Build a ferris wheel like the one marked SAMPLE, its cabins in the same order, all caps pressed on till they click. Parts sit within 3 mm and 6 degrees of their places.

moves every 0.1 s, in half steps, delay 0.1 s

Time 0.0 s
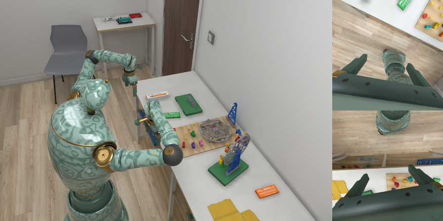C542 R491772490499600500449500586110e515722422 L452754574500600500551500414110e391716608

hold
R499500499 L491498505501498499500
L480498516506494494500
L461496534512486489500
L441496551516478485500
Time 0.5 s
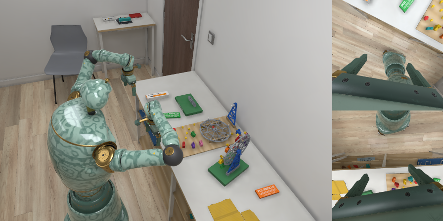C542 R491772490499600500449500586110e515723422 L450754576502600503554501416110e389716609

L425494563520474484500
L418494570523470481500
L416498572525470479500
L415506573523470481500
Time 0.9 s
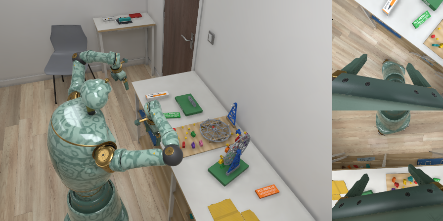C542 R491772490499600500449500586110e515723422 L435754590514597519570504429110e369722610

L416514572523470481500
R500498500 L416520572523470481500
L419522569524472482500
L422524566523472484500
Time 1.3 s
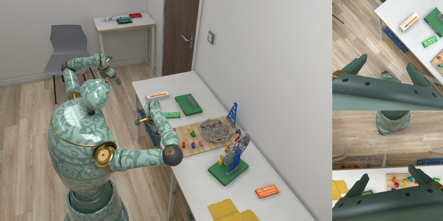C542 R491772490499600500449500586110e515723422 L417757605523590538584502445110e348739608

L435520554517476486500e433568462
L454512541512482492500e444534465
L472504526509490497500e467514477
Le487506493
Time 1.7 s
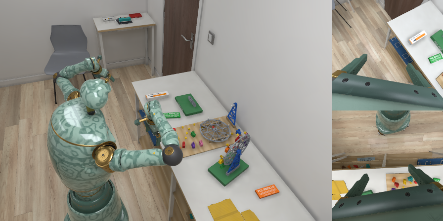C542 R491772490499600500449500586110e515722422 L406761615524583551591500458110e334754601

hold
L499500499500500500500
hold
hold
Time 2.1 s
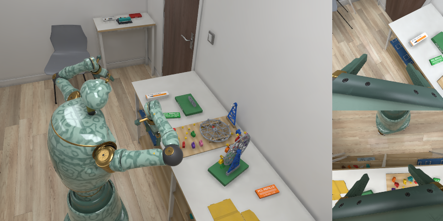C542 R491772490499600500449500586110e515723422 L405761616523582552591500459110e333755600

R499496499 L499494499
R499484499e496486498 L496482498501500499500e496486498
R497470500e492472497 L496470496e489468494
R496458498501500499500e487460495 L497462494e483442491
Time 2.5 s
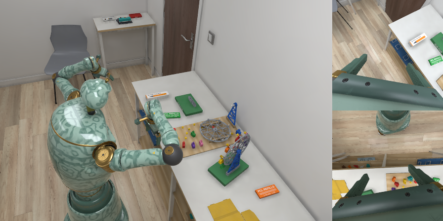C542 R491770490499600499449500586110e515722422 L405758616524582552591500459110e333754600

R497450497e486452494 L499452496e480422488
R500444497e483446494 L499446499e480418488
R500446500e485448495 L500448500e485424490
R500452500e486454497 L500454500e487436493
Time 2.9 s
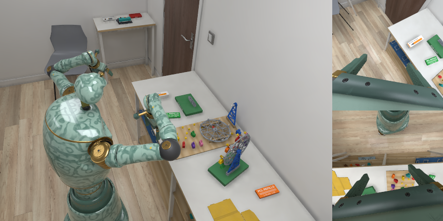C542 R491759489500600500449500586110e512712421 L404748615524582553591500459110e329739598

R500464500e489462497 L501464499e490446496
R500464500e490460498 L501464499e492448494
R500460500e489456497 L500460500e490446493
R499464499e490462498 L499464499e492450494
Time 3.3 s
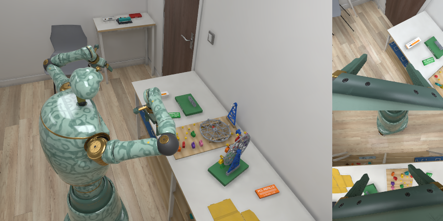C542 R491751489500600500449500586110e509702420 L404740615524582553591500459110e327726596

R499464499e492464497 L500464500e493454496
R500466500e493464498 L500464500e493454496
R500460500e490458498 L500460500e492446494
R500462500e490458498 L500462500e492446494
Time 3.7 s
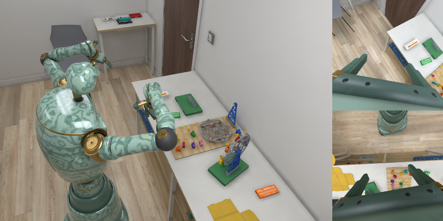C542 R491743489500600500449500586110e507694420 L404732615524582553591500459110e326716595

R500462500e492460500 L501464499e492446494
R501464501e493462498 L503464500e489440491
R501472499e494464500 L500472500e486434486
R501484499500500500500e497476500 L500484500e483438483
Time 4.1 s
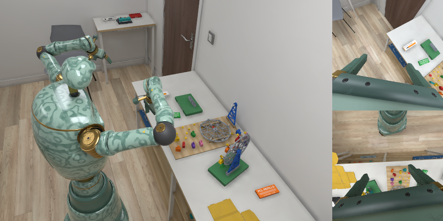C542 R491735490500600500449500586110e506686419 L405724615523582553591500459110e324704594

Le489458486
hold
hold
L500498500499500499500
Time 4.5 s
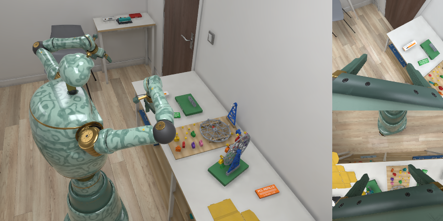C542 R491735490499600500449500586110e505683419 L405723615523582553591500459110e322695592

hold
B501500502
B503499506
L500498500 B507498513
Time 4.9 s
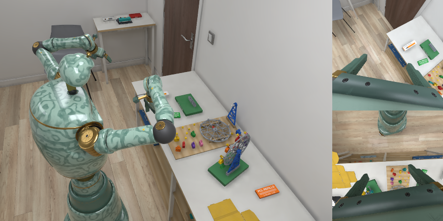C542 R491734490500600500449500586110e505683419 L405723615524582552592499460110e322695592

B512497521
B516496528
B519495534
B522495539
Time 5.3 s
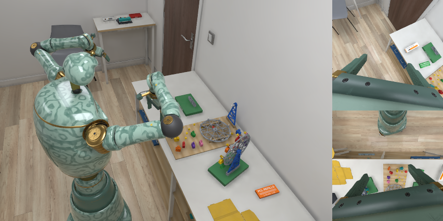C542 R495734498500600500443500582110e513683427 L400723618520582554594499466110e320695589

B525494545
B527493549
B529493553
B531493555
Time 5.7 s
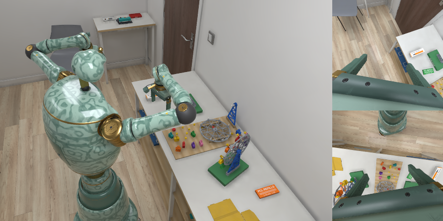C542 R501734516500600500433500574110e527683446 L391723621513582556598499479110e316695582

B532493557
B533493559
B533493559
B532493558
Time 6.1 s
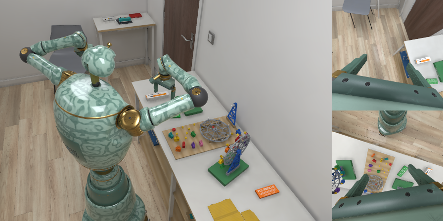C542 R506734539500600500421500561110e543683474 L379723624503582557600499496110e311695573

B531493556
B530493553
B528493550
B525494546
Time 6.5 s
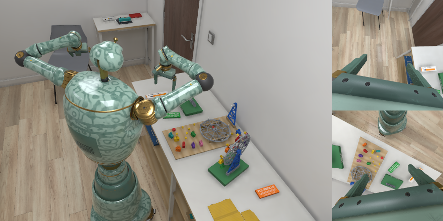C542 R506734561500600500412500548110e553683504 L368723625494582557599499512110e309695563

B522494541
B520495535
B516496528
B512497521
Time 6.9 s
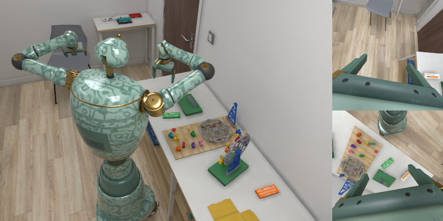C542 R504734577500600500407500537110e558683527 L359723624487582556597499523110e308695556

B508498515
B504499508
hold
hold
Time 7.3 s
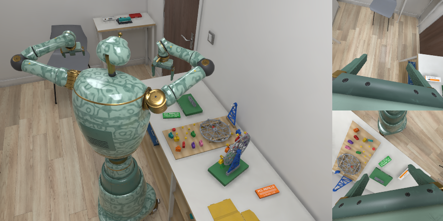C542 R503734582500600499406500534110e559683536 L357723624485582555596499527110e308695553

hold
R500500500
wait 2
R500500497500502500500
R504502493494508497500
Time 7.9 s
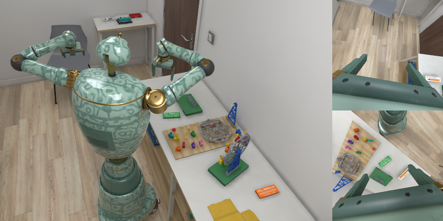C542 R503734582500600500406500534110e559683536 L357723624485582555596499527110e308695553

R512506486487518493490
R520514475478532485500
R526518464471546481491
R528520457467554477500
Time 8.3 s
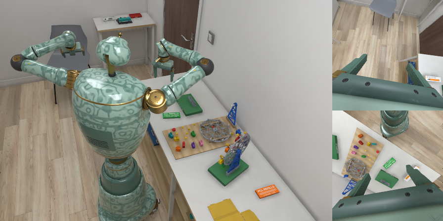C542 R506736579505599490411508546100e558682537 L357723624485582555596499527110e308695553

R529520455462558475492
R529522455462558475500
R529520455462558475492
R527520455462558475500
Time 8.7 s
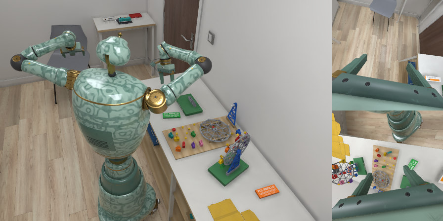C542 R512740570512592461440537571085e556682540 L357723624485582555596499527110e308695553

R527518455461558476493
R525518457461558476500
R524518458462558475492
R521518458462558475500
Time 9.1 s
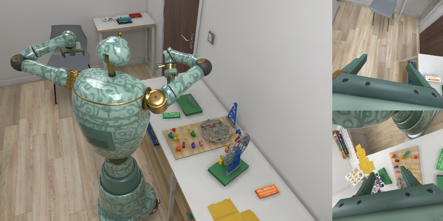C542 R517744560504575434481566573070e557686541 L357723624485582555596499527110e308695553

R521518458462558475493
R521518461462558475500
R521520464462558475493
R519524465464558476500
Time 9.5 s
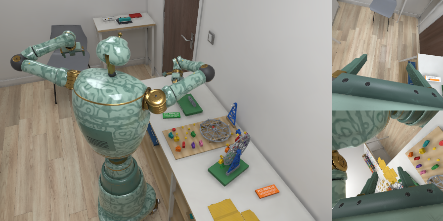C542 R522748552484555418523583551055e562693537 L357723624485582555596499527110e308695553

R519530465467558474500
R521542467468560472500
R522554468471560470500
R522562468472560468500
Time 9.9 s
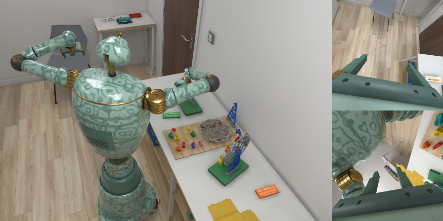C542 R526755545457539419553584512048e569704527 L357723624485582555596499527110e308695553

R523566469475560468500
R523570469474562467500
R525570471474562467500
R526572472474560467500
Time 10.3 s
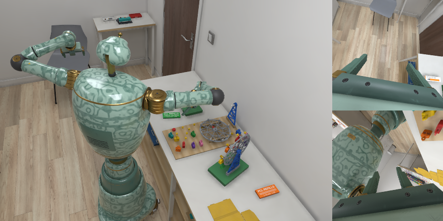C542 R530769538433537436567568469048e574713511 L357723624485582555596499527110e308695553

R526572472474560467500
R528572474474560467500
R528572474474560467500
R530574474474560467500
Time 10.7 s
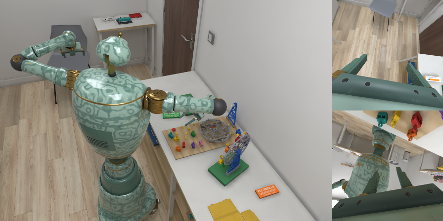C542 R536784533420545461558542430048e575717496 L357723624485582555596499527110e308695553

R532574472474562467500
R533574471474560467500
R533574471474558467500
R529572478479548473500
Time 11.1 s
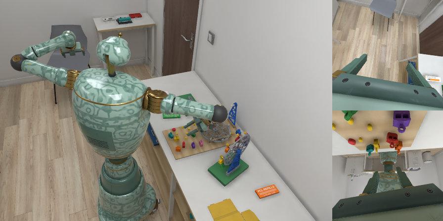C542 R542799527420559486527515405048e574717484 L357723624485582555596499527110e308695553

R523566484485538478500
R513550490492522486500
R506532494496510493500
hold
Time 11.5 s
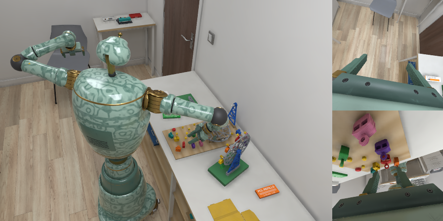C542 R547813523428570500501500400048e573718481 L357723624485582555596499527110e308695553

R500504500
hold
hold
R493506501
R486516502500502500500
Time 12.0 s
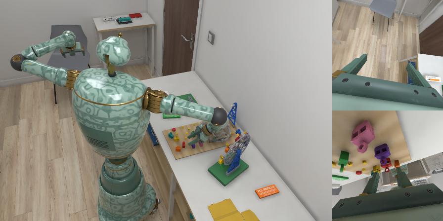C542 R547815523429571500500500400048e573719481 L357723624485582555596499527110e308695553

R477526502500506500500
R473534504
R474534502501504499500
R479532501
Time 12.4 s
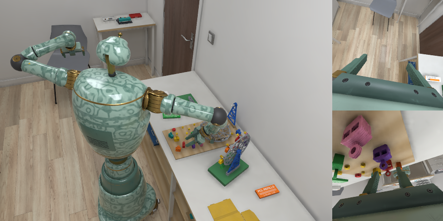C542 R543820524429571502497500400048e573721484 L357723624485582555596499527110e308695553

R483524500e501510518
R490516501500500500500e501506518
R496506501
R499502499500500500482
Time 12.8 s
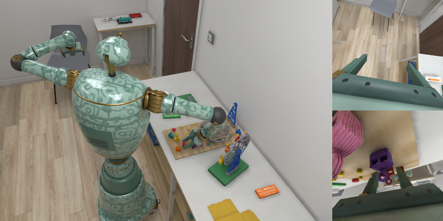C542 R539825524429571503496500400048e573723488 L357723624485582555596499527110e308695553

hold
hold
hold
R500496500500500500493
R500484500500500500504
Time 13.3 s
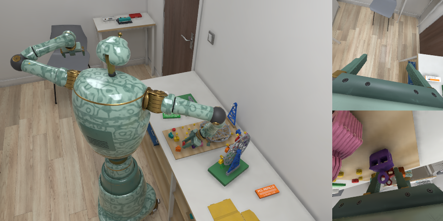C542 R539826524429571503496500400035e573723488 L357723624485582555596499527110e308695553

R503466500
R507444504496500496500
R514430514490502490500
R532428533476504478500
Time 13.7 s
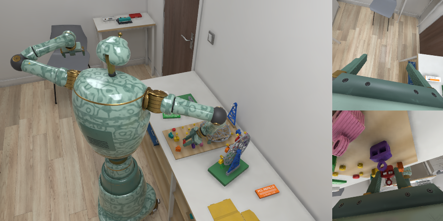C542 R540819524430572502496499400035e573720483 L357723624485582555596500527110e308695553

R553436552464506465500
R568444568454510455500
R575448575452512449500
R577452578450512445500
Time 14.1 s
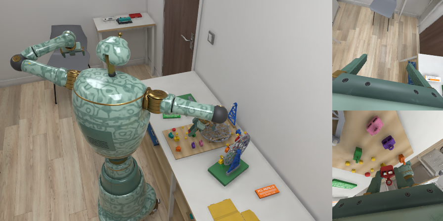C542 R549806534448584487489478403035e574716484 L357723624485582555596499527110e308695553

R579460580453512442500e501484629
R579480580466512438500e491482630
R579502580478512433500e482492620
R579524580489510428500e473508611
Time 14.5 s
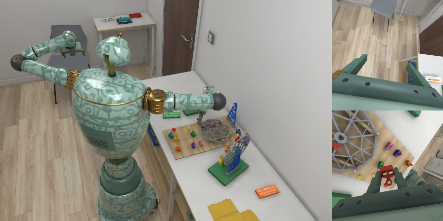C542 R566798550482591463467458415035e574713508 L357723624485582555596500527110e308695553

R577536578495510425500e463520612
R576540580498508425500
R573540577499508426500
R561542567500506436500
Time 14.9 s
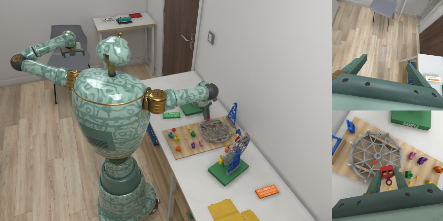C542 R583805566525586456443477421035e567716531 L357723624485582555596500527110e308695553

R547540552500504450500
R528536532501502469500
R511526514502500484500
R501516504
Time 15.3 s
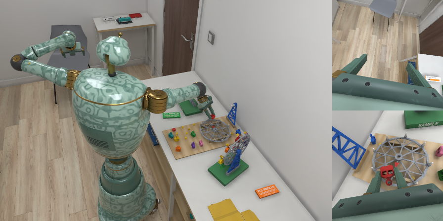C542 R593813577552572454435498424035e554728547 L357723624485582555596500527110e308695553

hold
hold
hold
R500504500
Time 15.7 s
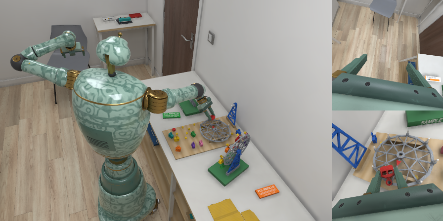C542 R593815578554571455436500424035e552730547 L357723624485582555596499527110e308695553

R500508500
R499516499
R497522500
R497526500
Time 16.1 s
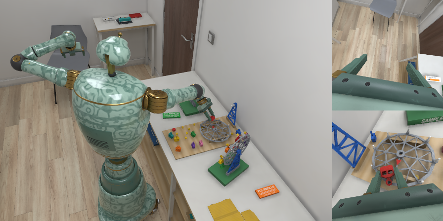C542 R593818578554571455436500424035e551732548 L357723624485582555596499527110e308695553

R499526499
R500520500
R500512500
R500506500
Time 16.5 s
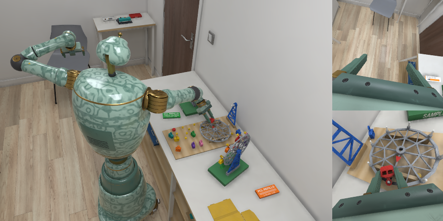C542 R593822578554571455435500424035e548737549 L357723624485582555596499527110e308695553

R499502499500500500511
hold
hold
hold
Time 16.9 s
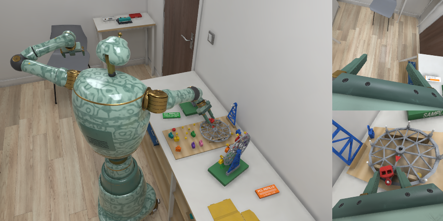C542 R593823578554571455435500424046e548738549 L357723624485582555596499527110e308695553

hold
hold
R499490501
R497478503
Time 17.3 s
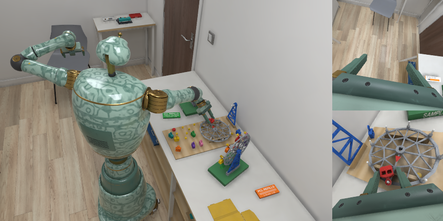C542 R593823578554571455435500424046e548738549 L357723624485582555596499527110e308695553

R494456506
R491438505
R493426504
R496426501
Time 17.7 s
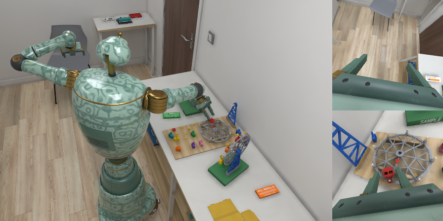C542 R591813579554571455436500423046e552730548 L357723624485582555596499527110e308695553

R499440499
R500460500
R500480500
hold
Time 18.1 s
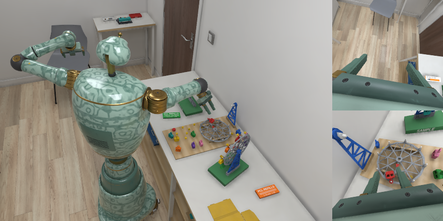C542 R591802579554571455436500423046e556720546 L357723624485582555596499527110e308695553

hold
hold
B501501500
B503502500
B506505500
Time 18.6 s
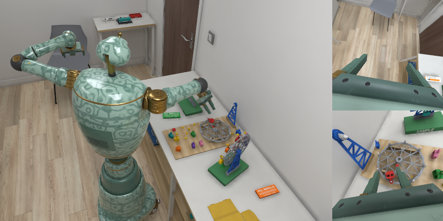C542 R591801579554571455435500424046e556719546 L357723624485582556596499527110e308695553

B510508500
B514511500
B517514500
B519517500
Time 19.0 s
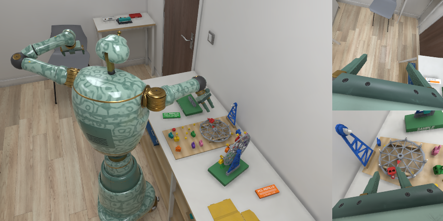C542 R589801585554571455436500424046e555719551 L355723630485582556596499527110e306695558

B522519500
B524520500
B527522500
B528523499
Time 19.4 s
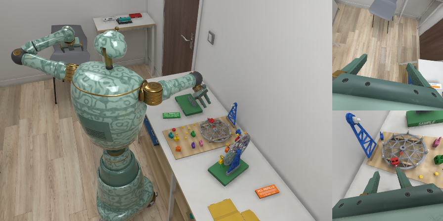C542 R585801597554571455436500424046e551719562 L350723641485582555596499527110e302695569

B530524499
B530525500
B531526500
B531526500
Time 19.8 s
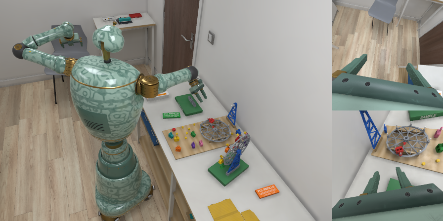C542 R579802612554571454435500424046e545719577 L345723657485582555596500527110e296695584

B531526500
B531526500
B530525500
B528523500
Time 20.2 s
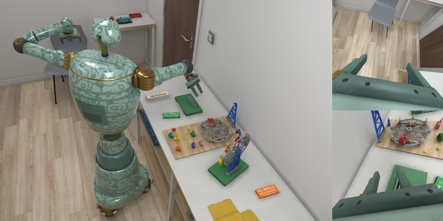C542 R573801628554571454435500424046e539719593 L339723673485582555596499526110e290695600

B526521500
B524520500
B522518500
B519516500
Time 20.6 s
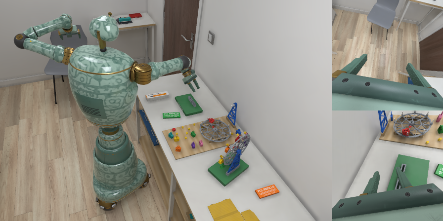C542 R569802641554571454435500424046e534719607 L334723686485582555596500526110e286695614

B516514500
B513511500
B510508500
B506505500
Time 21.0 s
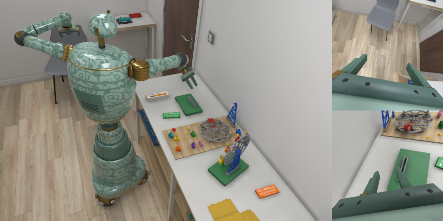C542 R566801649554571454435500424046e531719615 L331723694485582555596499526110e282695622

hold
hold
hold
hold
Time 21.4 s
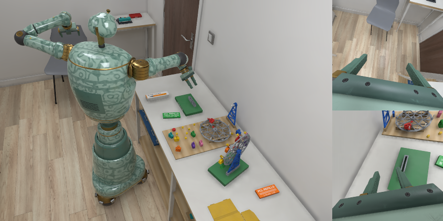C542 R565801650554571454435500424046e530719617 L331723695485582555596499526110e282695624

hold
hold
hold
R499500484501498510500
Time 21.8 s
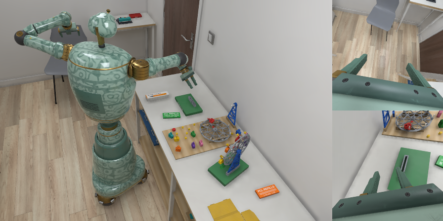C542 R565801650554571454435500424046e530719617 L331723695485582555596499526110e282695624

R498504466505496523500
R499506441508492540500
R495506419511490555500
R492506402514488564500
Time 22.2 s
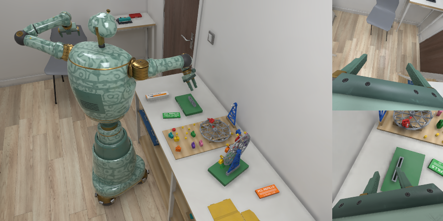C542 R565802641540582459440490421046e538716608 L331723695485582555596499526110e282695624

R490504399515486568500
R488504398515486571500
R488502398515486571500
R488500395515486571500
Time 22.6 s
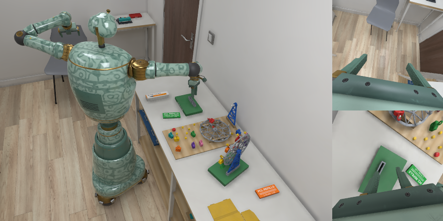C542 R562803621498596471457473414046e548714579 L331723695485582555596499526110e282695624

R488496395514486570500
R488494395514486570500
R490494396514486567500
R493496394516486557500
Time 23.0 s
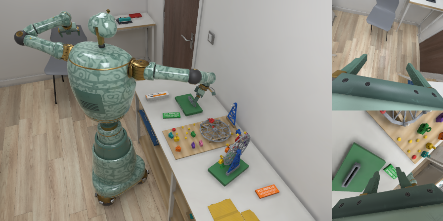C542 R560802599454586479481467407046e549715563 L331723695485582556596499526110e282695624

R497500390516484546500
R500508384516484529500
R503514378515484516500
R504516377515484507500
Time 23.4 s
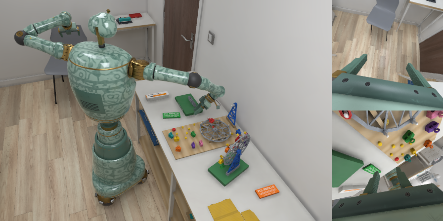C542 R559803575433572482499475403046e548718557 L331723695485582555596499526110e282695624

R504518377515484505500
R504518377515484505500
R506518378515484505500
R506518378515484505500
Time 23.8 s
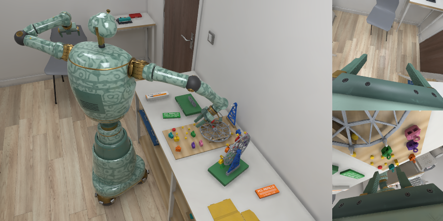C542 R560806549432571483511487401046e546718548 L331723695485582555596499526110e282695624

R504520383515484505500
R504526402514486503500
R503532428511490503500e486564508
R502530459507494502500
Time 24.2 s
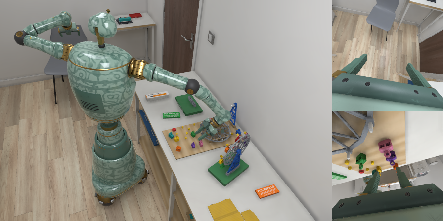C542 R561811527431571484520498402046e545724548 L331723695485582555596499526110e282695624

R499524479
R499514496
hold
hold
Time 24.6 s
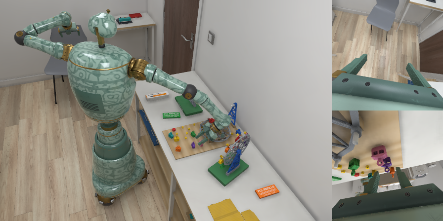C542 R561815524431571485522500402046e543734549 L331723695485582556596499526110e282695624

hold
R494506497500502500500
R489516500
R483526500500504500500
R480532500
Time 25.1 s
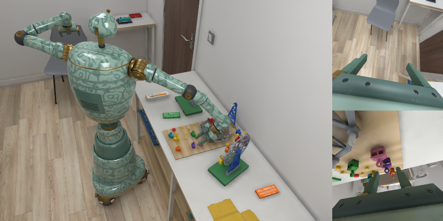C542 R560816523431571485521500402046e543735549 L331723695485582555596499526110e282695624

R480534497
R482530498
R486522497
R492512497
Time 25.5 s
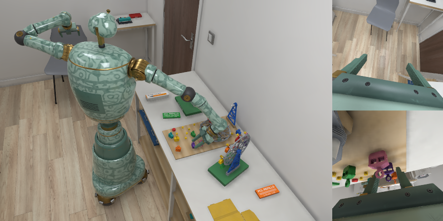C542 R556823523431571486520500402046e541739549 L331723695485582555596499526110e282695624

R496506498
R497502500500500500484
R500500500
hold
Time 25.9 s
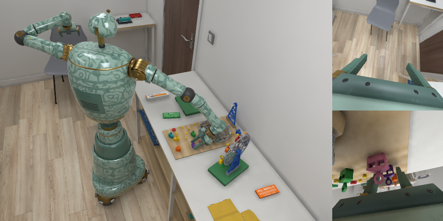C542 R555825523431571486520500402041e541740549 L331723695485582555596499526110e282695624

hold
R500496500
R500484500500500500493
R500470500500502500504
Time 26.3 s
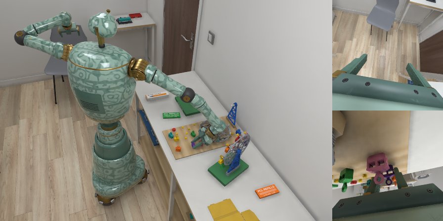C542 R555825523431571486520500402035e541740549 L331723695485582555596499526110e282695624

R501450501500502494500
R500438506503504489500
R495446515509508475500
R492464530515512458500
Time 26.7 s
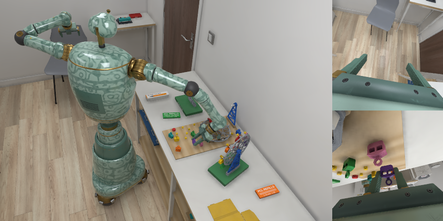C542 R555816523434574488518500402035e545722544 L331723695485582556596500526110e282695624

R492478541520516445500
R492488546523518440500
R493490548524520436500
R496490548523520434500
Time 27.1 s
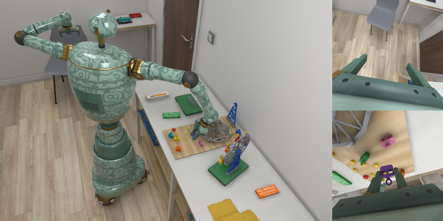C542 R554811531464593503510507401035e538697530 L331723695485582556596500526110e282695624

R503490544519520435500
R515492541511520437500
R542498535500520436500
R567504530489522436500
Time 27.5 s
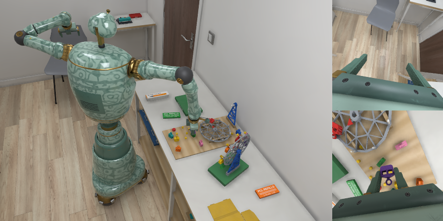C542 R554809541512598517501517402035e530686523 L331723695485582556596499526110e282695624

R582510522479524437500
R583512515475526439500
R571516507476522448500
R555522506480518461500
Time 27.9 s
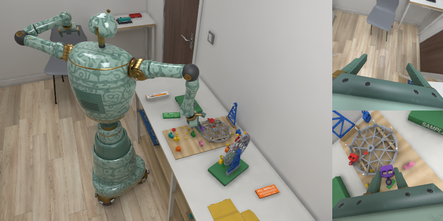C542 R570810546555584501490507401035e540693536 L331723695485582555596500526110e282695624

R535524505488510476500
R515522505493504487500
R504512502
hold
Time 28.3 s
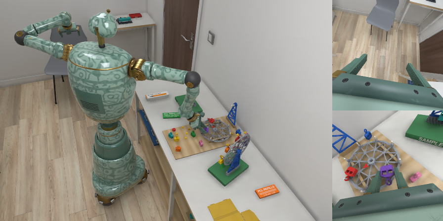C542 R578814547569571488482500402035e544705539 L331723695485582555596499526110e282695624

hold
R500502500
hold
R501504501
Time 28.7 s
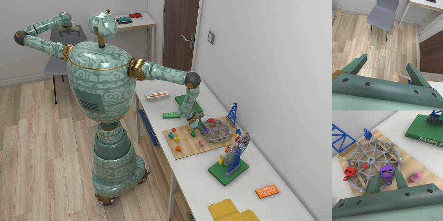C542 R578815547570571487482500402035e544706539 L331723695485582555596499526110e282695624

R503506503
R503512503
R501518504
R500522503
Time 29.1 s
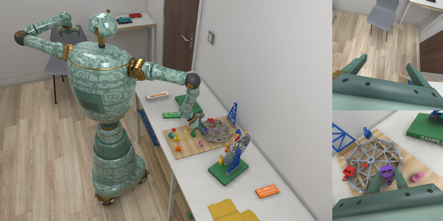C542 R579817547570571487482500402035e544707540 L331723695485582555596499526110e282695624

R500522503
R500518500
R500512500
hold
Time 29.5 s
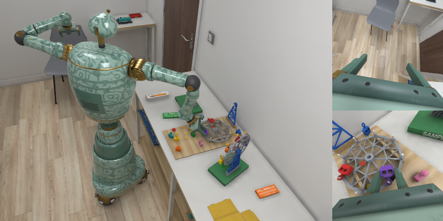C542 R579821548570571487482500402035e544712541 L331723695485582555596499526110e282695624

R500504500501500501511
hold
hold
hold
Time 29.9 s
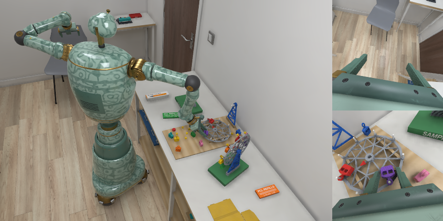C542 R579821548570570488482500402046e544712541 L331723695485582555596499526110e282695624

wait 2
R494490500
R487476498497498503500
R478458494490492507500
R464454488481484512500
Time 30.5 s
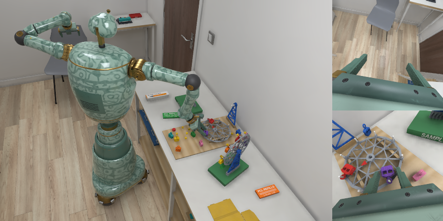C542 R577818548569571487484498401046e544710540 L331723695485582556596500526110e282695624

R451462478468472519500
R443474469457462524500e492456491
R440482463450458529500e493466496
R439484462450456531503e494472503
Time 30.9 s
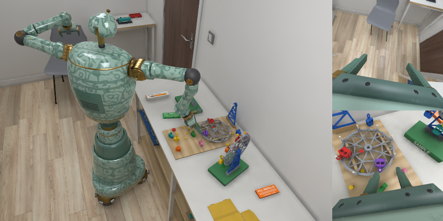C542 R566810543561577483508473404046e543699538 L331723695485582555596500526110e282695624

R439488465451456536500e497472508
R443492466454458539500e498474510
R446498466458462546500
R447502468462466553500
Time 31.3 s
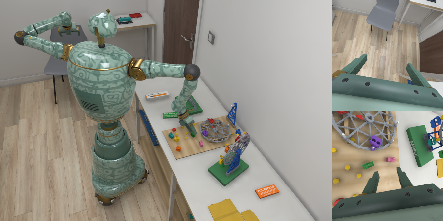C542 R554808535547584472545450426049e542693539 L331723695485582555596499526110e282695624

R450502471463468557500
R451504472463468557500
R451504472463468557500
R451502472465470559500
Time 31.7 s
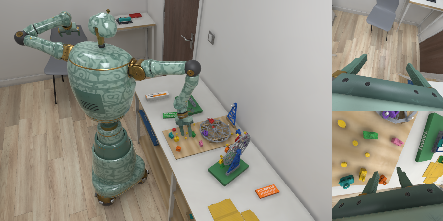C542 R543809529520588456579459454049e543690544 L331723695485582555596499526110e282695624

R453500471465470559500
R454502472466470557500
R460510475469474549500
R469518482476482536500
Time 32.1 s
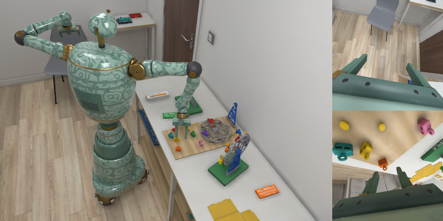C542 R534809523497577437597488481049e545695549 L331723695485582555596499526110e282695624

R483520488487490521500
R492518494494496508500
R497512497497498503500
R500504500
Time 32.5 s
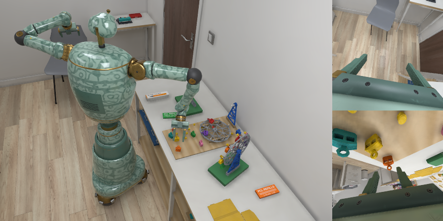C542 R530813521492571430599500488049e546704547 L331723695485582555596499526110e282695624

hold
hold
R502508493
R503518486
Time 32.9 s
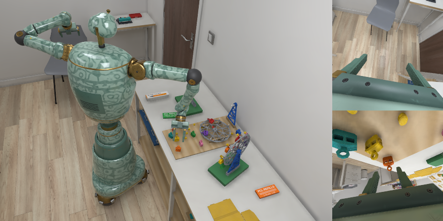C542 R531813521492570429599500488049e546705546 L331723695485582555596499526110e282695624

R502530479500502500500
R502536476
R501538477
R500532480
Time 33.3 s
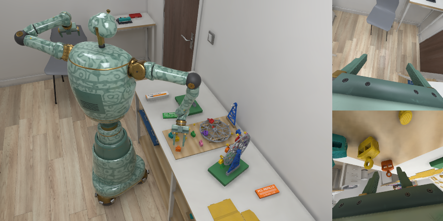C542 R531820517491570429599500487049e546710544 L331723695485582555596499526110e282695624

R499524484
R499514490
R499506496
R499502499501500499481
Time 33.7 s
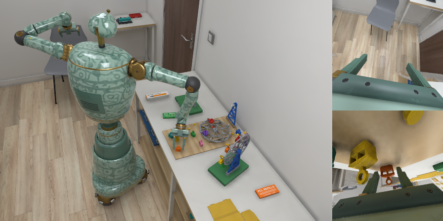C542 R531825514491570429599500487049e545715543 L331723695485582555596499526110e282695624

hold
hold
hold
R500496500501500501493
R500484500501500501504
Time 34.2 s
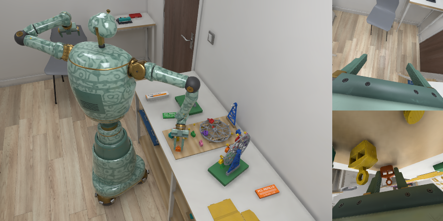C542 R531825514491571430599499487035e545715542 L331723695485582555596499526110e282695624

R500468500500502500500
R507448504500504494500
R515438513502510490500
R535446528505522479500e500434517
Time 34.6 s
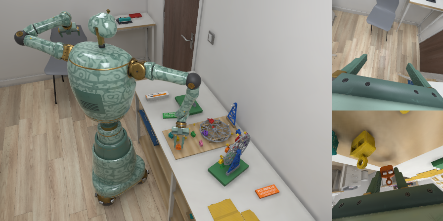C542 R531819514491571430599498486035e546708545 L331723695485582556596499526110e282695624

R554462542508536465500
R568478554511544454500
R576488560513548449500
R581492564514550448500
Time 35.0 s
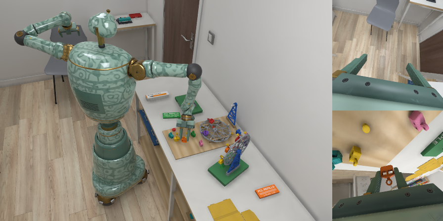C542 R541810522493577436590477464035e545696548 L331723695485582555596500526110e282695624

R581490564514552448500
R581488561514552448500
R581490561513550447500
R581492561513550447500
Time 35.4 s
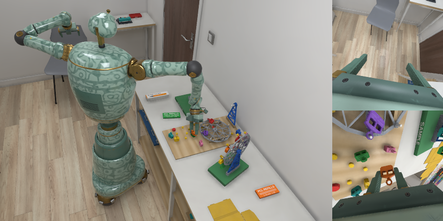C542 R558808536502583445556454432035e545693549 L331723695485582555596499526110e282695624

R581494561513550447500
R581498561514550448500
R579504560514550448500
R581508559513552447500
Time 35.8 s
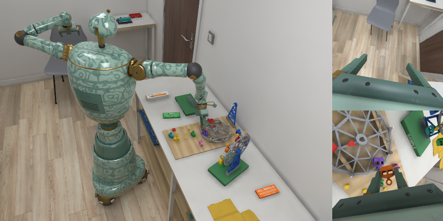C542 R575807549515585449508448415035e546697548 L331723695485582555596499526110e282695624

R581508559513552447500
R581508559513550447500
R579506557511550445500
R578508556511550445500
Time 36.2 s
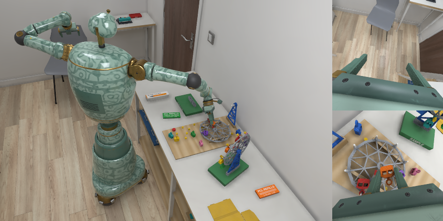C542 R592809562528581449458463417035e546715546 L331723695485582555596499526110e282695624

R575510556511548448500
R564516550508540456500
R547520541505530465500
R528522526503518477500
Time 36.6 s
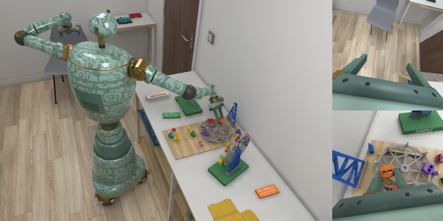C542 R608811572537574444423490437035e542740556 L331723695485582555596499526110e282695624

R512520513502506487500
R504512504500500494500
hold
hold
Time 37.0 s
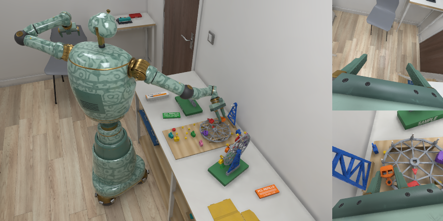C542 R612815576540571442417500444035e540747565 L331723695485582555596499526110e282695624

hold
R500504500
R500512503
R498520504
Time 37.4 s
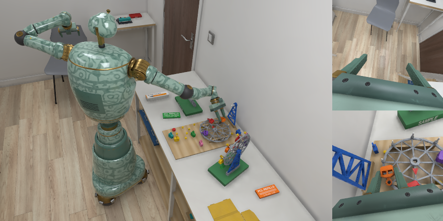C542 R612815576540571442418500443035e540747565 L331723695485582555596499526110e282695624

R498526504
R499524501
R499516501
R500508500
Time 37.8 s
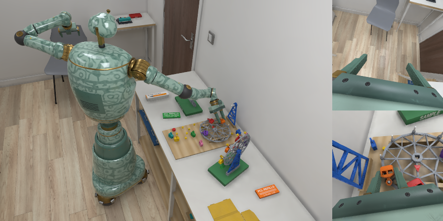C542 R612820577540571442418500443035e538749569 L331723695485582555596499526110e282695624

R500502500500500500511
hold
hold
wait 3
R499492501
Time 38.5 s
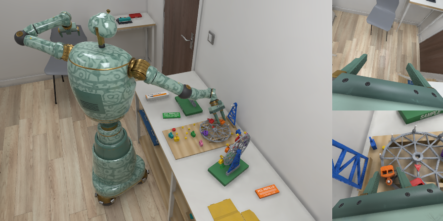C542 R612821577540571442418500443046e538750570 L331723695485582555596499526110e282695624

R497482503
R496468504
R496462507
R496466507
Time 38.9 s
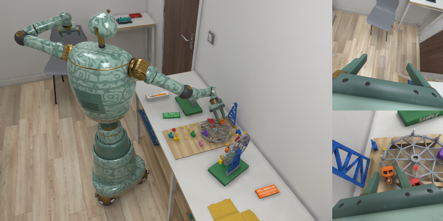C542 R611816578540571442418500443046e539748567 L331723695485582555596499526110e282695624

R496476504
R497486503
hold
hold
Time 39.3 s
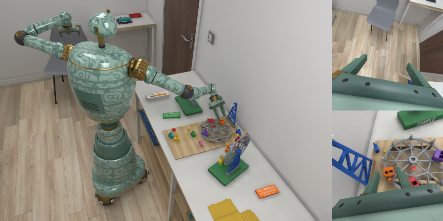C542 R611812579540571442418500443046e540746564 L331723695485582555596499526110e282695624

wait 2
Re491516503
Re484528504
R499502499e482532504
R499502499e483530505
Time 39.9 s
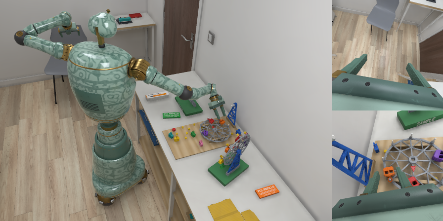C542 R611812579540571442418500443046e538749565 L331723695485582555596499526110e282695624

R499502499500500500500e481530507
Re480530511
hold
Re490512507
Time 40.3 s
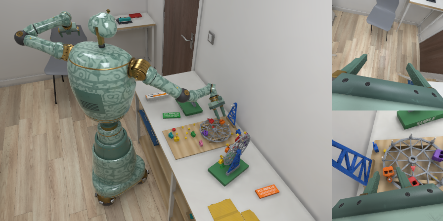C542 R611812579540571442417500444046e535755566 L331723695485582555596499526110e282695624

hold
hold
hold
R493498493507504496500
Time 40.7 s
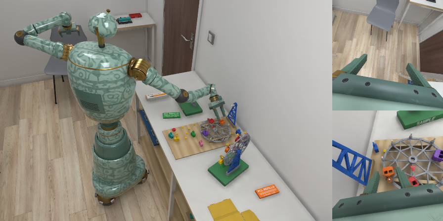C542 R611812578540571442417500444046e533757567 L331723695485582555596499526110e282695624

R483498483517510489500
R471496467532520481500
R464492457543528473500
R459490451552532467500
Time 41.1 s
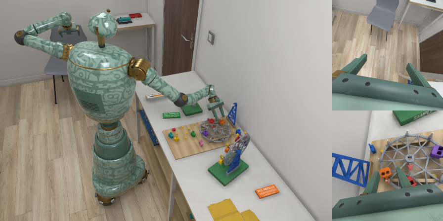C542 R607812575542574448414513450046e531759557 L331723695485582555596500526110e282695624

R456490448553534466500
R455488447556534466500e413530403
R453486445555536465500
R455486444555536465500
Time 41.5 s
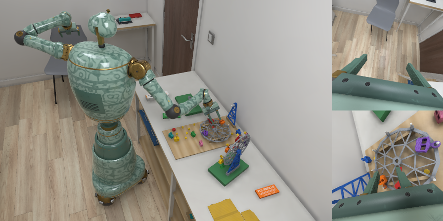C542 R598809566551580468414548482046e517763534 L331723695485582555596499526110e282695624

R455488444556536466503
R453492442557536473500
R449496441558538480500
R445502439558538489500
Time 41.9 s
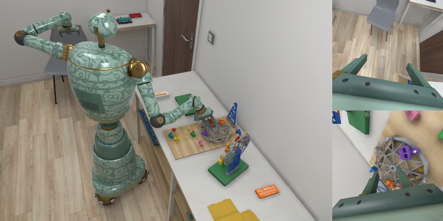C542 R589806554563576486428565527049e494768521 L331723695485582555596499526110e282695624

R442506439560538496500
R442508439562538499500
R442508439564540500500
R442508439562538501500
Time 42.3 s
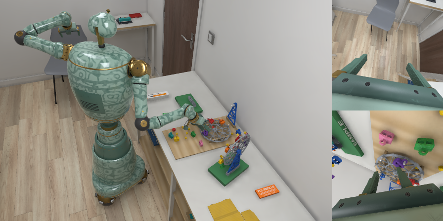C542 R577807541565576501445546570049e473769516 L331723695485582555596499526110e282695624

R445510439559536501500
R455516449550530500500
R467522462538524500500
R481526480523514501500e476504509
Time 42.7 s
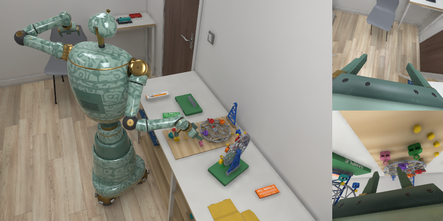C542 R566809529567572516466510594049e457765514 L331723695485582556596499526110e282695624

R492524491
hold
R499504499500500500500
hold
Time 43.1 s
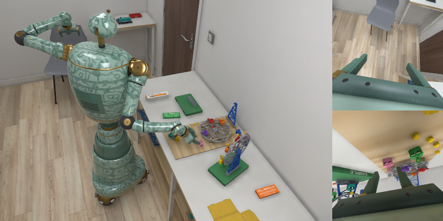C542 R563813526568571519472500596049e454766515 L331723695485582555596499526110e282695624

hold
R507506504
R515516507500498500500
R524526510500496500500
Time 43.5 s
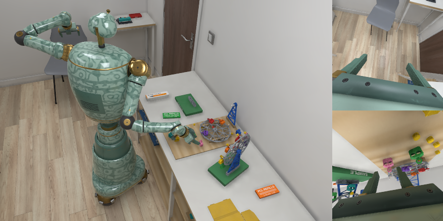C542 R563814526568571519472500596049e454766516 L331723695485582555596499526110e282695624

R527534513
R525536512500498500500
R522532509
R514524506
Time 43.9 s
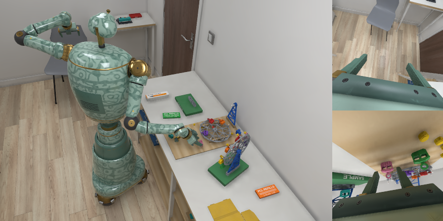C542 R569820529568571521470500595049e460769517 L331723695485582555596499526110e282695624

R508516503
hold
R501502499500500500481
R500500500
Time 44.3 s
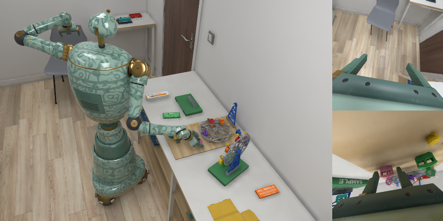C542 R571824530568571521470500595049e463771518 L331723695485582555596499526110e282695624

hold
hold
R499496499
R499484499500500500493
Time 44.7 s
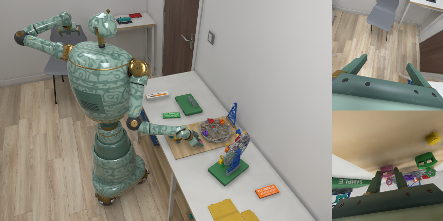C542 R571824530568571521470500595035e463771518 L331723695485582555596499526110e282695624

R501468499499500501504
R501450501496498504500e500488489
R501440507490494507500
R501450516478486518500
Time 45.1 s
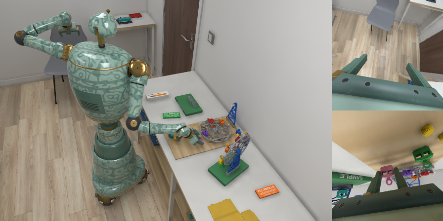C542 R571818530567572520470501595035e462769517 L331723695485582555596499526110e282695624

R502466523467480526500
R501484527455474534500
R501494530451472538500
R501496530448470541500
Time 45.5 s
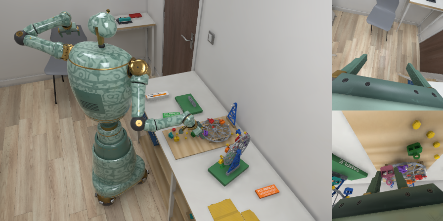C542 R571810534551585510456516589035e472763510 L331723695485582555596499526110e282695624

R501494530448470541500e623458496
R499492528447470543500e627458512
R499490528447470543500
R501490533448468541500
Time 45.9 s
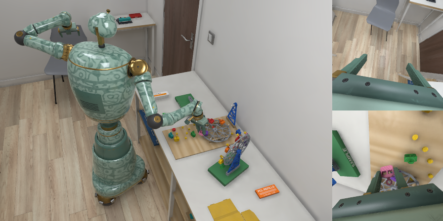C542 R571810540525595483433530568035e497754508 L331723695485582556596499526110e282695624

R503492538450466540500
R507496548454460539500
R511498555461454537500
R511502561467454537500
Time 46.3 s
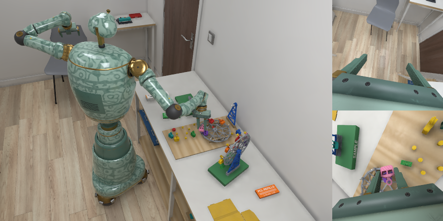C542 R571809548507588452411527536035e523744520 L331723695485582556596499526110e282695624

R511504561468454536500e566484598
R513510551471460530500e536514587
R509518541478466524500
R504524527487478515500
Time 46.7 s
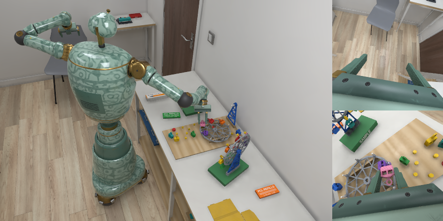C542 R574810560505574433400507501035e537741539 L331723695485582555596500526110e282695624

R501520516494490508500
R500514506
R499506501500498500500
hold
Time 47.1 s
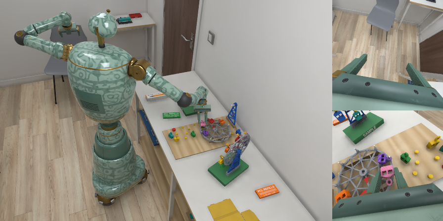C542 R575814563506570429400499491035e536747546 L331723695485582555596499526110e282695624

hold
R499502499
R497506497
R496512496
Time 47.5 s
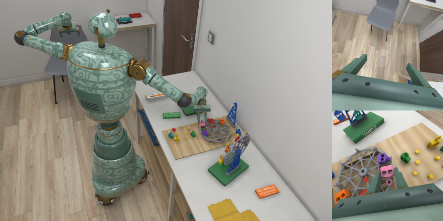C542 R575814563507570429400500490035e536747546 L331723695485582555596499526110e282695624

R497518497
R499522499
R497522500
R497518500
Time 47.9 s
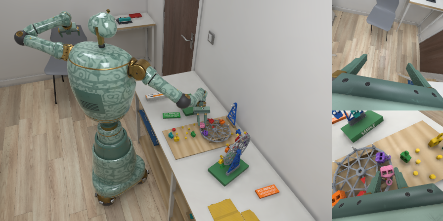C542 R574818563506570429400499491035e535750546 L331723695485582555596499526110e282695624

R500512500
hold
R500502500500500500511
hold
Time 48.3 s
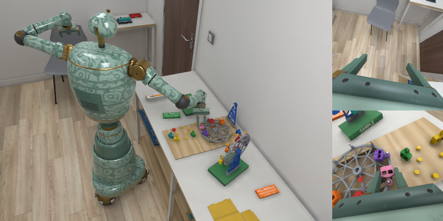C542 R574820563506570429400500491035e534752547 L331723695485582555596499526110e282695624

hold
hold
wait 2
R500484503
R498468504
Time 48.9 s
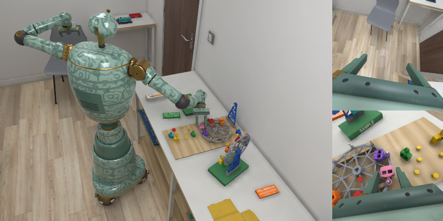C542 R574821563506570429400500491046e534752547 L331723695485582555596499526110e282695624

R492450500504502504500
R479442490505504511500
R457454466509506524500e514436451
R435474443515508539500e496446432
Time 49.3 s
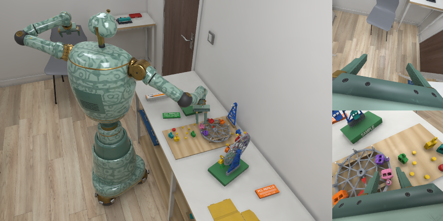C542 R572812562504572431400497491046e537743543 L331723695485582555596499526110e282695624

R417490427520510547500e474472420
R411498421524510549500e447500410
R418502429534510539500e419522400
R432504440548508524500e395538401
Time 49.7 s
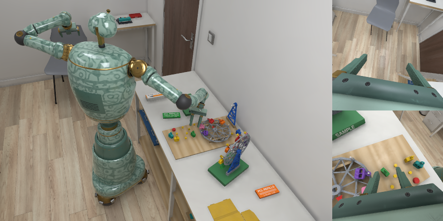C542 R556809550477578441405468494046e532737527 L331723695485582555596499526110e282695624

R447506456561506509500e368560413
R457506466567506497500e349576437
R461506474570506492500e348580465
R462506475571506490500e360572490
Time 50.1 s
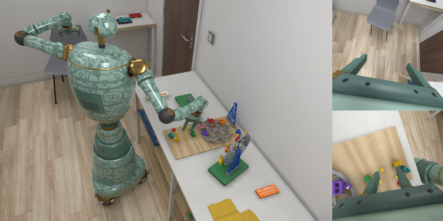C542 R545809540468592478408464483046e506748509 L331723695485582555596499526110e282695624

R462504475572506492500e377560507
R462500475572508492500e399546516
R464498476571508490500e422534517
R465498478568506490500e443522513
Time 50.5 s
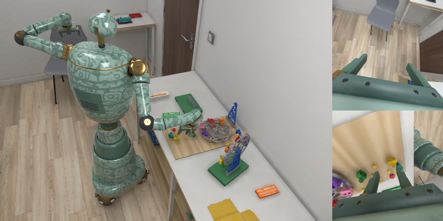C542 R537809535473592528406481473046e480761509 L331723695485582555596499526110e282695624

R471506481557504493500e467516512
R479514484543504495500
R489520491526502498500
R494518497510500499500
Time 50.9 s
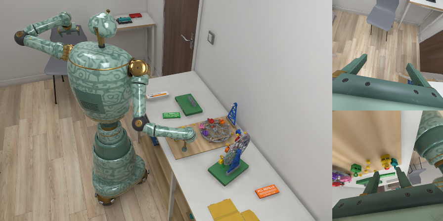C542 R531810531479573565404498472046e472765511 L331723695485582556596499526110e282695624

R497512500
hold
hold
hold
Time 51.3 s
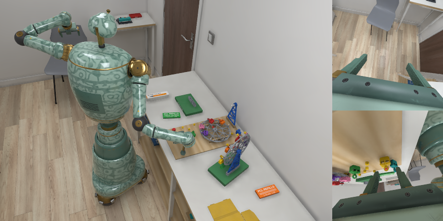C542 R531813530480571568404500472046e472766513 L331723695485582556596499526110e282695624

R501508507500502500500
R501518513
R500530520500502500500
R499538525500502500500
R497540525
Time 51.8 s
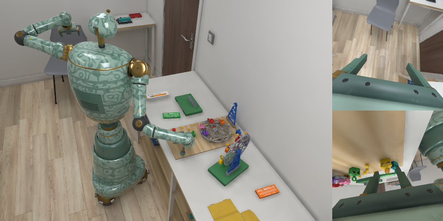C542 R531817533481570568404500473046e472769515 L331723695485582555596499526110e282695624

R495534521
R497524514e499518525
R497514508
R498508504
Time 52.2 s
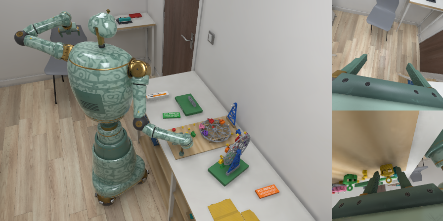C542 R530824537481570569404500473046e472773521 L331723695485582555596499526110e282695624

R499502501500500500484
hold
hold
hold
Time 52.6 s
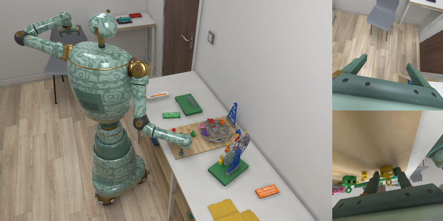C542 R530825537481570569404500473046e472774522 L331723695485582555596499526110e282695624

hold
hold
R500498500
R500486500
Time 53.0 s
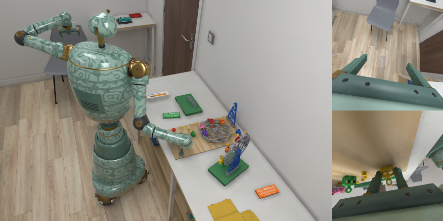C542 R530825537481570569404500474035e472774522 L331723695485582555596499526110e282695624

R503470500499500499493
R508450500494498497504
R518438502492494494500
R539446509482486481500e516490488
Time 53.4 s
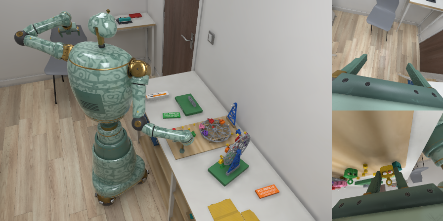C542 R531817538482573566404501473035e470772519 L331723695485582556596499526110e282695624

R559466516472478471500e532508511
R579484522463470464500e549522531
R590494522457468458500e557528548
R597494524454466455500e557534562
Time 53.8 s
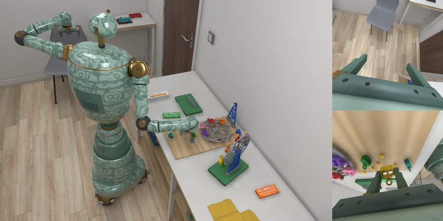C542 R544811541489588546412513454035e477772520 L331723695485582555596499526110e282695624

R597494524454466455500e553534573
R596492525453466456500e548532576
R597490524454466455500e538522566
R601490525456464454500
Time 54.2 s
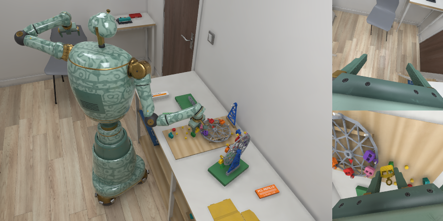C542 R564809546512598515432519429035e488778533 L331723695485582555596499526110e282695624

R605492529460464455500
R612498534467462460500
R616502538474460461500
R621506543480458464500
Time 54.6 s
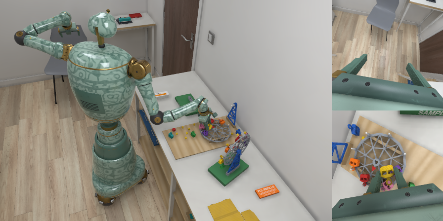C542 R587808553539592496458514410035e496778538 L331723695485582555596499526110e282695624

R622508544482456464500e558470497
R621508545484456466500e561468506
R618508545484456466500e563466511
R599514541487464471500
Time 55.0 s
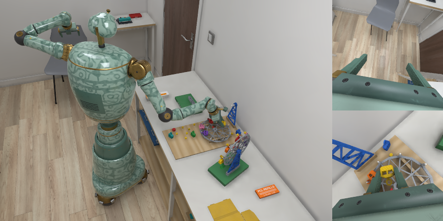C542 R613809562561580501491508401035e509771538 L331723695485582555596499526110e282695624

R576522530489472477500
R543524517493482487500
R518520505497492494500
R503514500
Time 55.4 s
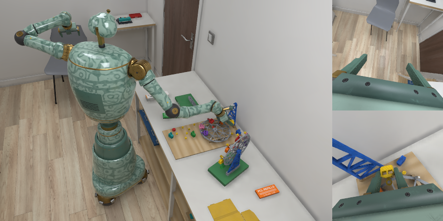C542 R627813568570571507509500400035e520765542 L331723695485582555596499526110e282695624

hold
R499502499500500500500
hold
R500500500
R503502500
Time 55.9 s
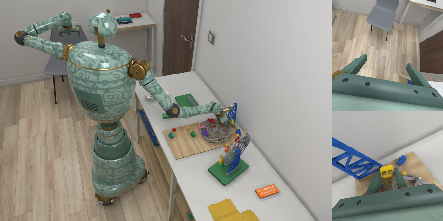C542 R627814568570571507510500400035e520765542 L331723695485582555596499526110e282695624

R507502502
R508508503
R507514502
R506520500
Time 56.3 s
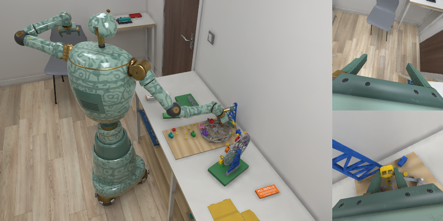C542 R628816568570571507510500400035e521765543 L331723695485582555596499526110e282695624

R503520500
R500518500
R500512500
R500506500
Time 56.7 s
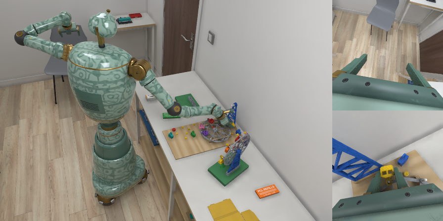C542 R629820568570571507509500400035e522765545 L331723695485582555596499526110e282695624

R500502500500500500511
hold
hold
hold
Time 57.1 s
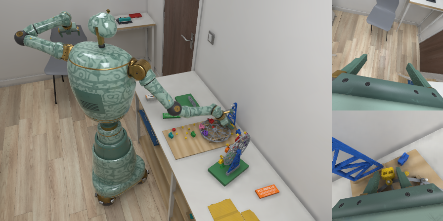C542 R629820568570571507509500400046e522765546 L331723695485582555596499526110e282695624

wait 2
R496484498
R487470498499498501500
R463458493494496511500e480504467
R437456489490492521500e474502456
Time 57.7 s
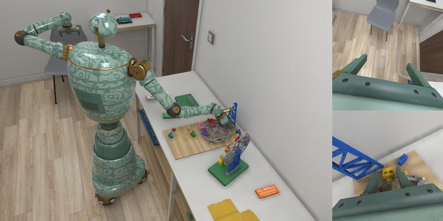C542 R627816568569572507510500401046e521765543 L331723695485582555596500526110e282695624

R407464484484486535500e473496448
R382478480479482548500e479488449
R366486478476478556500e484484452
R361488475473478559503e491480459
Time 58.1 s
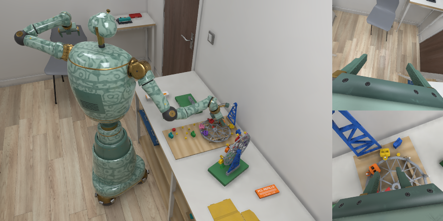C542 R606810565547588503522491403046e515764533 L331723695485582555596500526110e282695624

R361486475472478560500
R361486475472478560500
R359492474473476559500
R359498471473478559500
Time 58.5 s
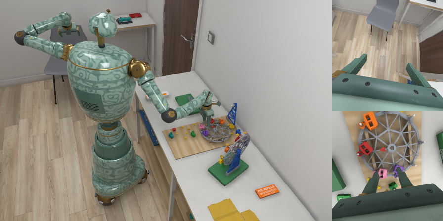C542 R577807560510599488542485410049e514759524 L331723695485582555596500526110e282695624

R359502471472478560500
R361502473472478560500
R361502473473480562500
R366504473473480559500
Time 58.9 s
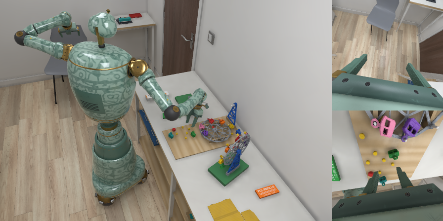C542 R548808554474591467561489422049e517747517 L331723695485582555596499526110e282695624

R389510476478484549500
R414516482484488538500
R449520490490494524500
R477520497495498513500
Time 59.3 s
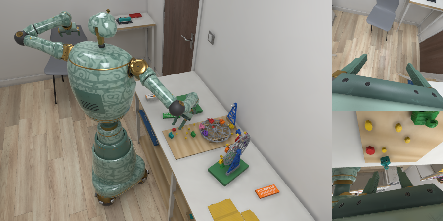C542 R526811550453573450572499430049e524739518 L331723695485582555596499526110e282695624

R494514500
hold
hold
hold
R494508494500498500500e489514497
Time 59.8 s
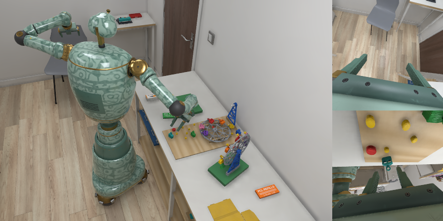C542 R525813550450571449572500430049e525741520 L331723695485582555596499526110e282695624

R489518488
R483530483500498500500
R479538478
R481540480500498500500
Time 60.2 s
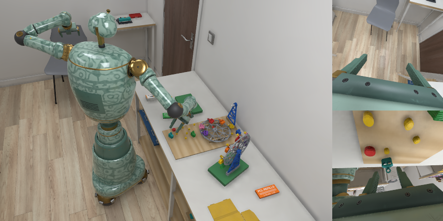C542 R523817547451571449572500431049e521744518 L331723695485582555596499526110e282695624

R483536483
R489526488
R493516493
R496508496
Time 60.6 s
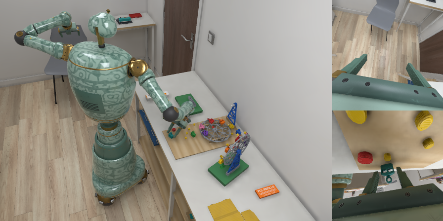C542 R520824544451570449573500432049e516750517 L331723695485582555596499526110e282695624

R499502499500500500481
R500500500
hold
hold
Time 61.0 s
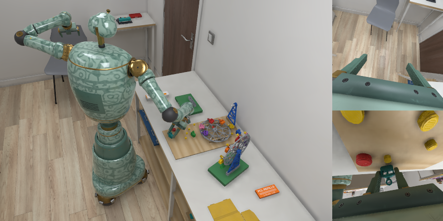C542 R519825543451571448573500432035e515751517 L331723695485582555596499526110e282695624

R500498500
R500484500500500500493
R501468499500500497504
R511448497502502493500e509462480
R527438496503506489500
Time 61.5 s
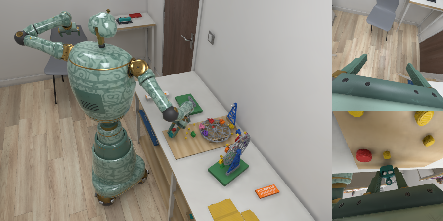C542 R519822543452571449573500432035e516748516 L331723695485582555596499526110e282695624

R557446493509514475500
R588464491514522459500
R612478487517528445500e445524475
R628486486518530438500e438554490
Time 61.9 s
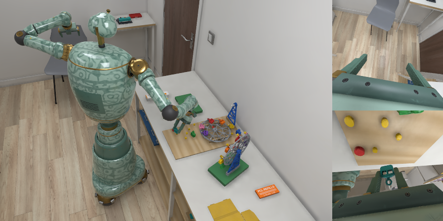C542 R530811543461582458566492425035e513741510 L331723695485582555596499526110e282695624

R633490483520532437500e439572508
R635492482521532435500e448574524
R635496482520532434500e460572536
R635502482519532433500
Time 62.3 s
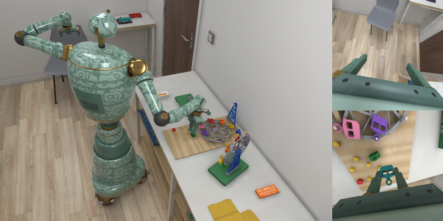C542 R558808540494597477540481410035e502754510 L331723695485582555596499526110e282695624

R636506483519532433500
R638508482520532434500
R638508479520532434500
R632508479519532435500e506532544
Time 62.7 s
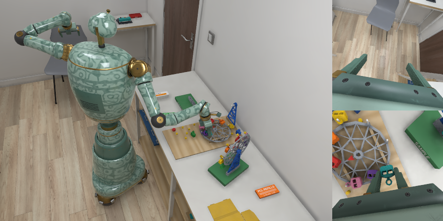C542 R586809536534593488509484402035e499764518 L331723695485582555596499526110e282695624

R611514483515526444500e510530546
R584520489512520455500
R550522494506512472500
R523520498503506486500
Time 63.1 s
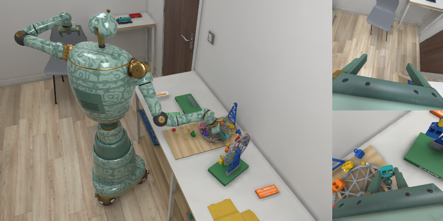C542 R610811533565575489486497401035e502769527 L331723695485582555596499526110e282695624

R507514499
hold
hold
R499500501
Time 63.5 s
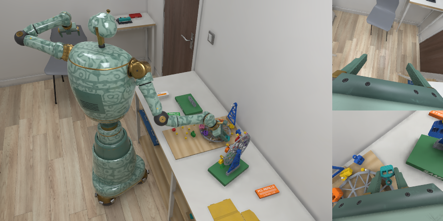C542 R613814532570571488484500401035e503770529 L331723695485582555596499526110e282695624

hold
R501502501
R503508503
R503516503
R501522504
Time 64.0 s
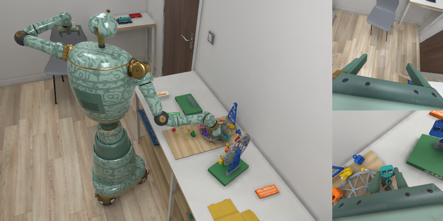C542 R613815533570571488484500401035e503770529 L331723695485582555596499526110e282695624

R501520504
R500516500
hold
R500502500500500500511
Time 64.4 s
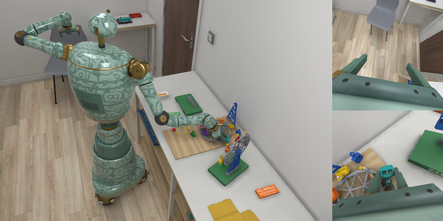C542 R613819533570571488484500401035e504770530 L331723695485582555596499526110e282695624

hold
hold
hold
hold
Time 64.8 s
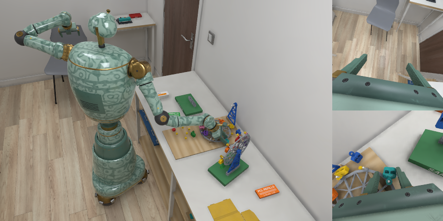C542 R613819533570571488484500401046e504771531 L331723695485582555596499526110e282695624

hold
R496486498
R492472500503502500500
R482460504511506500500e480506494
R473456506524510502500e475508494
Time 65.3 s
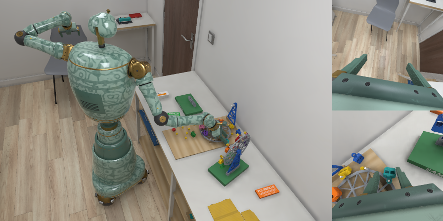C542 R612816533570571489483501402046e503770529 L331723695485582556596499526110e282695624

R467466509541516505500e472510494
R463480510554522507500e472512496
R460490513562526507500e467514501
R461490515565526507500e466514502
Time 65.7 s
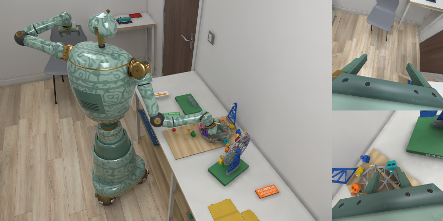C542 R605809535566575503470531410046e497773528 L331723695485582555596499526110e282695624

R461490515565526507500e467514503
R460490513565526507500e465514503
R460488513566526509500e462512506
R464488512562524507500e465510503
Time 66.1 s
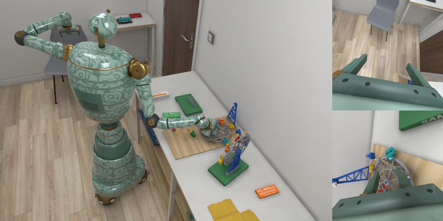C542 R596807538565571526453565441046e489776529 L331723695485582555596499526110e282695624

R479492507540516504500e474494478
R493496501e484474452
R500498497e494458439
Re499452438
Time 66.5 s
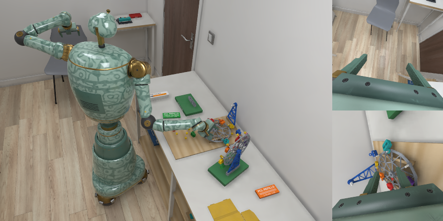C542 R592806540566566536446575462046e484775525 L331723695485582555596499526110e282695624

R502498496e501450441
R490496501516506502500e491466459
R476490506542518504500
R463488510559524507500
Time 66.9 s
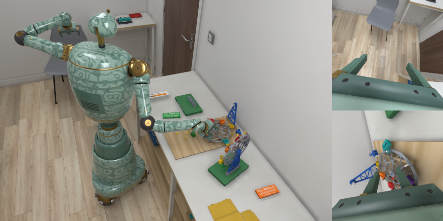C542 R591806540567563539444577470046e483765514 L331723695485582555596500526110e282695624

R460484510565526507500
R459488509559530513500
R453494506553534521500
R445502506546536531500
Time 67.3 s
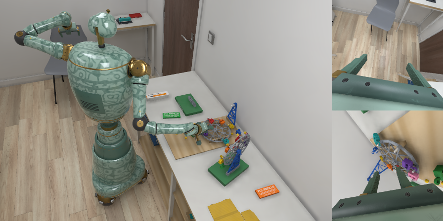C542 R583803542572549549436575518046e472769516 L331723695485582555596499526110e282695624

R438508507540538539500
R435510507534538545500e447482487
R432512507533538549500e452482490
R432512507533538549500e456484495
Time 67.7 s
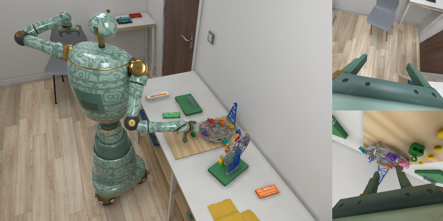C542 R569805543570557544429545554046e460766514 L331723695485582556596499526110e282695624

R432514507533538549500
R440518507530534543500
R453524506523526533500
R470528504515516522500
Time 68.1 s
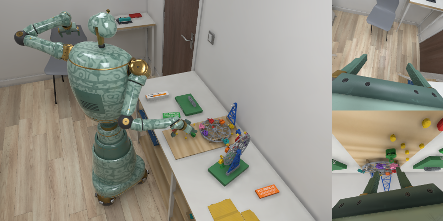C542 R556808544561568541438508578046e452763513 L331723695485582555596499526110e282695624

R484526501508508512500
R496518501
hold
hold
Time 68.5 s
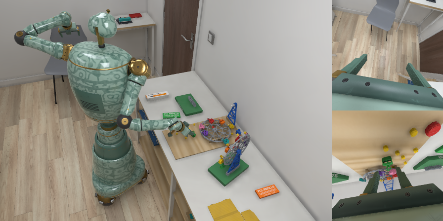C542 R553813545558571541442500582046e450764514 L331723695485582555596499526110e282695624

R500498500
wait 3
R501498499
hold
hold
R500502500
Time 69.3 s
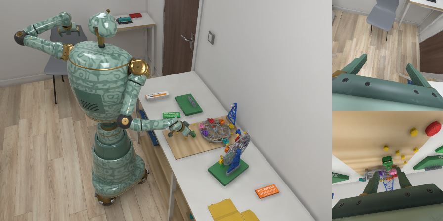C542 R553812545558571541442500582046e450763514 L331723695485582555596499526110e282695624

R504508504500498500500
R510518510500496500500
R517530517500496500500
R522540520500496500500e528526518
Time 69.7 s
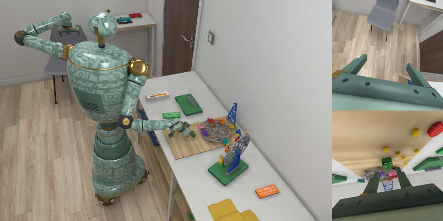C542 R555815546557571542441500581046e451764515 L331723695485582555596499526110e282695624

R522540518500496500500e529526519
R518534513e524520516
R512524510e515514513
R507516507
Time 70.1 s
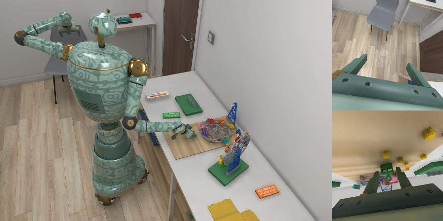C542 R559823549556570543439500579046e457769518 L331723695485582556596499526110e282695624

R503508503
R500502500499500501484
hold
hold
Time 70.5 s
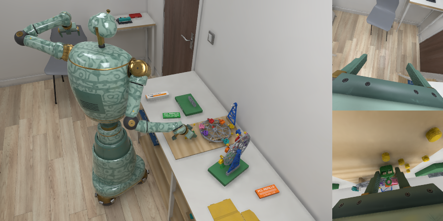C542 R560824550556571543439500579035e458770519 L331723695485582555596499526110e282695624

R500500500
R500498500
R500486500500500500493
R501468499500500500504
R509448497497496497500
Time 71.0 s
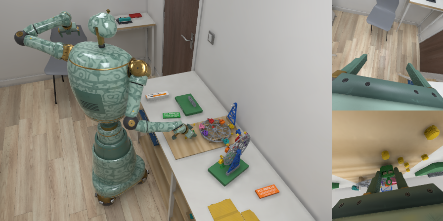C542 R559822550556571543439500579035e458770519 L331723695485582555596499526110e282695624

R520436498490490496500
R541442500479480492500e549480470
R562458499466468488500e574482473
R581474498457460483500e595480478
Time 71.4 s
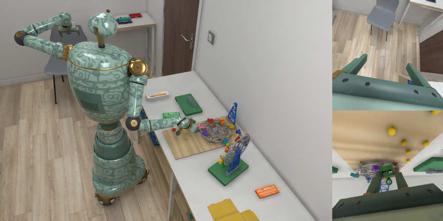C542 R565811550554573541431511572035e463766513 L331723695485582555596499526110e282695624

R589482498452456482500e604478484
R593484499450454482500e606476493
R593486497447454482500e605472500
R586490495445456486500e602466505
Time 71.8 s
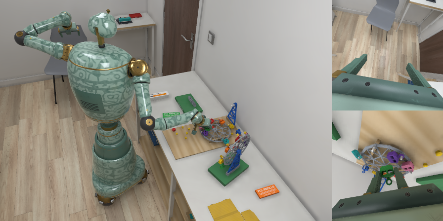C542 R584807550552579531416541537035e484761509 L331723695485582555596499526110e282695624

R577496493442458492500e596462511
R570502492439462497500e594460518
R564506492438466501500e593460528
R561508492436468503500
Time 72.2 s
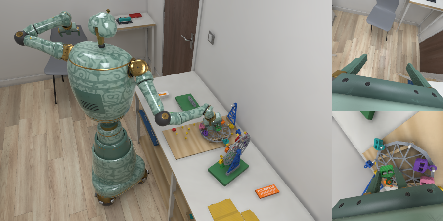C542 R600807548550586511414551491035e505753512 L331723695485582556596499526110e282695624

R561506492433466503500
R560506490435466504500
R560504490436468503500
R561504492436468503500
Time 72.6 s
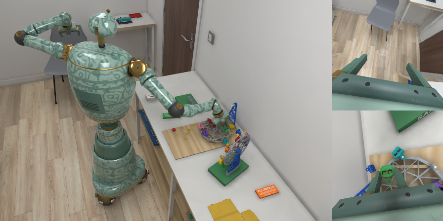C542 R613809547548586482421534450035e523745521 L331723695485582555596499526110e282695624

R560504493439468503500
R551508496448474503500
R540516498459478500500
R523522501476486501500
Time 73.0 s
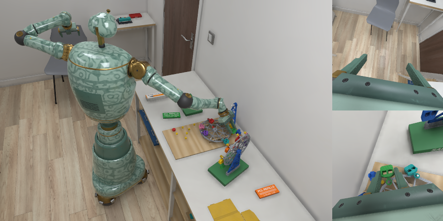C542 R625810545553574458433506426035e536740536 L331723695485582555596499526110e282695624

R508522503490494501500
R500516503
R497508503
hold
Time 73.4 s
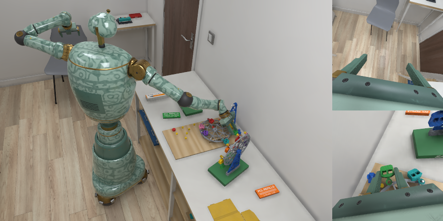C542 R627813545555571455437500423035e537744544 L331723695485582555596499526110e282695624

hold
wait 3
R499502501
hold
hold
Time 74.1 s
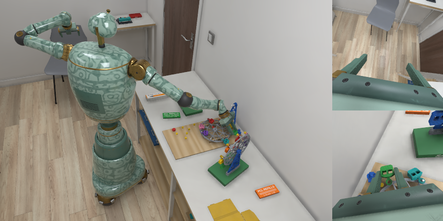C542 R627814545555571455437500423035e537744544 L331723695485582555596499526110e282695624

hold
R497500497501500499500
R497502494504498499500
R496508493506498500500
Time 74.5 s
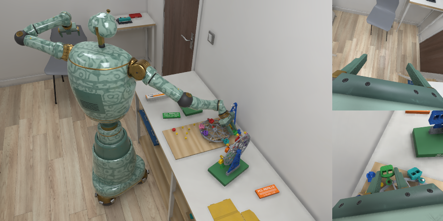C542 R627814545555571456437501423035e537744543 L331723695485582555596499526110e282695624

R496516493506500500500
R497522494
R499524499
R499520501
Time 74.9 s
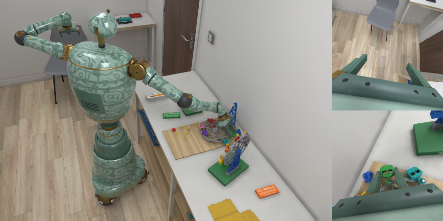C542 R626818544555572458437504422035e536745542 L331723695485582555596499526110e282695624

R499514501
hold
R500500500501498501511
hold
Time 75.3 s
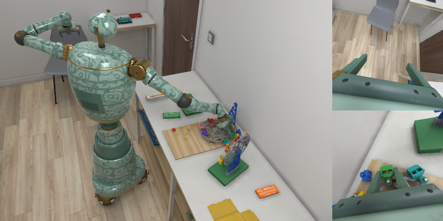C542 R626820544555572458437503422036e536747545 L331723695485582555596499526110e282695624

R500498500500500500500
hold
R500500500
hold
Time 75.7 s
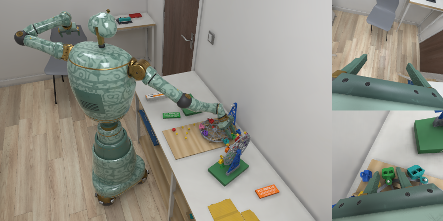C542 R626820544555572459437503422046e536747544 L331723695485582555596499526110e282695624

hold
R497488500
R494472503
R486450505
R474434511
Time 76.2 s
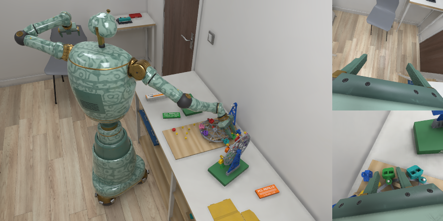C542 R626818544555572459437503422046e536745542 L331723695485582555596500526110e282695624

R458430520e499446443
R443436530500502500500e484466446
R433448534
R430462534
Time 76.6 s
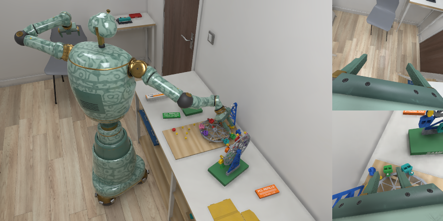C542 R617805549555573459438504422046e535735530 L331723695485582555596500526110e282695624

R443478527
R460488519
R479494509500500500500
hold
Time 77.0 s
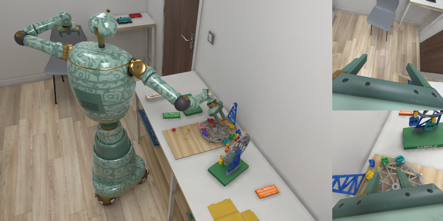C542 R605799555555572459437504422046e531736525 L331723695485582555596499526110e282695624

hold
hold
hold
B497498501
B492495504
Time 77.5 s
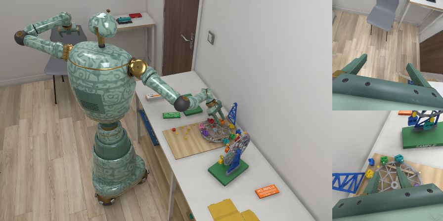C542 R604799555555572459437504422046e531736524 L331723695485582555596499526110e282695624

B487492507
B482489510
B476485512
B471482515
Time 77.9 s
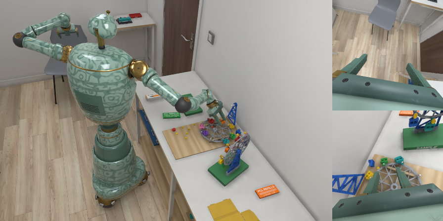C542 R606799553556572460439504421046e533736521 L330723688484582555596499528110e282695616

B468479517
B464477519
B461475520
B459474522
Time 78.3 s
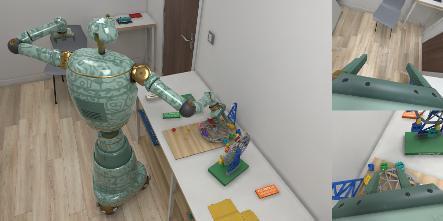C542 R610799547558572463443504418046e539736511 L328723669482582554594499533110e284695595

B457473523
B456472523
B456472523
B457472523
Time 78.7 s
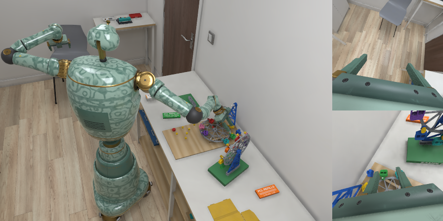C542 R617799540560572467448504415046e548736499 L327723642478582553592499539110e288695566

B458473522
B460474521
B462476520
B465478519
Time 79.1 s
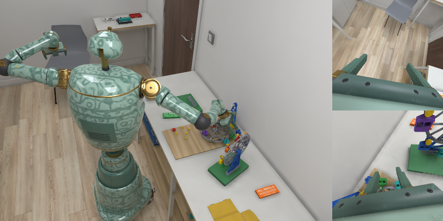C542 R624799533562572471454504411046e557736488 L328723616475582552589499545110e294695537

B469480516
B474483514
B479486511
B484490509
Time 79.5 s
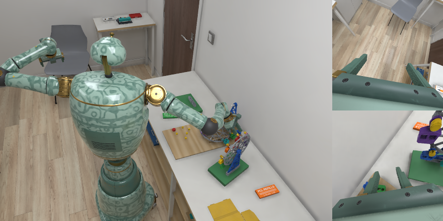C542 R629799528564572474458504409046e565736480 L330723597472582550587499549110e299695516

B489493506
B494497503
hold
hold
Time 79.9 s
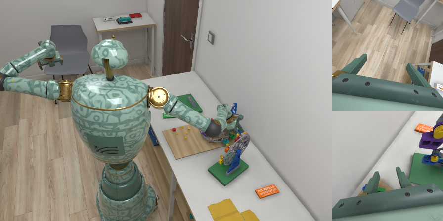C542 R631799526564572475460504408046e568736477 L331723589471582550586499551110e302695508

hold
hold
hold
hold
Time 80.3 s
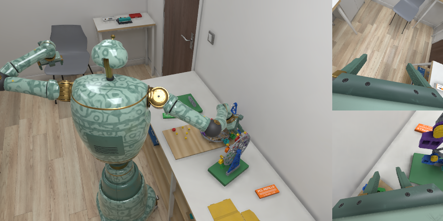C542 R631799526564572475460504408046e568736477 L331723590471582550586499551110e302695508

hold
R484500507501500504497
R464502518504500510492
R437504530507500516500
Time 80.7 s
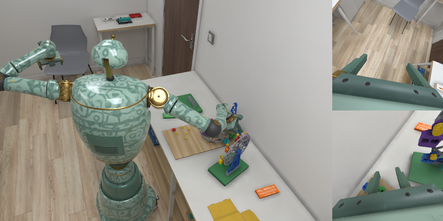C542 R629799527563574476460504408038e568736477 L331723590471582550586499551110e302695508

R414506540509500521494
R398508547512500527500
R391510551512502530494
R388510554511502531500
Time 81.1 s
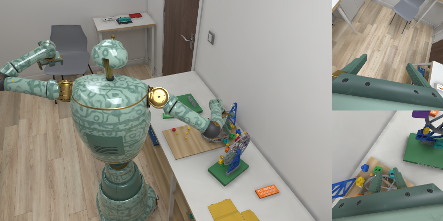C542 R611800536550585481459504409026e567738477 L331723590471582550586499551110e302695508

R388512554511500531500
R390518553512500530500
R390524553512500530500
R390528553512500530500
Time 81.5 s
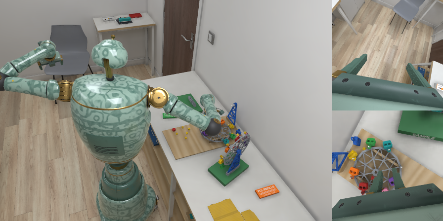C542 R588804547531594488458502409026e569738481 L331723590471582550586500551110e302695508

R390532553512500530500
R390534553512502530500
R396534550512502530500
R413536542512500524500e480550519
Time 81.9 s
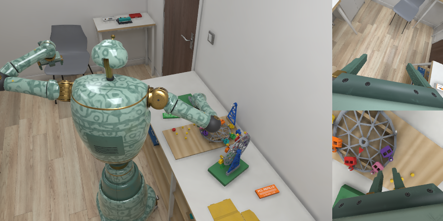C542 R565810557511599495457500410026e570740489 L331723590471582550586500551110e302695508

R436536531508500517500e476554512
R463532516504500510500
R484524507503500506500
R496514501
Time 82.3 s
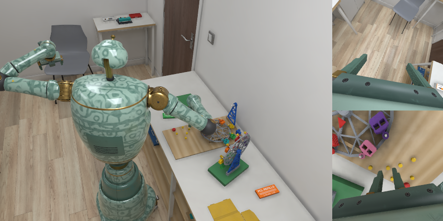C542 R554817562501600499457500410026e566749493 L331723590471582550586499551110e302695508

hold
R500500500
hold
R500500500500498500500
R500504500500490500500
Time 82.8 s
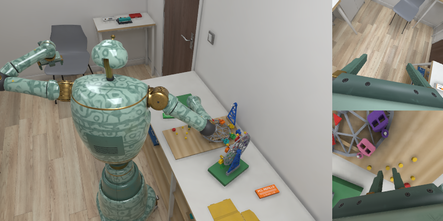C542 R553818562500600500457500410026e565750492 L331723590471582550586499551110e302695508

R499508501500478500500
R496516501500462500500
R496524501500450500500
R496530501500456500500
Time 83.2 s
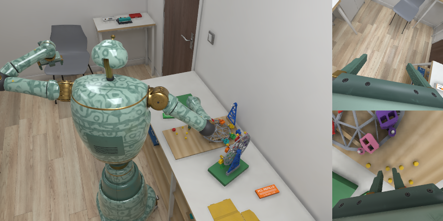C542 R553821562500600500477500403026e565751493 L331723590471582550586499551110e302695508

R497532503501468499500
R497528500501484499500e483522500
R499520499
R499510499500500500500
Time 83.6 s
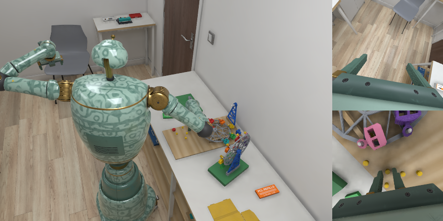C542 R552827563500600500496500400026e562755493 L331723590471582550586499551110e302695508

R500502500500500500483
hold
hold
hold
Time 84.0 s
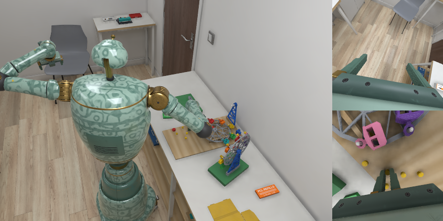C542 R552828563500600500496500400013e562756493 L331723590471582550586499551110e302695508

R500498500
R501486499500500500495
R504468502
R521448510500498500500
R540438522499496501500
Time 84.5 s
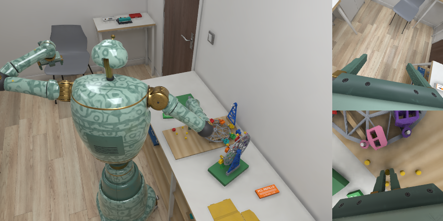C542 R553824563500600500496500400013e563754493 L331723590471582550586499551110e302695508

R568440537499494501500e522468529
R591450552500492500500e513482540
R603464559500490500500e506494552
R603476559501490499500e499504562
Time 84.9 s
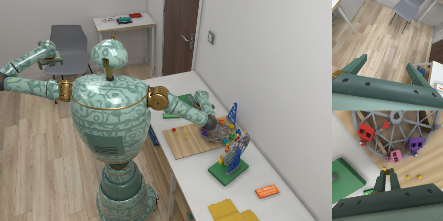C542 R569812572500600500501500400013e568747499 L331723590471582550586499551110e302695508

R591494552501490499500e490514562
R573510541501492499500e483518558
R543518525e485518539
R520518512500498497500
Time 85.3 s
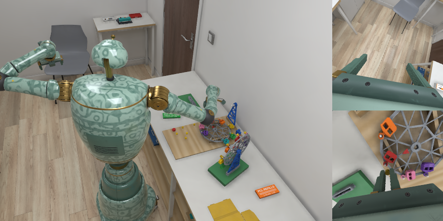C542 R586812582499600500507500400013e566749512 L331723590471582550586499551110e302695508

R504514502
hold
hold
hold
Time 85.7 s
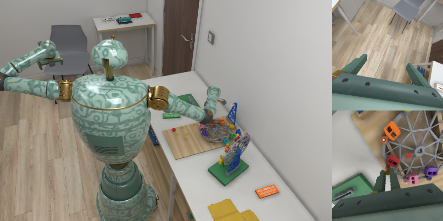C542 R588814583500600500508500400013e565751515 L331723590471582550586499551110e302695508

R500504500
R500508500
R500512500
R500516500
R499516499
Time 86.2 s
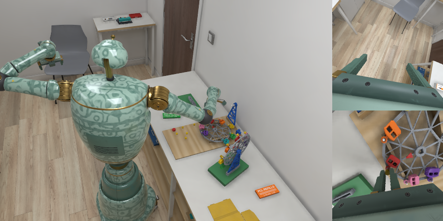C542 R588815583500600500508500400013e564752515 L331723590471582550586499551110e302695508

R499510499
hold
R500502500500500500510
hold
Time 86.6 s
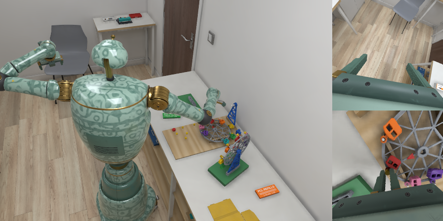C542 R588818583500600500508500400013e563753515 L331723590471582550586499551110e302695508

hold
R501498499
hold
hold
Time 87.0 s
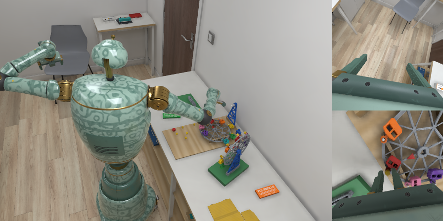C542 R588818583500600500508500400023e563753516 L331723590471582550586499551110e302695508

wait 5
R500484500
R499468499
R488454487500500492500
R474452472500500483503
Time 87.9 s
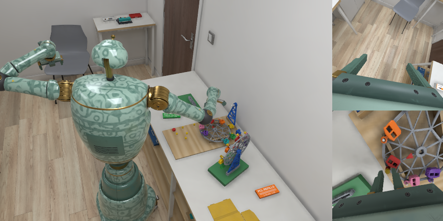C542 R588815583500600500508500400023e565751515 L331723590471582550586499551110e302695508

R450462454499500470500
R429478437499500465500e521462433
R414494430499500473500e514468440
R406508427e508476451
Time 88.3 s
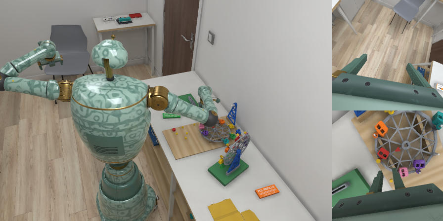C542 R578807574520598500508499400026e570744502 L331723590471582550586500551110e302695508

R400522427500500514500e503484451
R398532428499500531500e494496445
R414538439499500534500
R435540455499500528500
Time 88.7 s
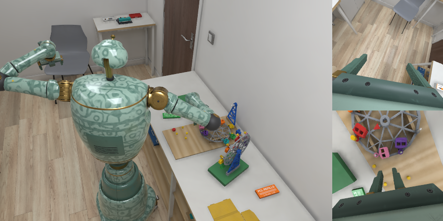C542 R557811559515599501508499400026e570740491 L331723590471582550586499551110e302695508

R461536474500500520500
R482526490
R494514497
hold
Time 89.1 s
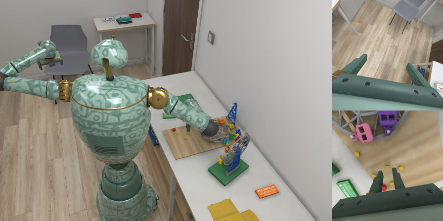C542 R548818553500600500508500400026e567744485 L331723590471582550586499551110e302695508

hold
hold
R500510500499490501500
R500522500499482501500
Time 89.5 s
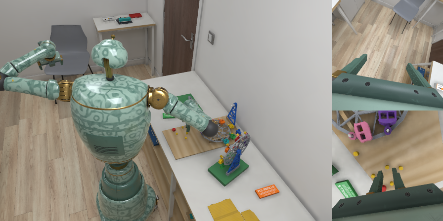C542 R548818552500600500509500400026e567744485 L331723590471582550586499551110e302695508

R499534501500478500500
R499540501500478500500e482532498
R499534501500486500500
R500524500
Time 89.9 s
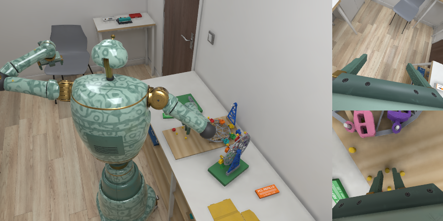C542 R548826553500600499524500403026e565749486 L331723590471582550586499551110e302695508

hold
R500502500
hold
R500500500500500500483
hold
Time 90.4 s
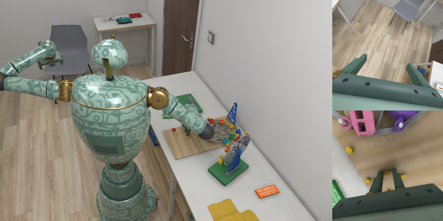C542 R548828553500600499525500403026e563751486 L331723590471582550586499551110e302695508

hold
hold
R500498500
R500486500501500499495
R503472500501500499504
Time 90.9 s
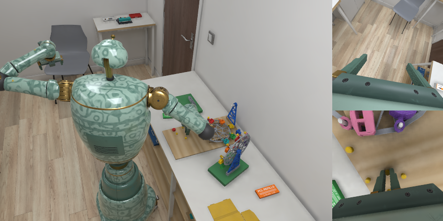C542 R548828553500600499525499403013e563751486 L331723590471582550586499551110e302695508

R511454506
R526442516499498501500
R547442529499496501500
R567450541500494500500e522468526
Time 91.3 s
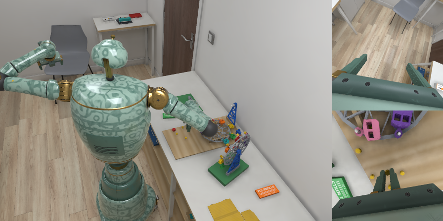C542 R550819554500600500525500403013e568744487 L331723589471582550586499551110e302695508

R578460550501494501500e513482531
R581472553501494501500e509492538
R570490544500496500500e502504537
R553506532501496499500
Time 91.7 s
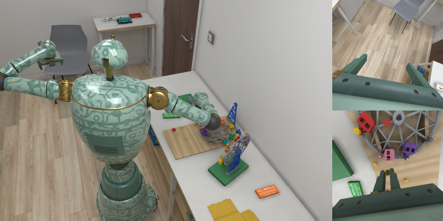C542 R565811564499600500530500404013e571739494 L331723590471582550586499551110e302695508

R529516519
R511516509
R501510501
R500504500
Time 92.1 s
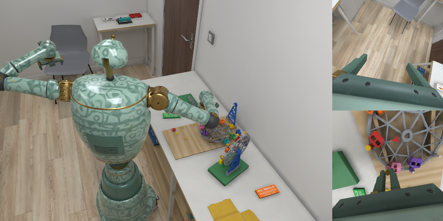C542 R573813569499600500531500405013e570743498 L331723590471582550586499551110e302695508

hold
hold
R499502499
R499506499
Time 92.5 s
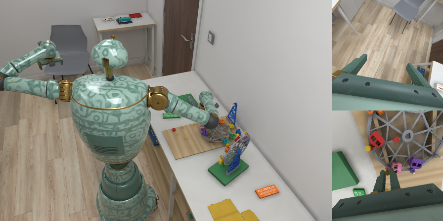C542 R573814569500600500531501405013e570743498 L331723590471582550586499551110e302695508

R499512499
R499516499
R499516499
R500512500
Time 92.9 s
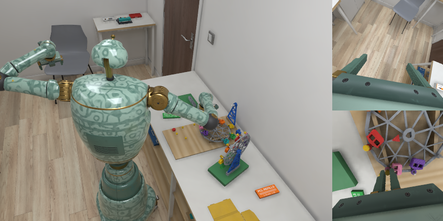C542 R573817569500600500531500405013e569745498 L331723590471582550586499551110e302695508

hold
R500500500500500500510
R499500499
hold
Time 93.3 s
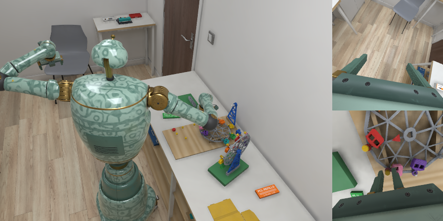C542 R573818569500600500531500405023e568746499 L331723590471582550586499551110e302695508

hold
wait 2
R500484500
R497468497
R488456484
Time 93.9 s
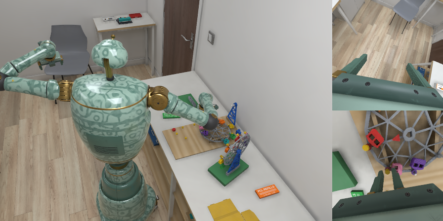C542 R573816569500600500531500405023e569745498 L331723590471582550586499551110e302695508

R468454467500500500503e518454469
R445468445500498500500e508464451
R424490426e494488436
R416510415497498500500e481510427
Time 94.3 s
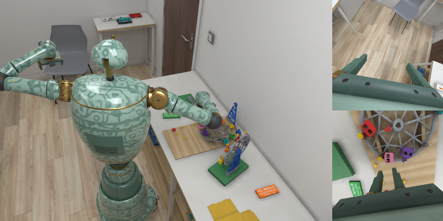C542 R564808560500600501532501405026e572737492 L331723590471582550586499551110e302695508

R416524415497498500500
R428534430
R445542445499498501500
R467538468
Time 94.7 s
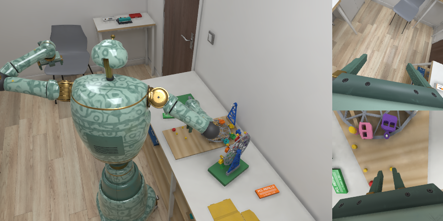C542 R548814545500600500533500406026e567740478 L331723589471582550586499551110e302695508

R485528487500498500500
R497514497
R499504499
hold
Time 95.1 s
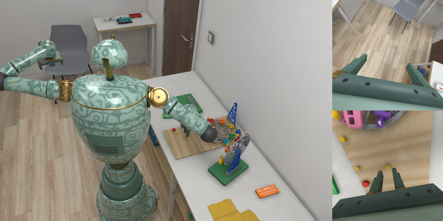C542 R545819542500600500534500406026e564743475 L331723590471582550586499551110e302695508

hold
R500510500
R500522500
R503536500e486526500
R501540499e482530498
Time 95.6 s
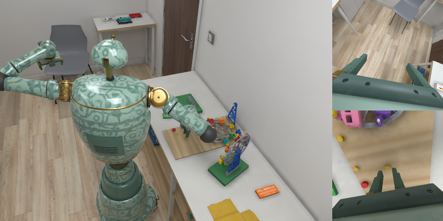C542 R545821542500600500534500406026e563745475 L331723590471582550586499551110e302695508

R500534500
R500522500500502500500
R500510500
hold
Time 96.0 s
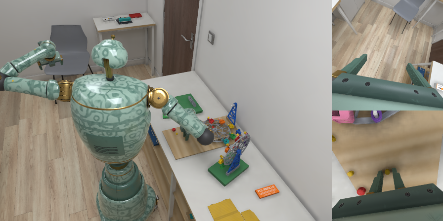C542 R545828542500600500534500406026e561750475 L331723590471582550586499551110e302695508

hold
R500500500500500500483
hold
hold
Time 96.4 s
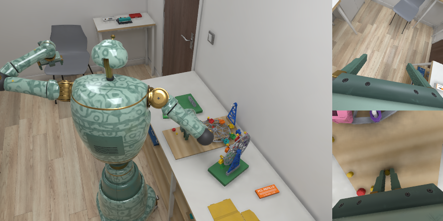C542 R545828542500600500533500406013e560750475 L331723590471582550586499551110e302695508

hold
R500492500
R500480500500500500495
R507464502500500500504
R518448505e520466498
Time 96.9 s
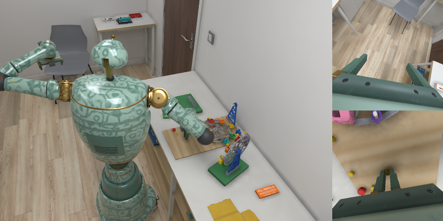C542 R545826542500600500533500406013e561749475 L331723590471582550586499551110e302695508

R538442508e521460499
R560446514e521462502
R579454519e518468508
R590466522
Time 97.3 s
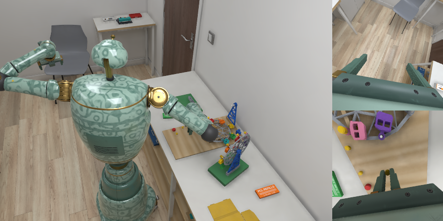C542 R553815544500600500534500406013e565741475 L331723590471582550586499551110e302695508

R584480522
R569498517
R544512511
R521518505
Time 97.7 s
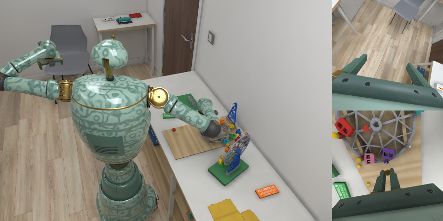C542 R569811548500600499534500406013e568737478 L331723590471582550586499551110e302695508

R507514502
hold
hold
hold
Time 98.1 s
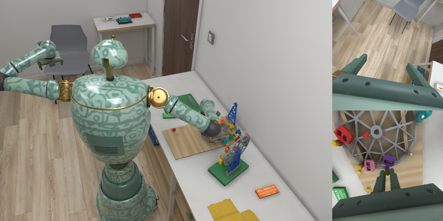C542 R572814549500600499534499406013e568738480 L331723590471582550586499551110e302695508

R497502500
R496504501
R496510501
R497516503
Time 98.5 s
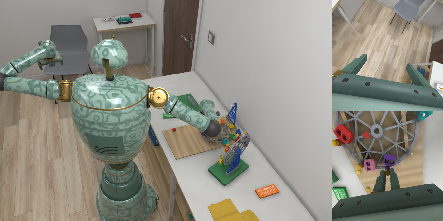C542 R572815549500600500534500406013e568739480 L331723590471582550586499551110e302695508

R499516501
R500510500
hold
R499502499500500500510
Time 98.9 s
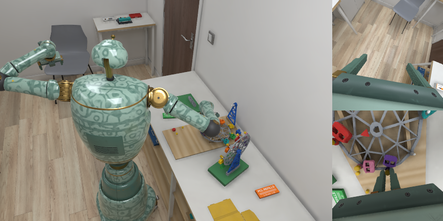C542 R572817549500600500534500406013e568740481 L331723590471582550586499551110e302695508

hold
hold
hold
hold
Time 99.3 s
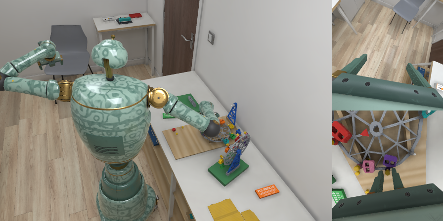C542 R572818549500600499534499406023e568740481 L331723590471582550586499551110e302695508

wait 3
R500486500
R497470500
R487458501
R470454501
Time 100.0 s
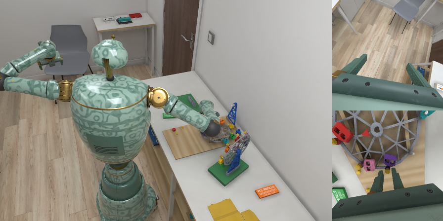C542 R571815549500600500534500406023e568738480 L331723590471582550586499551110e302695508

R440464504
R415480506500500500497
R399496507e509496521
R394508507
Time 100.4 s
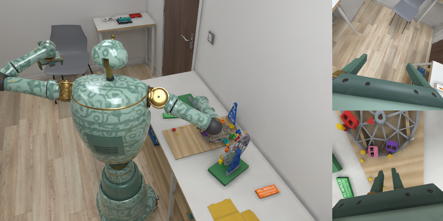C542 R560808550501600500534499406020e570735481 L331723589471582550586500551110e302695508

R394520507501498501500e507510548
R398530506e496536545
R416536505e480562528
R438538504
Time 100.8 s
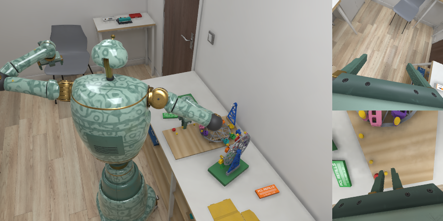C542 R538811551501600500534500406020e571738489 L331723590471582550586500551110e302695508

R463532502
R484524501
R496514501
R500504500
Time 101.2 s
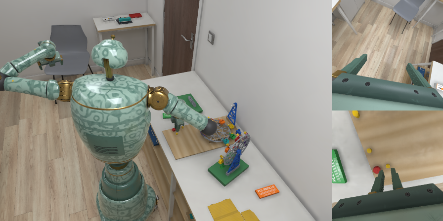C542 R530818551500600500534500406020e566748491 L331723590471582550586499551110e302695508

hold
hold
R500510500500498500500
R501522499
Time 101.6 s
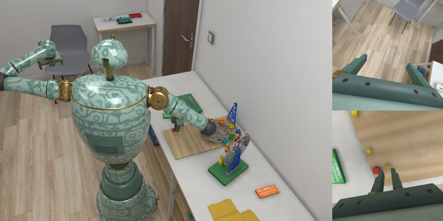C542 R530819551500600500534500406020e566748491 L331723590471582550586499551110e302695508

R503534497500498500500
R503540497500496500500
R501534499
R501522499
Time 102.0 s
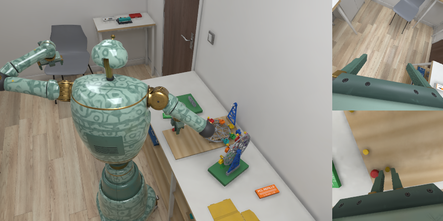C542 R530825551500600500536500407020e564752490 L331723590471582550586499551110e302695508

R500510500
R500502500500500500489
hold
hold
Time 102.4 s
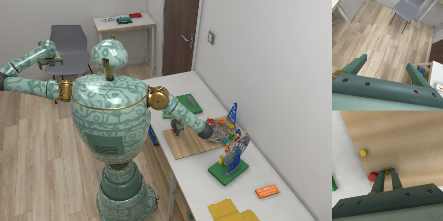C542 R530828551500600500536500407013e563754490 L331723590471582550586499551110e302695508

R500500500
R500498500500500500495
R500486500500500500504e501496499
R504472502500502500500e508486500
R517456506500506500500e521470505
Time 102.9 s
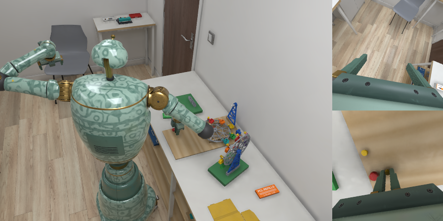C542 R530826551500600500536500407013e563753490 L331723590471582550586499551110e302695508

R535448514500514500500
R562452524499526501500
R587462533499534501500
R600468538500538500500e521458510
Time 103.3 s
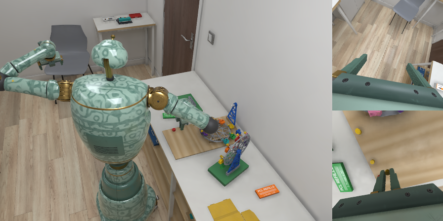C542 R540817555500600500523500403013e568745491 L331723590471582550586499551110e302695508

R605472541500542500500e514472512
R605474541500542500500e511478517
R605476544501542499500e508486523
R605482544501542499500e504498530
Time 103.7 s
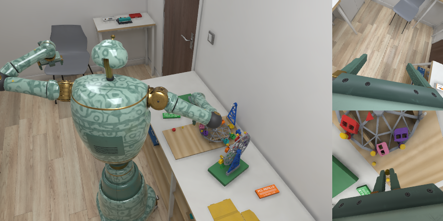C542 R561811563499600500494500400013e572737494 L331723590471582550586499551110e302695508

R606490542500544500500e498512535
R605496541500544500500e492524544
R605500544500542497500
R605502544500542497500
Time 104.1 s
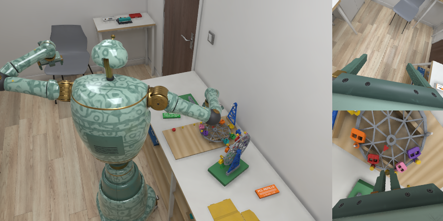C542 R584809573499600500462500407013e572739502 L331723590471582550586499551110e302695508

R601504542500540497500
R584512536499534499500
R563520528499526499500
R535522516500514497500
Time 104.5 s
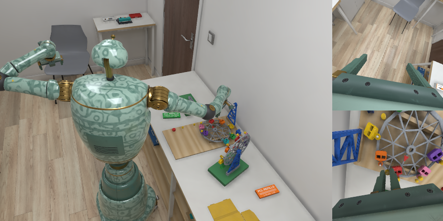C542 R604811581498600500439499421013e568745518 L331723590471582550586499551110e302695508

R514520506
R503512500500500497500
hold
R500500500
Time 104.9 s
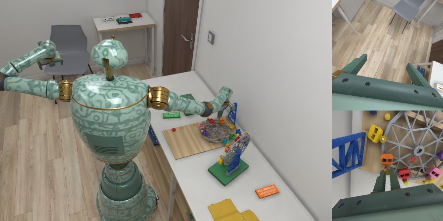C542 R607814582500600500435500424013e565746525 L331723590471582550586499551110e302695508

hold
R500500500
R500502500
R503506500
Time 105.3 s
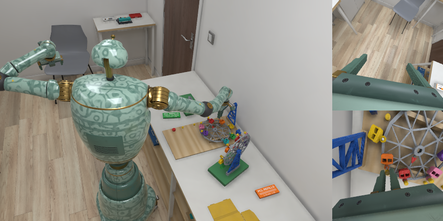C542 R607814582500600500435500424013e565746525 L331723590471582550586499551110e302695508

R504512502
R503514500
R500514500
R501510499
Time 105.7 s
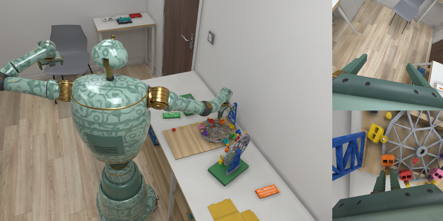C542 R608816582500600500435500424013e564746527 L331723590471582550586499551110e302695508

hold
R500500500500500500510
hold
R500500500
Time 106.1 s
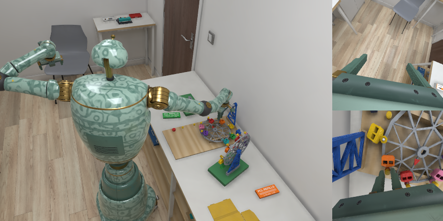C542 R608818582500600500435500424023e564747528 L331723590471582550586499551110e302695508

hold
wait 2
R500490500
R500480500
R501466499
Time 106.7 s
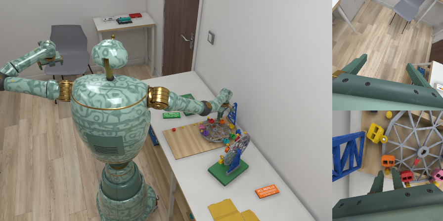C542 R608817582500600500435500424023e564747528 L331723590471582550586499551110e302695508

R500456497
R499460499
R500472500
R500486500
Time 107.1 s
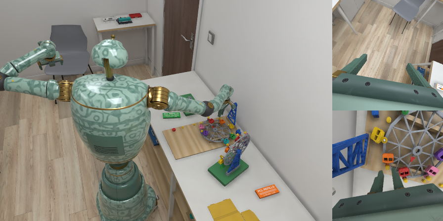C542 R608809582500600500435500424023e566744524 L331723590471582550586499551110e302695508

hold
hold
hold
R500494500 L499494499e506470486
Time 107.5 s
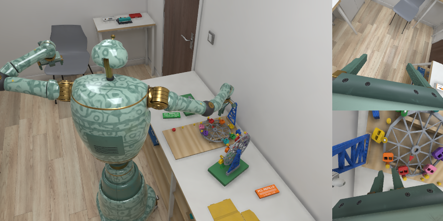C542 R608808582500600500435500424023e567744524 L331723590471582550586499551110e302695508

R500480500e497484500 L497480497e521410464
R501464499e497468500 L499462496e539352451
R500452497e497458500 L502450496e556330455
R499452499e496458501 L503452500e564336466
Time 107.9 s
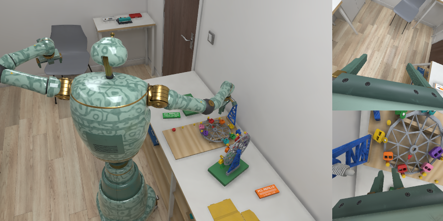C542 R608802582500600500435500424023e566740524 L330718589471582549586500551110e306679502

R499462501e491462505 L501462501e563358479
R499480501e490472510 L500478503e558386491
L499492501e544430497
Le521474496
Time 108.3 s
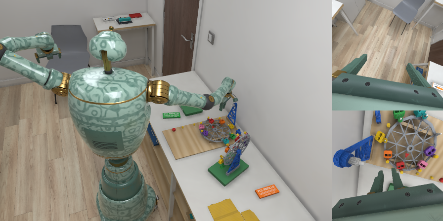C542 R608796582500600500435500424023e565732525 L331711589471582549586500551110e319648498

hold
hold
hold
R485500495
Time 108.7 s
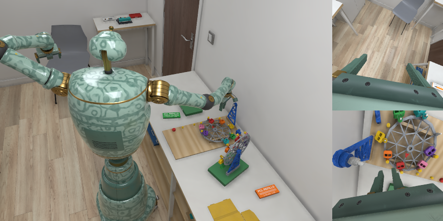C542 R608796582500600500435500424023e565732525 L331711590471582550586499551110e322645498

R465502489500502500506
R434506480
R409506474500500500504
R390508469
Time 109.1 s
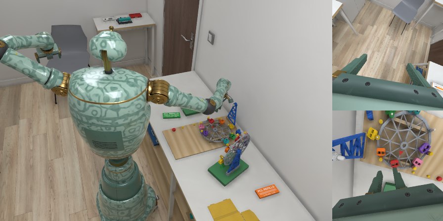C542 R598797580500600500435500424033e566734517 L331711590471582549586499551110e322645498

R383510467500500500505
R382514466
R382516466
R383520467e495510472
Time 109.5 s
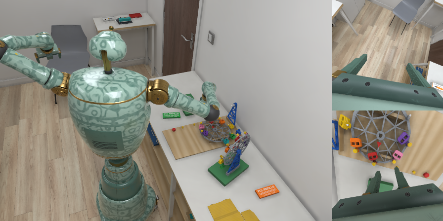C542 R574799573502600500435501424038e569733503 L331711590471582549586499551110e322645498

R383528470e486524480
R383534470e482532487
R385536469e478538491
R388538469499498501500e472546494
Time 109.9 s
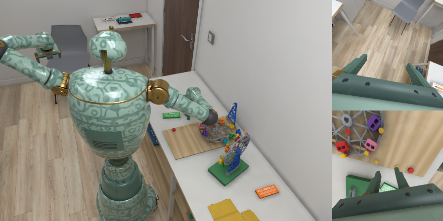C542 R550806566501600500435501424038e567736498 L331711590471582549586499551110e322645498

R392538471e466550496
R410540478e463550496
R433540481
R461534488
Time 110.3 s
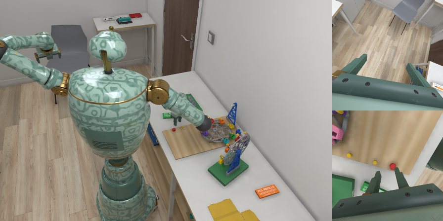C542 R529814561501600500436500424038e560746497 L331711590471582549586499551110e322645498

R483526494
R497514500
R500504500
hold
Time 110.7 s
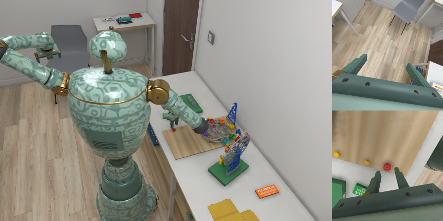C542 R526819560500600500436500424038e556751496 L331711590471582549586499551110e322645498

hold
R500510500
R500524500
R500536500
R499540501
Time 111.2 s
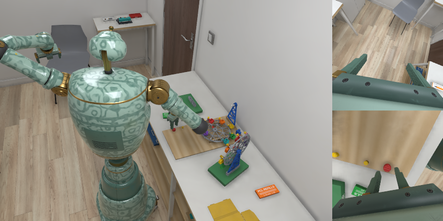C542 R526821560500600500435500424038e555752496 L331711590471582550586499551110e322645498

R500532500
R500520500
R499510499
hold
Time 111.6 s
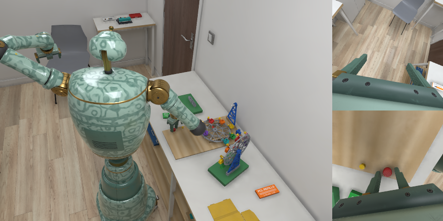C542 R526828560500600500436500424038e553754496 L331711590471582549586499551110e322645498

R500500500
R501500499500502500481
hold
hold
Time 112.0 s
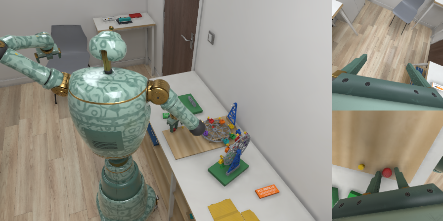C542 R525828560500600500435500424025e552755496 L331711590471582549586499551110e322645498

hold
R500496500500500500492
R500486500
R504472502
R518456499500498500500
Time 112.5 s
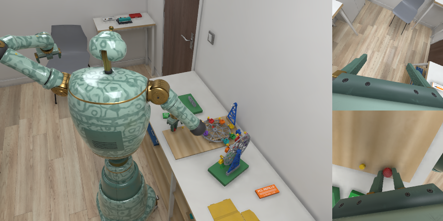C542 R526826560500600500435500424025e553754496 L331711590471582549586499551110e322645498

R538446500e534462492
R568448499500498500500e541448488
R593456497500496500500e547438486
R606462495e547432486
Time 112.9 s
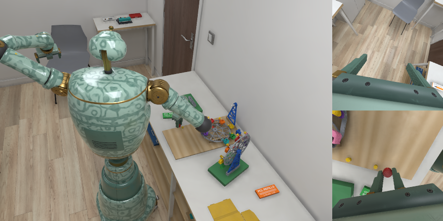C542 R536816560500600500436500423025e560746495 L331711590471582550586499551110e322645498

R612466496500496500500e541432488
R615470496500494500500e534436490
R615478496e526448492
R616486497500496500500e516464496
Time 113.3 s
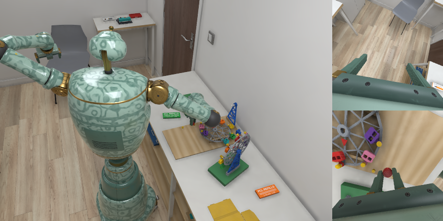C542 R559809559500600500439500421025e569732492 L331711590471582550586499551110e322645498

R618492496501496499500e508480500
R618496496500494497500e504492507
R613500494e500504514
R593508497499496499500
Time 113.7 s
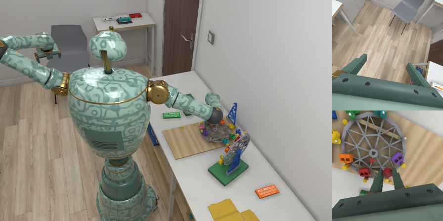C542 R584808558500600500442500419025e571727492 L331711589471582550586499551110e322645498

R569518497
R540522498501498499500
R516520499501498499500
R503512500
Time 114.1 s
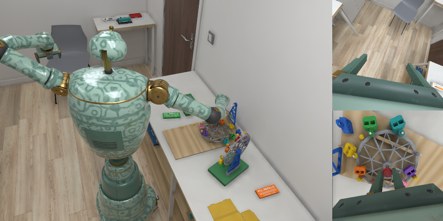C542 R597811558500600500443500418025e570731496 L331711590471582549586499551110e322645498

hold
hold
hold
R499504499
R497508500
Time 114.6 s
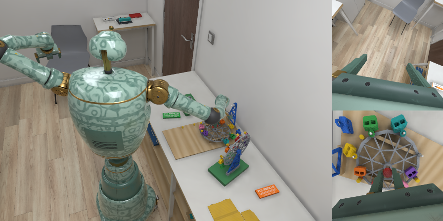C542 R597812558500600500443500418025e569732496 L331711590471582549586499551110e322645498

R496514501
R499520501
R499524501
R499524501
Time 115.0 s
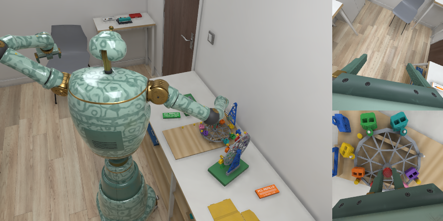C542 R597815558500600500444500417025e568734497 L331711590471582549586499551110e322645498

R500520500
R500512500
R500506500
R500500500500500500516
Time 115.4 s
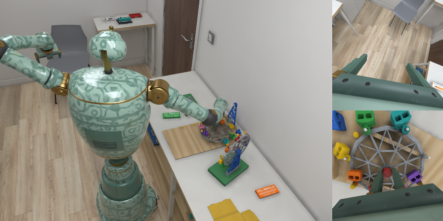C542 R597819558500600500443500418025e566737499 L331711590471582549586499551110e322645498

hold
hold
hold
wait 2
R500502500500492500500
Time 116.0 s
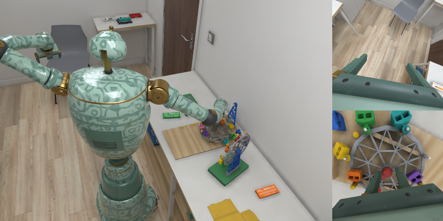C542 R597820558500600500443500418041e566737499 L331711590471582549586499551110e322645498

R501504499499486499500
R501508499499480499500
R499512499500478500500
R499512499500484500500
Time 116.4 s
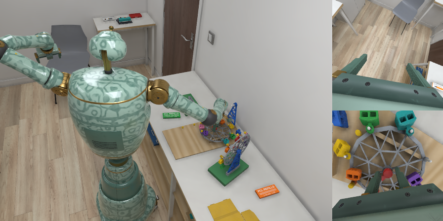C542 R597820558501600500451500413041e566738499 L331711590471582549586499551110e322645498

R500510500500490500500
hold
hold
hold
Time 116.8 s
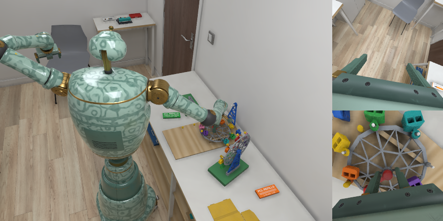C542 R597822558500600500459500409041e565739500 L331711589471582550586499551110e322645498

R500502500500500500479
hold
hold
hold
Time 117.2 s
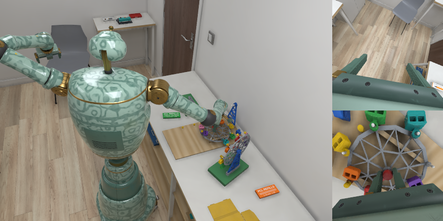C542 R597822558500600500459500409028e565739500 L331711589471582550586499551110e322645498

R499498499
R499488499
R500470500
R499452499
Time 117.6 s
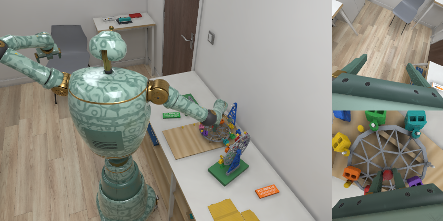C542 R597821558500600500459500409028e566738499 L331711590471582549586499551110e322645498

R490448493496502498500
R478456485492502497500
R462470478487500493500
R451482472483500491500
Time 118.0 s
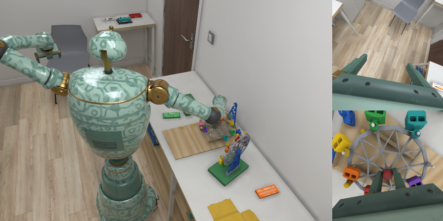C542 R593812556503600496458497409028e570731496 L331711590471582550586499551110e322645498

R444490468479500490500
R441492467479500490500
R441492467479500490500
R440492466479500490500
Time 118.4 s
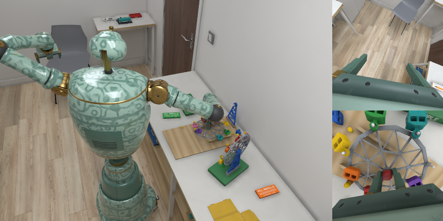C542 R582810550511598482458488410028e572725494 L331711590471582549586499551110e322645498

R440494469485500493500e500502500
R438500470494500497500e500500492
R437506472503500503500
R438510476513500507500
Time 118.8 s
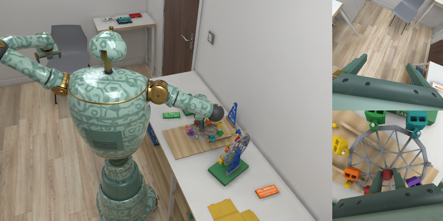C542 R569809543515596475457483411028e572725494 L331711590471582549586499551110e322645498

R440514477518500510500
R438516476520500512500
R437516477520500512500e495494466
R438516479518500510500e490506457
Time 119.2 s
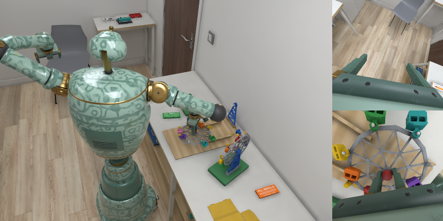C542 R556812538508599487458492410028e573720489 L331711590471582550586499551110e322645498

R445518480517500509500e485516456
R454524483514500509500
R469526488510500507500
R483524494
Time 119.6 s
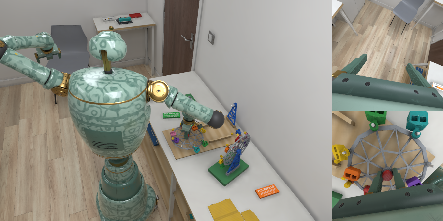C542 R545817534501600498458499409028e570723481 L331711589471582549586499551110e322645498

R494516497
R497506500
hold
hold
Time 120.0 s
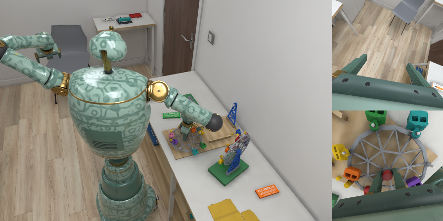C542 R544820534500600499458500409028e568726479 L331711590471582549586499551110e322645498

hold
R501504499503500500500
R503508500
R500516500
R500522500
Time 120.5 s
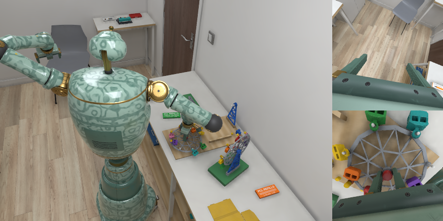C542 R544821534500600501458501409028e568727478 L331711589471582550586499551110e322645498

R500524500
R500524500
R500518500
R499512499
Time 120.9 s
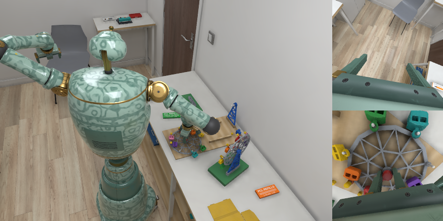C542 R544827534500600501458501409028e566732477 L331711590471582549586499551110e322645498

hold
R500504500503500500511
hold
hold
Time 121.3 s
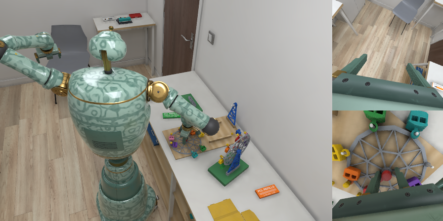C542 R544827534500600501459501409039e565733477 L331711589471582550586499551110e322645498

hold
hold
hold
R500488500
R498472504
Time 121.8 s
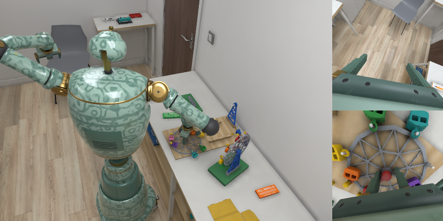C542 R544827534500600502458502409039e565733477 L331711589471582550586499551110e322645498

R494452520
R485442539497500500500e515486527
R474450569e502522545
R465468591499500501492e486556560
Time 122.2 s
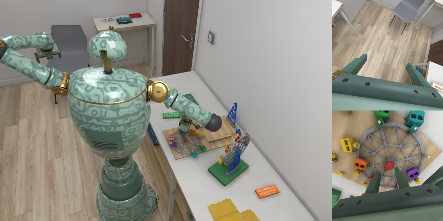C542 R542817540500600501459501409039e568728480 L331711589471582550586499551110e322645498

R464488592499500501500e474572563
R470502578499500501476
R479512550
R490516524500500500493
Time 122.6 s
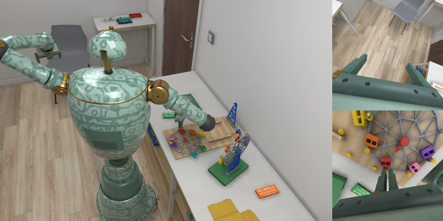C542 R535816557500600499458500409007e564741492 L331711590471582549586499551110e322645498

R497516508
R499512501
R500510500
R501512499
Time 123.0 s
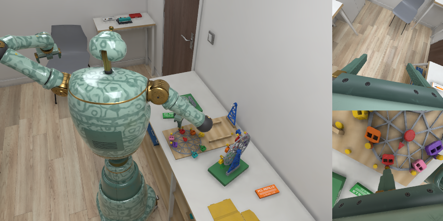C542 R534819559500600499458499409000e561745495 L331711590471582550586499551110e322645498

R500518500
R500524500
R499524499
R500528497
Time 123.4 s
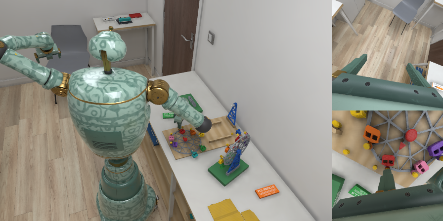C542 R535821559500600500458500409000e560747495 L330711589471582550586499551110e322645498

hold
R500526497
R500520497
R500510497
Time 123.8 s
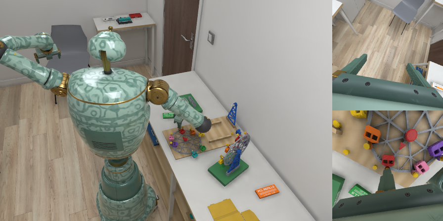C542 R535821559501600500458500409000e560747495 L330711589471582550586499551110e322645498

R499502499
R499494499501500501522
R500492500
R500494500500500500500
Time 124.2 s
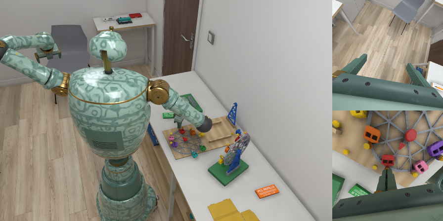C542 R535820559500600500458500409018e560746495 L331711590471582549586499551110e322645498

hold
hold
R500502500
R500504500
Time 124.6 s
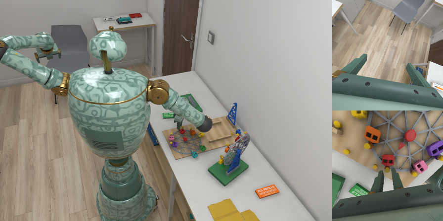C542 R535820559500600500458500409022e561746495 L331711590471582549586499551110e322645498

R500510500
R500512500
R499512499
R500508497
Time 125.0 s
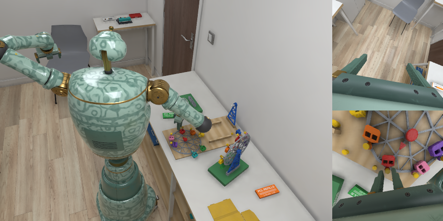C542 R535822559500600500458500409022e560747495 L331711590471582549586499551110e322645498

hold
hold
hold
R500500500500500500487
hold
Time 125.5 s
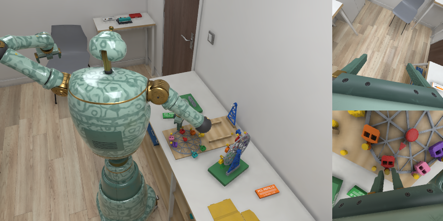C542 R535823559500600500458500409022e559747495 L331711590471582549586499551110e322645498

hold
hold
R500498500
R500496500500500500495
R500492500
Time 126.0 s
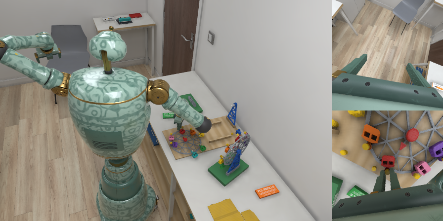C542 R535823559500600500458500409013e559747495 L331711590471582549586499551110e322645498

R500492500
R500494500
hold
hold
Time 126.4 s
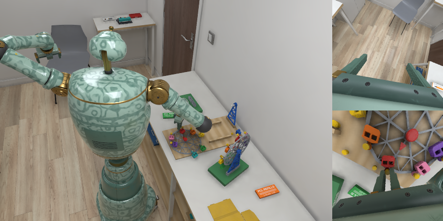C542 R535822559500600500458500409013e560747495 L331711590471582549586499551110e322645498

R500498500
hold
R500500500
R500504500
R499506499
R499506499e493508496
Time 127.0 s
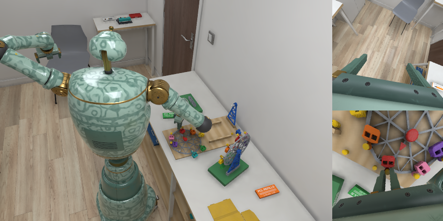C542 R535822559500600500458500409013e560747495 L331711590471582549586499551110e322645498

hold
hold
R500500500500500500510
hold
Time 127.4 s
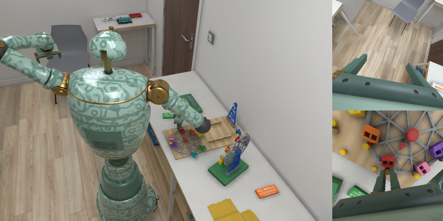C542 R534823559500600500458500409013e559748495 L331711590471582550586499551110e322645498

hold
hold
R503494500
R503482500
R513470499
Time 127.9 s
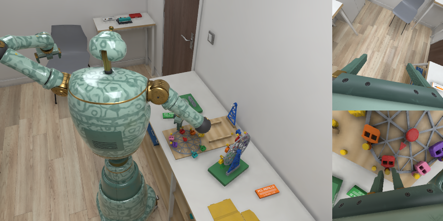C542 R535823559500600499459500409023e559748495 L331711590471582549586499551110e322645498

R531460498
R555464497
R576478496
R579494496500502500493e519466488
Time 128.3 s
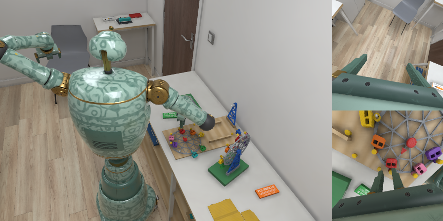C542 R541816559500600500459500409023e564740494 L331711590471582550586499551110e322645498

R565506499
R542514498500500500488
R520518500
R504516499501500499495
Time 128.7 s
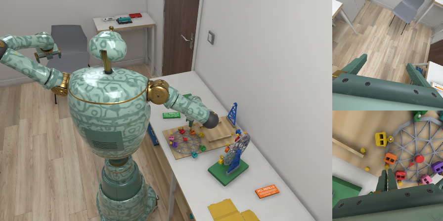C542 R554816558500600499458499409003e567736492 L331711589471582550586499551110e322645498

R500512500
R499510499
R500510500
R500514500
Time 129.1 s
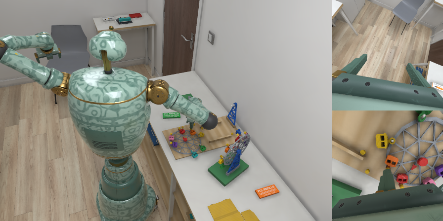C542 R555819558500600500458500409000e566738492 L331711589471582550586499551110e322645498

R500522500
R499524499
R497528497
R499530499
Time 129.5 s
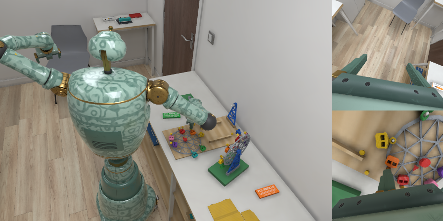C542 R555821559501600501458501409000e565739493 L330711589471582550586499551110e322645498

hold
R499524496
R499516496
R499506499
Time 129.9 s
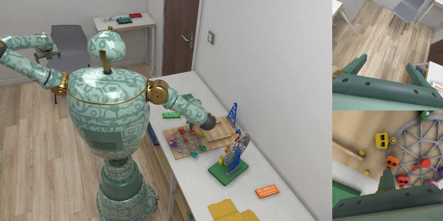C542 R555821559501600500458501409000e565739493 L330711589471582550586499551110e322645498

R499496499
R499492499499500501522
hold
hold
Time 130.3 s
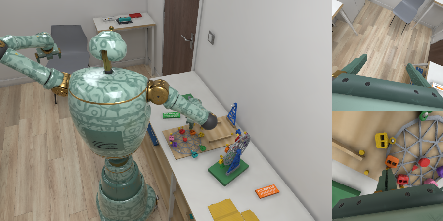C542 R555820558500600500458500409018e565738493 L331711590471582549586499551110e322645498

hold
hold
R500504500
R500508500
R500510500
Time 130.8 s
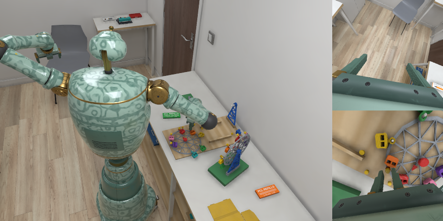C542 R555820558500600499458499409022e565738493 L331711590471582550586499551110e322645498

R500510500
R500510500
hold
R499502499
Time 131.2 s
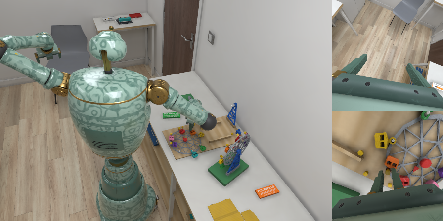C542 R555823558500600499458499409022e564740493 L331711590471582550586499551110e322645498

hold
R500500500500500500487
hold
hold
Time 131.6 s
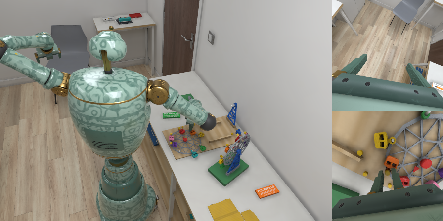C542 R555823558500600499458500409014e564740493 L331711590471582550586499551110e322645498

hold
R500498500500500500495
R500496500500500500504
R500494500
R501492499
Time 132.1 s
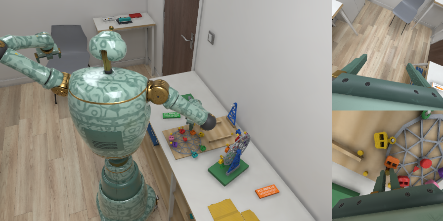C542 R555822559500600499458499409013e564740493 L331711590471582549586499551110e322645498

hold
R499496499
hold
hold
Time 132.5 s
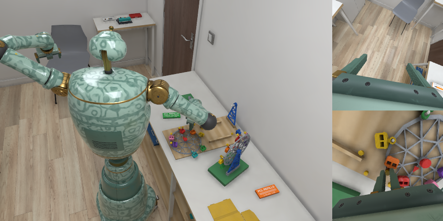C542 R555822558500600500458500409013e565739493 L331711590471582549586499551110e322645498

R500498500
R500500500
R500502500
R500506500
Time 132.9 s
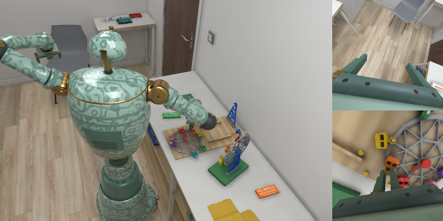C542 R555822558500600500458500409013e565739493 L331711590471582549586499551110e322645498

R500506500
R499504499
hold
R500500500500500500510
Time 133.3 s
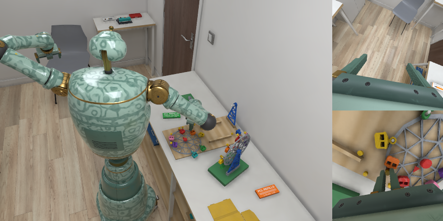C542 R555823558500600499458499409013e564740493 L331711590471582549586499551110e322645498

hold
R500500500
hold
R500494500
R500480500e506492494
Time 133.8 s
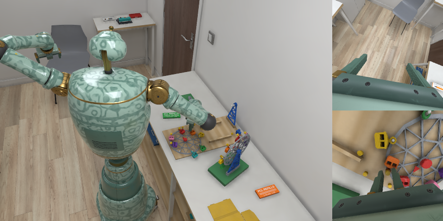C542 R555823558500600499458499409023e564740493 L331711590471582549586499551110e322645498

R496464498504502499500e512480489
R487452495509506497500
R471456489517514492500
R448474483529524487500
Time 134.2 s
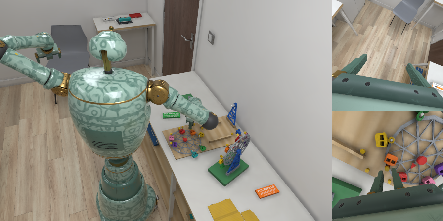C542 R554816558501600502457503410023e567736491 L331711590471582550586499551110e322645498

R428490477531532487500e470526437
R417500471524538494500e448556439
R412506468507538502500e443566463
R408510464486538514500e451564495
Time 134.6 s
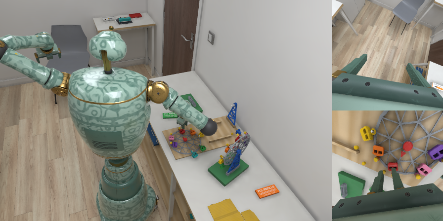C542 R540813554511597520440523424023e562739480 L331711589471582550586499551110e322645498

R415510465474534522494
R431512469473526521500
R454516478478518515490
R478518488
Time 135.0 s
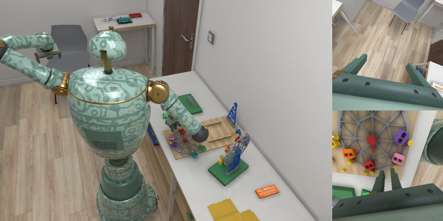C542 R523815547504600505421506439017e554750480 L331711590471582549586499551110e322645498

R492518497496504504495
R499514499
R500510500
R500510500
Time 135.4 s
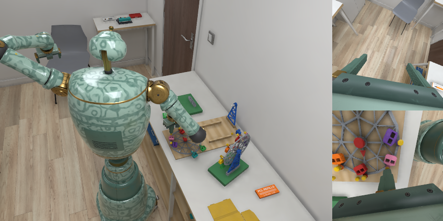C542 R520819545500600500418500443000e551753482 L331711590471582549586499551110e322645498

R500514500
R500520500
R500522500
R501526499
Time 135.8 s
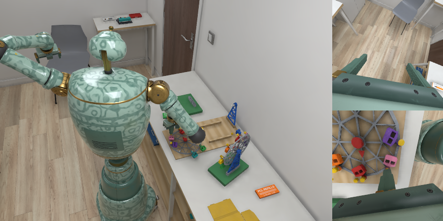C542 R520821545500600500418500443000e551753481 L331711589471582550586499551110e322645498

R501528499
hold
R503502503500500500510
R503502503500500500505
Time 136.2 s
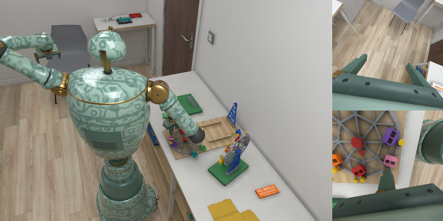C542 R520821545500600500418500442000e550753482 L330711589471582550586499551110e322645498

hold
R500502497
hold
hold
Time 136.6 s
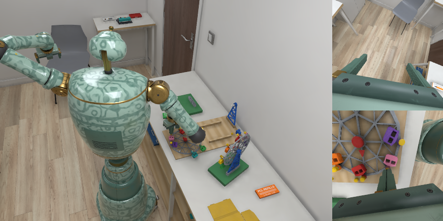C542 R520821546500600500418500442000e551753482 L331711589471582550586499551110e322645498

hold
R500496497
R500490497
R500486497
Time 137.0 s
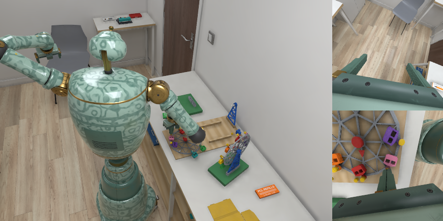C542 R520821545500600500418500442000e551753482 L331711590471582550586499551110e322645498

R500486497
R500490497
hold
R501500499499500501500
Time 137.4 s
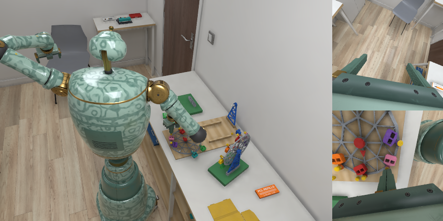C542 R520818545500600500418500442000e552752481 L331711590471582550586499551110e322645498

hold
hold
R499502501
R499506501
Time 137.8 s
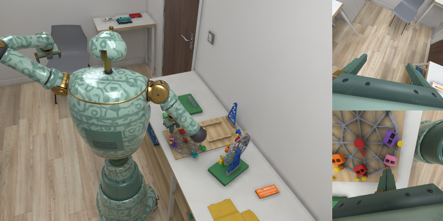C542 R520818545500600500418500442000e552752481 L331711590471582550586499551110e322645498

R499508501
R499506501500500500522
R500504500
hold
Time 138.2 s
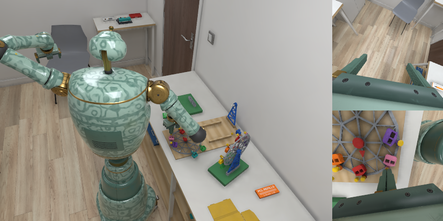C542 R520819545500600499418500442014e551753482 L331711590471582549586499551110e322645498

hold
hold
R500502500
R500506500
R500510500
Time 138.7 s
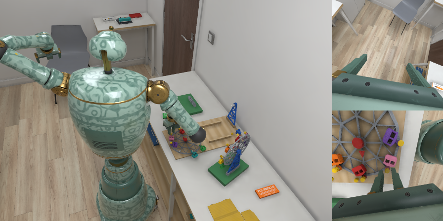C542 R520820545500600499418500442022e551753482 L331711590471582550586499551110e322645498

R500512500
R500510500
R500506500
R500504500
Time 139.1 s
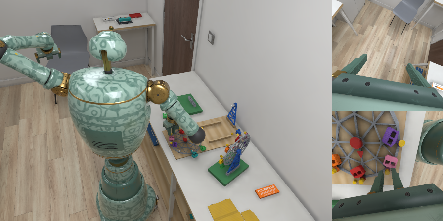C542 R520822545500600499418500442022e550754482 L331711590471582549586499551110e322645498

hold
hold
R500498500500500500487
hold
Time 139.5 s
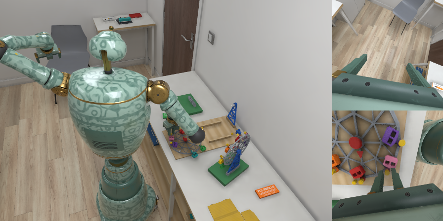C542 R520823545500600499418500442020e550754482 L331711590471582550586499551110e322645498

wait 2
R500498500500500500495
R500496500
R500494500
R500494500
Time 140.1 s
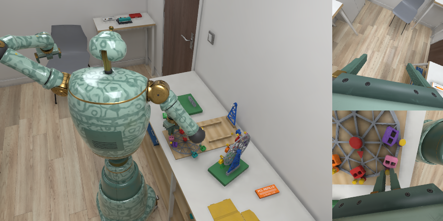C542 R520822545500600499418499442013e550754482 L331711590471582549586499551110e322645498

R500494500
hold
hold
R500498500
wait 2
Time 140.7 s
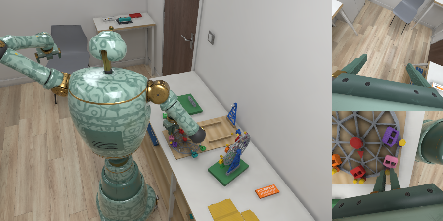C542 R520821545500600499418499442013e551753482 L331711590471582549586499551110e322645498

R501500499
R501504499
R500506500
R499506499
hold
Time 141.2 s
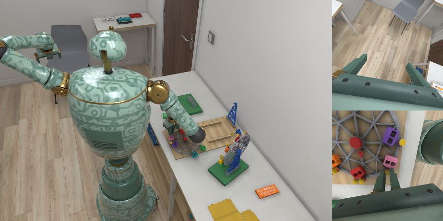C542 R520822545500600499418499442013e551753482 L331711590471582549586499551110e322645498

R500502500500500500510
hold
R500500500
hold
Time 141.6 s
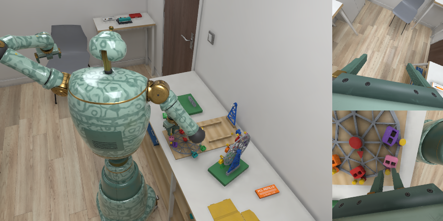C542 R520823545500600499418499443023e550754482 L331711590471582550586499551110e322645498

R499496499
R500486497500498500500
R500476494500494500500
R499466479501484501500e519474485
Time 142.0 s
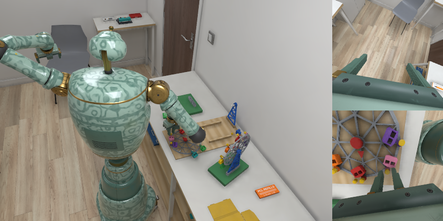C542 R520821545500600499419500442023e551753482 L331711590471582549586499551110e322645498

R501460460501470499500e528460474
R500470436501454499500e535444464
R500486425500444500494e536436463
R499502429500448500500
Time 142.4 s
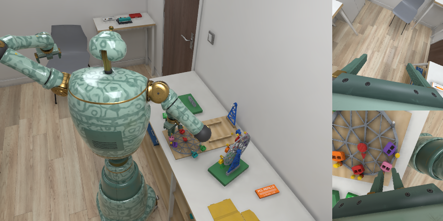C542 R520814535500600500436500423023e557745477 L331711590471582549586499551110e322645498

R500512445500460500489
R499518467500476500500
R500518486500490500495
R499516496
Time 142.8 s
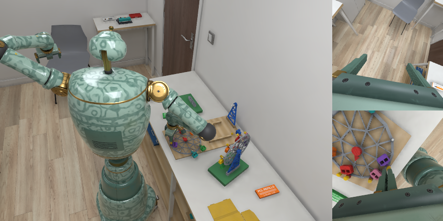C542 R520817525500600501458500409000e561736471 L331711589471582550586499551110e322645498

R499510499
R500510500
R500510500
R500516500
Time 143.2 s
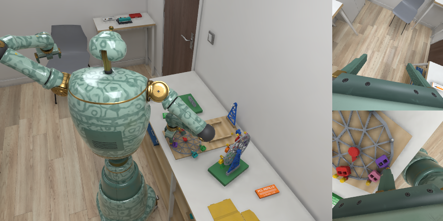C542 R520819525500600501458500409000e559737471 L331711589471582550586499551110e322645498

R500520500 L500500500
R500520500
R500524500
R501524499499500501500
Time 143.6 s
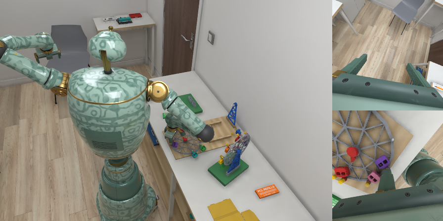C542 R520821525500600501458501409000e559738471 L330711589471582550586499551110e322645498

R501522499
R501516499
R501508499
R500500500
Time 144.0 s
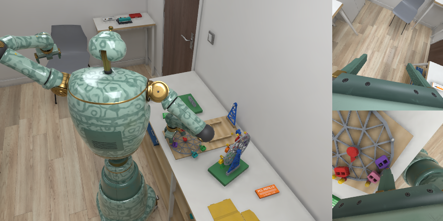C542 R520821525500600500458500409000e559738471 L330711589471582549586499551110e322645498

R500494500500500500522
R500492500
hold
hold
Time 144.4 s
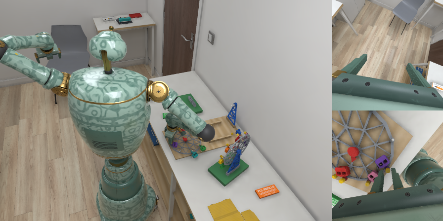C542 R520820525500600500458500409022e559738471 L331711590471582550586499551110e322645498

R500500500
R500502500
R500506500
R500510500
R500512500
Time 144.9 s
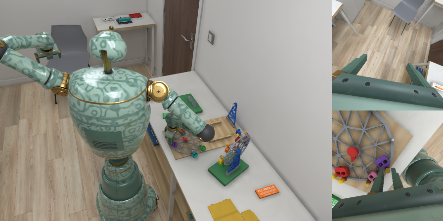C542 R520821525500600500458500409022e559738471 L331711590471582550586499551110e322645498

R500510500
R500508500
hold
R499500499500500500487
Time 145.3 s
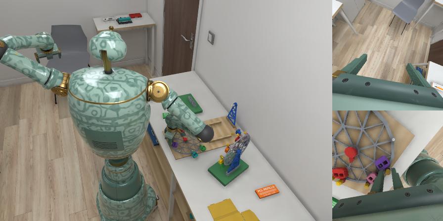C542 R520823525500600500458500409022e558739471 L331711590471582550586499551110e322645498

hold
hold
R501500499
R501500499500500500495
R500496500500500500504
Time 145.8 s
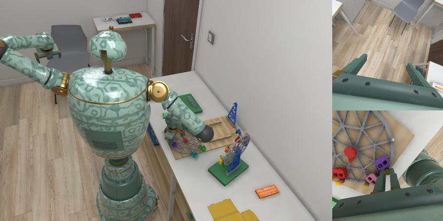C542 R520823525500600500458500409013e558739471 L331711590471582550586499551110e322645498

R500494500
R500494500
R500494500
R500494500
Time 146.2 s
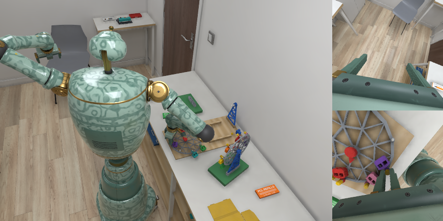C542 R520822525500600500458500409013e559739471 L331711590471582550586499551110e322645498

hold
hold
hold
R500502500
R500504500
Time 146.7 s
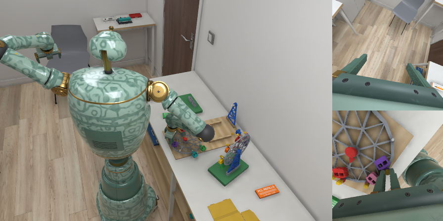C542 R520821525500600500458500409013e559738471 L331711590471582550586499551110e322645498

R500506500
R500506500
hold
R500502500500500500510
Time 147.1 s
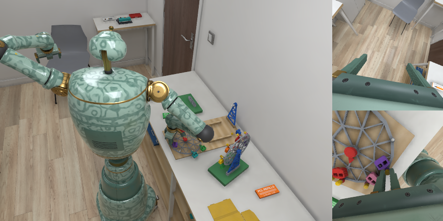C542 R520823525500600500458500409013e558739471 L331711590471582550586499551110e322645498

hold
hold
hold
R500496500
R500484500
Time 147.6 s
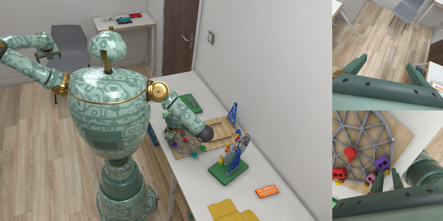C542 R520823525500600500458500409023e558739471 L331711590471582549586499551110e322645498

R503470500500502500500e510484499
R516456502497508500500e523468503
R537450504496518501507e534450515
R568462510490534504500e543436519
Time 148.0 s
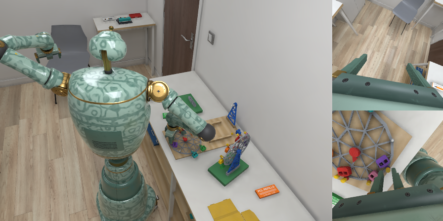C542 R521817525500600500456500410023e561736472 L331711590471582550586499551110e322645498

R593478516486548505506e539436521
R610488520484556507500e529446519
R616494520484560507505e521458516
R617498521483562505500e516474520
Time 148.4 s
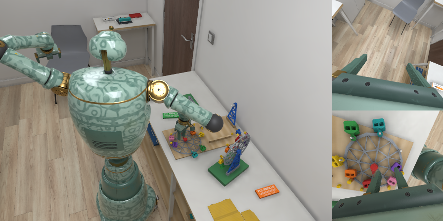C542 R538812528495599491431490428036e569723475 L331711590471582550586499551110e322645498

R617496521484562504506
R615496523487560504500
R614498524494558503500
R608500527507556496500
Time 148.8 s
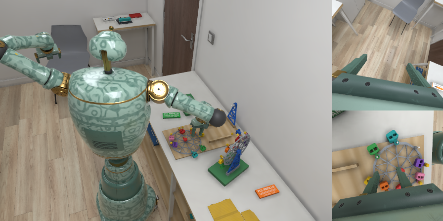C542 R563811533486598485408481467047e572719480 L331711590471582550586499551110e322645498

R605500527520554486500
R603500527532552478500
R604500525540552473500
R604500525543552470500
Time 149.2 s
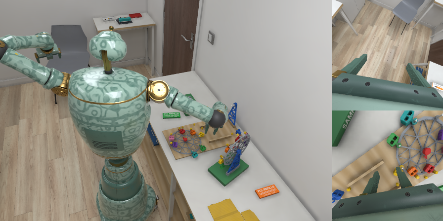C542 R585811539489599503401489504047e570722478 L331711590471582550586499551110e322645498

R604498525543550470500
R603498527543550470500
R603496527542550471500
R604496525542550471500
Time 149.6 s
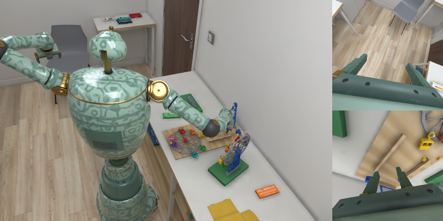C542 R608810545515593532408502539047e563731471 L331711590471582550586499551110e322645498

R600496524542548471500
R582506519535540475500
R558516514526530481500
R531522509513518488500
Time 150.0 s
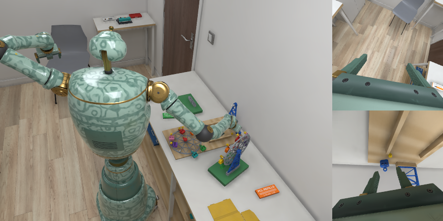C542 R629810550544577546427501568047e557743475 L331711590471582550586499551110e322645498

R511520506506508494500
R500512503
R499504501500500497500
hold
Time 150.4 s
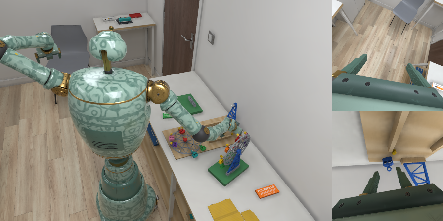C542 R633813551552571547433500574047e555749479 L331711590471582549586499551110e322645498

hold
R503508506
R510516513
R516528520
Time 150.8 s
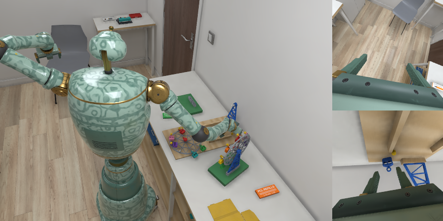C542 R633814552553571547433500574047e554749480 L331711590471582550586499551110e322645498

R519534523
R516536520
R515530516
R510524510
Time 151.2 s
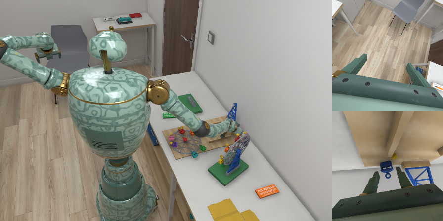C542 R637821556553571547433500574047e557750490 L331711590471582549586499551110e322645498

R506514506
R503506503
R503502500500498500483
hold
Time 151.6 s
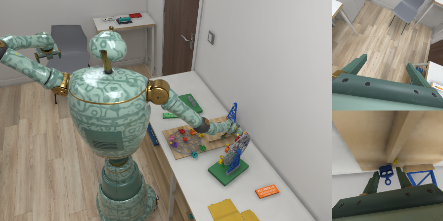C542 R639825557553571547433500574047e557750497 L331711590471582550586499551110e322645498

hold
hold
R499496499500502500493
R499484499500502500504
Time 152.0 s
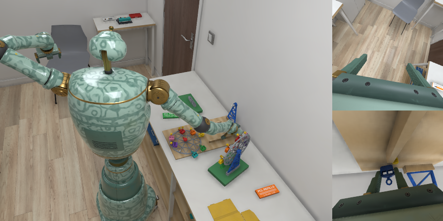C542 R639825557553571548433500574035e558749497 L331711590471582549586499551110e322645498

R499470499
R493450496497498503500
R479440490493496507500
R452448476484496512500
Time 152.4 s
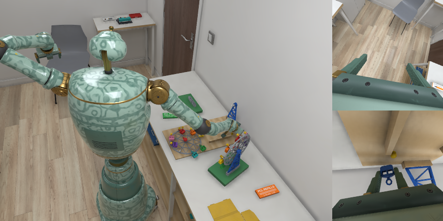C542 R638819557552571547433501574035e558748491 L331711590471582549586499551110e322645498

R423466463474494519500
R399482452465490525500
R385494446461488529500e504464446
R380498443460488533500
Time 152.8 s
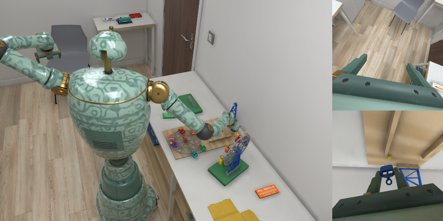C542 R623811550541584535429505571035e559741476 L331711590471582550586499551110e322645498

R377498443458490534500
R377498443457490533500
R375500442457488533500
R375502442457488533500
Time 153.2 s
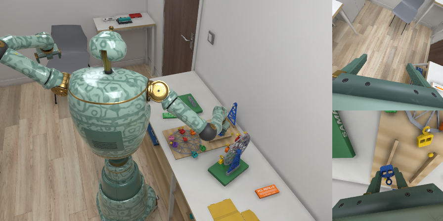C542 R598810538520597511423509563035e561733469 L331711589471582549586499551110e322645498

R377506440457488533500
R377510440457490533500
R377512440458490534500
R377510443460490533500
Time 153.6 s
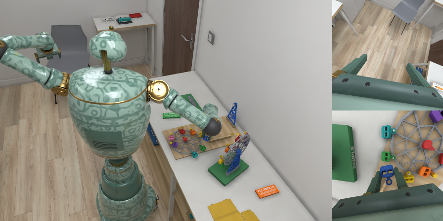C542 R573811526499598482416509554035e566726472 L331711590471582549586499551110e322645498

R377510443458488532500e517500550
R378510442458488532500e505524545
R384510445460490533500e492544538
R401514454465492527500e481556526
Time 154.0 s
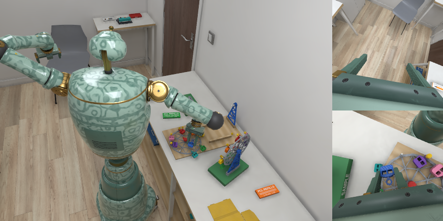C542 R548814514482586453411506545035e569726481 L331711590471582549586499551110e322645498

R422520464473494521500e474560516
R451522478483496514500
R476520490
R493512498
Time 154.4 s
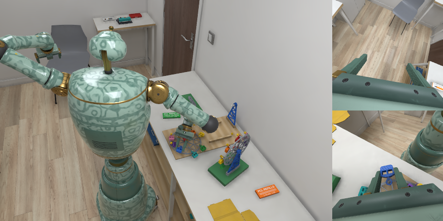C542 R532818506473572436408501540035e565737485 L331711590471582549586499551110e322645498

hold
hold
hold
R500504497499500501500
R503510494
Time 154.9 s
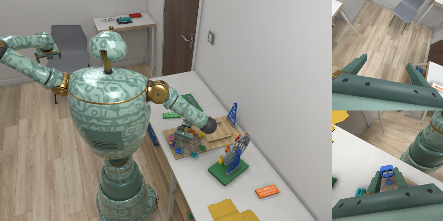C542 R531819505472571436408500540035e564738485 L331711590471582550586499551110e322645498

R503518494
R502524496
R501524499
R500518500
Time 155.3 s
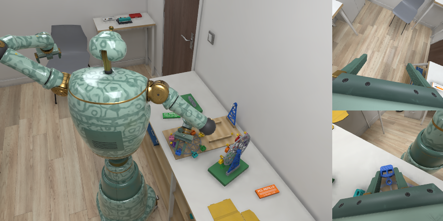C542 R532823504472570435408500540035e562741485 L331711590471582549586499551110e322645498

hold
R500502500501500499511
hold
R500500500500500500500
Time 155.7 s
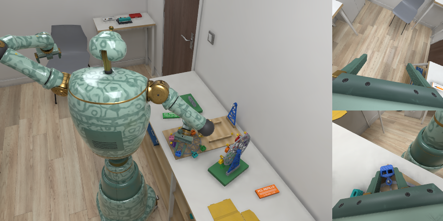C542 R532825505472571435408500540040e561743485 L331711590471582550586499551110e322645498

hold
hold
hold
R501486501
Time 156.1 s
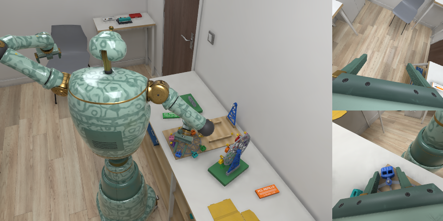C542 R532825505472571435408500540046e561743485 L331711590471582549586499551110e322645498

R505472509501500499497
R512458527506500497500
R520452547510500496492e522468512
R534458573520502492500e518474516
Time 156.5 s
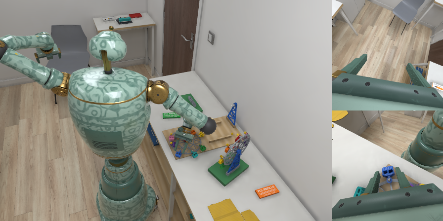C542 R533820507473572437408500540043e564739486 L331711590471582550586499551110e322645498

R543470592526502489493e514482520
R547476604531502487500e509492524
R548480609533500485496e504500524
R548486609533500485500e498510524
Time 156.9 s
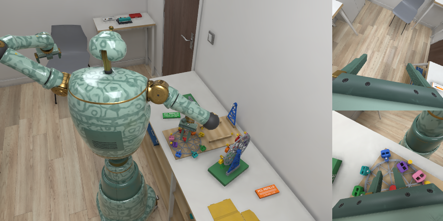C542 R541813525478584450409500541030e567734490 L331711590471582549586499551110e322645498

R548490611533502485500e491520525
R548498611534502484500e484530526
R550504613534502484500e480536528
R550510610534500484500e475540532
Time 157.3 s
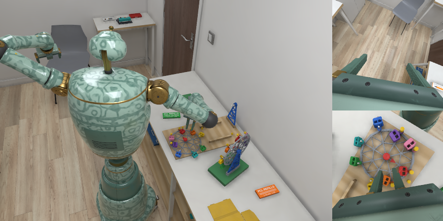C542 R551811549488595472409500541026e566738495 L331711590471582550586499551110e322645498

R547514607533500485500e474540533
R539520590529500487500e472536532
R528526564521500491500e474532525
R515526536513500493500
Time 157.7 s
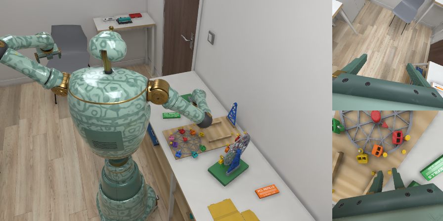C542 R561814570497600494409500542026e560746503 L331711590471582549586499551110e322645498

R505522514
R500514503
hold
hold
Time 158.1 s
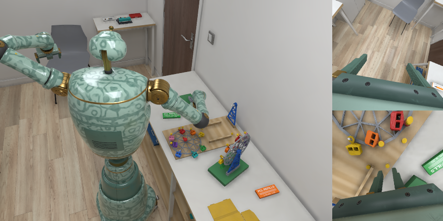C542 R563818575500600500409500542026e557749505 L331711590471582549586499551110e322645498

hold
R500504500500492500500
R499510499500480500500
R497518497500468500500
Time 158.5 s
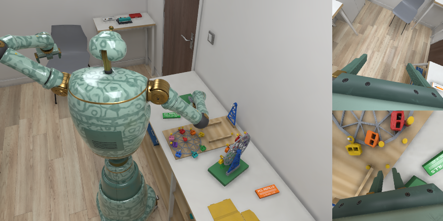C542 R563819575500600500408500540026e557749505 L331711590471582550586499551110e322645498

R499526496500462500500
R499532499501466501500
R499534499501476499500
R499526499
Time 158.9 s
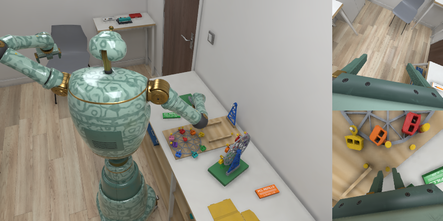C542 R563824575499600500401500517026e556751506 L331711590471582549586499551110e322645498

R499518499500498500500
hold
R500502500500500500483
hold
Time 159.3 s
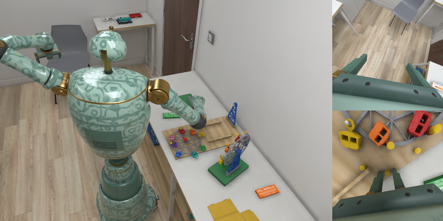C542 R562828575500600500401500512026e555752506 L331711590471582550586499551110e322645498

hold
hold
R501496499
R501484499500500500495
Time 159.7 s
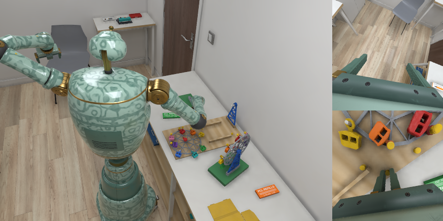C542 R563828575500600500401500512013e555752506 L331711590471582549586499551110e322645498

R502470496501500501500
R501456477501498510500
R501448455501496518500
R502450424501492530500e537450429
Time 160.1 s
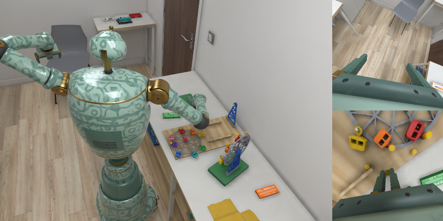C542 R563821572496600501401496511013e558749503 L331711590471582549586499551110e322645498

R502458398501488535500e532446412
R507470383501486530500e521446403
R511482379501488516500e504456400
R517496376500488492500e483468392
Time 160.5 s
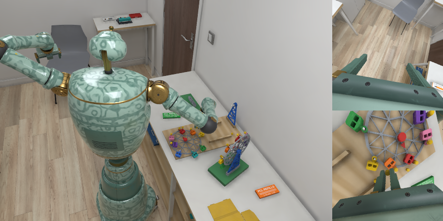C542 R564813551476597500403476502013e564738486 L331711590471582550586499551110e322645498

R520506376501486472500e463482389
R521516394499488465500
R518524417501492469500
R511524451500494480500
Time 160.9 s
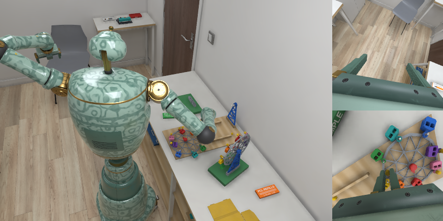C542 R567815528493600500400493494013e558734464 L331711589471582550586499551110e322645498

R505522476
R502514493
R500506500499500499500
R500500500
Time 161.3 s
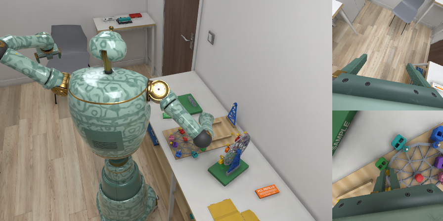C542 R568819523499600500400499492013e553735459 L331711590471582549586499551110e322645498

hold
hold
R500502503
R500504503
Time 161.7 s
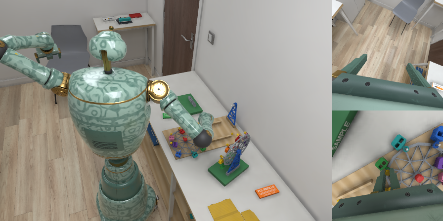C542 R568819523500600500400500492013e554735459 L331711590471582550586499551110e322645498

R500510506
R500514506
R498514504
R500510500
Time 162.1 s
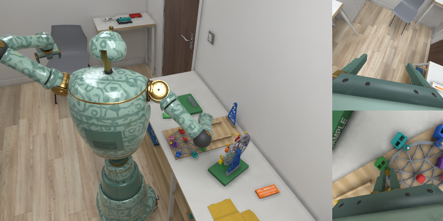C542 R568821525500600500400500492013e554737460 L331711590471582549586499551110e322645498

R500506500
R500502500500500500510
hold
hold
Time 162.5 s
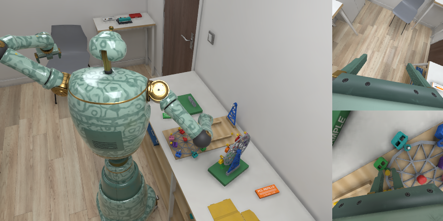C542 R568822525500600500400500492023e553738461 L331711590471582550586499551110e322645498

hold
R500498500
R500492500
R500484500
R500482500
R500484500
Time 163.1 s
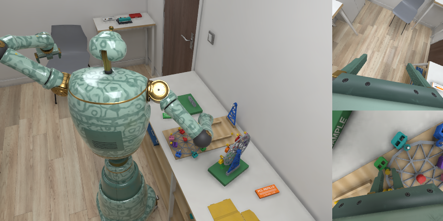C542 R568821525500600500400500492023e554737460 L331711590471582550586499551110e322645498

R500490500
R500494500
hold
hold
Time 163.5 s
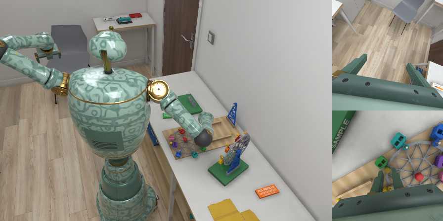C542 R568818525500600500400500492023e554735460 L331711590471582549586499551110e322645498

R500500500501500499477
hold
hold
hold
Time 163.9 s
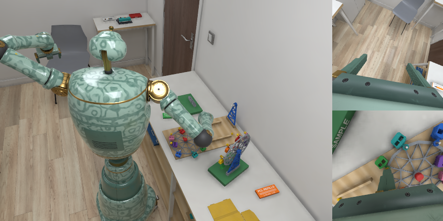C542 R568818525500600500400500492000e554735460 L331711590471582550586499551110e322645498

hold
R500504500
R500510500
R500518500
R500522500
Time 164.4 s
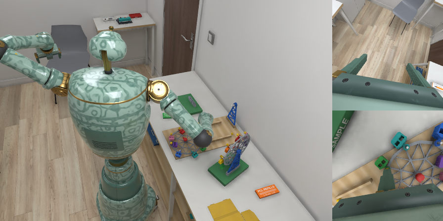C542 R568820525500600500400500492000e554736460 L331711590471582550586499551110e322645498

R499520499
R499522499
R500524497
R500522497
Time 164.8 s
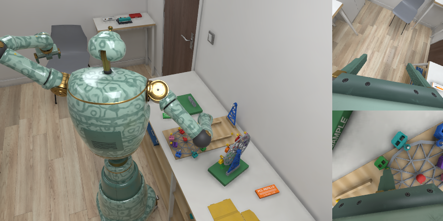C542 R568821525501600500400501492000e554737460 L330711589471582550586499551110e322645498

R500516497
R499506499e493508498
R499498499
R499492499500500503522
R500490500
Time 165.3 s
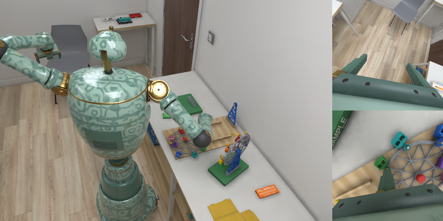C542 R568821525500600500400500492000e553737460 L331711590471582549586499551110e322645498

R500494500500500500500
hold
hold
R500502500
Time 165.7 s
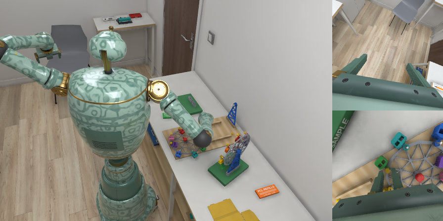C542 R568819525500600500400500492022e554736460 L331711590471582550586499551110e322645498

R500506500
R500510500
R499512499
R499510499
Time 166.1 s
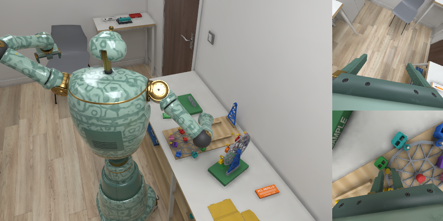C542 R568821525500600500400500492022e553737460 L331711590471582550586499551110e322645498

R500508500
hold
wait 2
R500500500500500500487
hold
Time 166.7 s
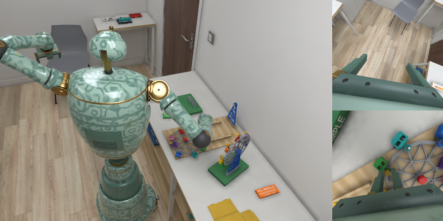C542 R568822525500600500400500492022e553738461 L331711590471582550586499551110e322645498

hold
hold
R500498500
R500494500500500500495
R500492500500500500504
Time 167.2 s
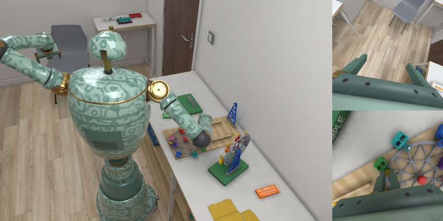C542 R568822525500600500400500492013e553738461 L331711590471582550586499551110e322645498

R500492500
R500494500
hold
hold
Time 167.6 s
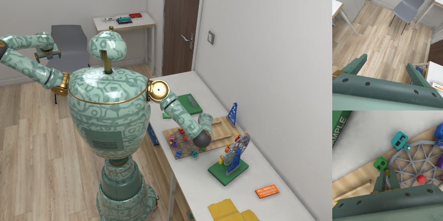C542 R568821525500600500400500492013e553737460 L331711590471582550586499551110e322645498

hold
hold
R500500500
R500504500
R500506500
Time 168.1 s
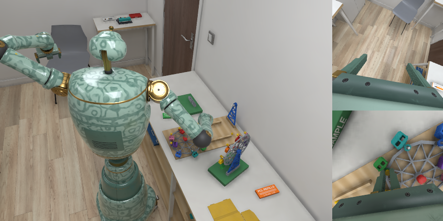C542 R568821525500600500400500492013e553737460 L331711590471582550586499551110e322645498

R500506500
hold
R499502499500500500510
R499500499
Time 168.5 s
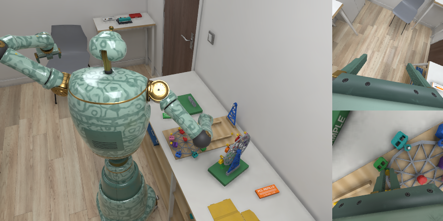C542 R568822525500600500400500492015e553738461 L331711590471582550586499551110e322645498

hold
hold
R500498500
R500486503
R496474507
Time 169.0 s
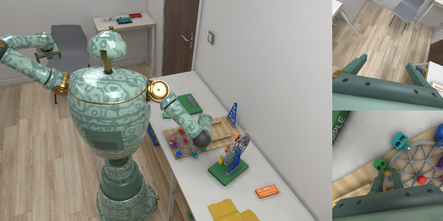C542 R568822525500600500400500492023e553738461 L331711590471582550586499551110e322645498

R485462525500496500500
R472456546500492500503
R456462573500488500500
R444472589500484500500e534510573
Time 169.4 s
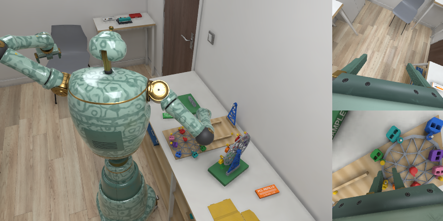C542 R564814531500600500401500488026e556735463 L331711589471582550586499551110e322645498

R438482600501482501500e529520588
R437490602501482501500e519528595
R437502599500482500500e502542598
R438510595500482500500e482556592
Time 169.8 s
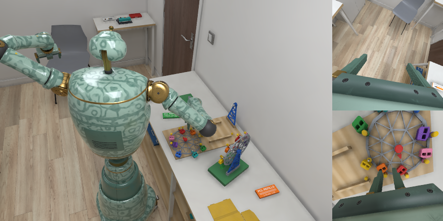C542 R551811552500600500403500476026e563738480 L331711590471582549586499551110e322645498

R447520581501484501500
R459526561501488501500
R477528533
R491522514501498501500
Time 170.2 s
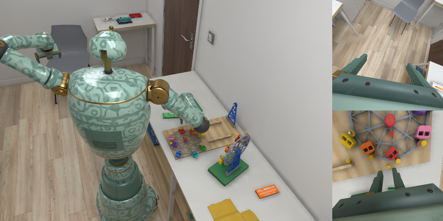C542 R542816567500600500406500466026e558749497 L331711590471582549586499551110e322645498

R497512503
hold
hold
hold
R501504499
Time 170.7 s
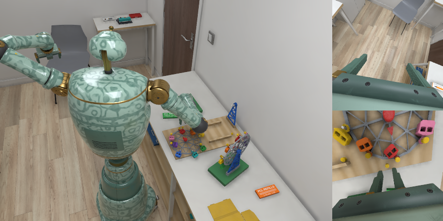C542 R541819568500600500406500466026e556752498 L331711590471582549586499551110e322645498

R502512496
R502522493
R502528493
R500532497
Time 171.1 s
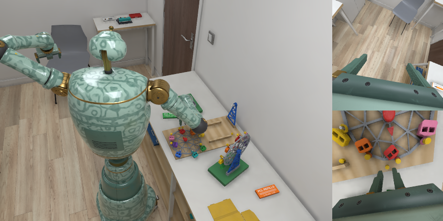C542 R541821567500600500406500466026e555752498 L331711590471582549586499551110e322645498

R499532499
R499524499
R500514500
R500506500
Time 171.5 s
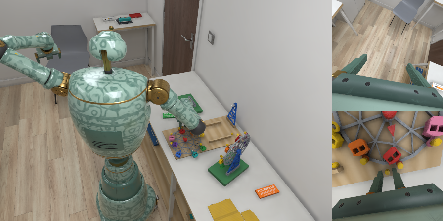C542 R541827566500600500406500466026e552755498 L331711590471582549586499551110e322645498

R500500500500500500483
hold
hold
hold
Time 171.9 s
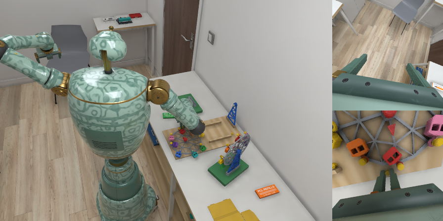C542 R541828567500600500406500466013e552755498 L331711590471582549586499551110e322645498

R500498500
R501486499500500500495
R503472497501500501500
R514456489508504506500e523474469
R530446477517508512500e533458441
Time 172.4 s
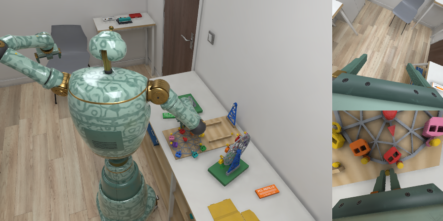C542 R542825566499600501406500466013e554754497 L331711590471582549586499551110e322645498

R550450460525512518500e532442409
R568462446528516518500e521440394
R585476433513518507500e513446415
R591490427490520496500
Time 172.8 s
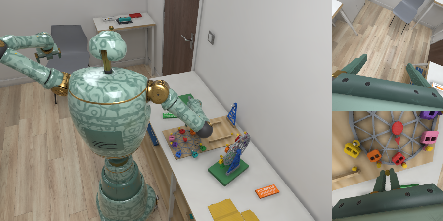C542 R551815559489598517404494473013e559743480 L331711590471582550586499551110e322645498

R579508433475518488500
R564520445469514485500
R538524464478508488500
R517520483489502494500
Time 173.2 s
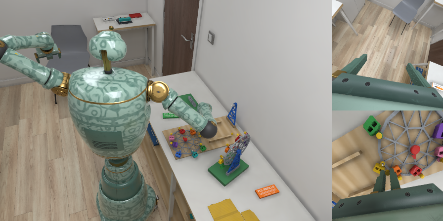C542 R567816546497600505401498485013e563735476 L331711590471582550586499551110e322645498

R504512493
R501504499499500499500
hold
hold
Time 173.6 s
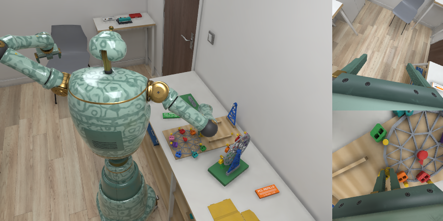C542 R569819544500600500401500486013e563736477 L331711590471582550586499551110e322645498

R499502501
R498504504
R497510506
R498514507
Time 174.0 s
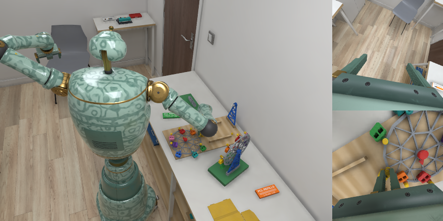C542 R569820544500600500401500486013e563736478 L331711590471582550586499551110e322645498

R500514503
R500512500
hold
R499502499500500500510
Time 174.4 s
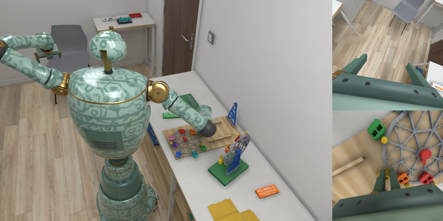C542 R569822545500600500401500487013e562738479 L331711590471582549586499551110e322645498

R500500500
hold
hold
R500498500
R500492500
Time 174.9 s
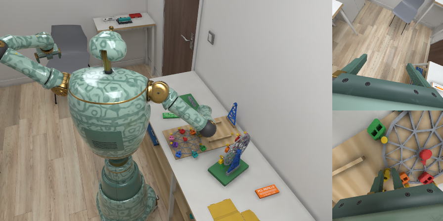C542 R569822545500600500401500487023e562738479 L331711590471582549586499551110e322645498

R500486500
R500482500
R500482500
R500488500
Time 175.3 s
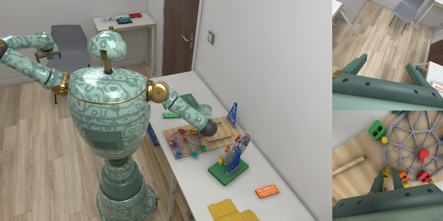C542 R569820545500600500401500487023e563737479 L331711590471582550586499551110e322645498

hold
hold
R500500500500500500477
hold
hold
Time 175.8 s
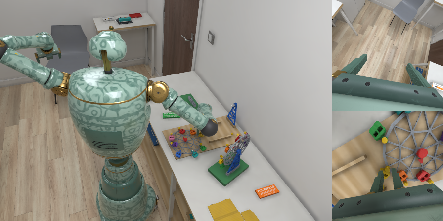C542 R569819545500600500401500487012e564736479 L331711590471582549586499551110e322645498

hold
hold
R499504499
R499510499
R500518500
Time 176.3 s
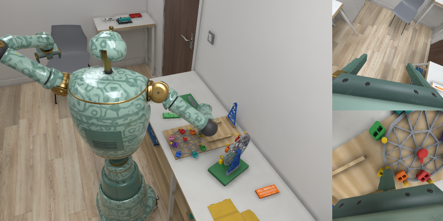C542 R569819545500600500401500487000e564736479 L331711590471582549586499551110e322645498

R500522500
R500522500
R501526499
hold
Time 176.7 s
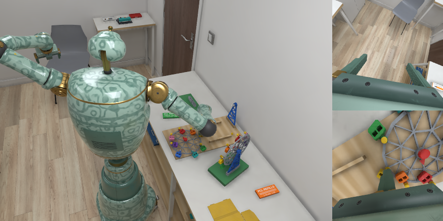C542 R569821545500600500401500486000e563737479 L330711589471582550586499551110e322645498

hold
R500518497
R500510497
R500500500
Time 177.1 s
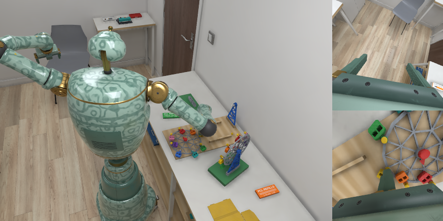C542 R569821545500600500401500486000e563737479 L330711589471582550586499551110e322645498

R500492500500500500522
hold
hold
hold
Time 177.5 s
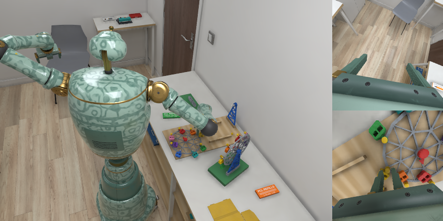C542 R569820545500600500401500486022e564736479 L331711590471582550586499551110e322645498

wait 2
R500504500
R500510500
R500512500
R500510500
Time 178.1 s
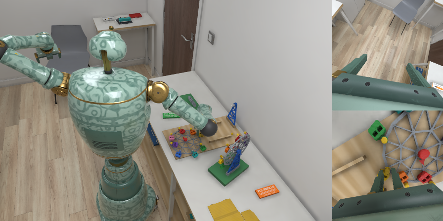C542 R569821545500600500401500486022e563737479 L331711590471582550586499551110e322645498

R500508497
hold
hold
hold
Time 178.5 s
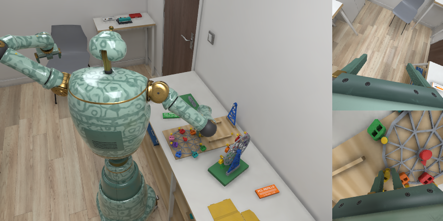C542 R569823545500600500401500486022e563738479 L331711590471582550586499551110e322645498

R500500500500500500487
hold
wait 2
R500498500500500500495e494506497
R500496500500500500504e496504496
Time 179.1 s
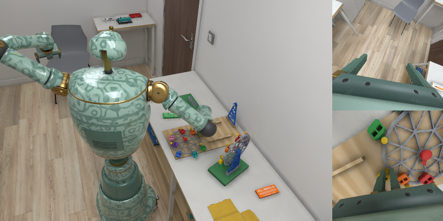C542 R569823545500600500401500486013e563738479 L331711590471582550586499551110e322645498

R500494500
R500492500
hold
R500496500
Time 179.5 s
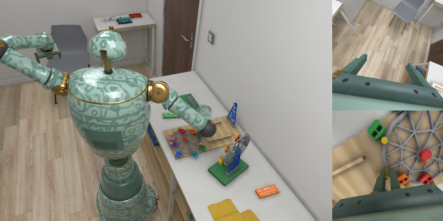C542 R569822545500600500401500486013e562738479 L331711590471582549586499551110e322645498

hold
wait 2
R500502500
R500504500
R500506500
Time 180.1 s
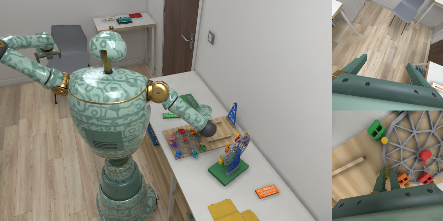C542 R569822545500600500401500486013e562738479 L331711590471582550586499551110e322645498

R499506499
hold
R500500500500500500510
hold
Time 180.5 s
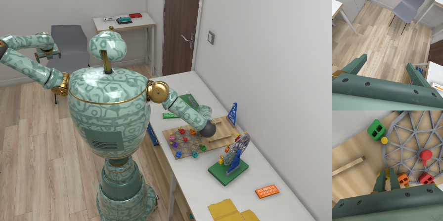C542 R569823545500600500401500486013e562739479 L331711590471582550586499551110e322645498

R500500500
hold
R500498500
R500488500
R501476504
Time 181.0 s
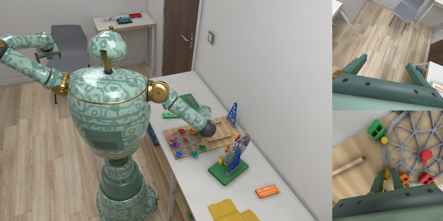C542 R569823545500600500401500486023e562739479 L331711590471582549586499551110e322645498

R508462523500502500500
R516458543501504501503
R524468566501504501500
R529484580500506500500
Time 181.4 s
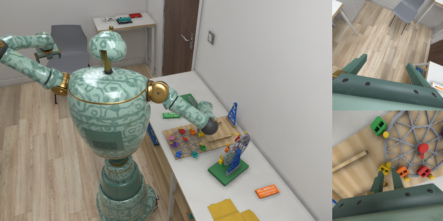C542 R570816549500600500401500488023e565735482 L331711589471582550586499551110e322645498

R527502574
R520516556500504500500
R509522530
R503520511
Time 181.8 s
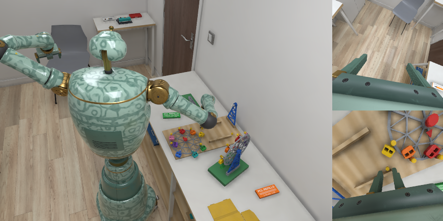C542 R576816564500600500400500491026e565740496 L331711590471582549586499551110e322645498

R499512501
hold
hold
hold
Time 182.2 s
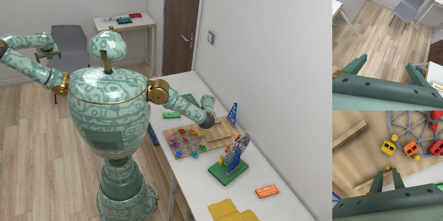C542 R576819565500600500400500492026e563742498 L331711590471582549586499551110e322645498

R500510497500504500500
R499522496500508500500
R499534496500508500500
R497540497500508500500
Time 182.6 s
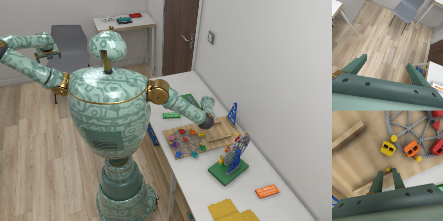C542 R576822565500600500400500495026e563743498 L331711590471582549586499551110e322645498

R499534499
R497528500
R499530499
R499530499497500500483
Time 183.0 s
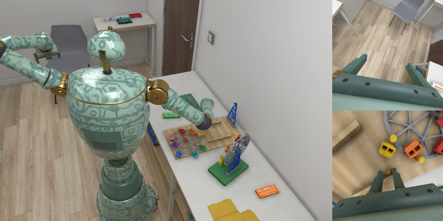C542 R576824564500600501400500498026e561745499 L330711589472582550586499551110e322645498

hold
hold
hold
R504528496
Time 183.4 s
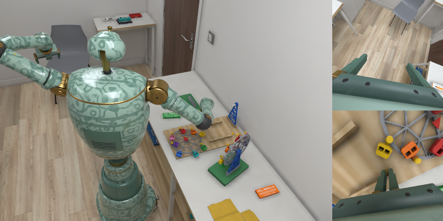C542 R575824565499600501400499498008e561745499 L330712589472582550586499551110e322645498

R504514496e493510498
R503496494
R503458489494502500500
R499414484493500501500
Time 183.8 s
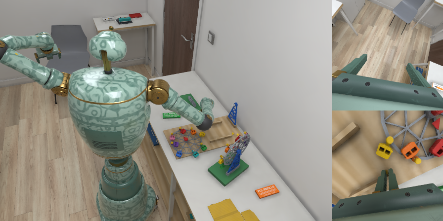C542 R576823564499600500400499498008e561746498 L331711590471582549586499551110e322645498

R492386474490500504500
R487378466486498508500
R485374461483498511500e544394485
R485376459483498511500e533402485
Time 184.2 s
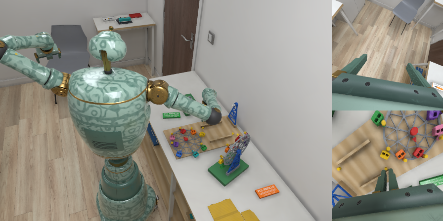C542 R574800559496600492400496498008e570730494 L331711590471582550586499551110e322645498

R480384453483498511500e518432475
R473398443486498511500e502470459
R465426423488498508500e486506433
R461454401
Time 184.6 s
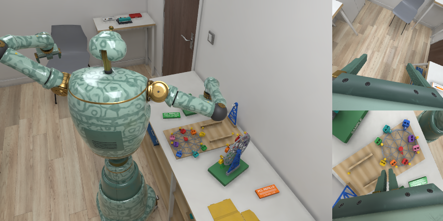C542 R569778549490598483401489497008e574717487 L331711590471582549586499551110e322645498

R457478389496496501500
R457494386
R461522399501498499500e430542401
R468552417506498497500e412566413
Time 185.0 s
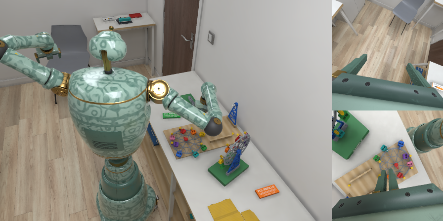C542 R561774526489598481401488496008e565722467 L331711589471582550586499551110e322645498

R476586440510498493500e387598434
R483610459514498492500e360620457
R484622468516498490500e332628480
R482620470516496490500e326608500
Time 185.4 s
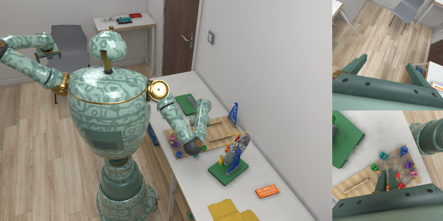C542 R557793515494599491400493494008e542742452 L331711589471582550586499551110e322645498

R484612474513496490500e353576511
R488598478510498493500e394542510
R496568487506498494500e439520508
R500540494
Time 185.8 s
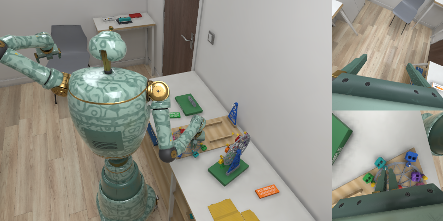C542 R554815510499600499400498492008e512759453 L331711590471582550586499551110e322645498

R500518497
hold
R501500499
hold
R501498501
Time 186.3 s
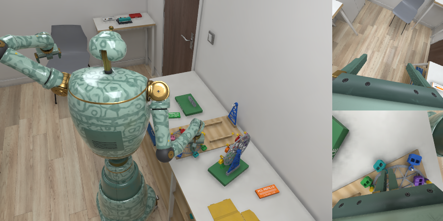C542 R554819509500600500400500492008e508760454 L331711590471582550586499551110e322645498

R503488506
R508476517501498499507
R519468543500494500500
R529466571501490501508
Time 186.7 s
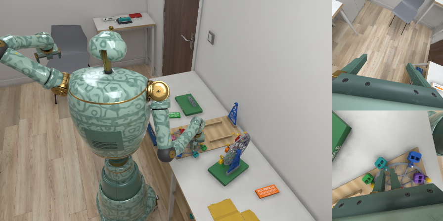C542 R555815512501600500400501491015e510760454 L331711589471582550586499551110e322645498

R542470596500488500500e585518569
R548476611500486500503e588518590
R549488619500484500500e584514602
R549498621500482500500e572508608
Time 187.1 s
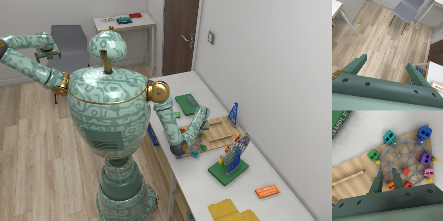C542 R564810533500600500402500481026e526763467 L331711590471582550586499551110e322645498

R548508620501482499500e558504613
R547516616501484499500e543500611
R539524599503486500500e529498597
R529530574503488500500
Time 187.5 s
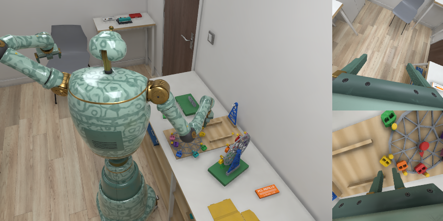C542 R574813557500600499405500470026e540764491 L331711590471582549586499551110e322645498

R516530543
R507526519
R501516504
hold
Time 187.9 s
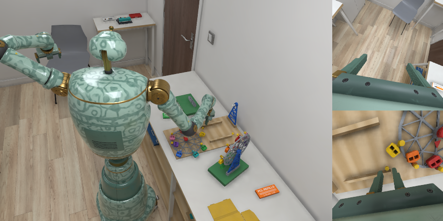C542 R578818565500600500406500466026e542763502 L331711590471582550586499551110e322645498

hold
hold
R500510500
R503522500
R501534501
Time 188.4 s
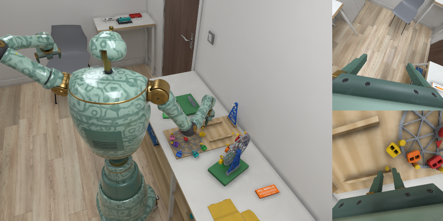C542 R578819565500600501406500466026e542763502 L331711590471582550586499551110e322645498

R501540501
R501534501
R501522501
R500510500
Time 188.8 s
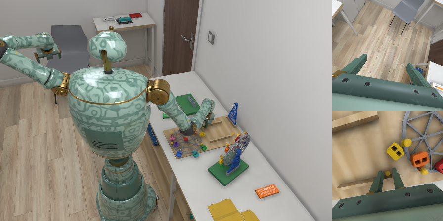C542 R578827565500600500406500466026e541763504 L331711590471582549586499551110e322645498

hold
hold
hold
R500500500499498499483
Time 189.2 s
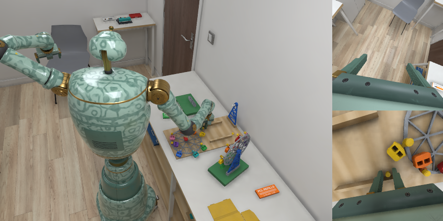C542 R578828565500600501406500466026e541764504 L331711590471582550586499551110e322645498

hold
R500498500500500500500
hold
R500492500
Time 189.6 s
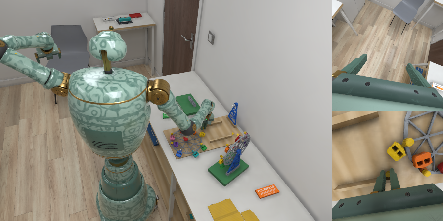C542 R578828565500600500406500466013e541764504 L331711590471582549586499551110e322645498

R500480500500500500495
R496464490504500502504
R491450476507498504500
R478450454515496510500e489504430
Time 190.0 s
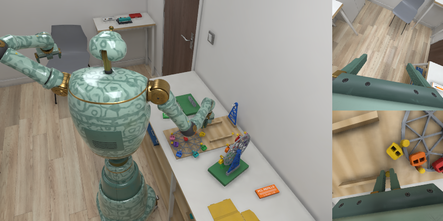C542 R578823564500600502406500466013e541763502 L331711590471582549586499551110e322645498

R468458431524494513500e473506402
R460466411528492515500e458502383
R456472401528490515500e448496381
R456480396518490510500e443488391
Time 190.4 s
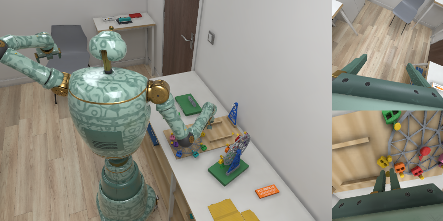C542 R571814549491598519408499461013e536764483 L331711590471582550586499551110e322645498

R459492390501490501500e444482404
R460502386486490491500e445478417
R462510384475490485500e447476427
R464516396471490484500e449478441
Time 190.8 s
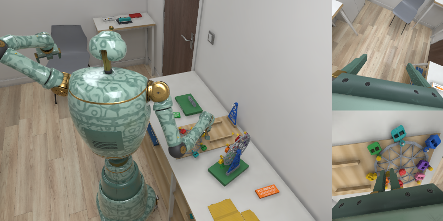C542 R562812527491598517411500454013e524761462 L331711590471582549586499551110e322645498

R471524414475492485500e454484458
R480526442482494490500e464492474
R489524469e478500491
R497518489496498498500
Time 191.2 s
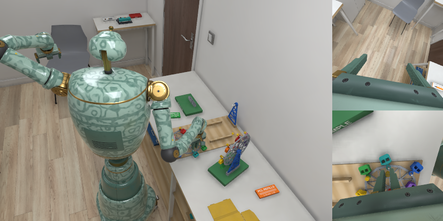C542 R557817511500600501414500449013e515758453 L331711589471582549586499551110e322645498

R500508497
hold
hold
R500502500
R501506501
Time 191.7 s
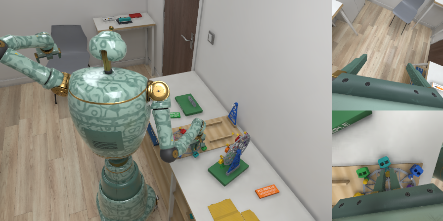C542 R557819510500600500414500449013e513758453 L331711590471582550586499551110e322645498

R500510503
R500514503
R500514500
R500510500
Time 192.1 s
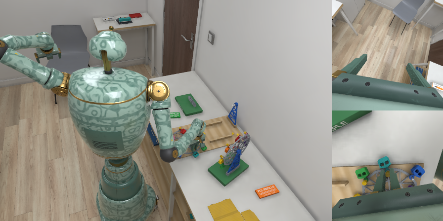C542 R557821511500600500414500449013e513759453 L331711590471582550586499551110e322645498

hold
R500500500500500500510
hold
hold
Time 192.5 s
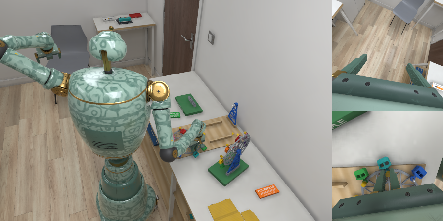C542 R557822511500600500414500449013e513759454 L331711590471582550586499551110e322645498

hold
hold
R500492500
R500486500
R500482500
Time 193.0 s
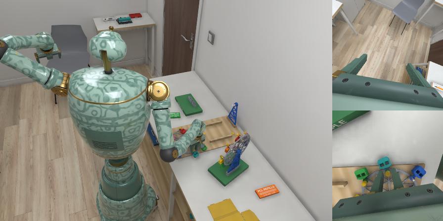C542 R557821511500600500414500449023e513759454 L331711590471582550586499551110e322645498

R500484500
R500490500
R500496500
hold
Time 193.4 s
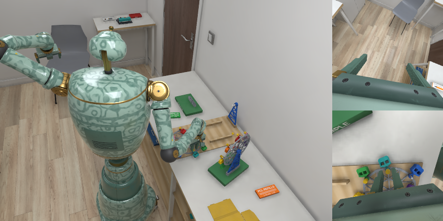C542 R557818511500600500414500449023e514758453 L331711590471582550586499551110e322645498

R500498500500500500477
hold
hold
hold
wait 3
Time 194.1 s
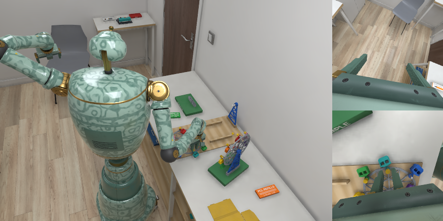C542 R557818511500600500414500449009e514758453 L331711590471582550586499551110e322645498

hold
R500502500
R500506500
R500510500
R500516500
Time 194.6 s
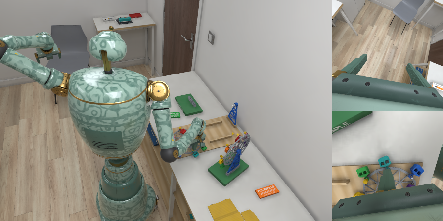C542 R557819511500600500414500449000e514758453 L331711590471582550586499551110e322645498

R500520500
R500522500
R500526500
Re488510508
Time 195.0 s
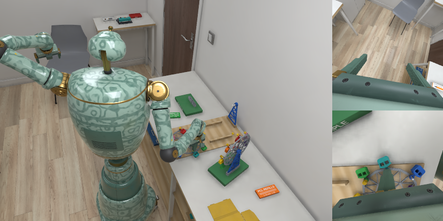C542 R557820511501600500414501449000e514758453 L330711589471582550586499551110e322645498

hold
R500516500
R501508499
R501500499
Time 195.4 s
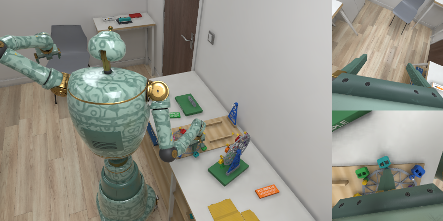C542 R557820511501600500414501449000e513759454 L330711589471582549586499551110e322645498

R501492499500500500522
R500492500
hold
R500498500
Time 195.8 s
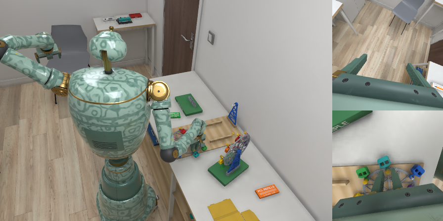C542 R557819511500600500414500449022e513758453 L331711590471582550586499551110e322645498

hold
R500502500
R500506500
R500510500
R500512500
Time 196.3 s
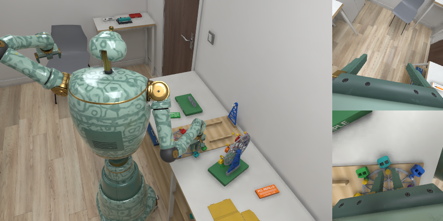C542 R557820511500600500414500449022e513758453 L331711590471582550586499551110e322645498

R500510500
R500508500
hold
hold
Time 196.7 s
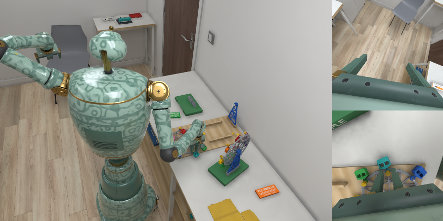C542 R557822511500600500414500449022e513759454 L331711590471582550586499551110e322645498

hold
R499500499500502500487
hold
R500500500500500500500
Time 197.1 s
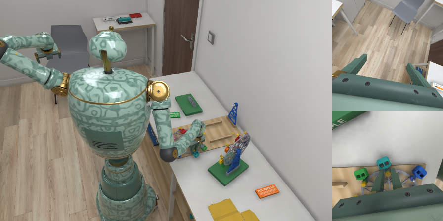C542 R557822511500600500414500449013e513759454 L331711590471582550586499551110e322645498

hold
R501498499500500500495
R501496499500500500504
R500492500
R500492500
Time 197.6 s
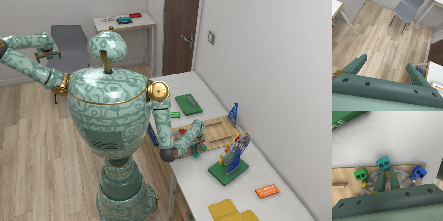C542 R557822511500600500414500449013e513759454 L331711590471582549586499551110e322645498

R500494500
hold
hold
R500498500
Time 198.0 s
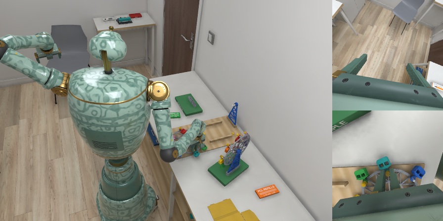C542 R557821511500600500414500449013e513758453 L331711590471582550586499551110e322645498

hold
R500500500
R500502500
R500504500
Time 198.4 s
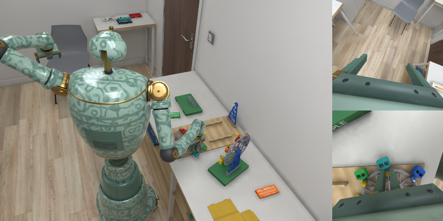C542 R557821511500600500414500449013e513758453 L331711590471582550586499551110e322645498

R499506501
R499506501
hold
R501500499500500500510
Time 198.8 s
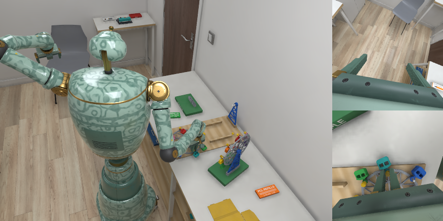C542 R557822511500600500414500449013e513759454 L331711590471582550586499551110e322645498

hold
hold
hold
R500492500
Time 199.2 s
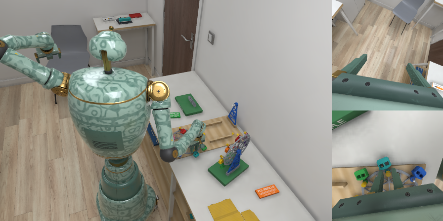C542 R557822511500600500414500449023e513759454 L331711590471582550586499551110e322645498

R500480500e499498499
R506464503501504501500
R517452512501510504500
R538454525503520511500
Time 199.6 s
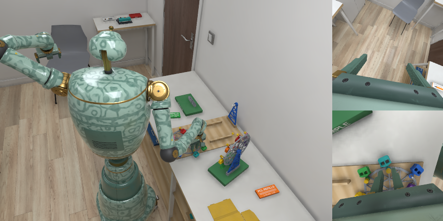C542 R557817511499600501413500451023e514758453 L331711590471582550586499551110e322645498

R561472541504532518500
R579488551505542523503
R589496562506548524500e587504571
R592498564509552524500e579502580
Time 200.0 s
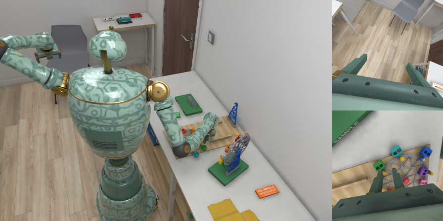C542 R571812520487599505404489474026e529757460 L331711590471582550586499551110e322645498

R595498565509552521500e572496584
R599500566510552513500e559494582
R602502566510552499500e543496577
R605504563509552486500e529500569
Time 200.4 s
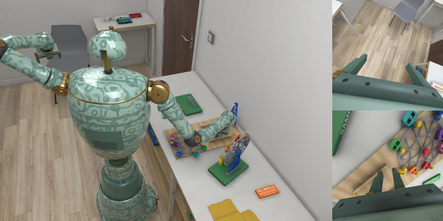C542 R591812534478596519403476510026e545757477 L331711590471582550586499551110e322645498

R607504563506552475500e520500564
R609504562506552469500
R609504562508550468500
R598510553506544472500
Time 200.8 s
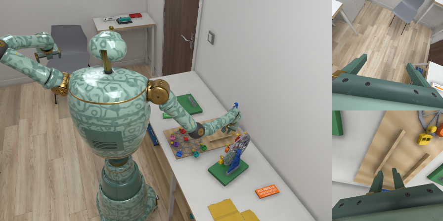C542 R614812547503596529411489544026e551756492 L331711590471582550586499551110e322645498

R578516541503536475500
R550522527502524482500
R524522513502512490500
R507518504500504494500
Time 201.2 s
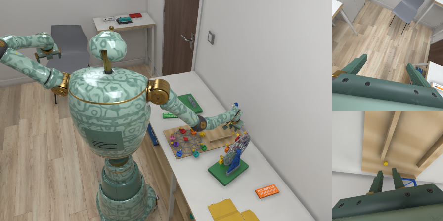C542 R628816555522593529423499563026e554753503 L331711590471582549586499551110e322645498

R500510500
hold
hold
R500504500500492500500
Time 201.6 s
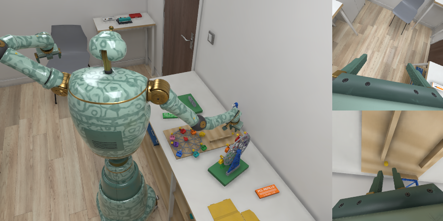C542 R629817555524593529423500564026e554753504 L331711590471582549586499551110e322645498

R503512500500484500500
R503520500501478499500
R501528501500474500500
R501530501500480500500
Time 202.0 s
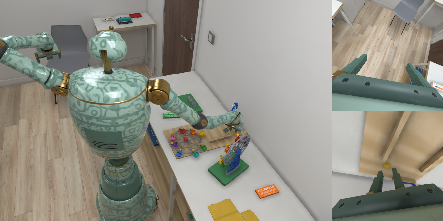C542 R629821555521593532416500554026e555752506 L331711590471582549586499551110e322645498

R501528501500490500500
R500522500500496500500
R500512500
R500506500
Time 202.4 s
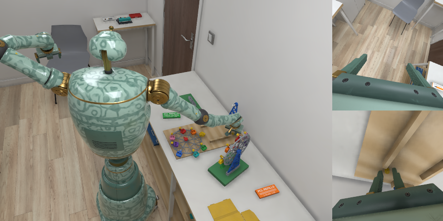C542 R630826555518593533412500548026e558748511 L331711590471582550586499551110e322645498

R500502500500500500483
hold
hold
hold
R499498499500500500495
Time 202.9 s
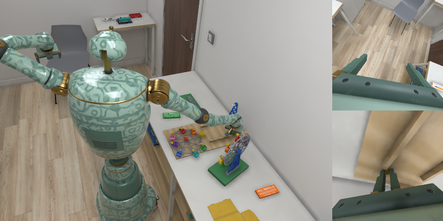C542 R630827555518593533412500548013e558747512 L331711590471582550586499551110e322645498

R499486499500500500504
R497472497
R485456493506492500500
R464450485510484502500
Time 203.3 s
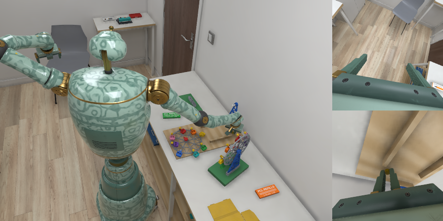C542 R629823555518593533412500547013e557749509 L331711590471582549586499551110e322645498

R433456473517472503500
R409468462521462505500
R394474455524456505500
R387478453524454505500
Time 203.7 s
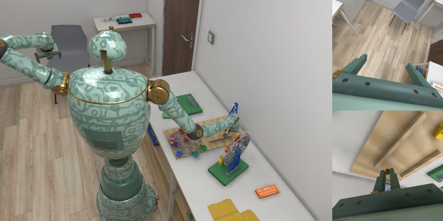C542 R614814549508588546404494527013e549757491 L331711590471582549586499551110e322645498

R385480452525452506500e435520423
R385480452525452506500e439514433
R385484452520452503500e442504436
R385490449510452499500e445496436
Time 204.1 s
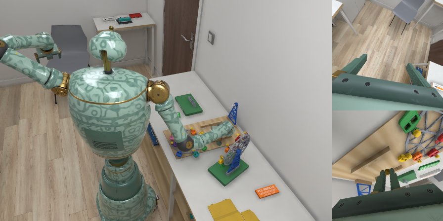C542 R590810539487580559401490492013e535762474 L331711590471582549586499551110e322645498

R387496445502452493500e445492439
R387504442492452488500e443490441
R387508442488450484500e442486445
R387512442485450484500e439484448
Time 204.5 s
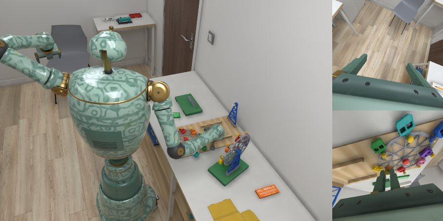C542 R566810528474582550409496459013e523761461 L331711589471582549586499551110e322645498

R390512442483452483500e436482453
R394512444485454484500e433482459
R411518453488460487500e437486472
R432524463490468490500e445494486
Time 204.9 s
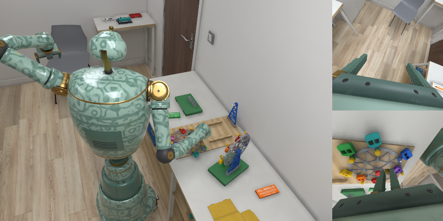C542 R544812516471590531427500432013e509757451 L331711589471582550586499551110e322645498

R460526478493480493500
R480522488
R494512497
hold
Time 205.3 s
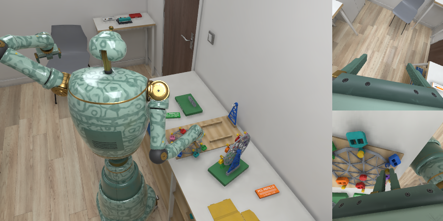C542 R537817512472593524435500424013e500757449 L331711590471582549586499551110e322645498

R500500500
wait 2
R499502501
R497506503
R496512501
R496518501
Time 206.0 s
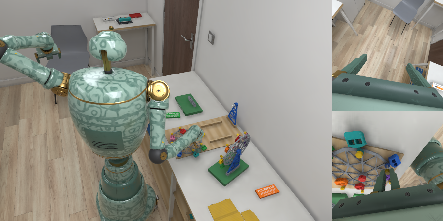C542 R536818512472593524435500424013e499757450 L331711590471582550586499551110e322645498

R497516503
R499512501
hold
R500502500500500500510
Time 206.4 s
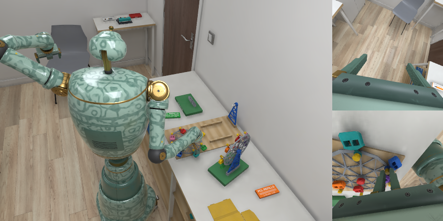C542 R536821512472593524435500424013e498758451 L331711590471582550586499551110e322645498

hold
hold
hold
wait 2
R501486499
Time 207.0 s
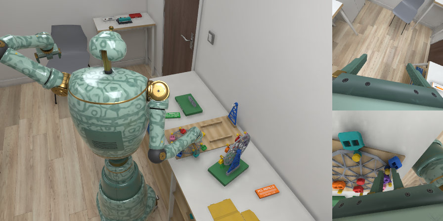C542 R536821512472593524435500424023e498758451 L331711590471582550586499551110e322645498

R503472497
R504462496494500494500e506488486
R504460496488498487500e503490489
R500476497479498475500
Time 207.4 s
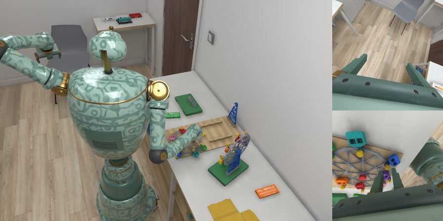C542 R536815512474594522435500424023e499757449 L331711589471582550586499551110e322645498

R499494501471500467494
R496508504472500468500
R497514503478500474490
R499518501486500486500
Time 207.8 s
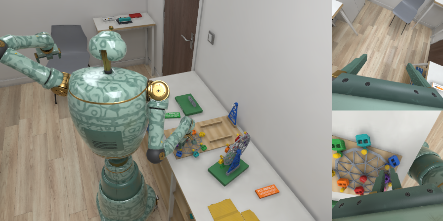C542 R536815512495600504436500423005e497758450 L331711590471582549586499551110e322645498

R499518501494500494495
R500516500
R501512499
R500508500
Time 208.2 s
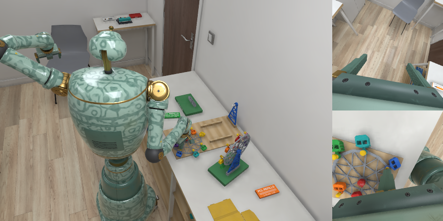C542 R536818512500600500435500424000e495759453 L331711590471582550586499551110e322645498

R500510500
R500516500
R499522499
R499522499e491504505
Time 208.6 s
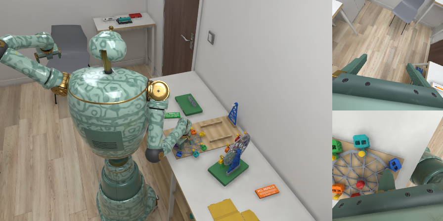C542 R536820512500600500436500424000e495759453 L330711589471582550586499551110e322645498

R499524499
R497524500
hold
R499516499
R499508499
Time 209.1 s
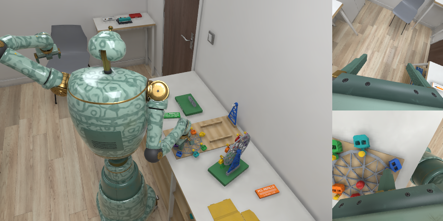C542 R536820512501600500436501424000e494760453 L330711589471582550586499551110e322645498

R500500500
R500494500500500500522
R500494500500500500500
R497496500
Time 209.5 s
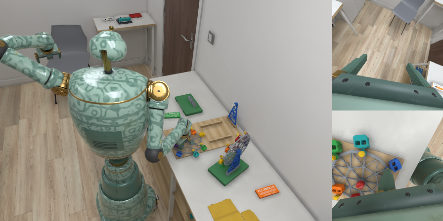C542 R536820512500600500436500424000e494760453 L331711590471582549586499551110e322645498

hold
hold
R501502499
R501506499
R500510500
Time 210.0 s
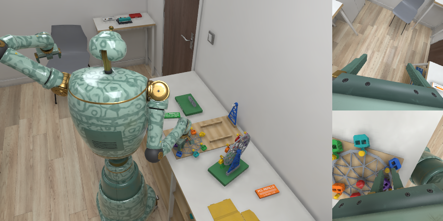C542 R536820512500600500436500424022e494759453 L331711590471582550586499551110e322645498

R499512501
R500510500
R500506500
R500504500
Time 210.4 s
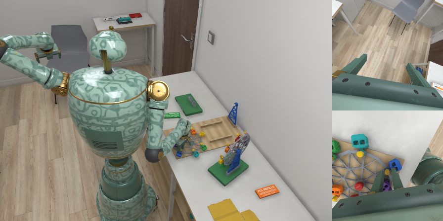C542 R536822512500600500436500424022e494760453 L331711590471582550586499551110e322645498

R500502500500500500487
R500500500
hold
hold
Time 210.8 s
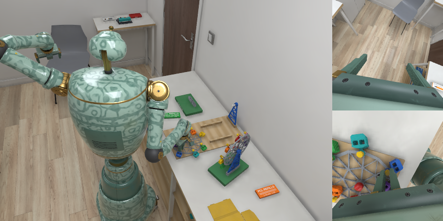C542 R536823512500600500436500424013e494760453 L331711590471582550586499551110e322645498

R500498500500500500495
R500496500500500500504
R500494500
R500492500
R500492500
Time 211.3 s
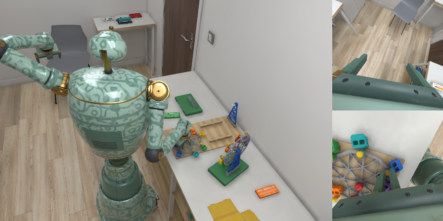C542 R536822512500600500435500424013e494760453 L331711590471582550586499551110e322645498

hold
hold
hold
R500502500
R500504500
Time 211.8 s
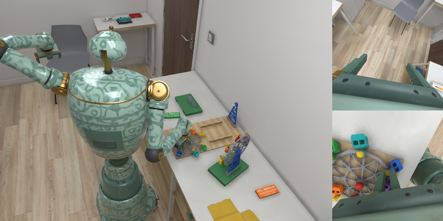C542 R536821512500600500436500424013e495760453 L331711590471582550586499551110e322645498

R500506500
R500506500
hold
R500500500500500500510
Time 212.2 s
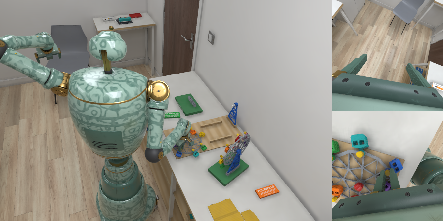C542 R536822512500600500436500424013e495760453 L331711590471582550586499551110e322645498

hold
hold
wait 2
R500494500
R500486500
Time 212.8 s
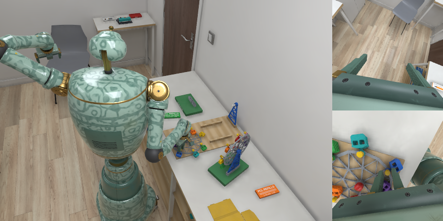C542 R536822512500600500435500424023e495760453 L331711590471582550586499551110e322645498

R501476499e497500500
R501470499
R500474500
R500480500
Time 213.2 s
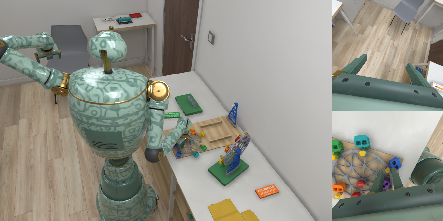C542 R536818512500600500435500424023e494759453 L331711590471582549586499551110e322645498

hold
hold
R500500500
hold
hold
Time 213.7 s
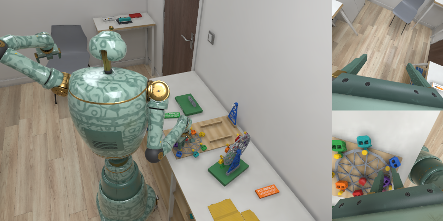C542 R536816512500600500436500424023e495759453 L331711590471582550586499551110e322645498

Re532484481
R503500500e566468462
Re586458457
Re590454464
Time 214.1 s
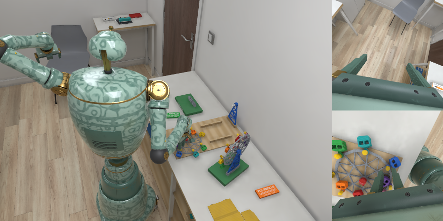C542 R536816512500600500436500424023e501756449 L331711590471582549586499551110e322644498

R501498499e590450472
R503498500501500499500e590448481
Re591448491
Re572458497
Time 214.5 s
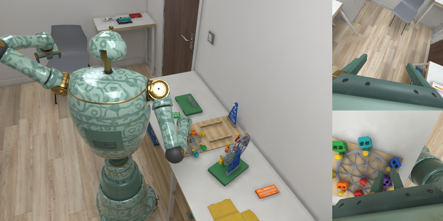C542 R536816512501600500436500423023e520746443 L331711590471582549586499551110e322645498

hold
hold
hold
R511492509500508500500
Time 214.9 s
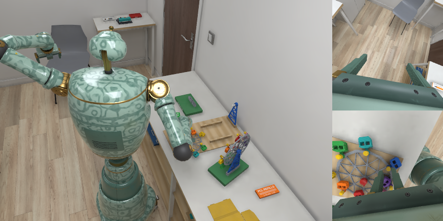C542 R536816512500600500436500423023e529741443 L331711590471582550586499551110e322645498

R529482522499518499500
R550470541497532497500
R567460555497544497503
R579452566497552497500
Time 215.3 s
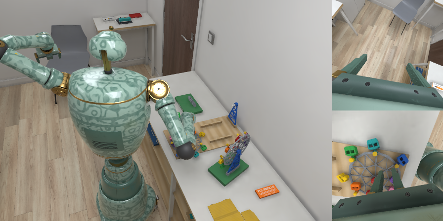C542 R543811518502600499424501435023e533743446 L331711589471582550586499551110e322645498

R585448569496556496500
R585448569496556496500
R585448569496556496503
R585448569499556493500
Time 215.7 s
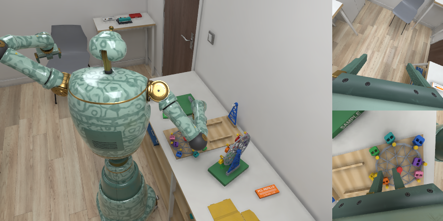C542 R561801532503600495405502470029e549743461 L331711590471582550586499551110e322645498

R583450567503556492500
R578458564514552489500e529490547
R573464563524548482500e504514530
R569472561536546474500e484532512
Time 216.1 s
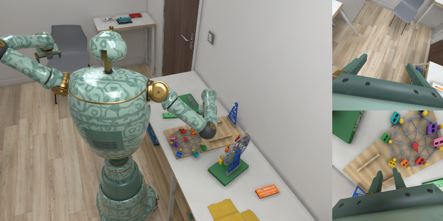C542 R578791546509600499401509509029e561737475 L331711590471582550586499551110e322645498

R568476560543544470500e470544504
R568476557546542467500e462552503
R569476555546542467500
R569474555548542466500
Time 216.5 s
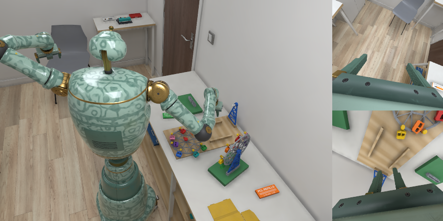C542 R592785559532592522413520544029e557745477 L331711589471582550586499551110e322645498

R568472554548542466500
R567472553546544467500
R565472551545544466500
R565472551545542466500
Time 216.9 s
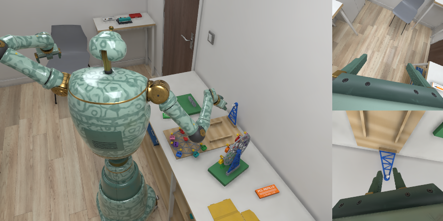C542 R607779570560572535436517575029e551754483 L331711589471582550586499551110e322645498

R561474547545540466500
R550486538537534473500
R535500528527524479500
R517512517514514486500
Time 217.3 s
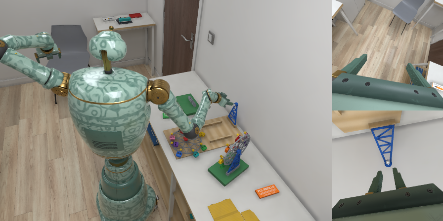C542 R620775579582548533462503592029e544761496 L331711590471582549586499551110e322645498

R504516507506506492500
R499512501
hold
hold
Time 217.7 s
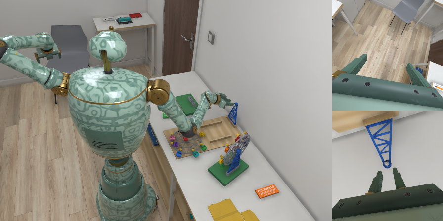C542 R621778580585542531466500594029e542763500 L331711590471582550586499551110e322645498

hold
R506508503500502500500
R514518506500506500500
R522528509500506500500
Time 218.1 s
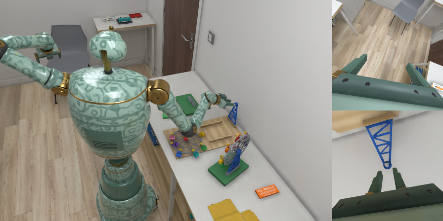C542 R622779581586542530467500594029e542763500 L331711589471582550586499551110e322645498

R527532511500506500500e509492524
R521526508
R513516505
R504508502
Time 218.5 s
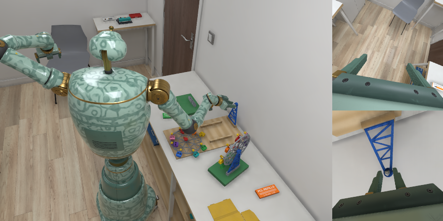C542 R627785583587542527471500596029e543762505 L331711590471582550586499551110e322645498

R501500501500500500477
hold
hold
hold
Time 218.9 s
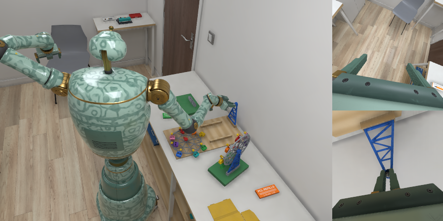C542 R627785583587542527470500596011e543762506 L331711590471582549586499551110e322645498

R500498497
R499486499
R499470499499500501500
R493458498490494501500
R485456495476488501500
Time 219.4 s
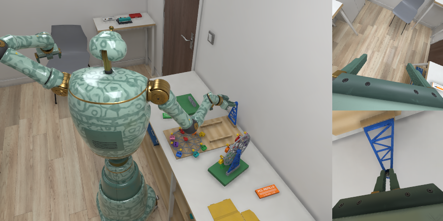C542 R627783583586543527470500595011e544762506 L331711590471582549586499551110e322645498

R470472492459478503500
R461490491446470504500e528480474
R455504488438464504500e530476474
R454508486436462506500e527476482
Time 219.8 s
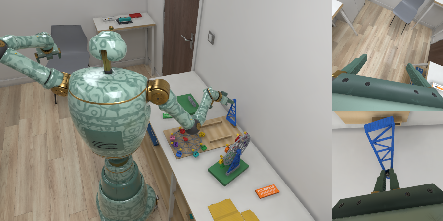C542 R622777582582551527457524587011e548759502 L331711590471582549586499551110e322645498

R452512488436462508500e523480492
R451516486436462511500e521482502
R454528486437464518500e518484510
R454540486440464527500
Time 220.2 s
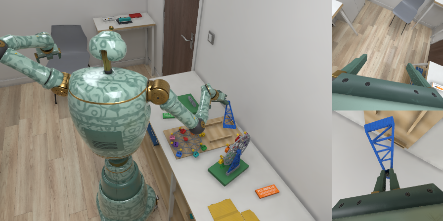C542 R611780579572566520435555553011e553755499 L331711590471582549586499551110e322645498

R454550486444466537500
R452556485445468541500
R451556483445468544500
R451556483445470544500
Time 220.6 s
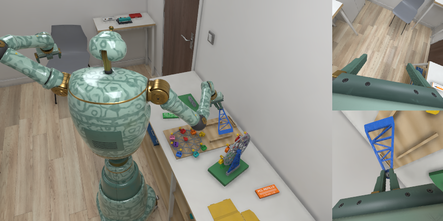C542 R602790576551586503414550511011e554753506 L331711590471582550586499551110e322645498

R451554483447470545500
R454550483449470543500
R462548484457474536500
R471546487465480527500
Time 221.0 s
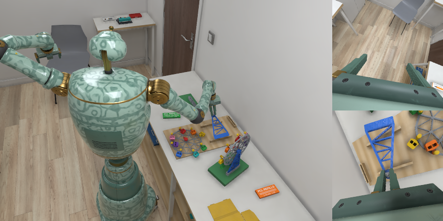C542 R592801572524594475404518477011e552752519 L331711590471582549586499551110e322645498

R482538492478488515500
R492526497490494507500
R497514497
hold
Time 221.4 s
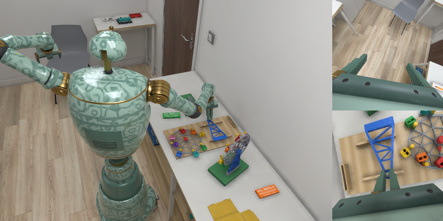C542 R588810570514591460406500466011e550751527 L331711590471582549586499551110e322645498

hold
hold
R503502500500500497500
R503508500502500496500
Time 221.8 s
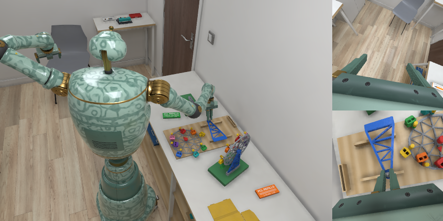C542 R588810570514591461406500466011e550751527 L331711590471582549586499551110e322645498

R500516500502500496500
R500522500
R501524499500500497500
R500524500
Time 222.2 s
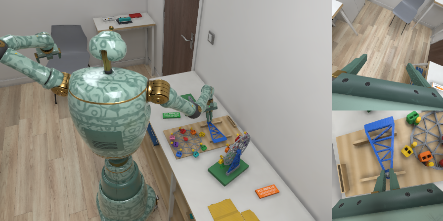C542 R588814570516591461406502466011e549751527 L331711590471582549586499551110e322645498

R500520500
R500512500
R499506501501500501500
R497504500501500501510
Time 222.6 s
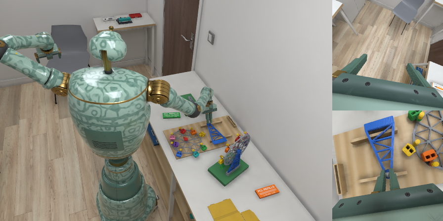C542 R589818570517590461406503466011e548751529 L331711590471582550586499551110e322645498

hold
R500500500
hold
hold
hold
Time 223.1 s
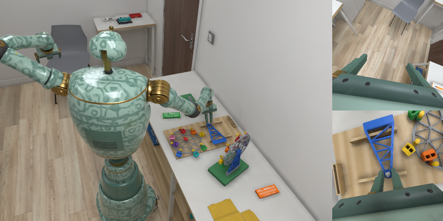C542 R588818570517591461406502466021e548751529 L331711590471582549586499551110e322645498

R500486500
R499470501
R492450500503502500500
R482442492504504502509
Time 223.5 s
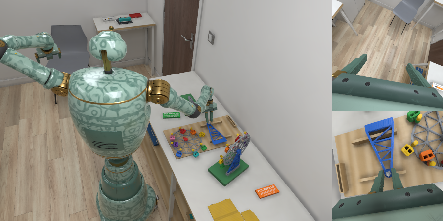C542 R588814570517591462406503466021e549752528 L331711590471582549586499551110e322645498

R462454472510506504500
R446474452515510505509e505524410
R429492435520512506500e520510379
R417504424522514509500e512504367
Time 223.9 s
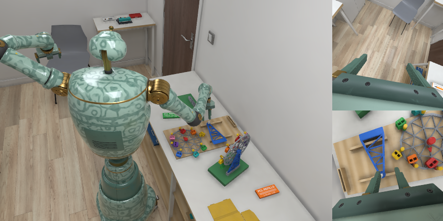C542 R579806564513594470404504471039e549756515 L331711590471582549586499551110e322645498

R410512420524514510500e483512369
R410512420522516509500e458520374
R410514423522516509500
R414516424522514509503
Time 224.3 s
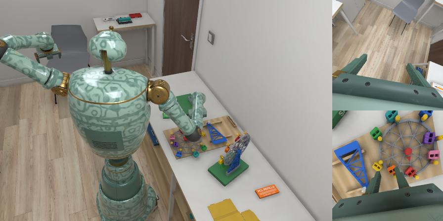C542 R561808548506599486402503481039e547758488 L331711590471582549586499551110e322645498

R431520436520512506500
R449524452515510505500
R470526474e449508463
R488524490
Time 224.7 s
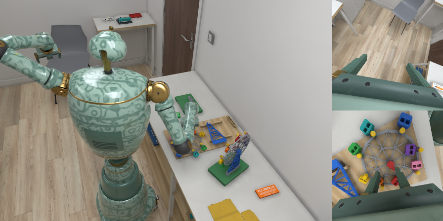C542 R547812536501600499401501489042e532761468 L331711589471582550586499551110e322645498

R496514498
hold
R499500499501500501500
hold
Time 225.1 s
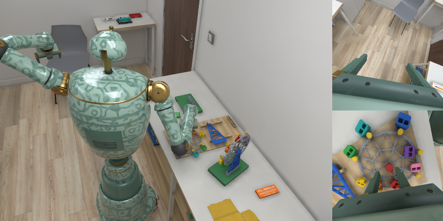C542 R546814536501600499401501489042e528762466 L331711590471582549586499551110e322645498

R500500500500500500500
hold
R500510500
R500520500
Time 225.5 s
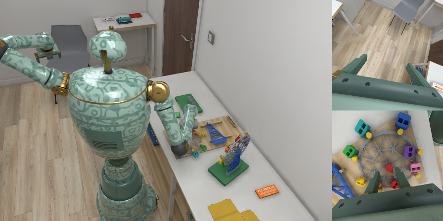C542 R546815536500600499401500489042e528762466 L331711590471582549586499551110e322645498

R497534500501500501500
R497542500
R497542500
R499536501
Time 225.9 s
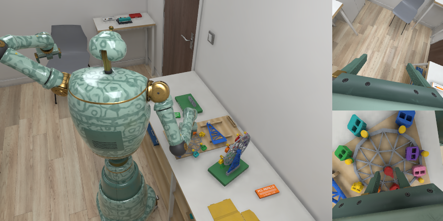C542 R546822536500600500401500489042e526763467 L331711590471582549586499551110e322645498

R499526501
R500516500
hold
R500502500
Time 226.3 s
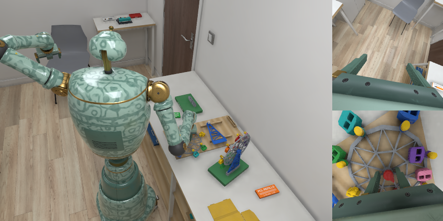C542 R546827536500600500401500489042e525764468 L331711590471582550586499551110e322645498

hold
R500500500500500500478
hold
hold
hold
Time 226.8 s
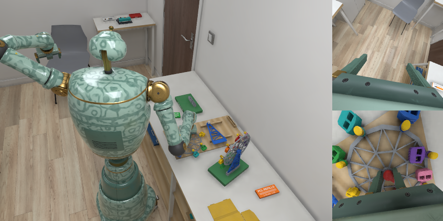C542 R546827536500600500401500489029e525764468 L331711590471582550586499551110e322645498

R500494500e494502500
R500484500
R500470500
R503456500
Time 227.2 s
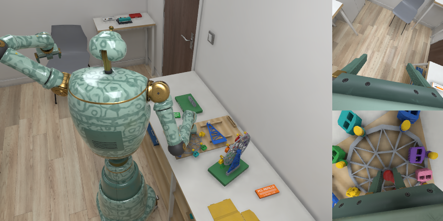C542 R546826536500600500401500489029e524764468 L331711590471582550586499551110e322645498

R508448506
R518450516
R529460525
R540470534
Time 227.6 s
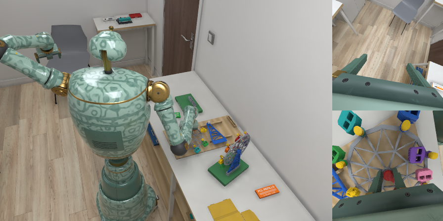C542 R548816537500600500401500489029e528762468 L331711589471582550586499551110e322645498

R546476539500502500500e534502542
R547476541
R546476539
R546476539
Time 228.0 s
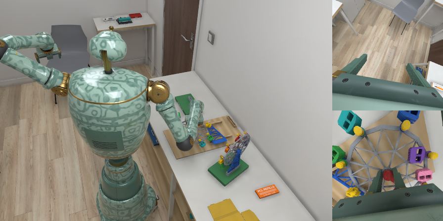C542 R557811545500600500401500489029e536762476 L331711590471582549586499551110e322645498

R546480539
R547482541501502499500
R547486541e521494549
R547492544
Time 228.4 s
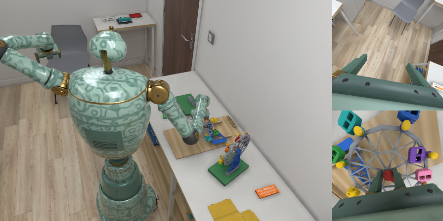C542 R566807553500600500401500490029e544760485 L331711590471582550586499551110e322645498

R547496544
R548496542
R548498542
R548498542501502499500
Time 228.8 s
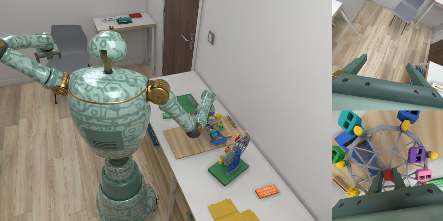C542 R577806562500600500400500490029e548758497 L331711590471582549586499551110e322644498

R542502538
R535510531
R522518520
R512518510
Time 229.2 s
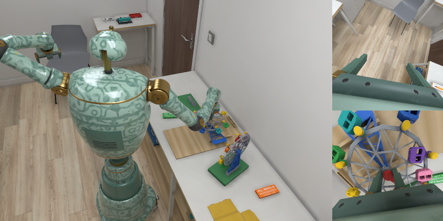C542 R586807570500600500400500491029e551755507 L331711590471582549586499551110e322644498

R503514503
R500506500500500500500
hold
hold
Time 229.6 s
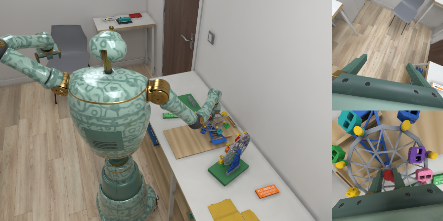C542 R587810572500600500400500491029e551755509 L331711590471582550586499551110e322644498

R500502500499500501500
R500506500500500503500
R500512500500500503500
R500518500500500503500
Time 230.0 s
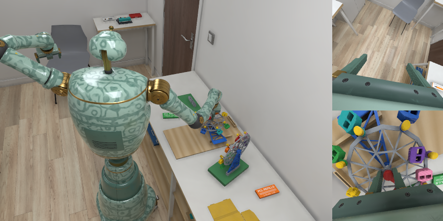C542 R588811572499600500400499491029e551755510 L331711590471582549586499551110e322644498

R500520500
R500518500
R501512499
R500508500
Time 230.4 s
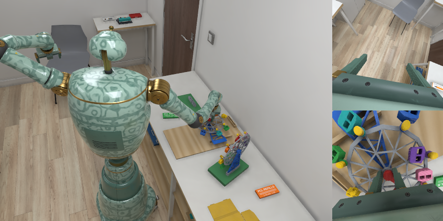C542 R588815572498600500400498491029e550755511 L331711590471582549586499551110e322644498

hold
hold
hold
R500500500
R500502500
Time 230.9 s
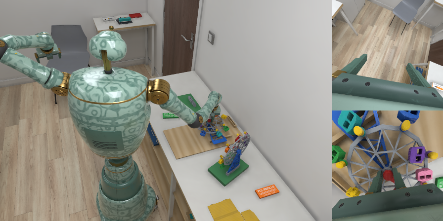C542 R588817572498600500400498491029e550756512 L331711590471582549586499551110e322644498

R500506500
R499508499
R500506497
R500504497
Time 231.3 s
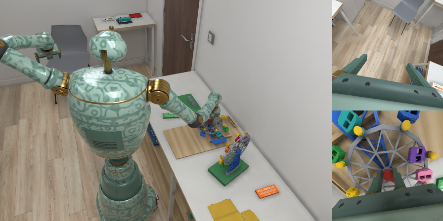C542 R588818572498600500400498491029e550756512 L331711590471582549586499551110e322644498

hold
R500502500499500501510
hold
hold
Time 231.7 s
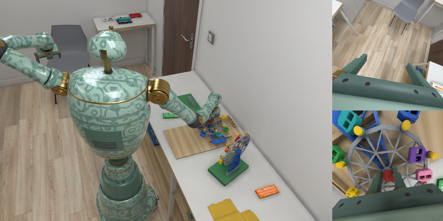C542 R588818572498600500400498491039e550756512 L331711590471582550586499551110e322644498

hold
R500500500
R500494500
R500486500
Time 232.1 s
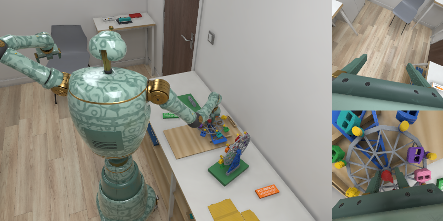C542 R588818572497600499400497491039e550756512 L331711590471582549586499551110e322644498

R500474500
R501466499
R501468499e502502496
R500478500e499502499
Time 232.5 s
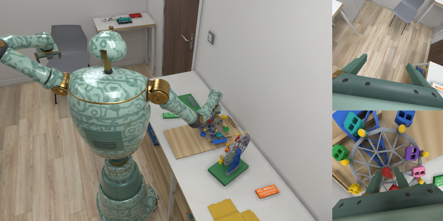C542 R588813572498600499400498491039e551755511 L331711590471582549586499551110e322644498

hold
R500496500
hold
R500500500500500500461
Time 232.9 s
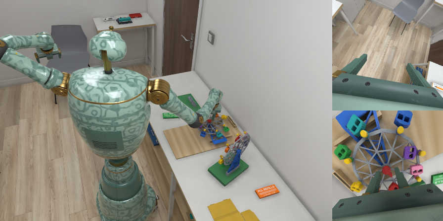C542 R588811572497600499400497491039e551755511 L331711590471582550586499551110e322645498

hold
hold
hold
hold
R499504499
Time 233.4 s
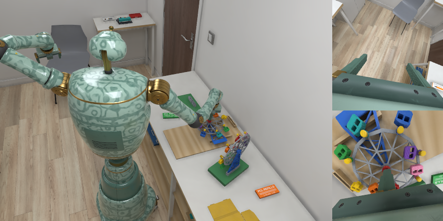C542 R588811572497600499400497491000e551755511 L331711590471582549586499551110e322645498

R499512499
R499520499
R500524500
R500528500
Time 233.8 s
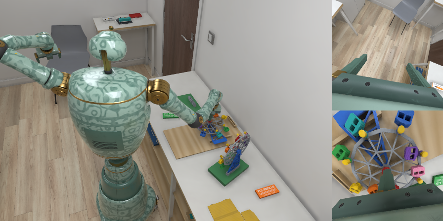C542 R588813572498600500400498491000e550756511 L330711589471582550586499551110e322645498

R499534499
hold
hold
R499528499
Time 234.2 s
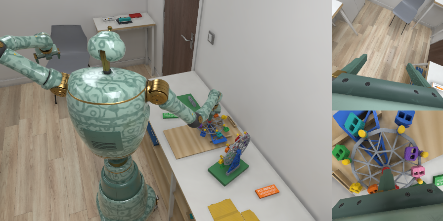C542 R588813572498600500400498491000e550755512 L330711589472582550586499551110e322645498

R499522499
R499512499
R500502500
R500496500
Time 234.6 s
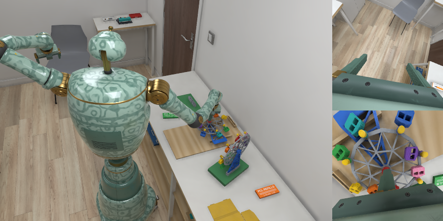C542 R588813572498600499400498491000e551756512 L330711589471582550586499551110e322645498

R500492500501500501534
hold
hold
hold
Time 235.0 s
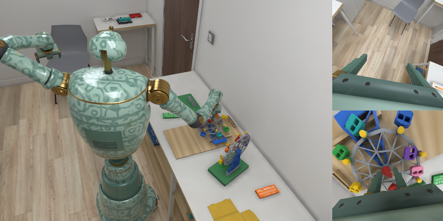C542 R588812572497600500400497491034e551755511 L331711590471582550586499551110e322645498

hold
R500502500
R499506499
R499510499
R500512500
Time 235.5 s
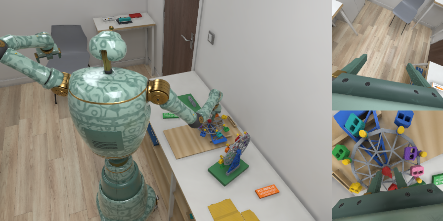C542 R588813572497600500400497491034e551755511 L331711590471582550586499551110e322645498

R500512500
R500508500
R501504499
hold
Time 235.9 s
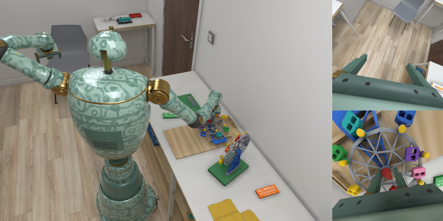C542 R588815572497600500400497491034e550756512 L331711590471582549586499551110e322645498

hold
R500498500500500500485
hold
hold
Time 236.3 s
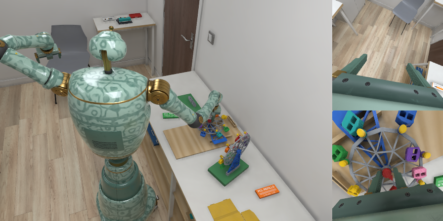C542 R588815572497600500400497491025e550756512 L331711590471582549586499551110e322645498

hold
R500500500500500500492
R500496500
R500494500
R500492500
R499492499
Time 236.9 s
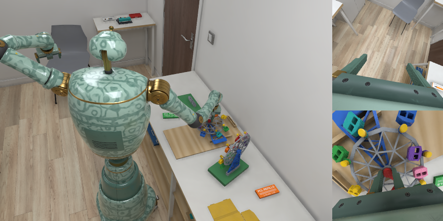C542 R588815572497600500400497491025e550756512 L331711590471582549586499551110e322645498

hold
R501496499
hold
hold
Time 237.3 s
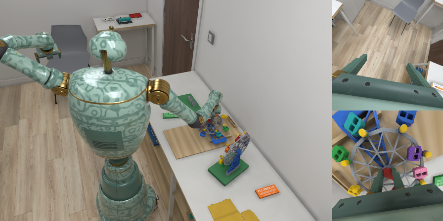C542 R588814572497600500400497491025e550756511 L331711590471582549586499551110e322645498

hold
R499500501
R499504501
R499506499
R499506499
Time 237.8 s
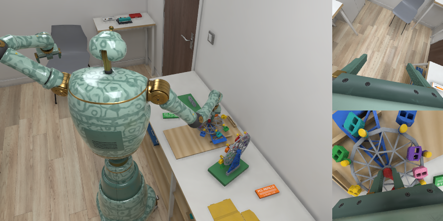C542 R588815572497600500400497491025e550756512 L331711590471582549586499551110e322645498

hold
R500500500500500500510
hold
R500498500
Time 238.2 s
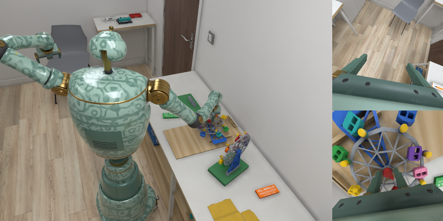C542 R588815572497600500400497491035e550756512 L331711590471582550586499551110e322645498

R499486499
R500470497500504497500
R501460499499514493500
R499458501496528490504
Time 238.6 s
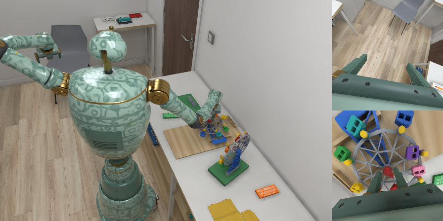C542 R588811572499600500400499494035e551755511 L331711590471582549586499551110e322645498

R497468503493544484500e490508504
R497482503492558477503e481514512
R496492501491564473500
R494494500491568473503
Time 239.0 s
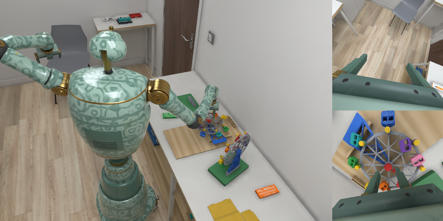C542 R587805572511599494405513527042e549757511 L331711590471582549586499551110e322645498

R494496500492568472500
R493496501495568472500
R494496503502566470500
R496496504509562466500
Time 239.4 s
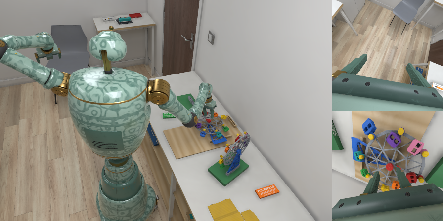C542 R586805572525595481433531568045e543760517 L331711590471582549586499551110e322645498

R497496503518560464500
R497496503522558460500
R498496504525556457500
R497498503526556458500
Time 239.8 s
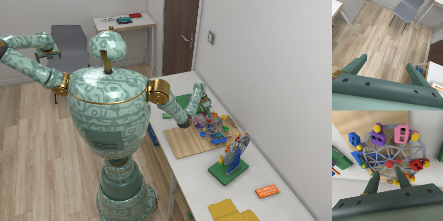C542 R586804573542588479478532592045e536764519 L331711590471582549586499551110e322645498

R497498503526556458500
R496498501525554460500
R496500501522550462500e474506516
R497504500519542468500
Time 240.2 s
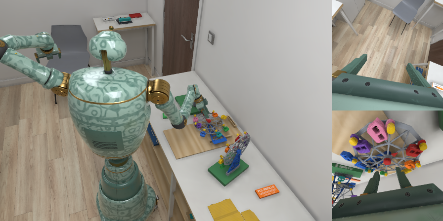C542 R585804574557578475524513596045e529767520 L331711590471582549586499551110e322645498

R500508500512528478500
R499510501507516487500
hold
R499502499
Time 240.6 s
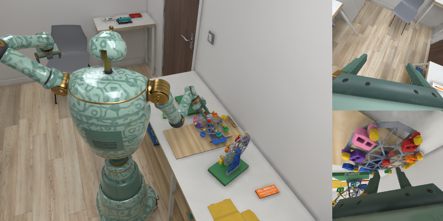C542 R585805574563572470542501591045e526768523 L331711590471582549586499551110e322645498

hold
hold
R506508497
R510518493
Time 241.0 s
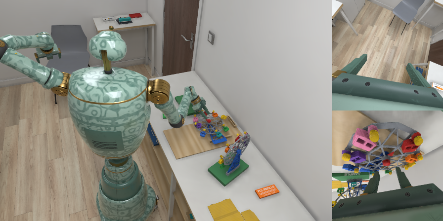C542 R585805574563572470542501591045e525768523 L331711590471582549586499551110e322645498

R516528490500500497500
R517536489
R516536490
R513532493
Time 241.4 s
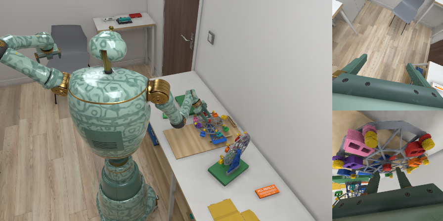C542 R588812572564571470542500591045e528767521 L331711590471582550586499551110e322645498

R510522496
R507514496
hold
hold
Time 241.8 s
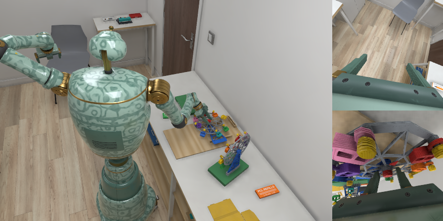C542 R590816571564571470542500591045e529767521 L331711590471582550586499551110e322645498

hold
R500500500500500500474
hold
hold
hold
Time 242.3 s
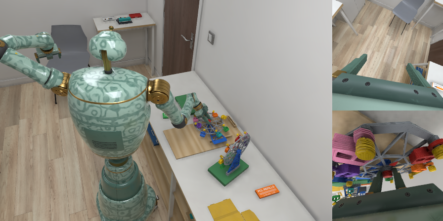C542 R590817571564571470542500591028e529767521 L331711590471582549586499551110e322645498

R500494500
R500484500
R500468500e503500494
R500454500
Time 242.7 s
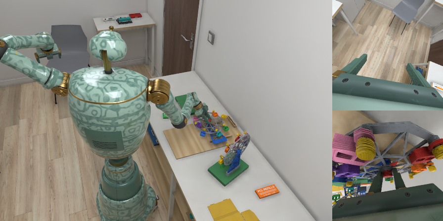C542 R590815571564571470542500591028e529767521 L331711590471582549586499551110e322645498

R500450500
R500460500
R500476500
R501488499
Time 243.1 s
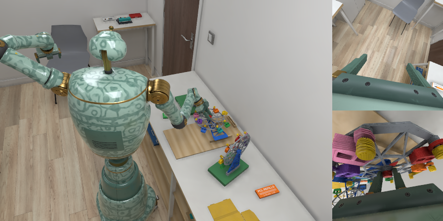C542 R590806571564571470542500591028e529767520 L331711590471582549586499551110e322645498

hold
R499498499
hold
B501502500
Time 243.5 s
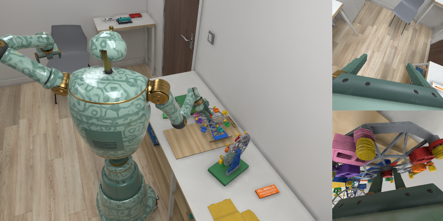C542 R590805571564571470542500591028e529767520 L331711590471582549586499551110e322645498

B505508500
B511517500
B517527500
B523535500
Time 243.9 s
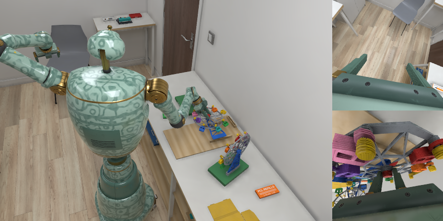C542 R586805574564571470542500591028e526767523 L327711592471582550586500551110e319645500

B527541500
B530545500
B531548500
B532550500
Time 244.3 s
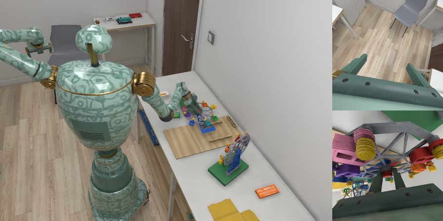C542 R569805587564571470542500591028e510767535 L310711606471582550586499551110e303645513

B531549500
B530546500
B527542500
B523536500
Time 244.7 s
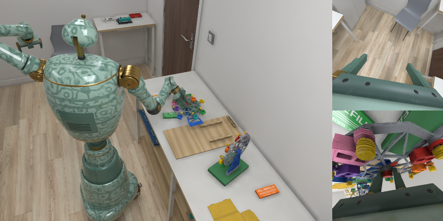C542 R549805602564571470542500591028e491767549 L290711620471582549586499551110e284645527

B518528500
B513519500
B507510500
hold
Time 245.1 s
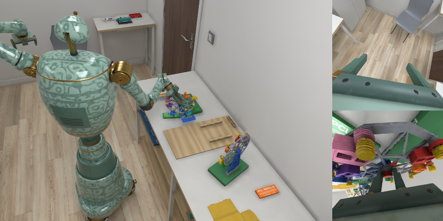C542 R539805610564571470542500591028e479767558 L280711628471582549586499551110e272645536

hold
hold
hold
R499498501
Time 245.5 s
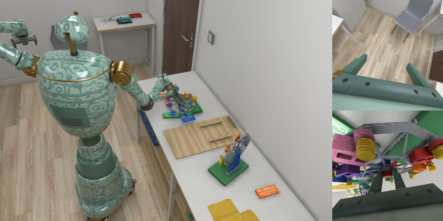C542 R539805609564571470542500591028e478767559 L280711628471582550586499551110e271645537

hold
hold
hold
hold
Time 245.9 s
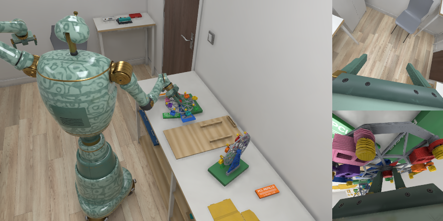C542 R539805610564571470542500591028e478767559 L280711628471582550586499551110e271645537

R500496500497500500500
R504492502490496501500
R511484506482488504500
R520472512464480506500
R529462516450474509500
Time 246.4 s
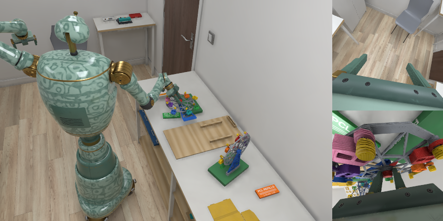C542 R540804610564570468539507592028e479766561 L280711628471582549586499551110e271645537

R535456519442470511500
R536454521439466511500
R536452521437466513500
R538450522437466513500e533452543
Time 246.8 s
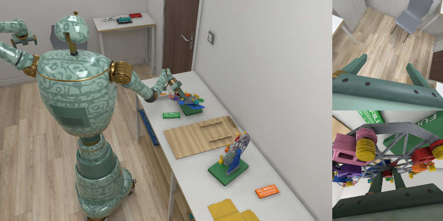C542 R547796614567559455517546587028e485759571 L280711628471582549586499551110e271645537

R538450522437466513500
R538452522437466513500
R531456521436468514500
R522462515437470515500
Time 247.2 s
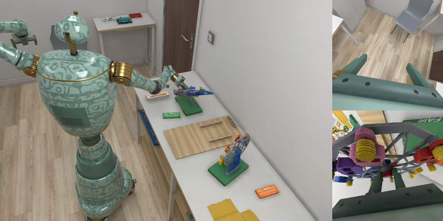C542 R555786619574543449492581558028e491749580 L280711628471582549586499551110e271645537

R510470507437472518500
R500476503436476520500
R494480500434478521500
R492482500434478521500
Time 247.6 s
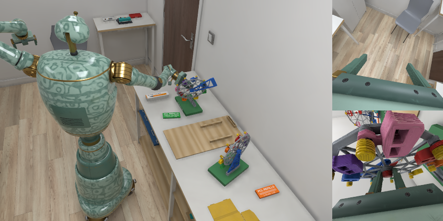C542 R558780621580529447473596511028e491745584 L280711628471582550586499551110e271645537

R490484498434478521500
R492484497434478521500e512504483
R492484497434480521500
R493484498434480521500
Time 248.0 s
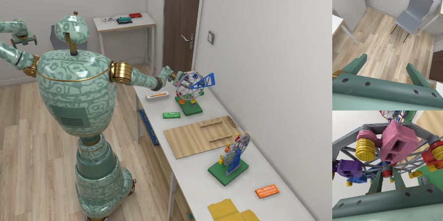C542 R556777621585517450460583462028e492746582 L280711628471582549586499551110e271645537

R492484500434480521500
R493484501434478521500
R493486501434478524500
R494484500436478523500
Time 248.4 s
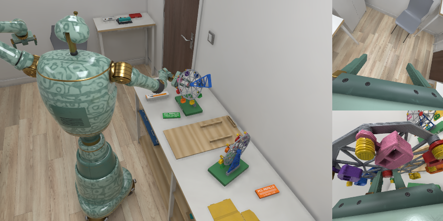C542 R554774621590509457458547423028e496747577 L280711628471582549586499551110e271645537

R492484500434480521500e530488474
R492486500434480521500
R493488501434478521500
R493488501436478523500
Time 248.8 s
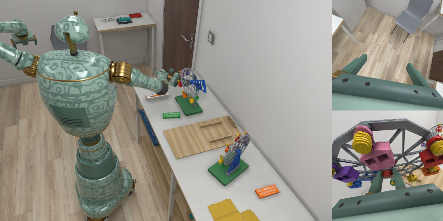C542 R552771622595506468468498405028e502745571 L280711628471582549586499551110e271645537

R493488504436480523500
R497490506439480525500
R507492510447482534500
R518494516457486544500
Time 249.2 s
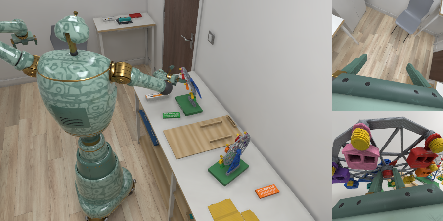C542 R551770622597511480487450414028e508740567 L280711628471582549586499551110e271645537

R531496523466492557500
R536500529473498562500
R533506526480498555500
R522514520486498544500
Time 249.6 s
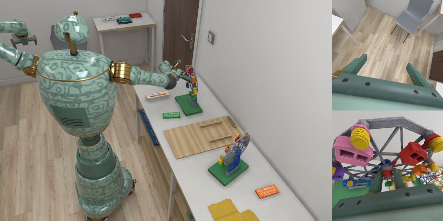C542 R557769627588542478517429431028e513730569 L280711628471582550586499551110e271645537

R512516510491498525500
R504516504495500513500
R501510501
R500502500500500500500
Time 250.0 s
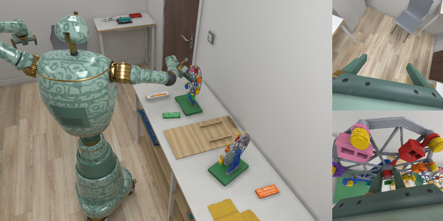C542 R560773630577558475533430437028e513727573 L280711628471582550586499551110e271645537

hold
hold
hold
R501500499503498500500
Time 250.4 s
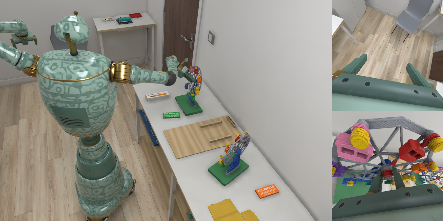C542 R560774630577559475533430437028e512727573 L280711628471582549586499551110e271645537

R503500497507496499500
R507500496514496498500
R509500495520494498500
R510502496521492499500
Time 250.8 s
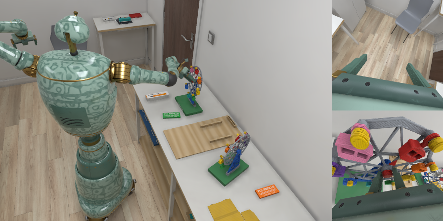C542 R561774630578559480534433434028e514727570 L280711628471582549586499551110e271645537

R510504496520492498500
R507508496514494498500
R504510496510498499500
R501508499
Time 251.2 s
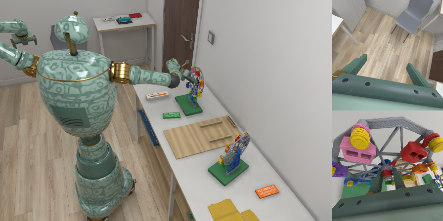C542 R563775629579560492537442427028e518725563 L280711628471582549586499551110e271645537

R500506500
R499504499
hold
hold
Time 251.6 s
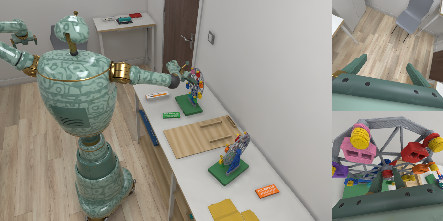C542 R563777629579561494537444426028e518725563 L280711628471582549586499551110e271645537

hold
R499498499499498496500
R494498497497498494500
R490498493495500491500
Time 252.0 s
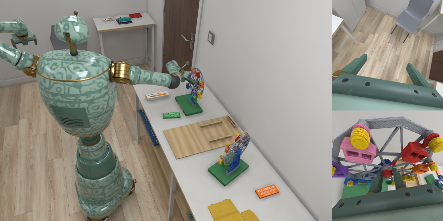C542 R563777628580559494536443427028e518725563 L280711628471582549586499551110e271645537

R489498491493500487500
R487500493492500486500
R487500495493498487500
R487502498495498489500
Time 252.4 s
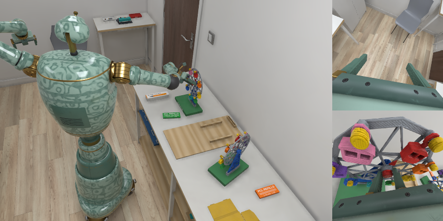C542 R561778627585552491532436430028e517727563 L280711628471582549586499551110e271645537

R490506501495500491500
R490510504493500493500
R491510505494500494500
R494508506496500496500
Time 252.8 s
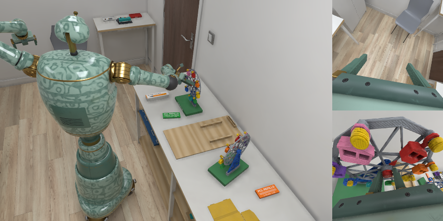C542 R559779628588547490528432433028e515730565 L280711628471582549586499551110e271645537

R496506504496500496500
hold
hold
hold
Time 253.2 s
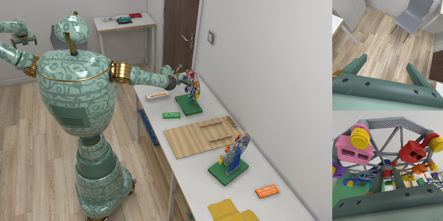C542 R558781628589545489527430434028e513731567 L280711628471582549586499551110e271645537

R499500501
R498504504
R496508507
R496510510
R496510507
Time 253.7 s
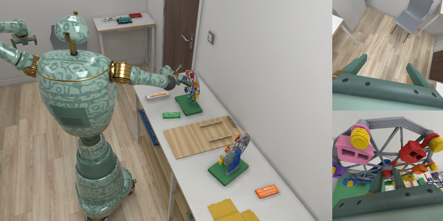C542 R558782629589545489527430434028e512732568 L280711628471582549586499551110e271645537

R497508506
hold
R497508503500500503518
hold
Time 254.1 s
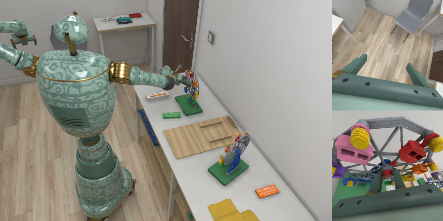C542 R557783630589544489526430434028e511733570 L280711628471582550586499551110e271645537

hold
R501500499
hold
hold
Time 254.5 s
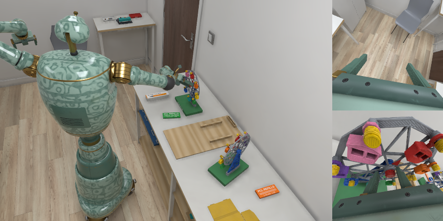C542 R557784631589545489527430434046e511733570 L280711628471582549586499551110e271645537

hold
hold
hold
hold
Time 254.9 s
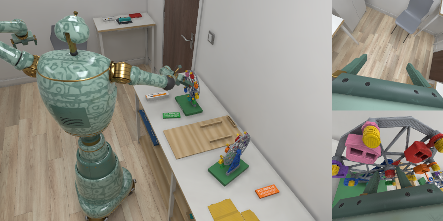C542 R557784631589545489527430434046e511733570 L280711628471582549586499551110e271645537

R490496498
R477490499e503496500
R456484500
R441476501
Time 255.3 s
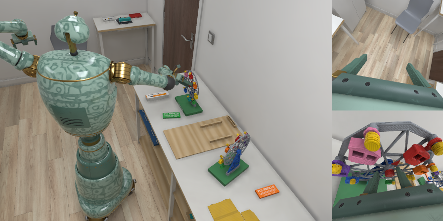C542 R554782631589545489527430434046e511733570 L280711628471582549586499551110e271645537

R425472500
R419470499
R431474500
R450480500
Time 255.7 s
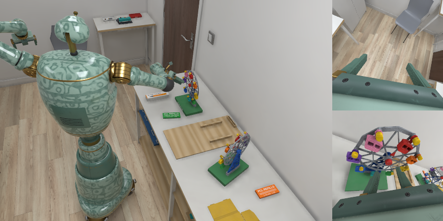C542 R538777631589545489527430434046e510736569 L280711628471582549586499551110e271645537

R473490501
hold
hold
hold
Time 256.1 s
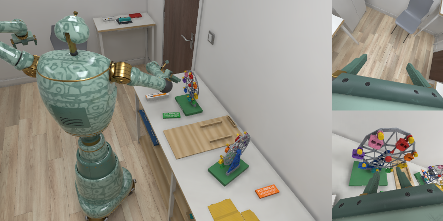C542 R534775631589545489527430434046e508739570 L280711628471582549586499551110e271645537

hold
hold
hold
hold
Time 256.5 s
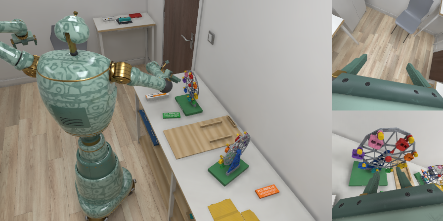C542 R534775631589545489527430434046e507739570 L280711628471582549586499551110e271645537

hold
hold
hold
hold
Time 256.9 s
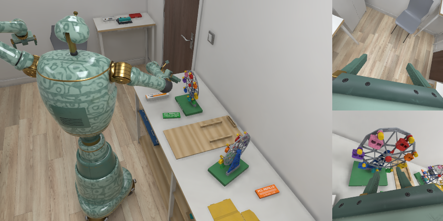C542 R534775631589545489527430434046e507739570 L280711628471582549586499551110e271645537

done
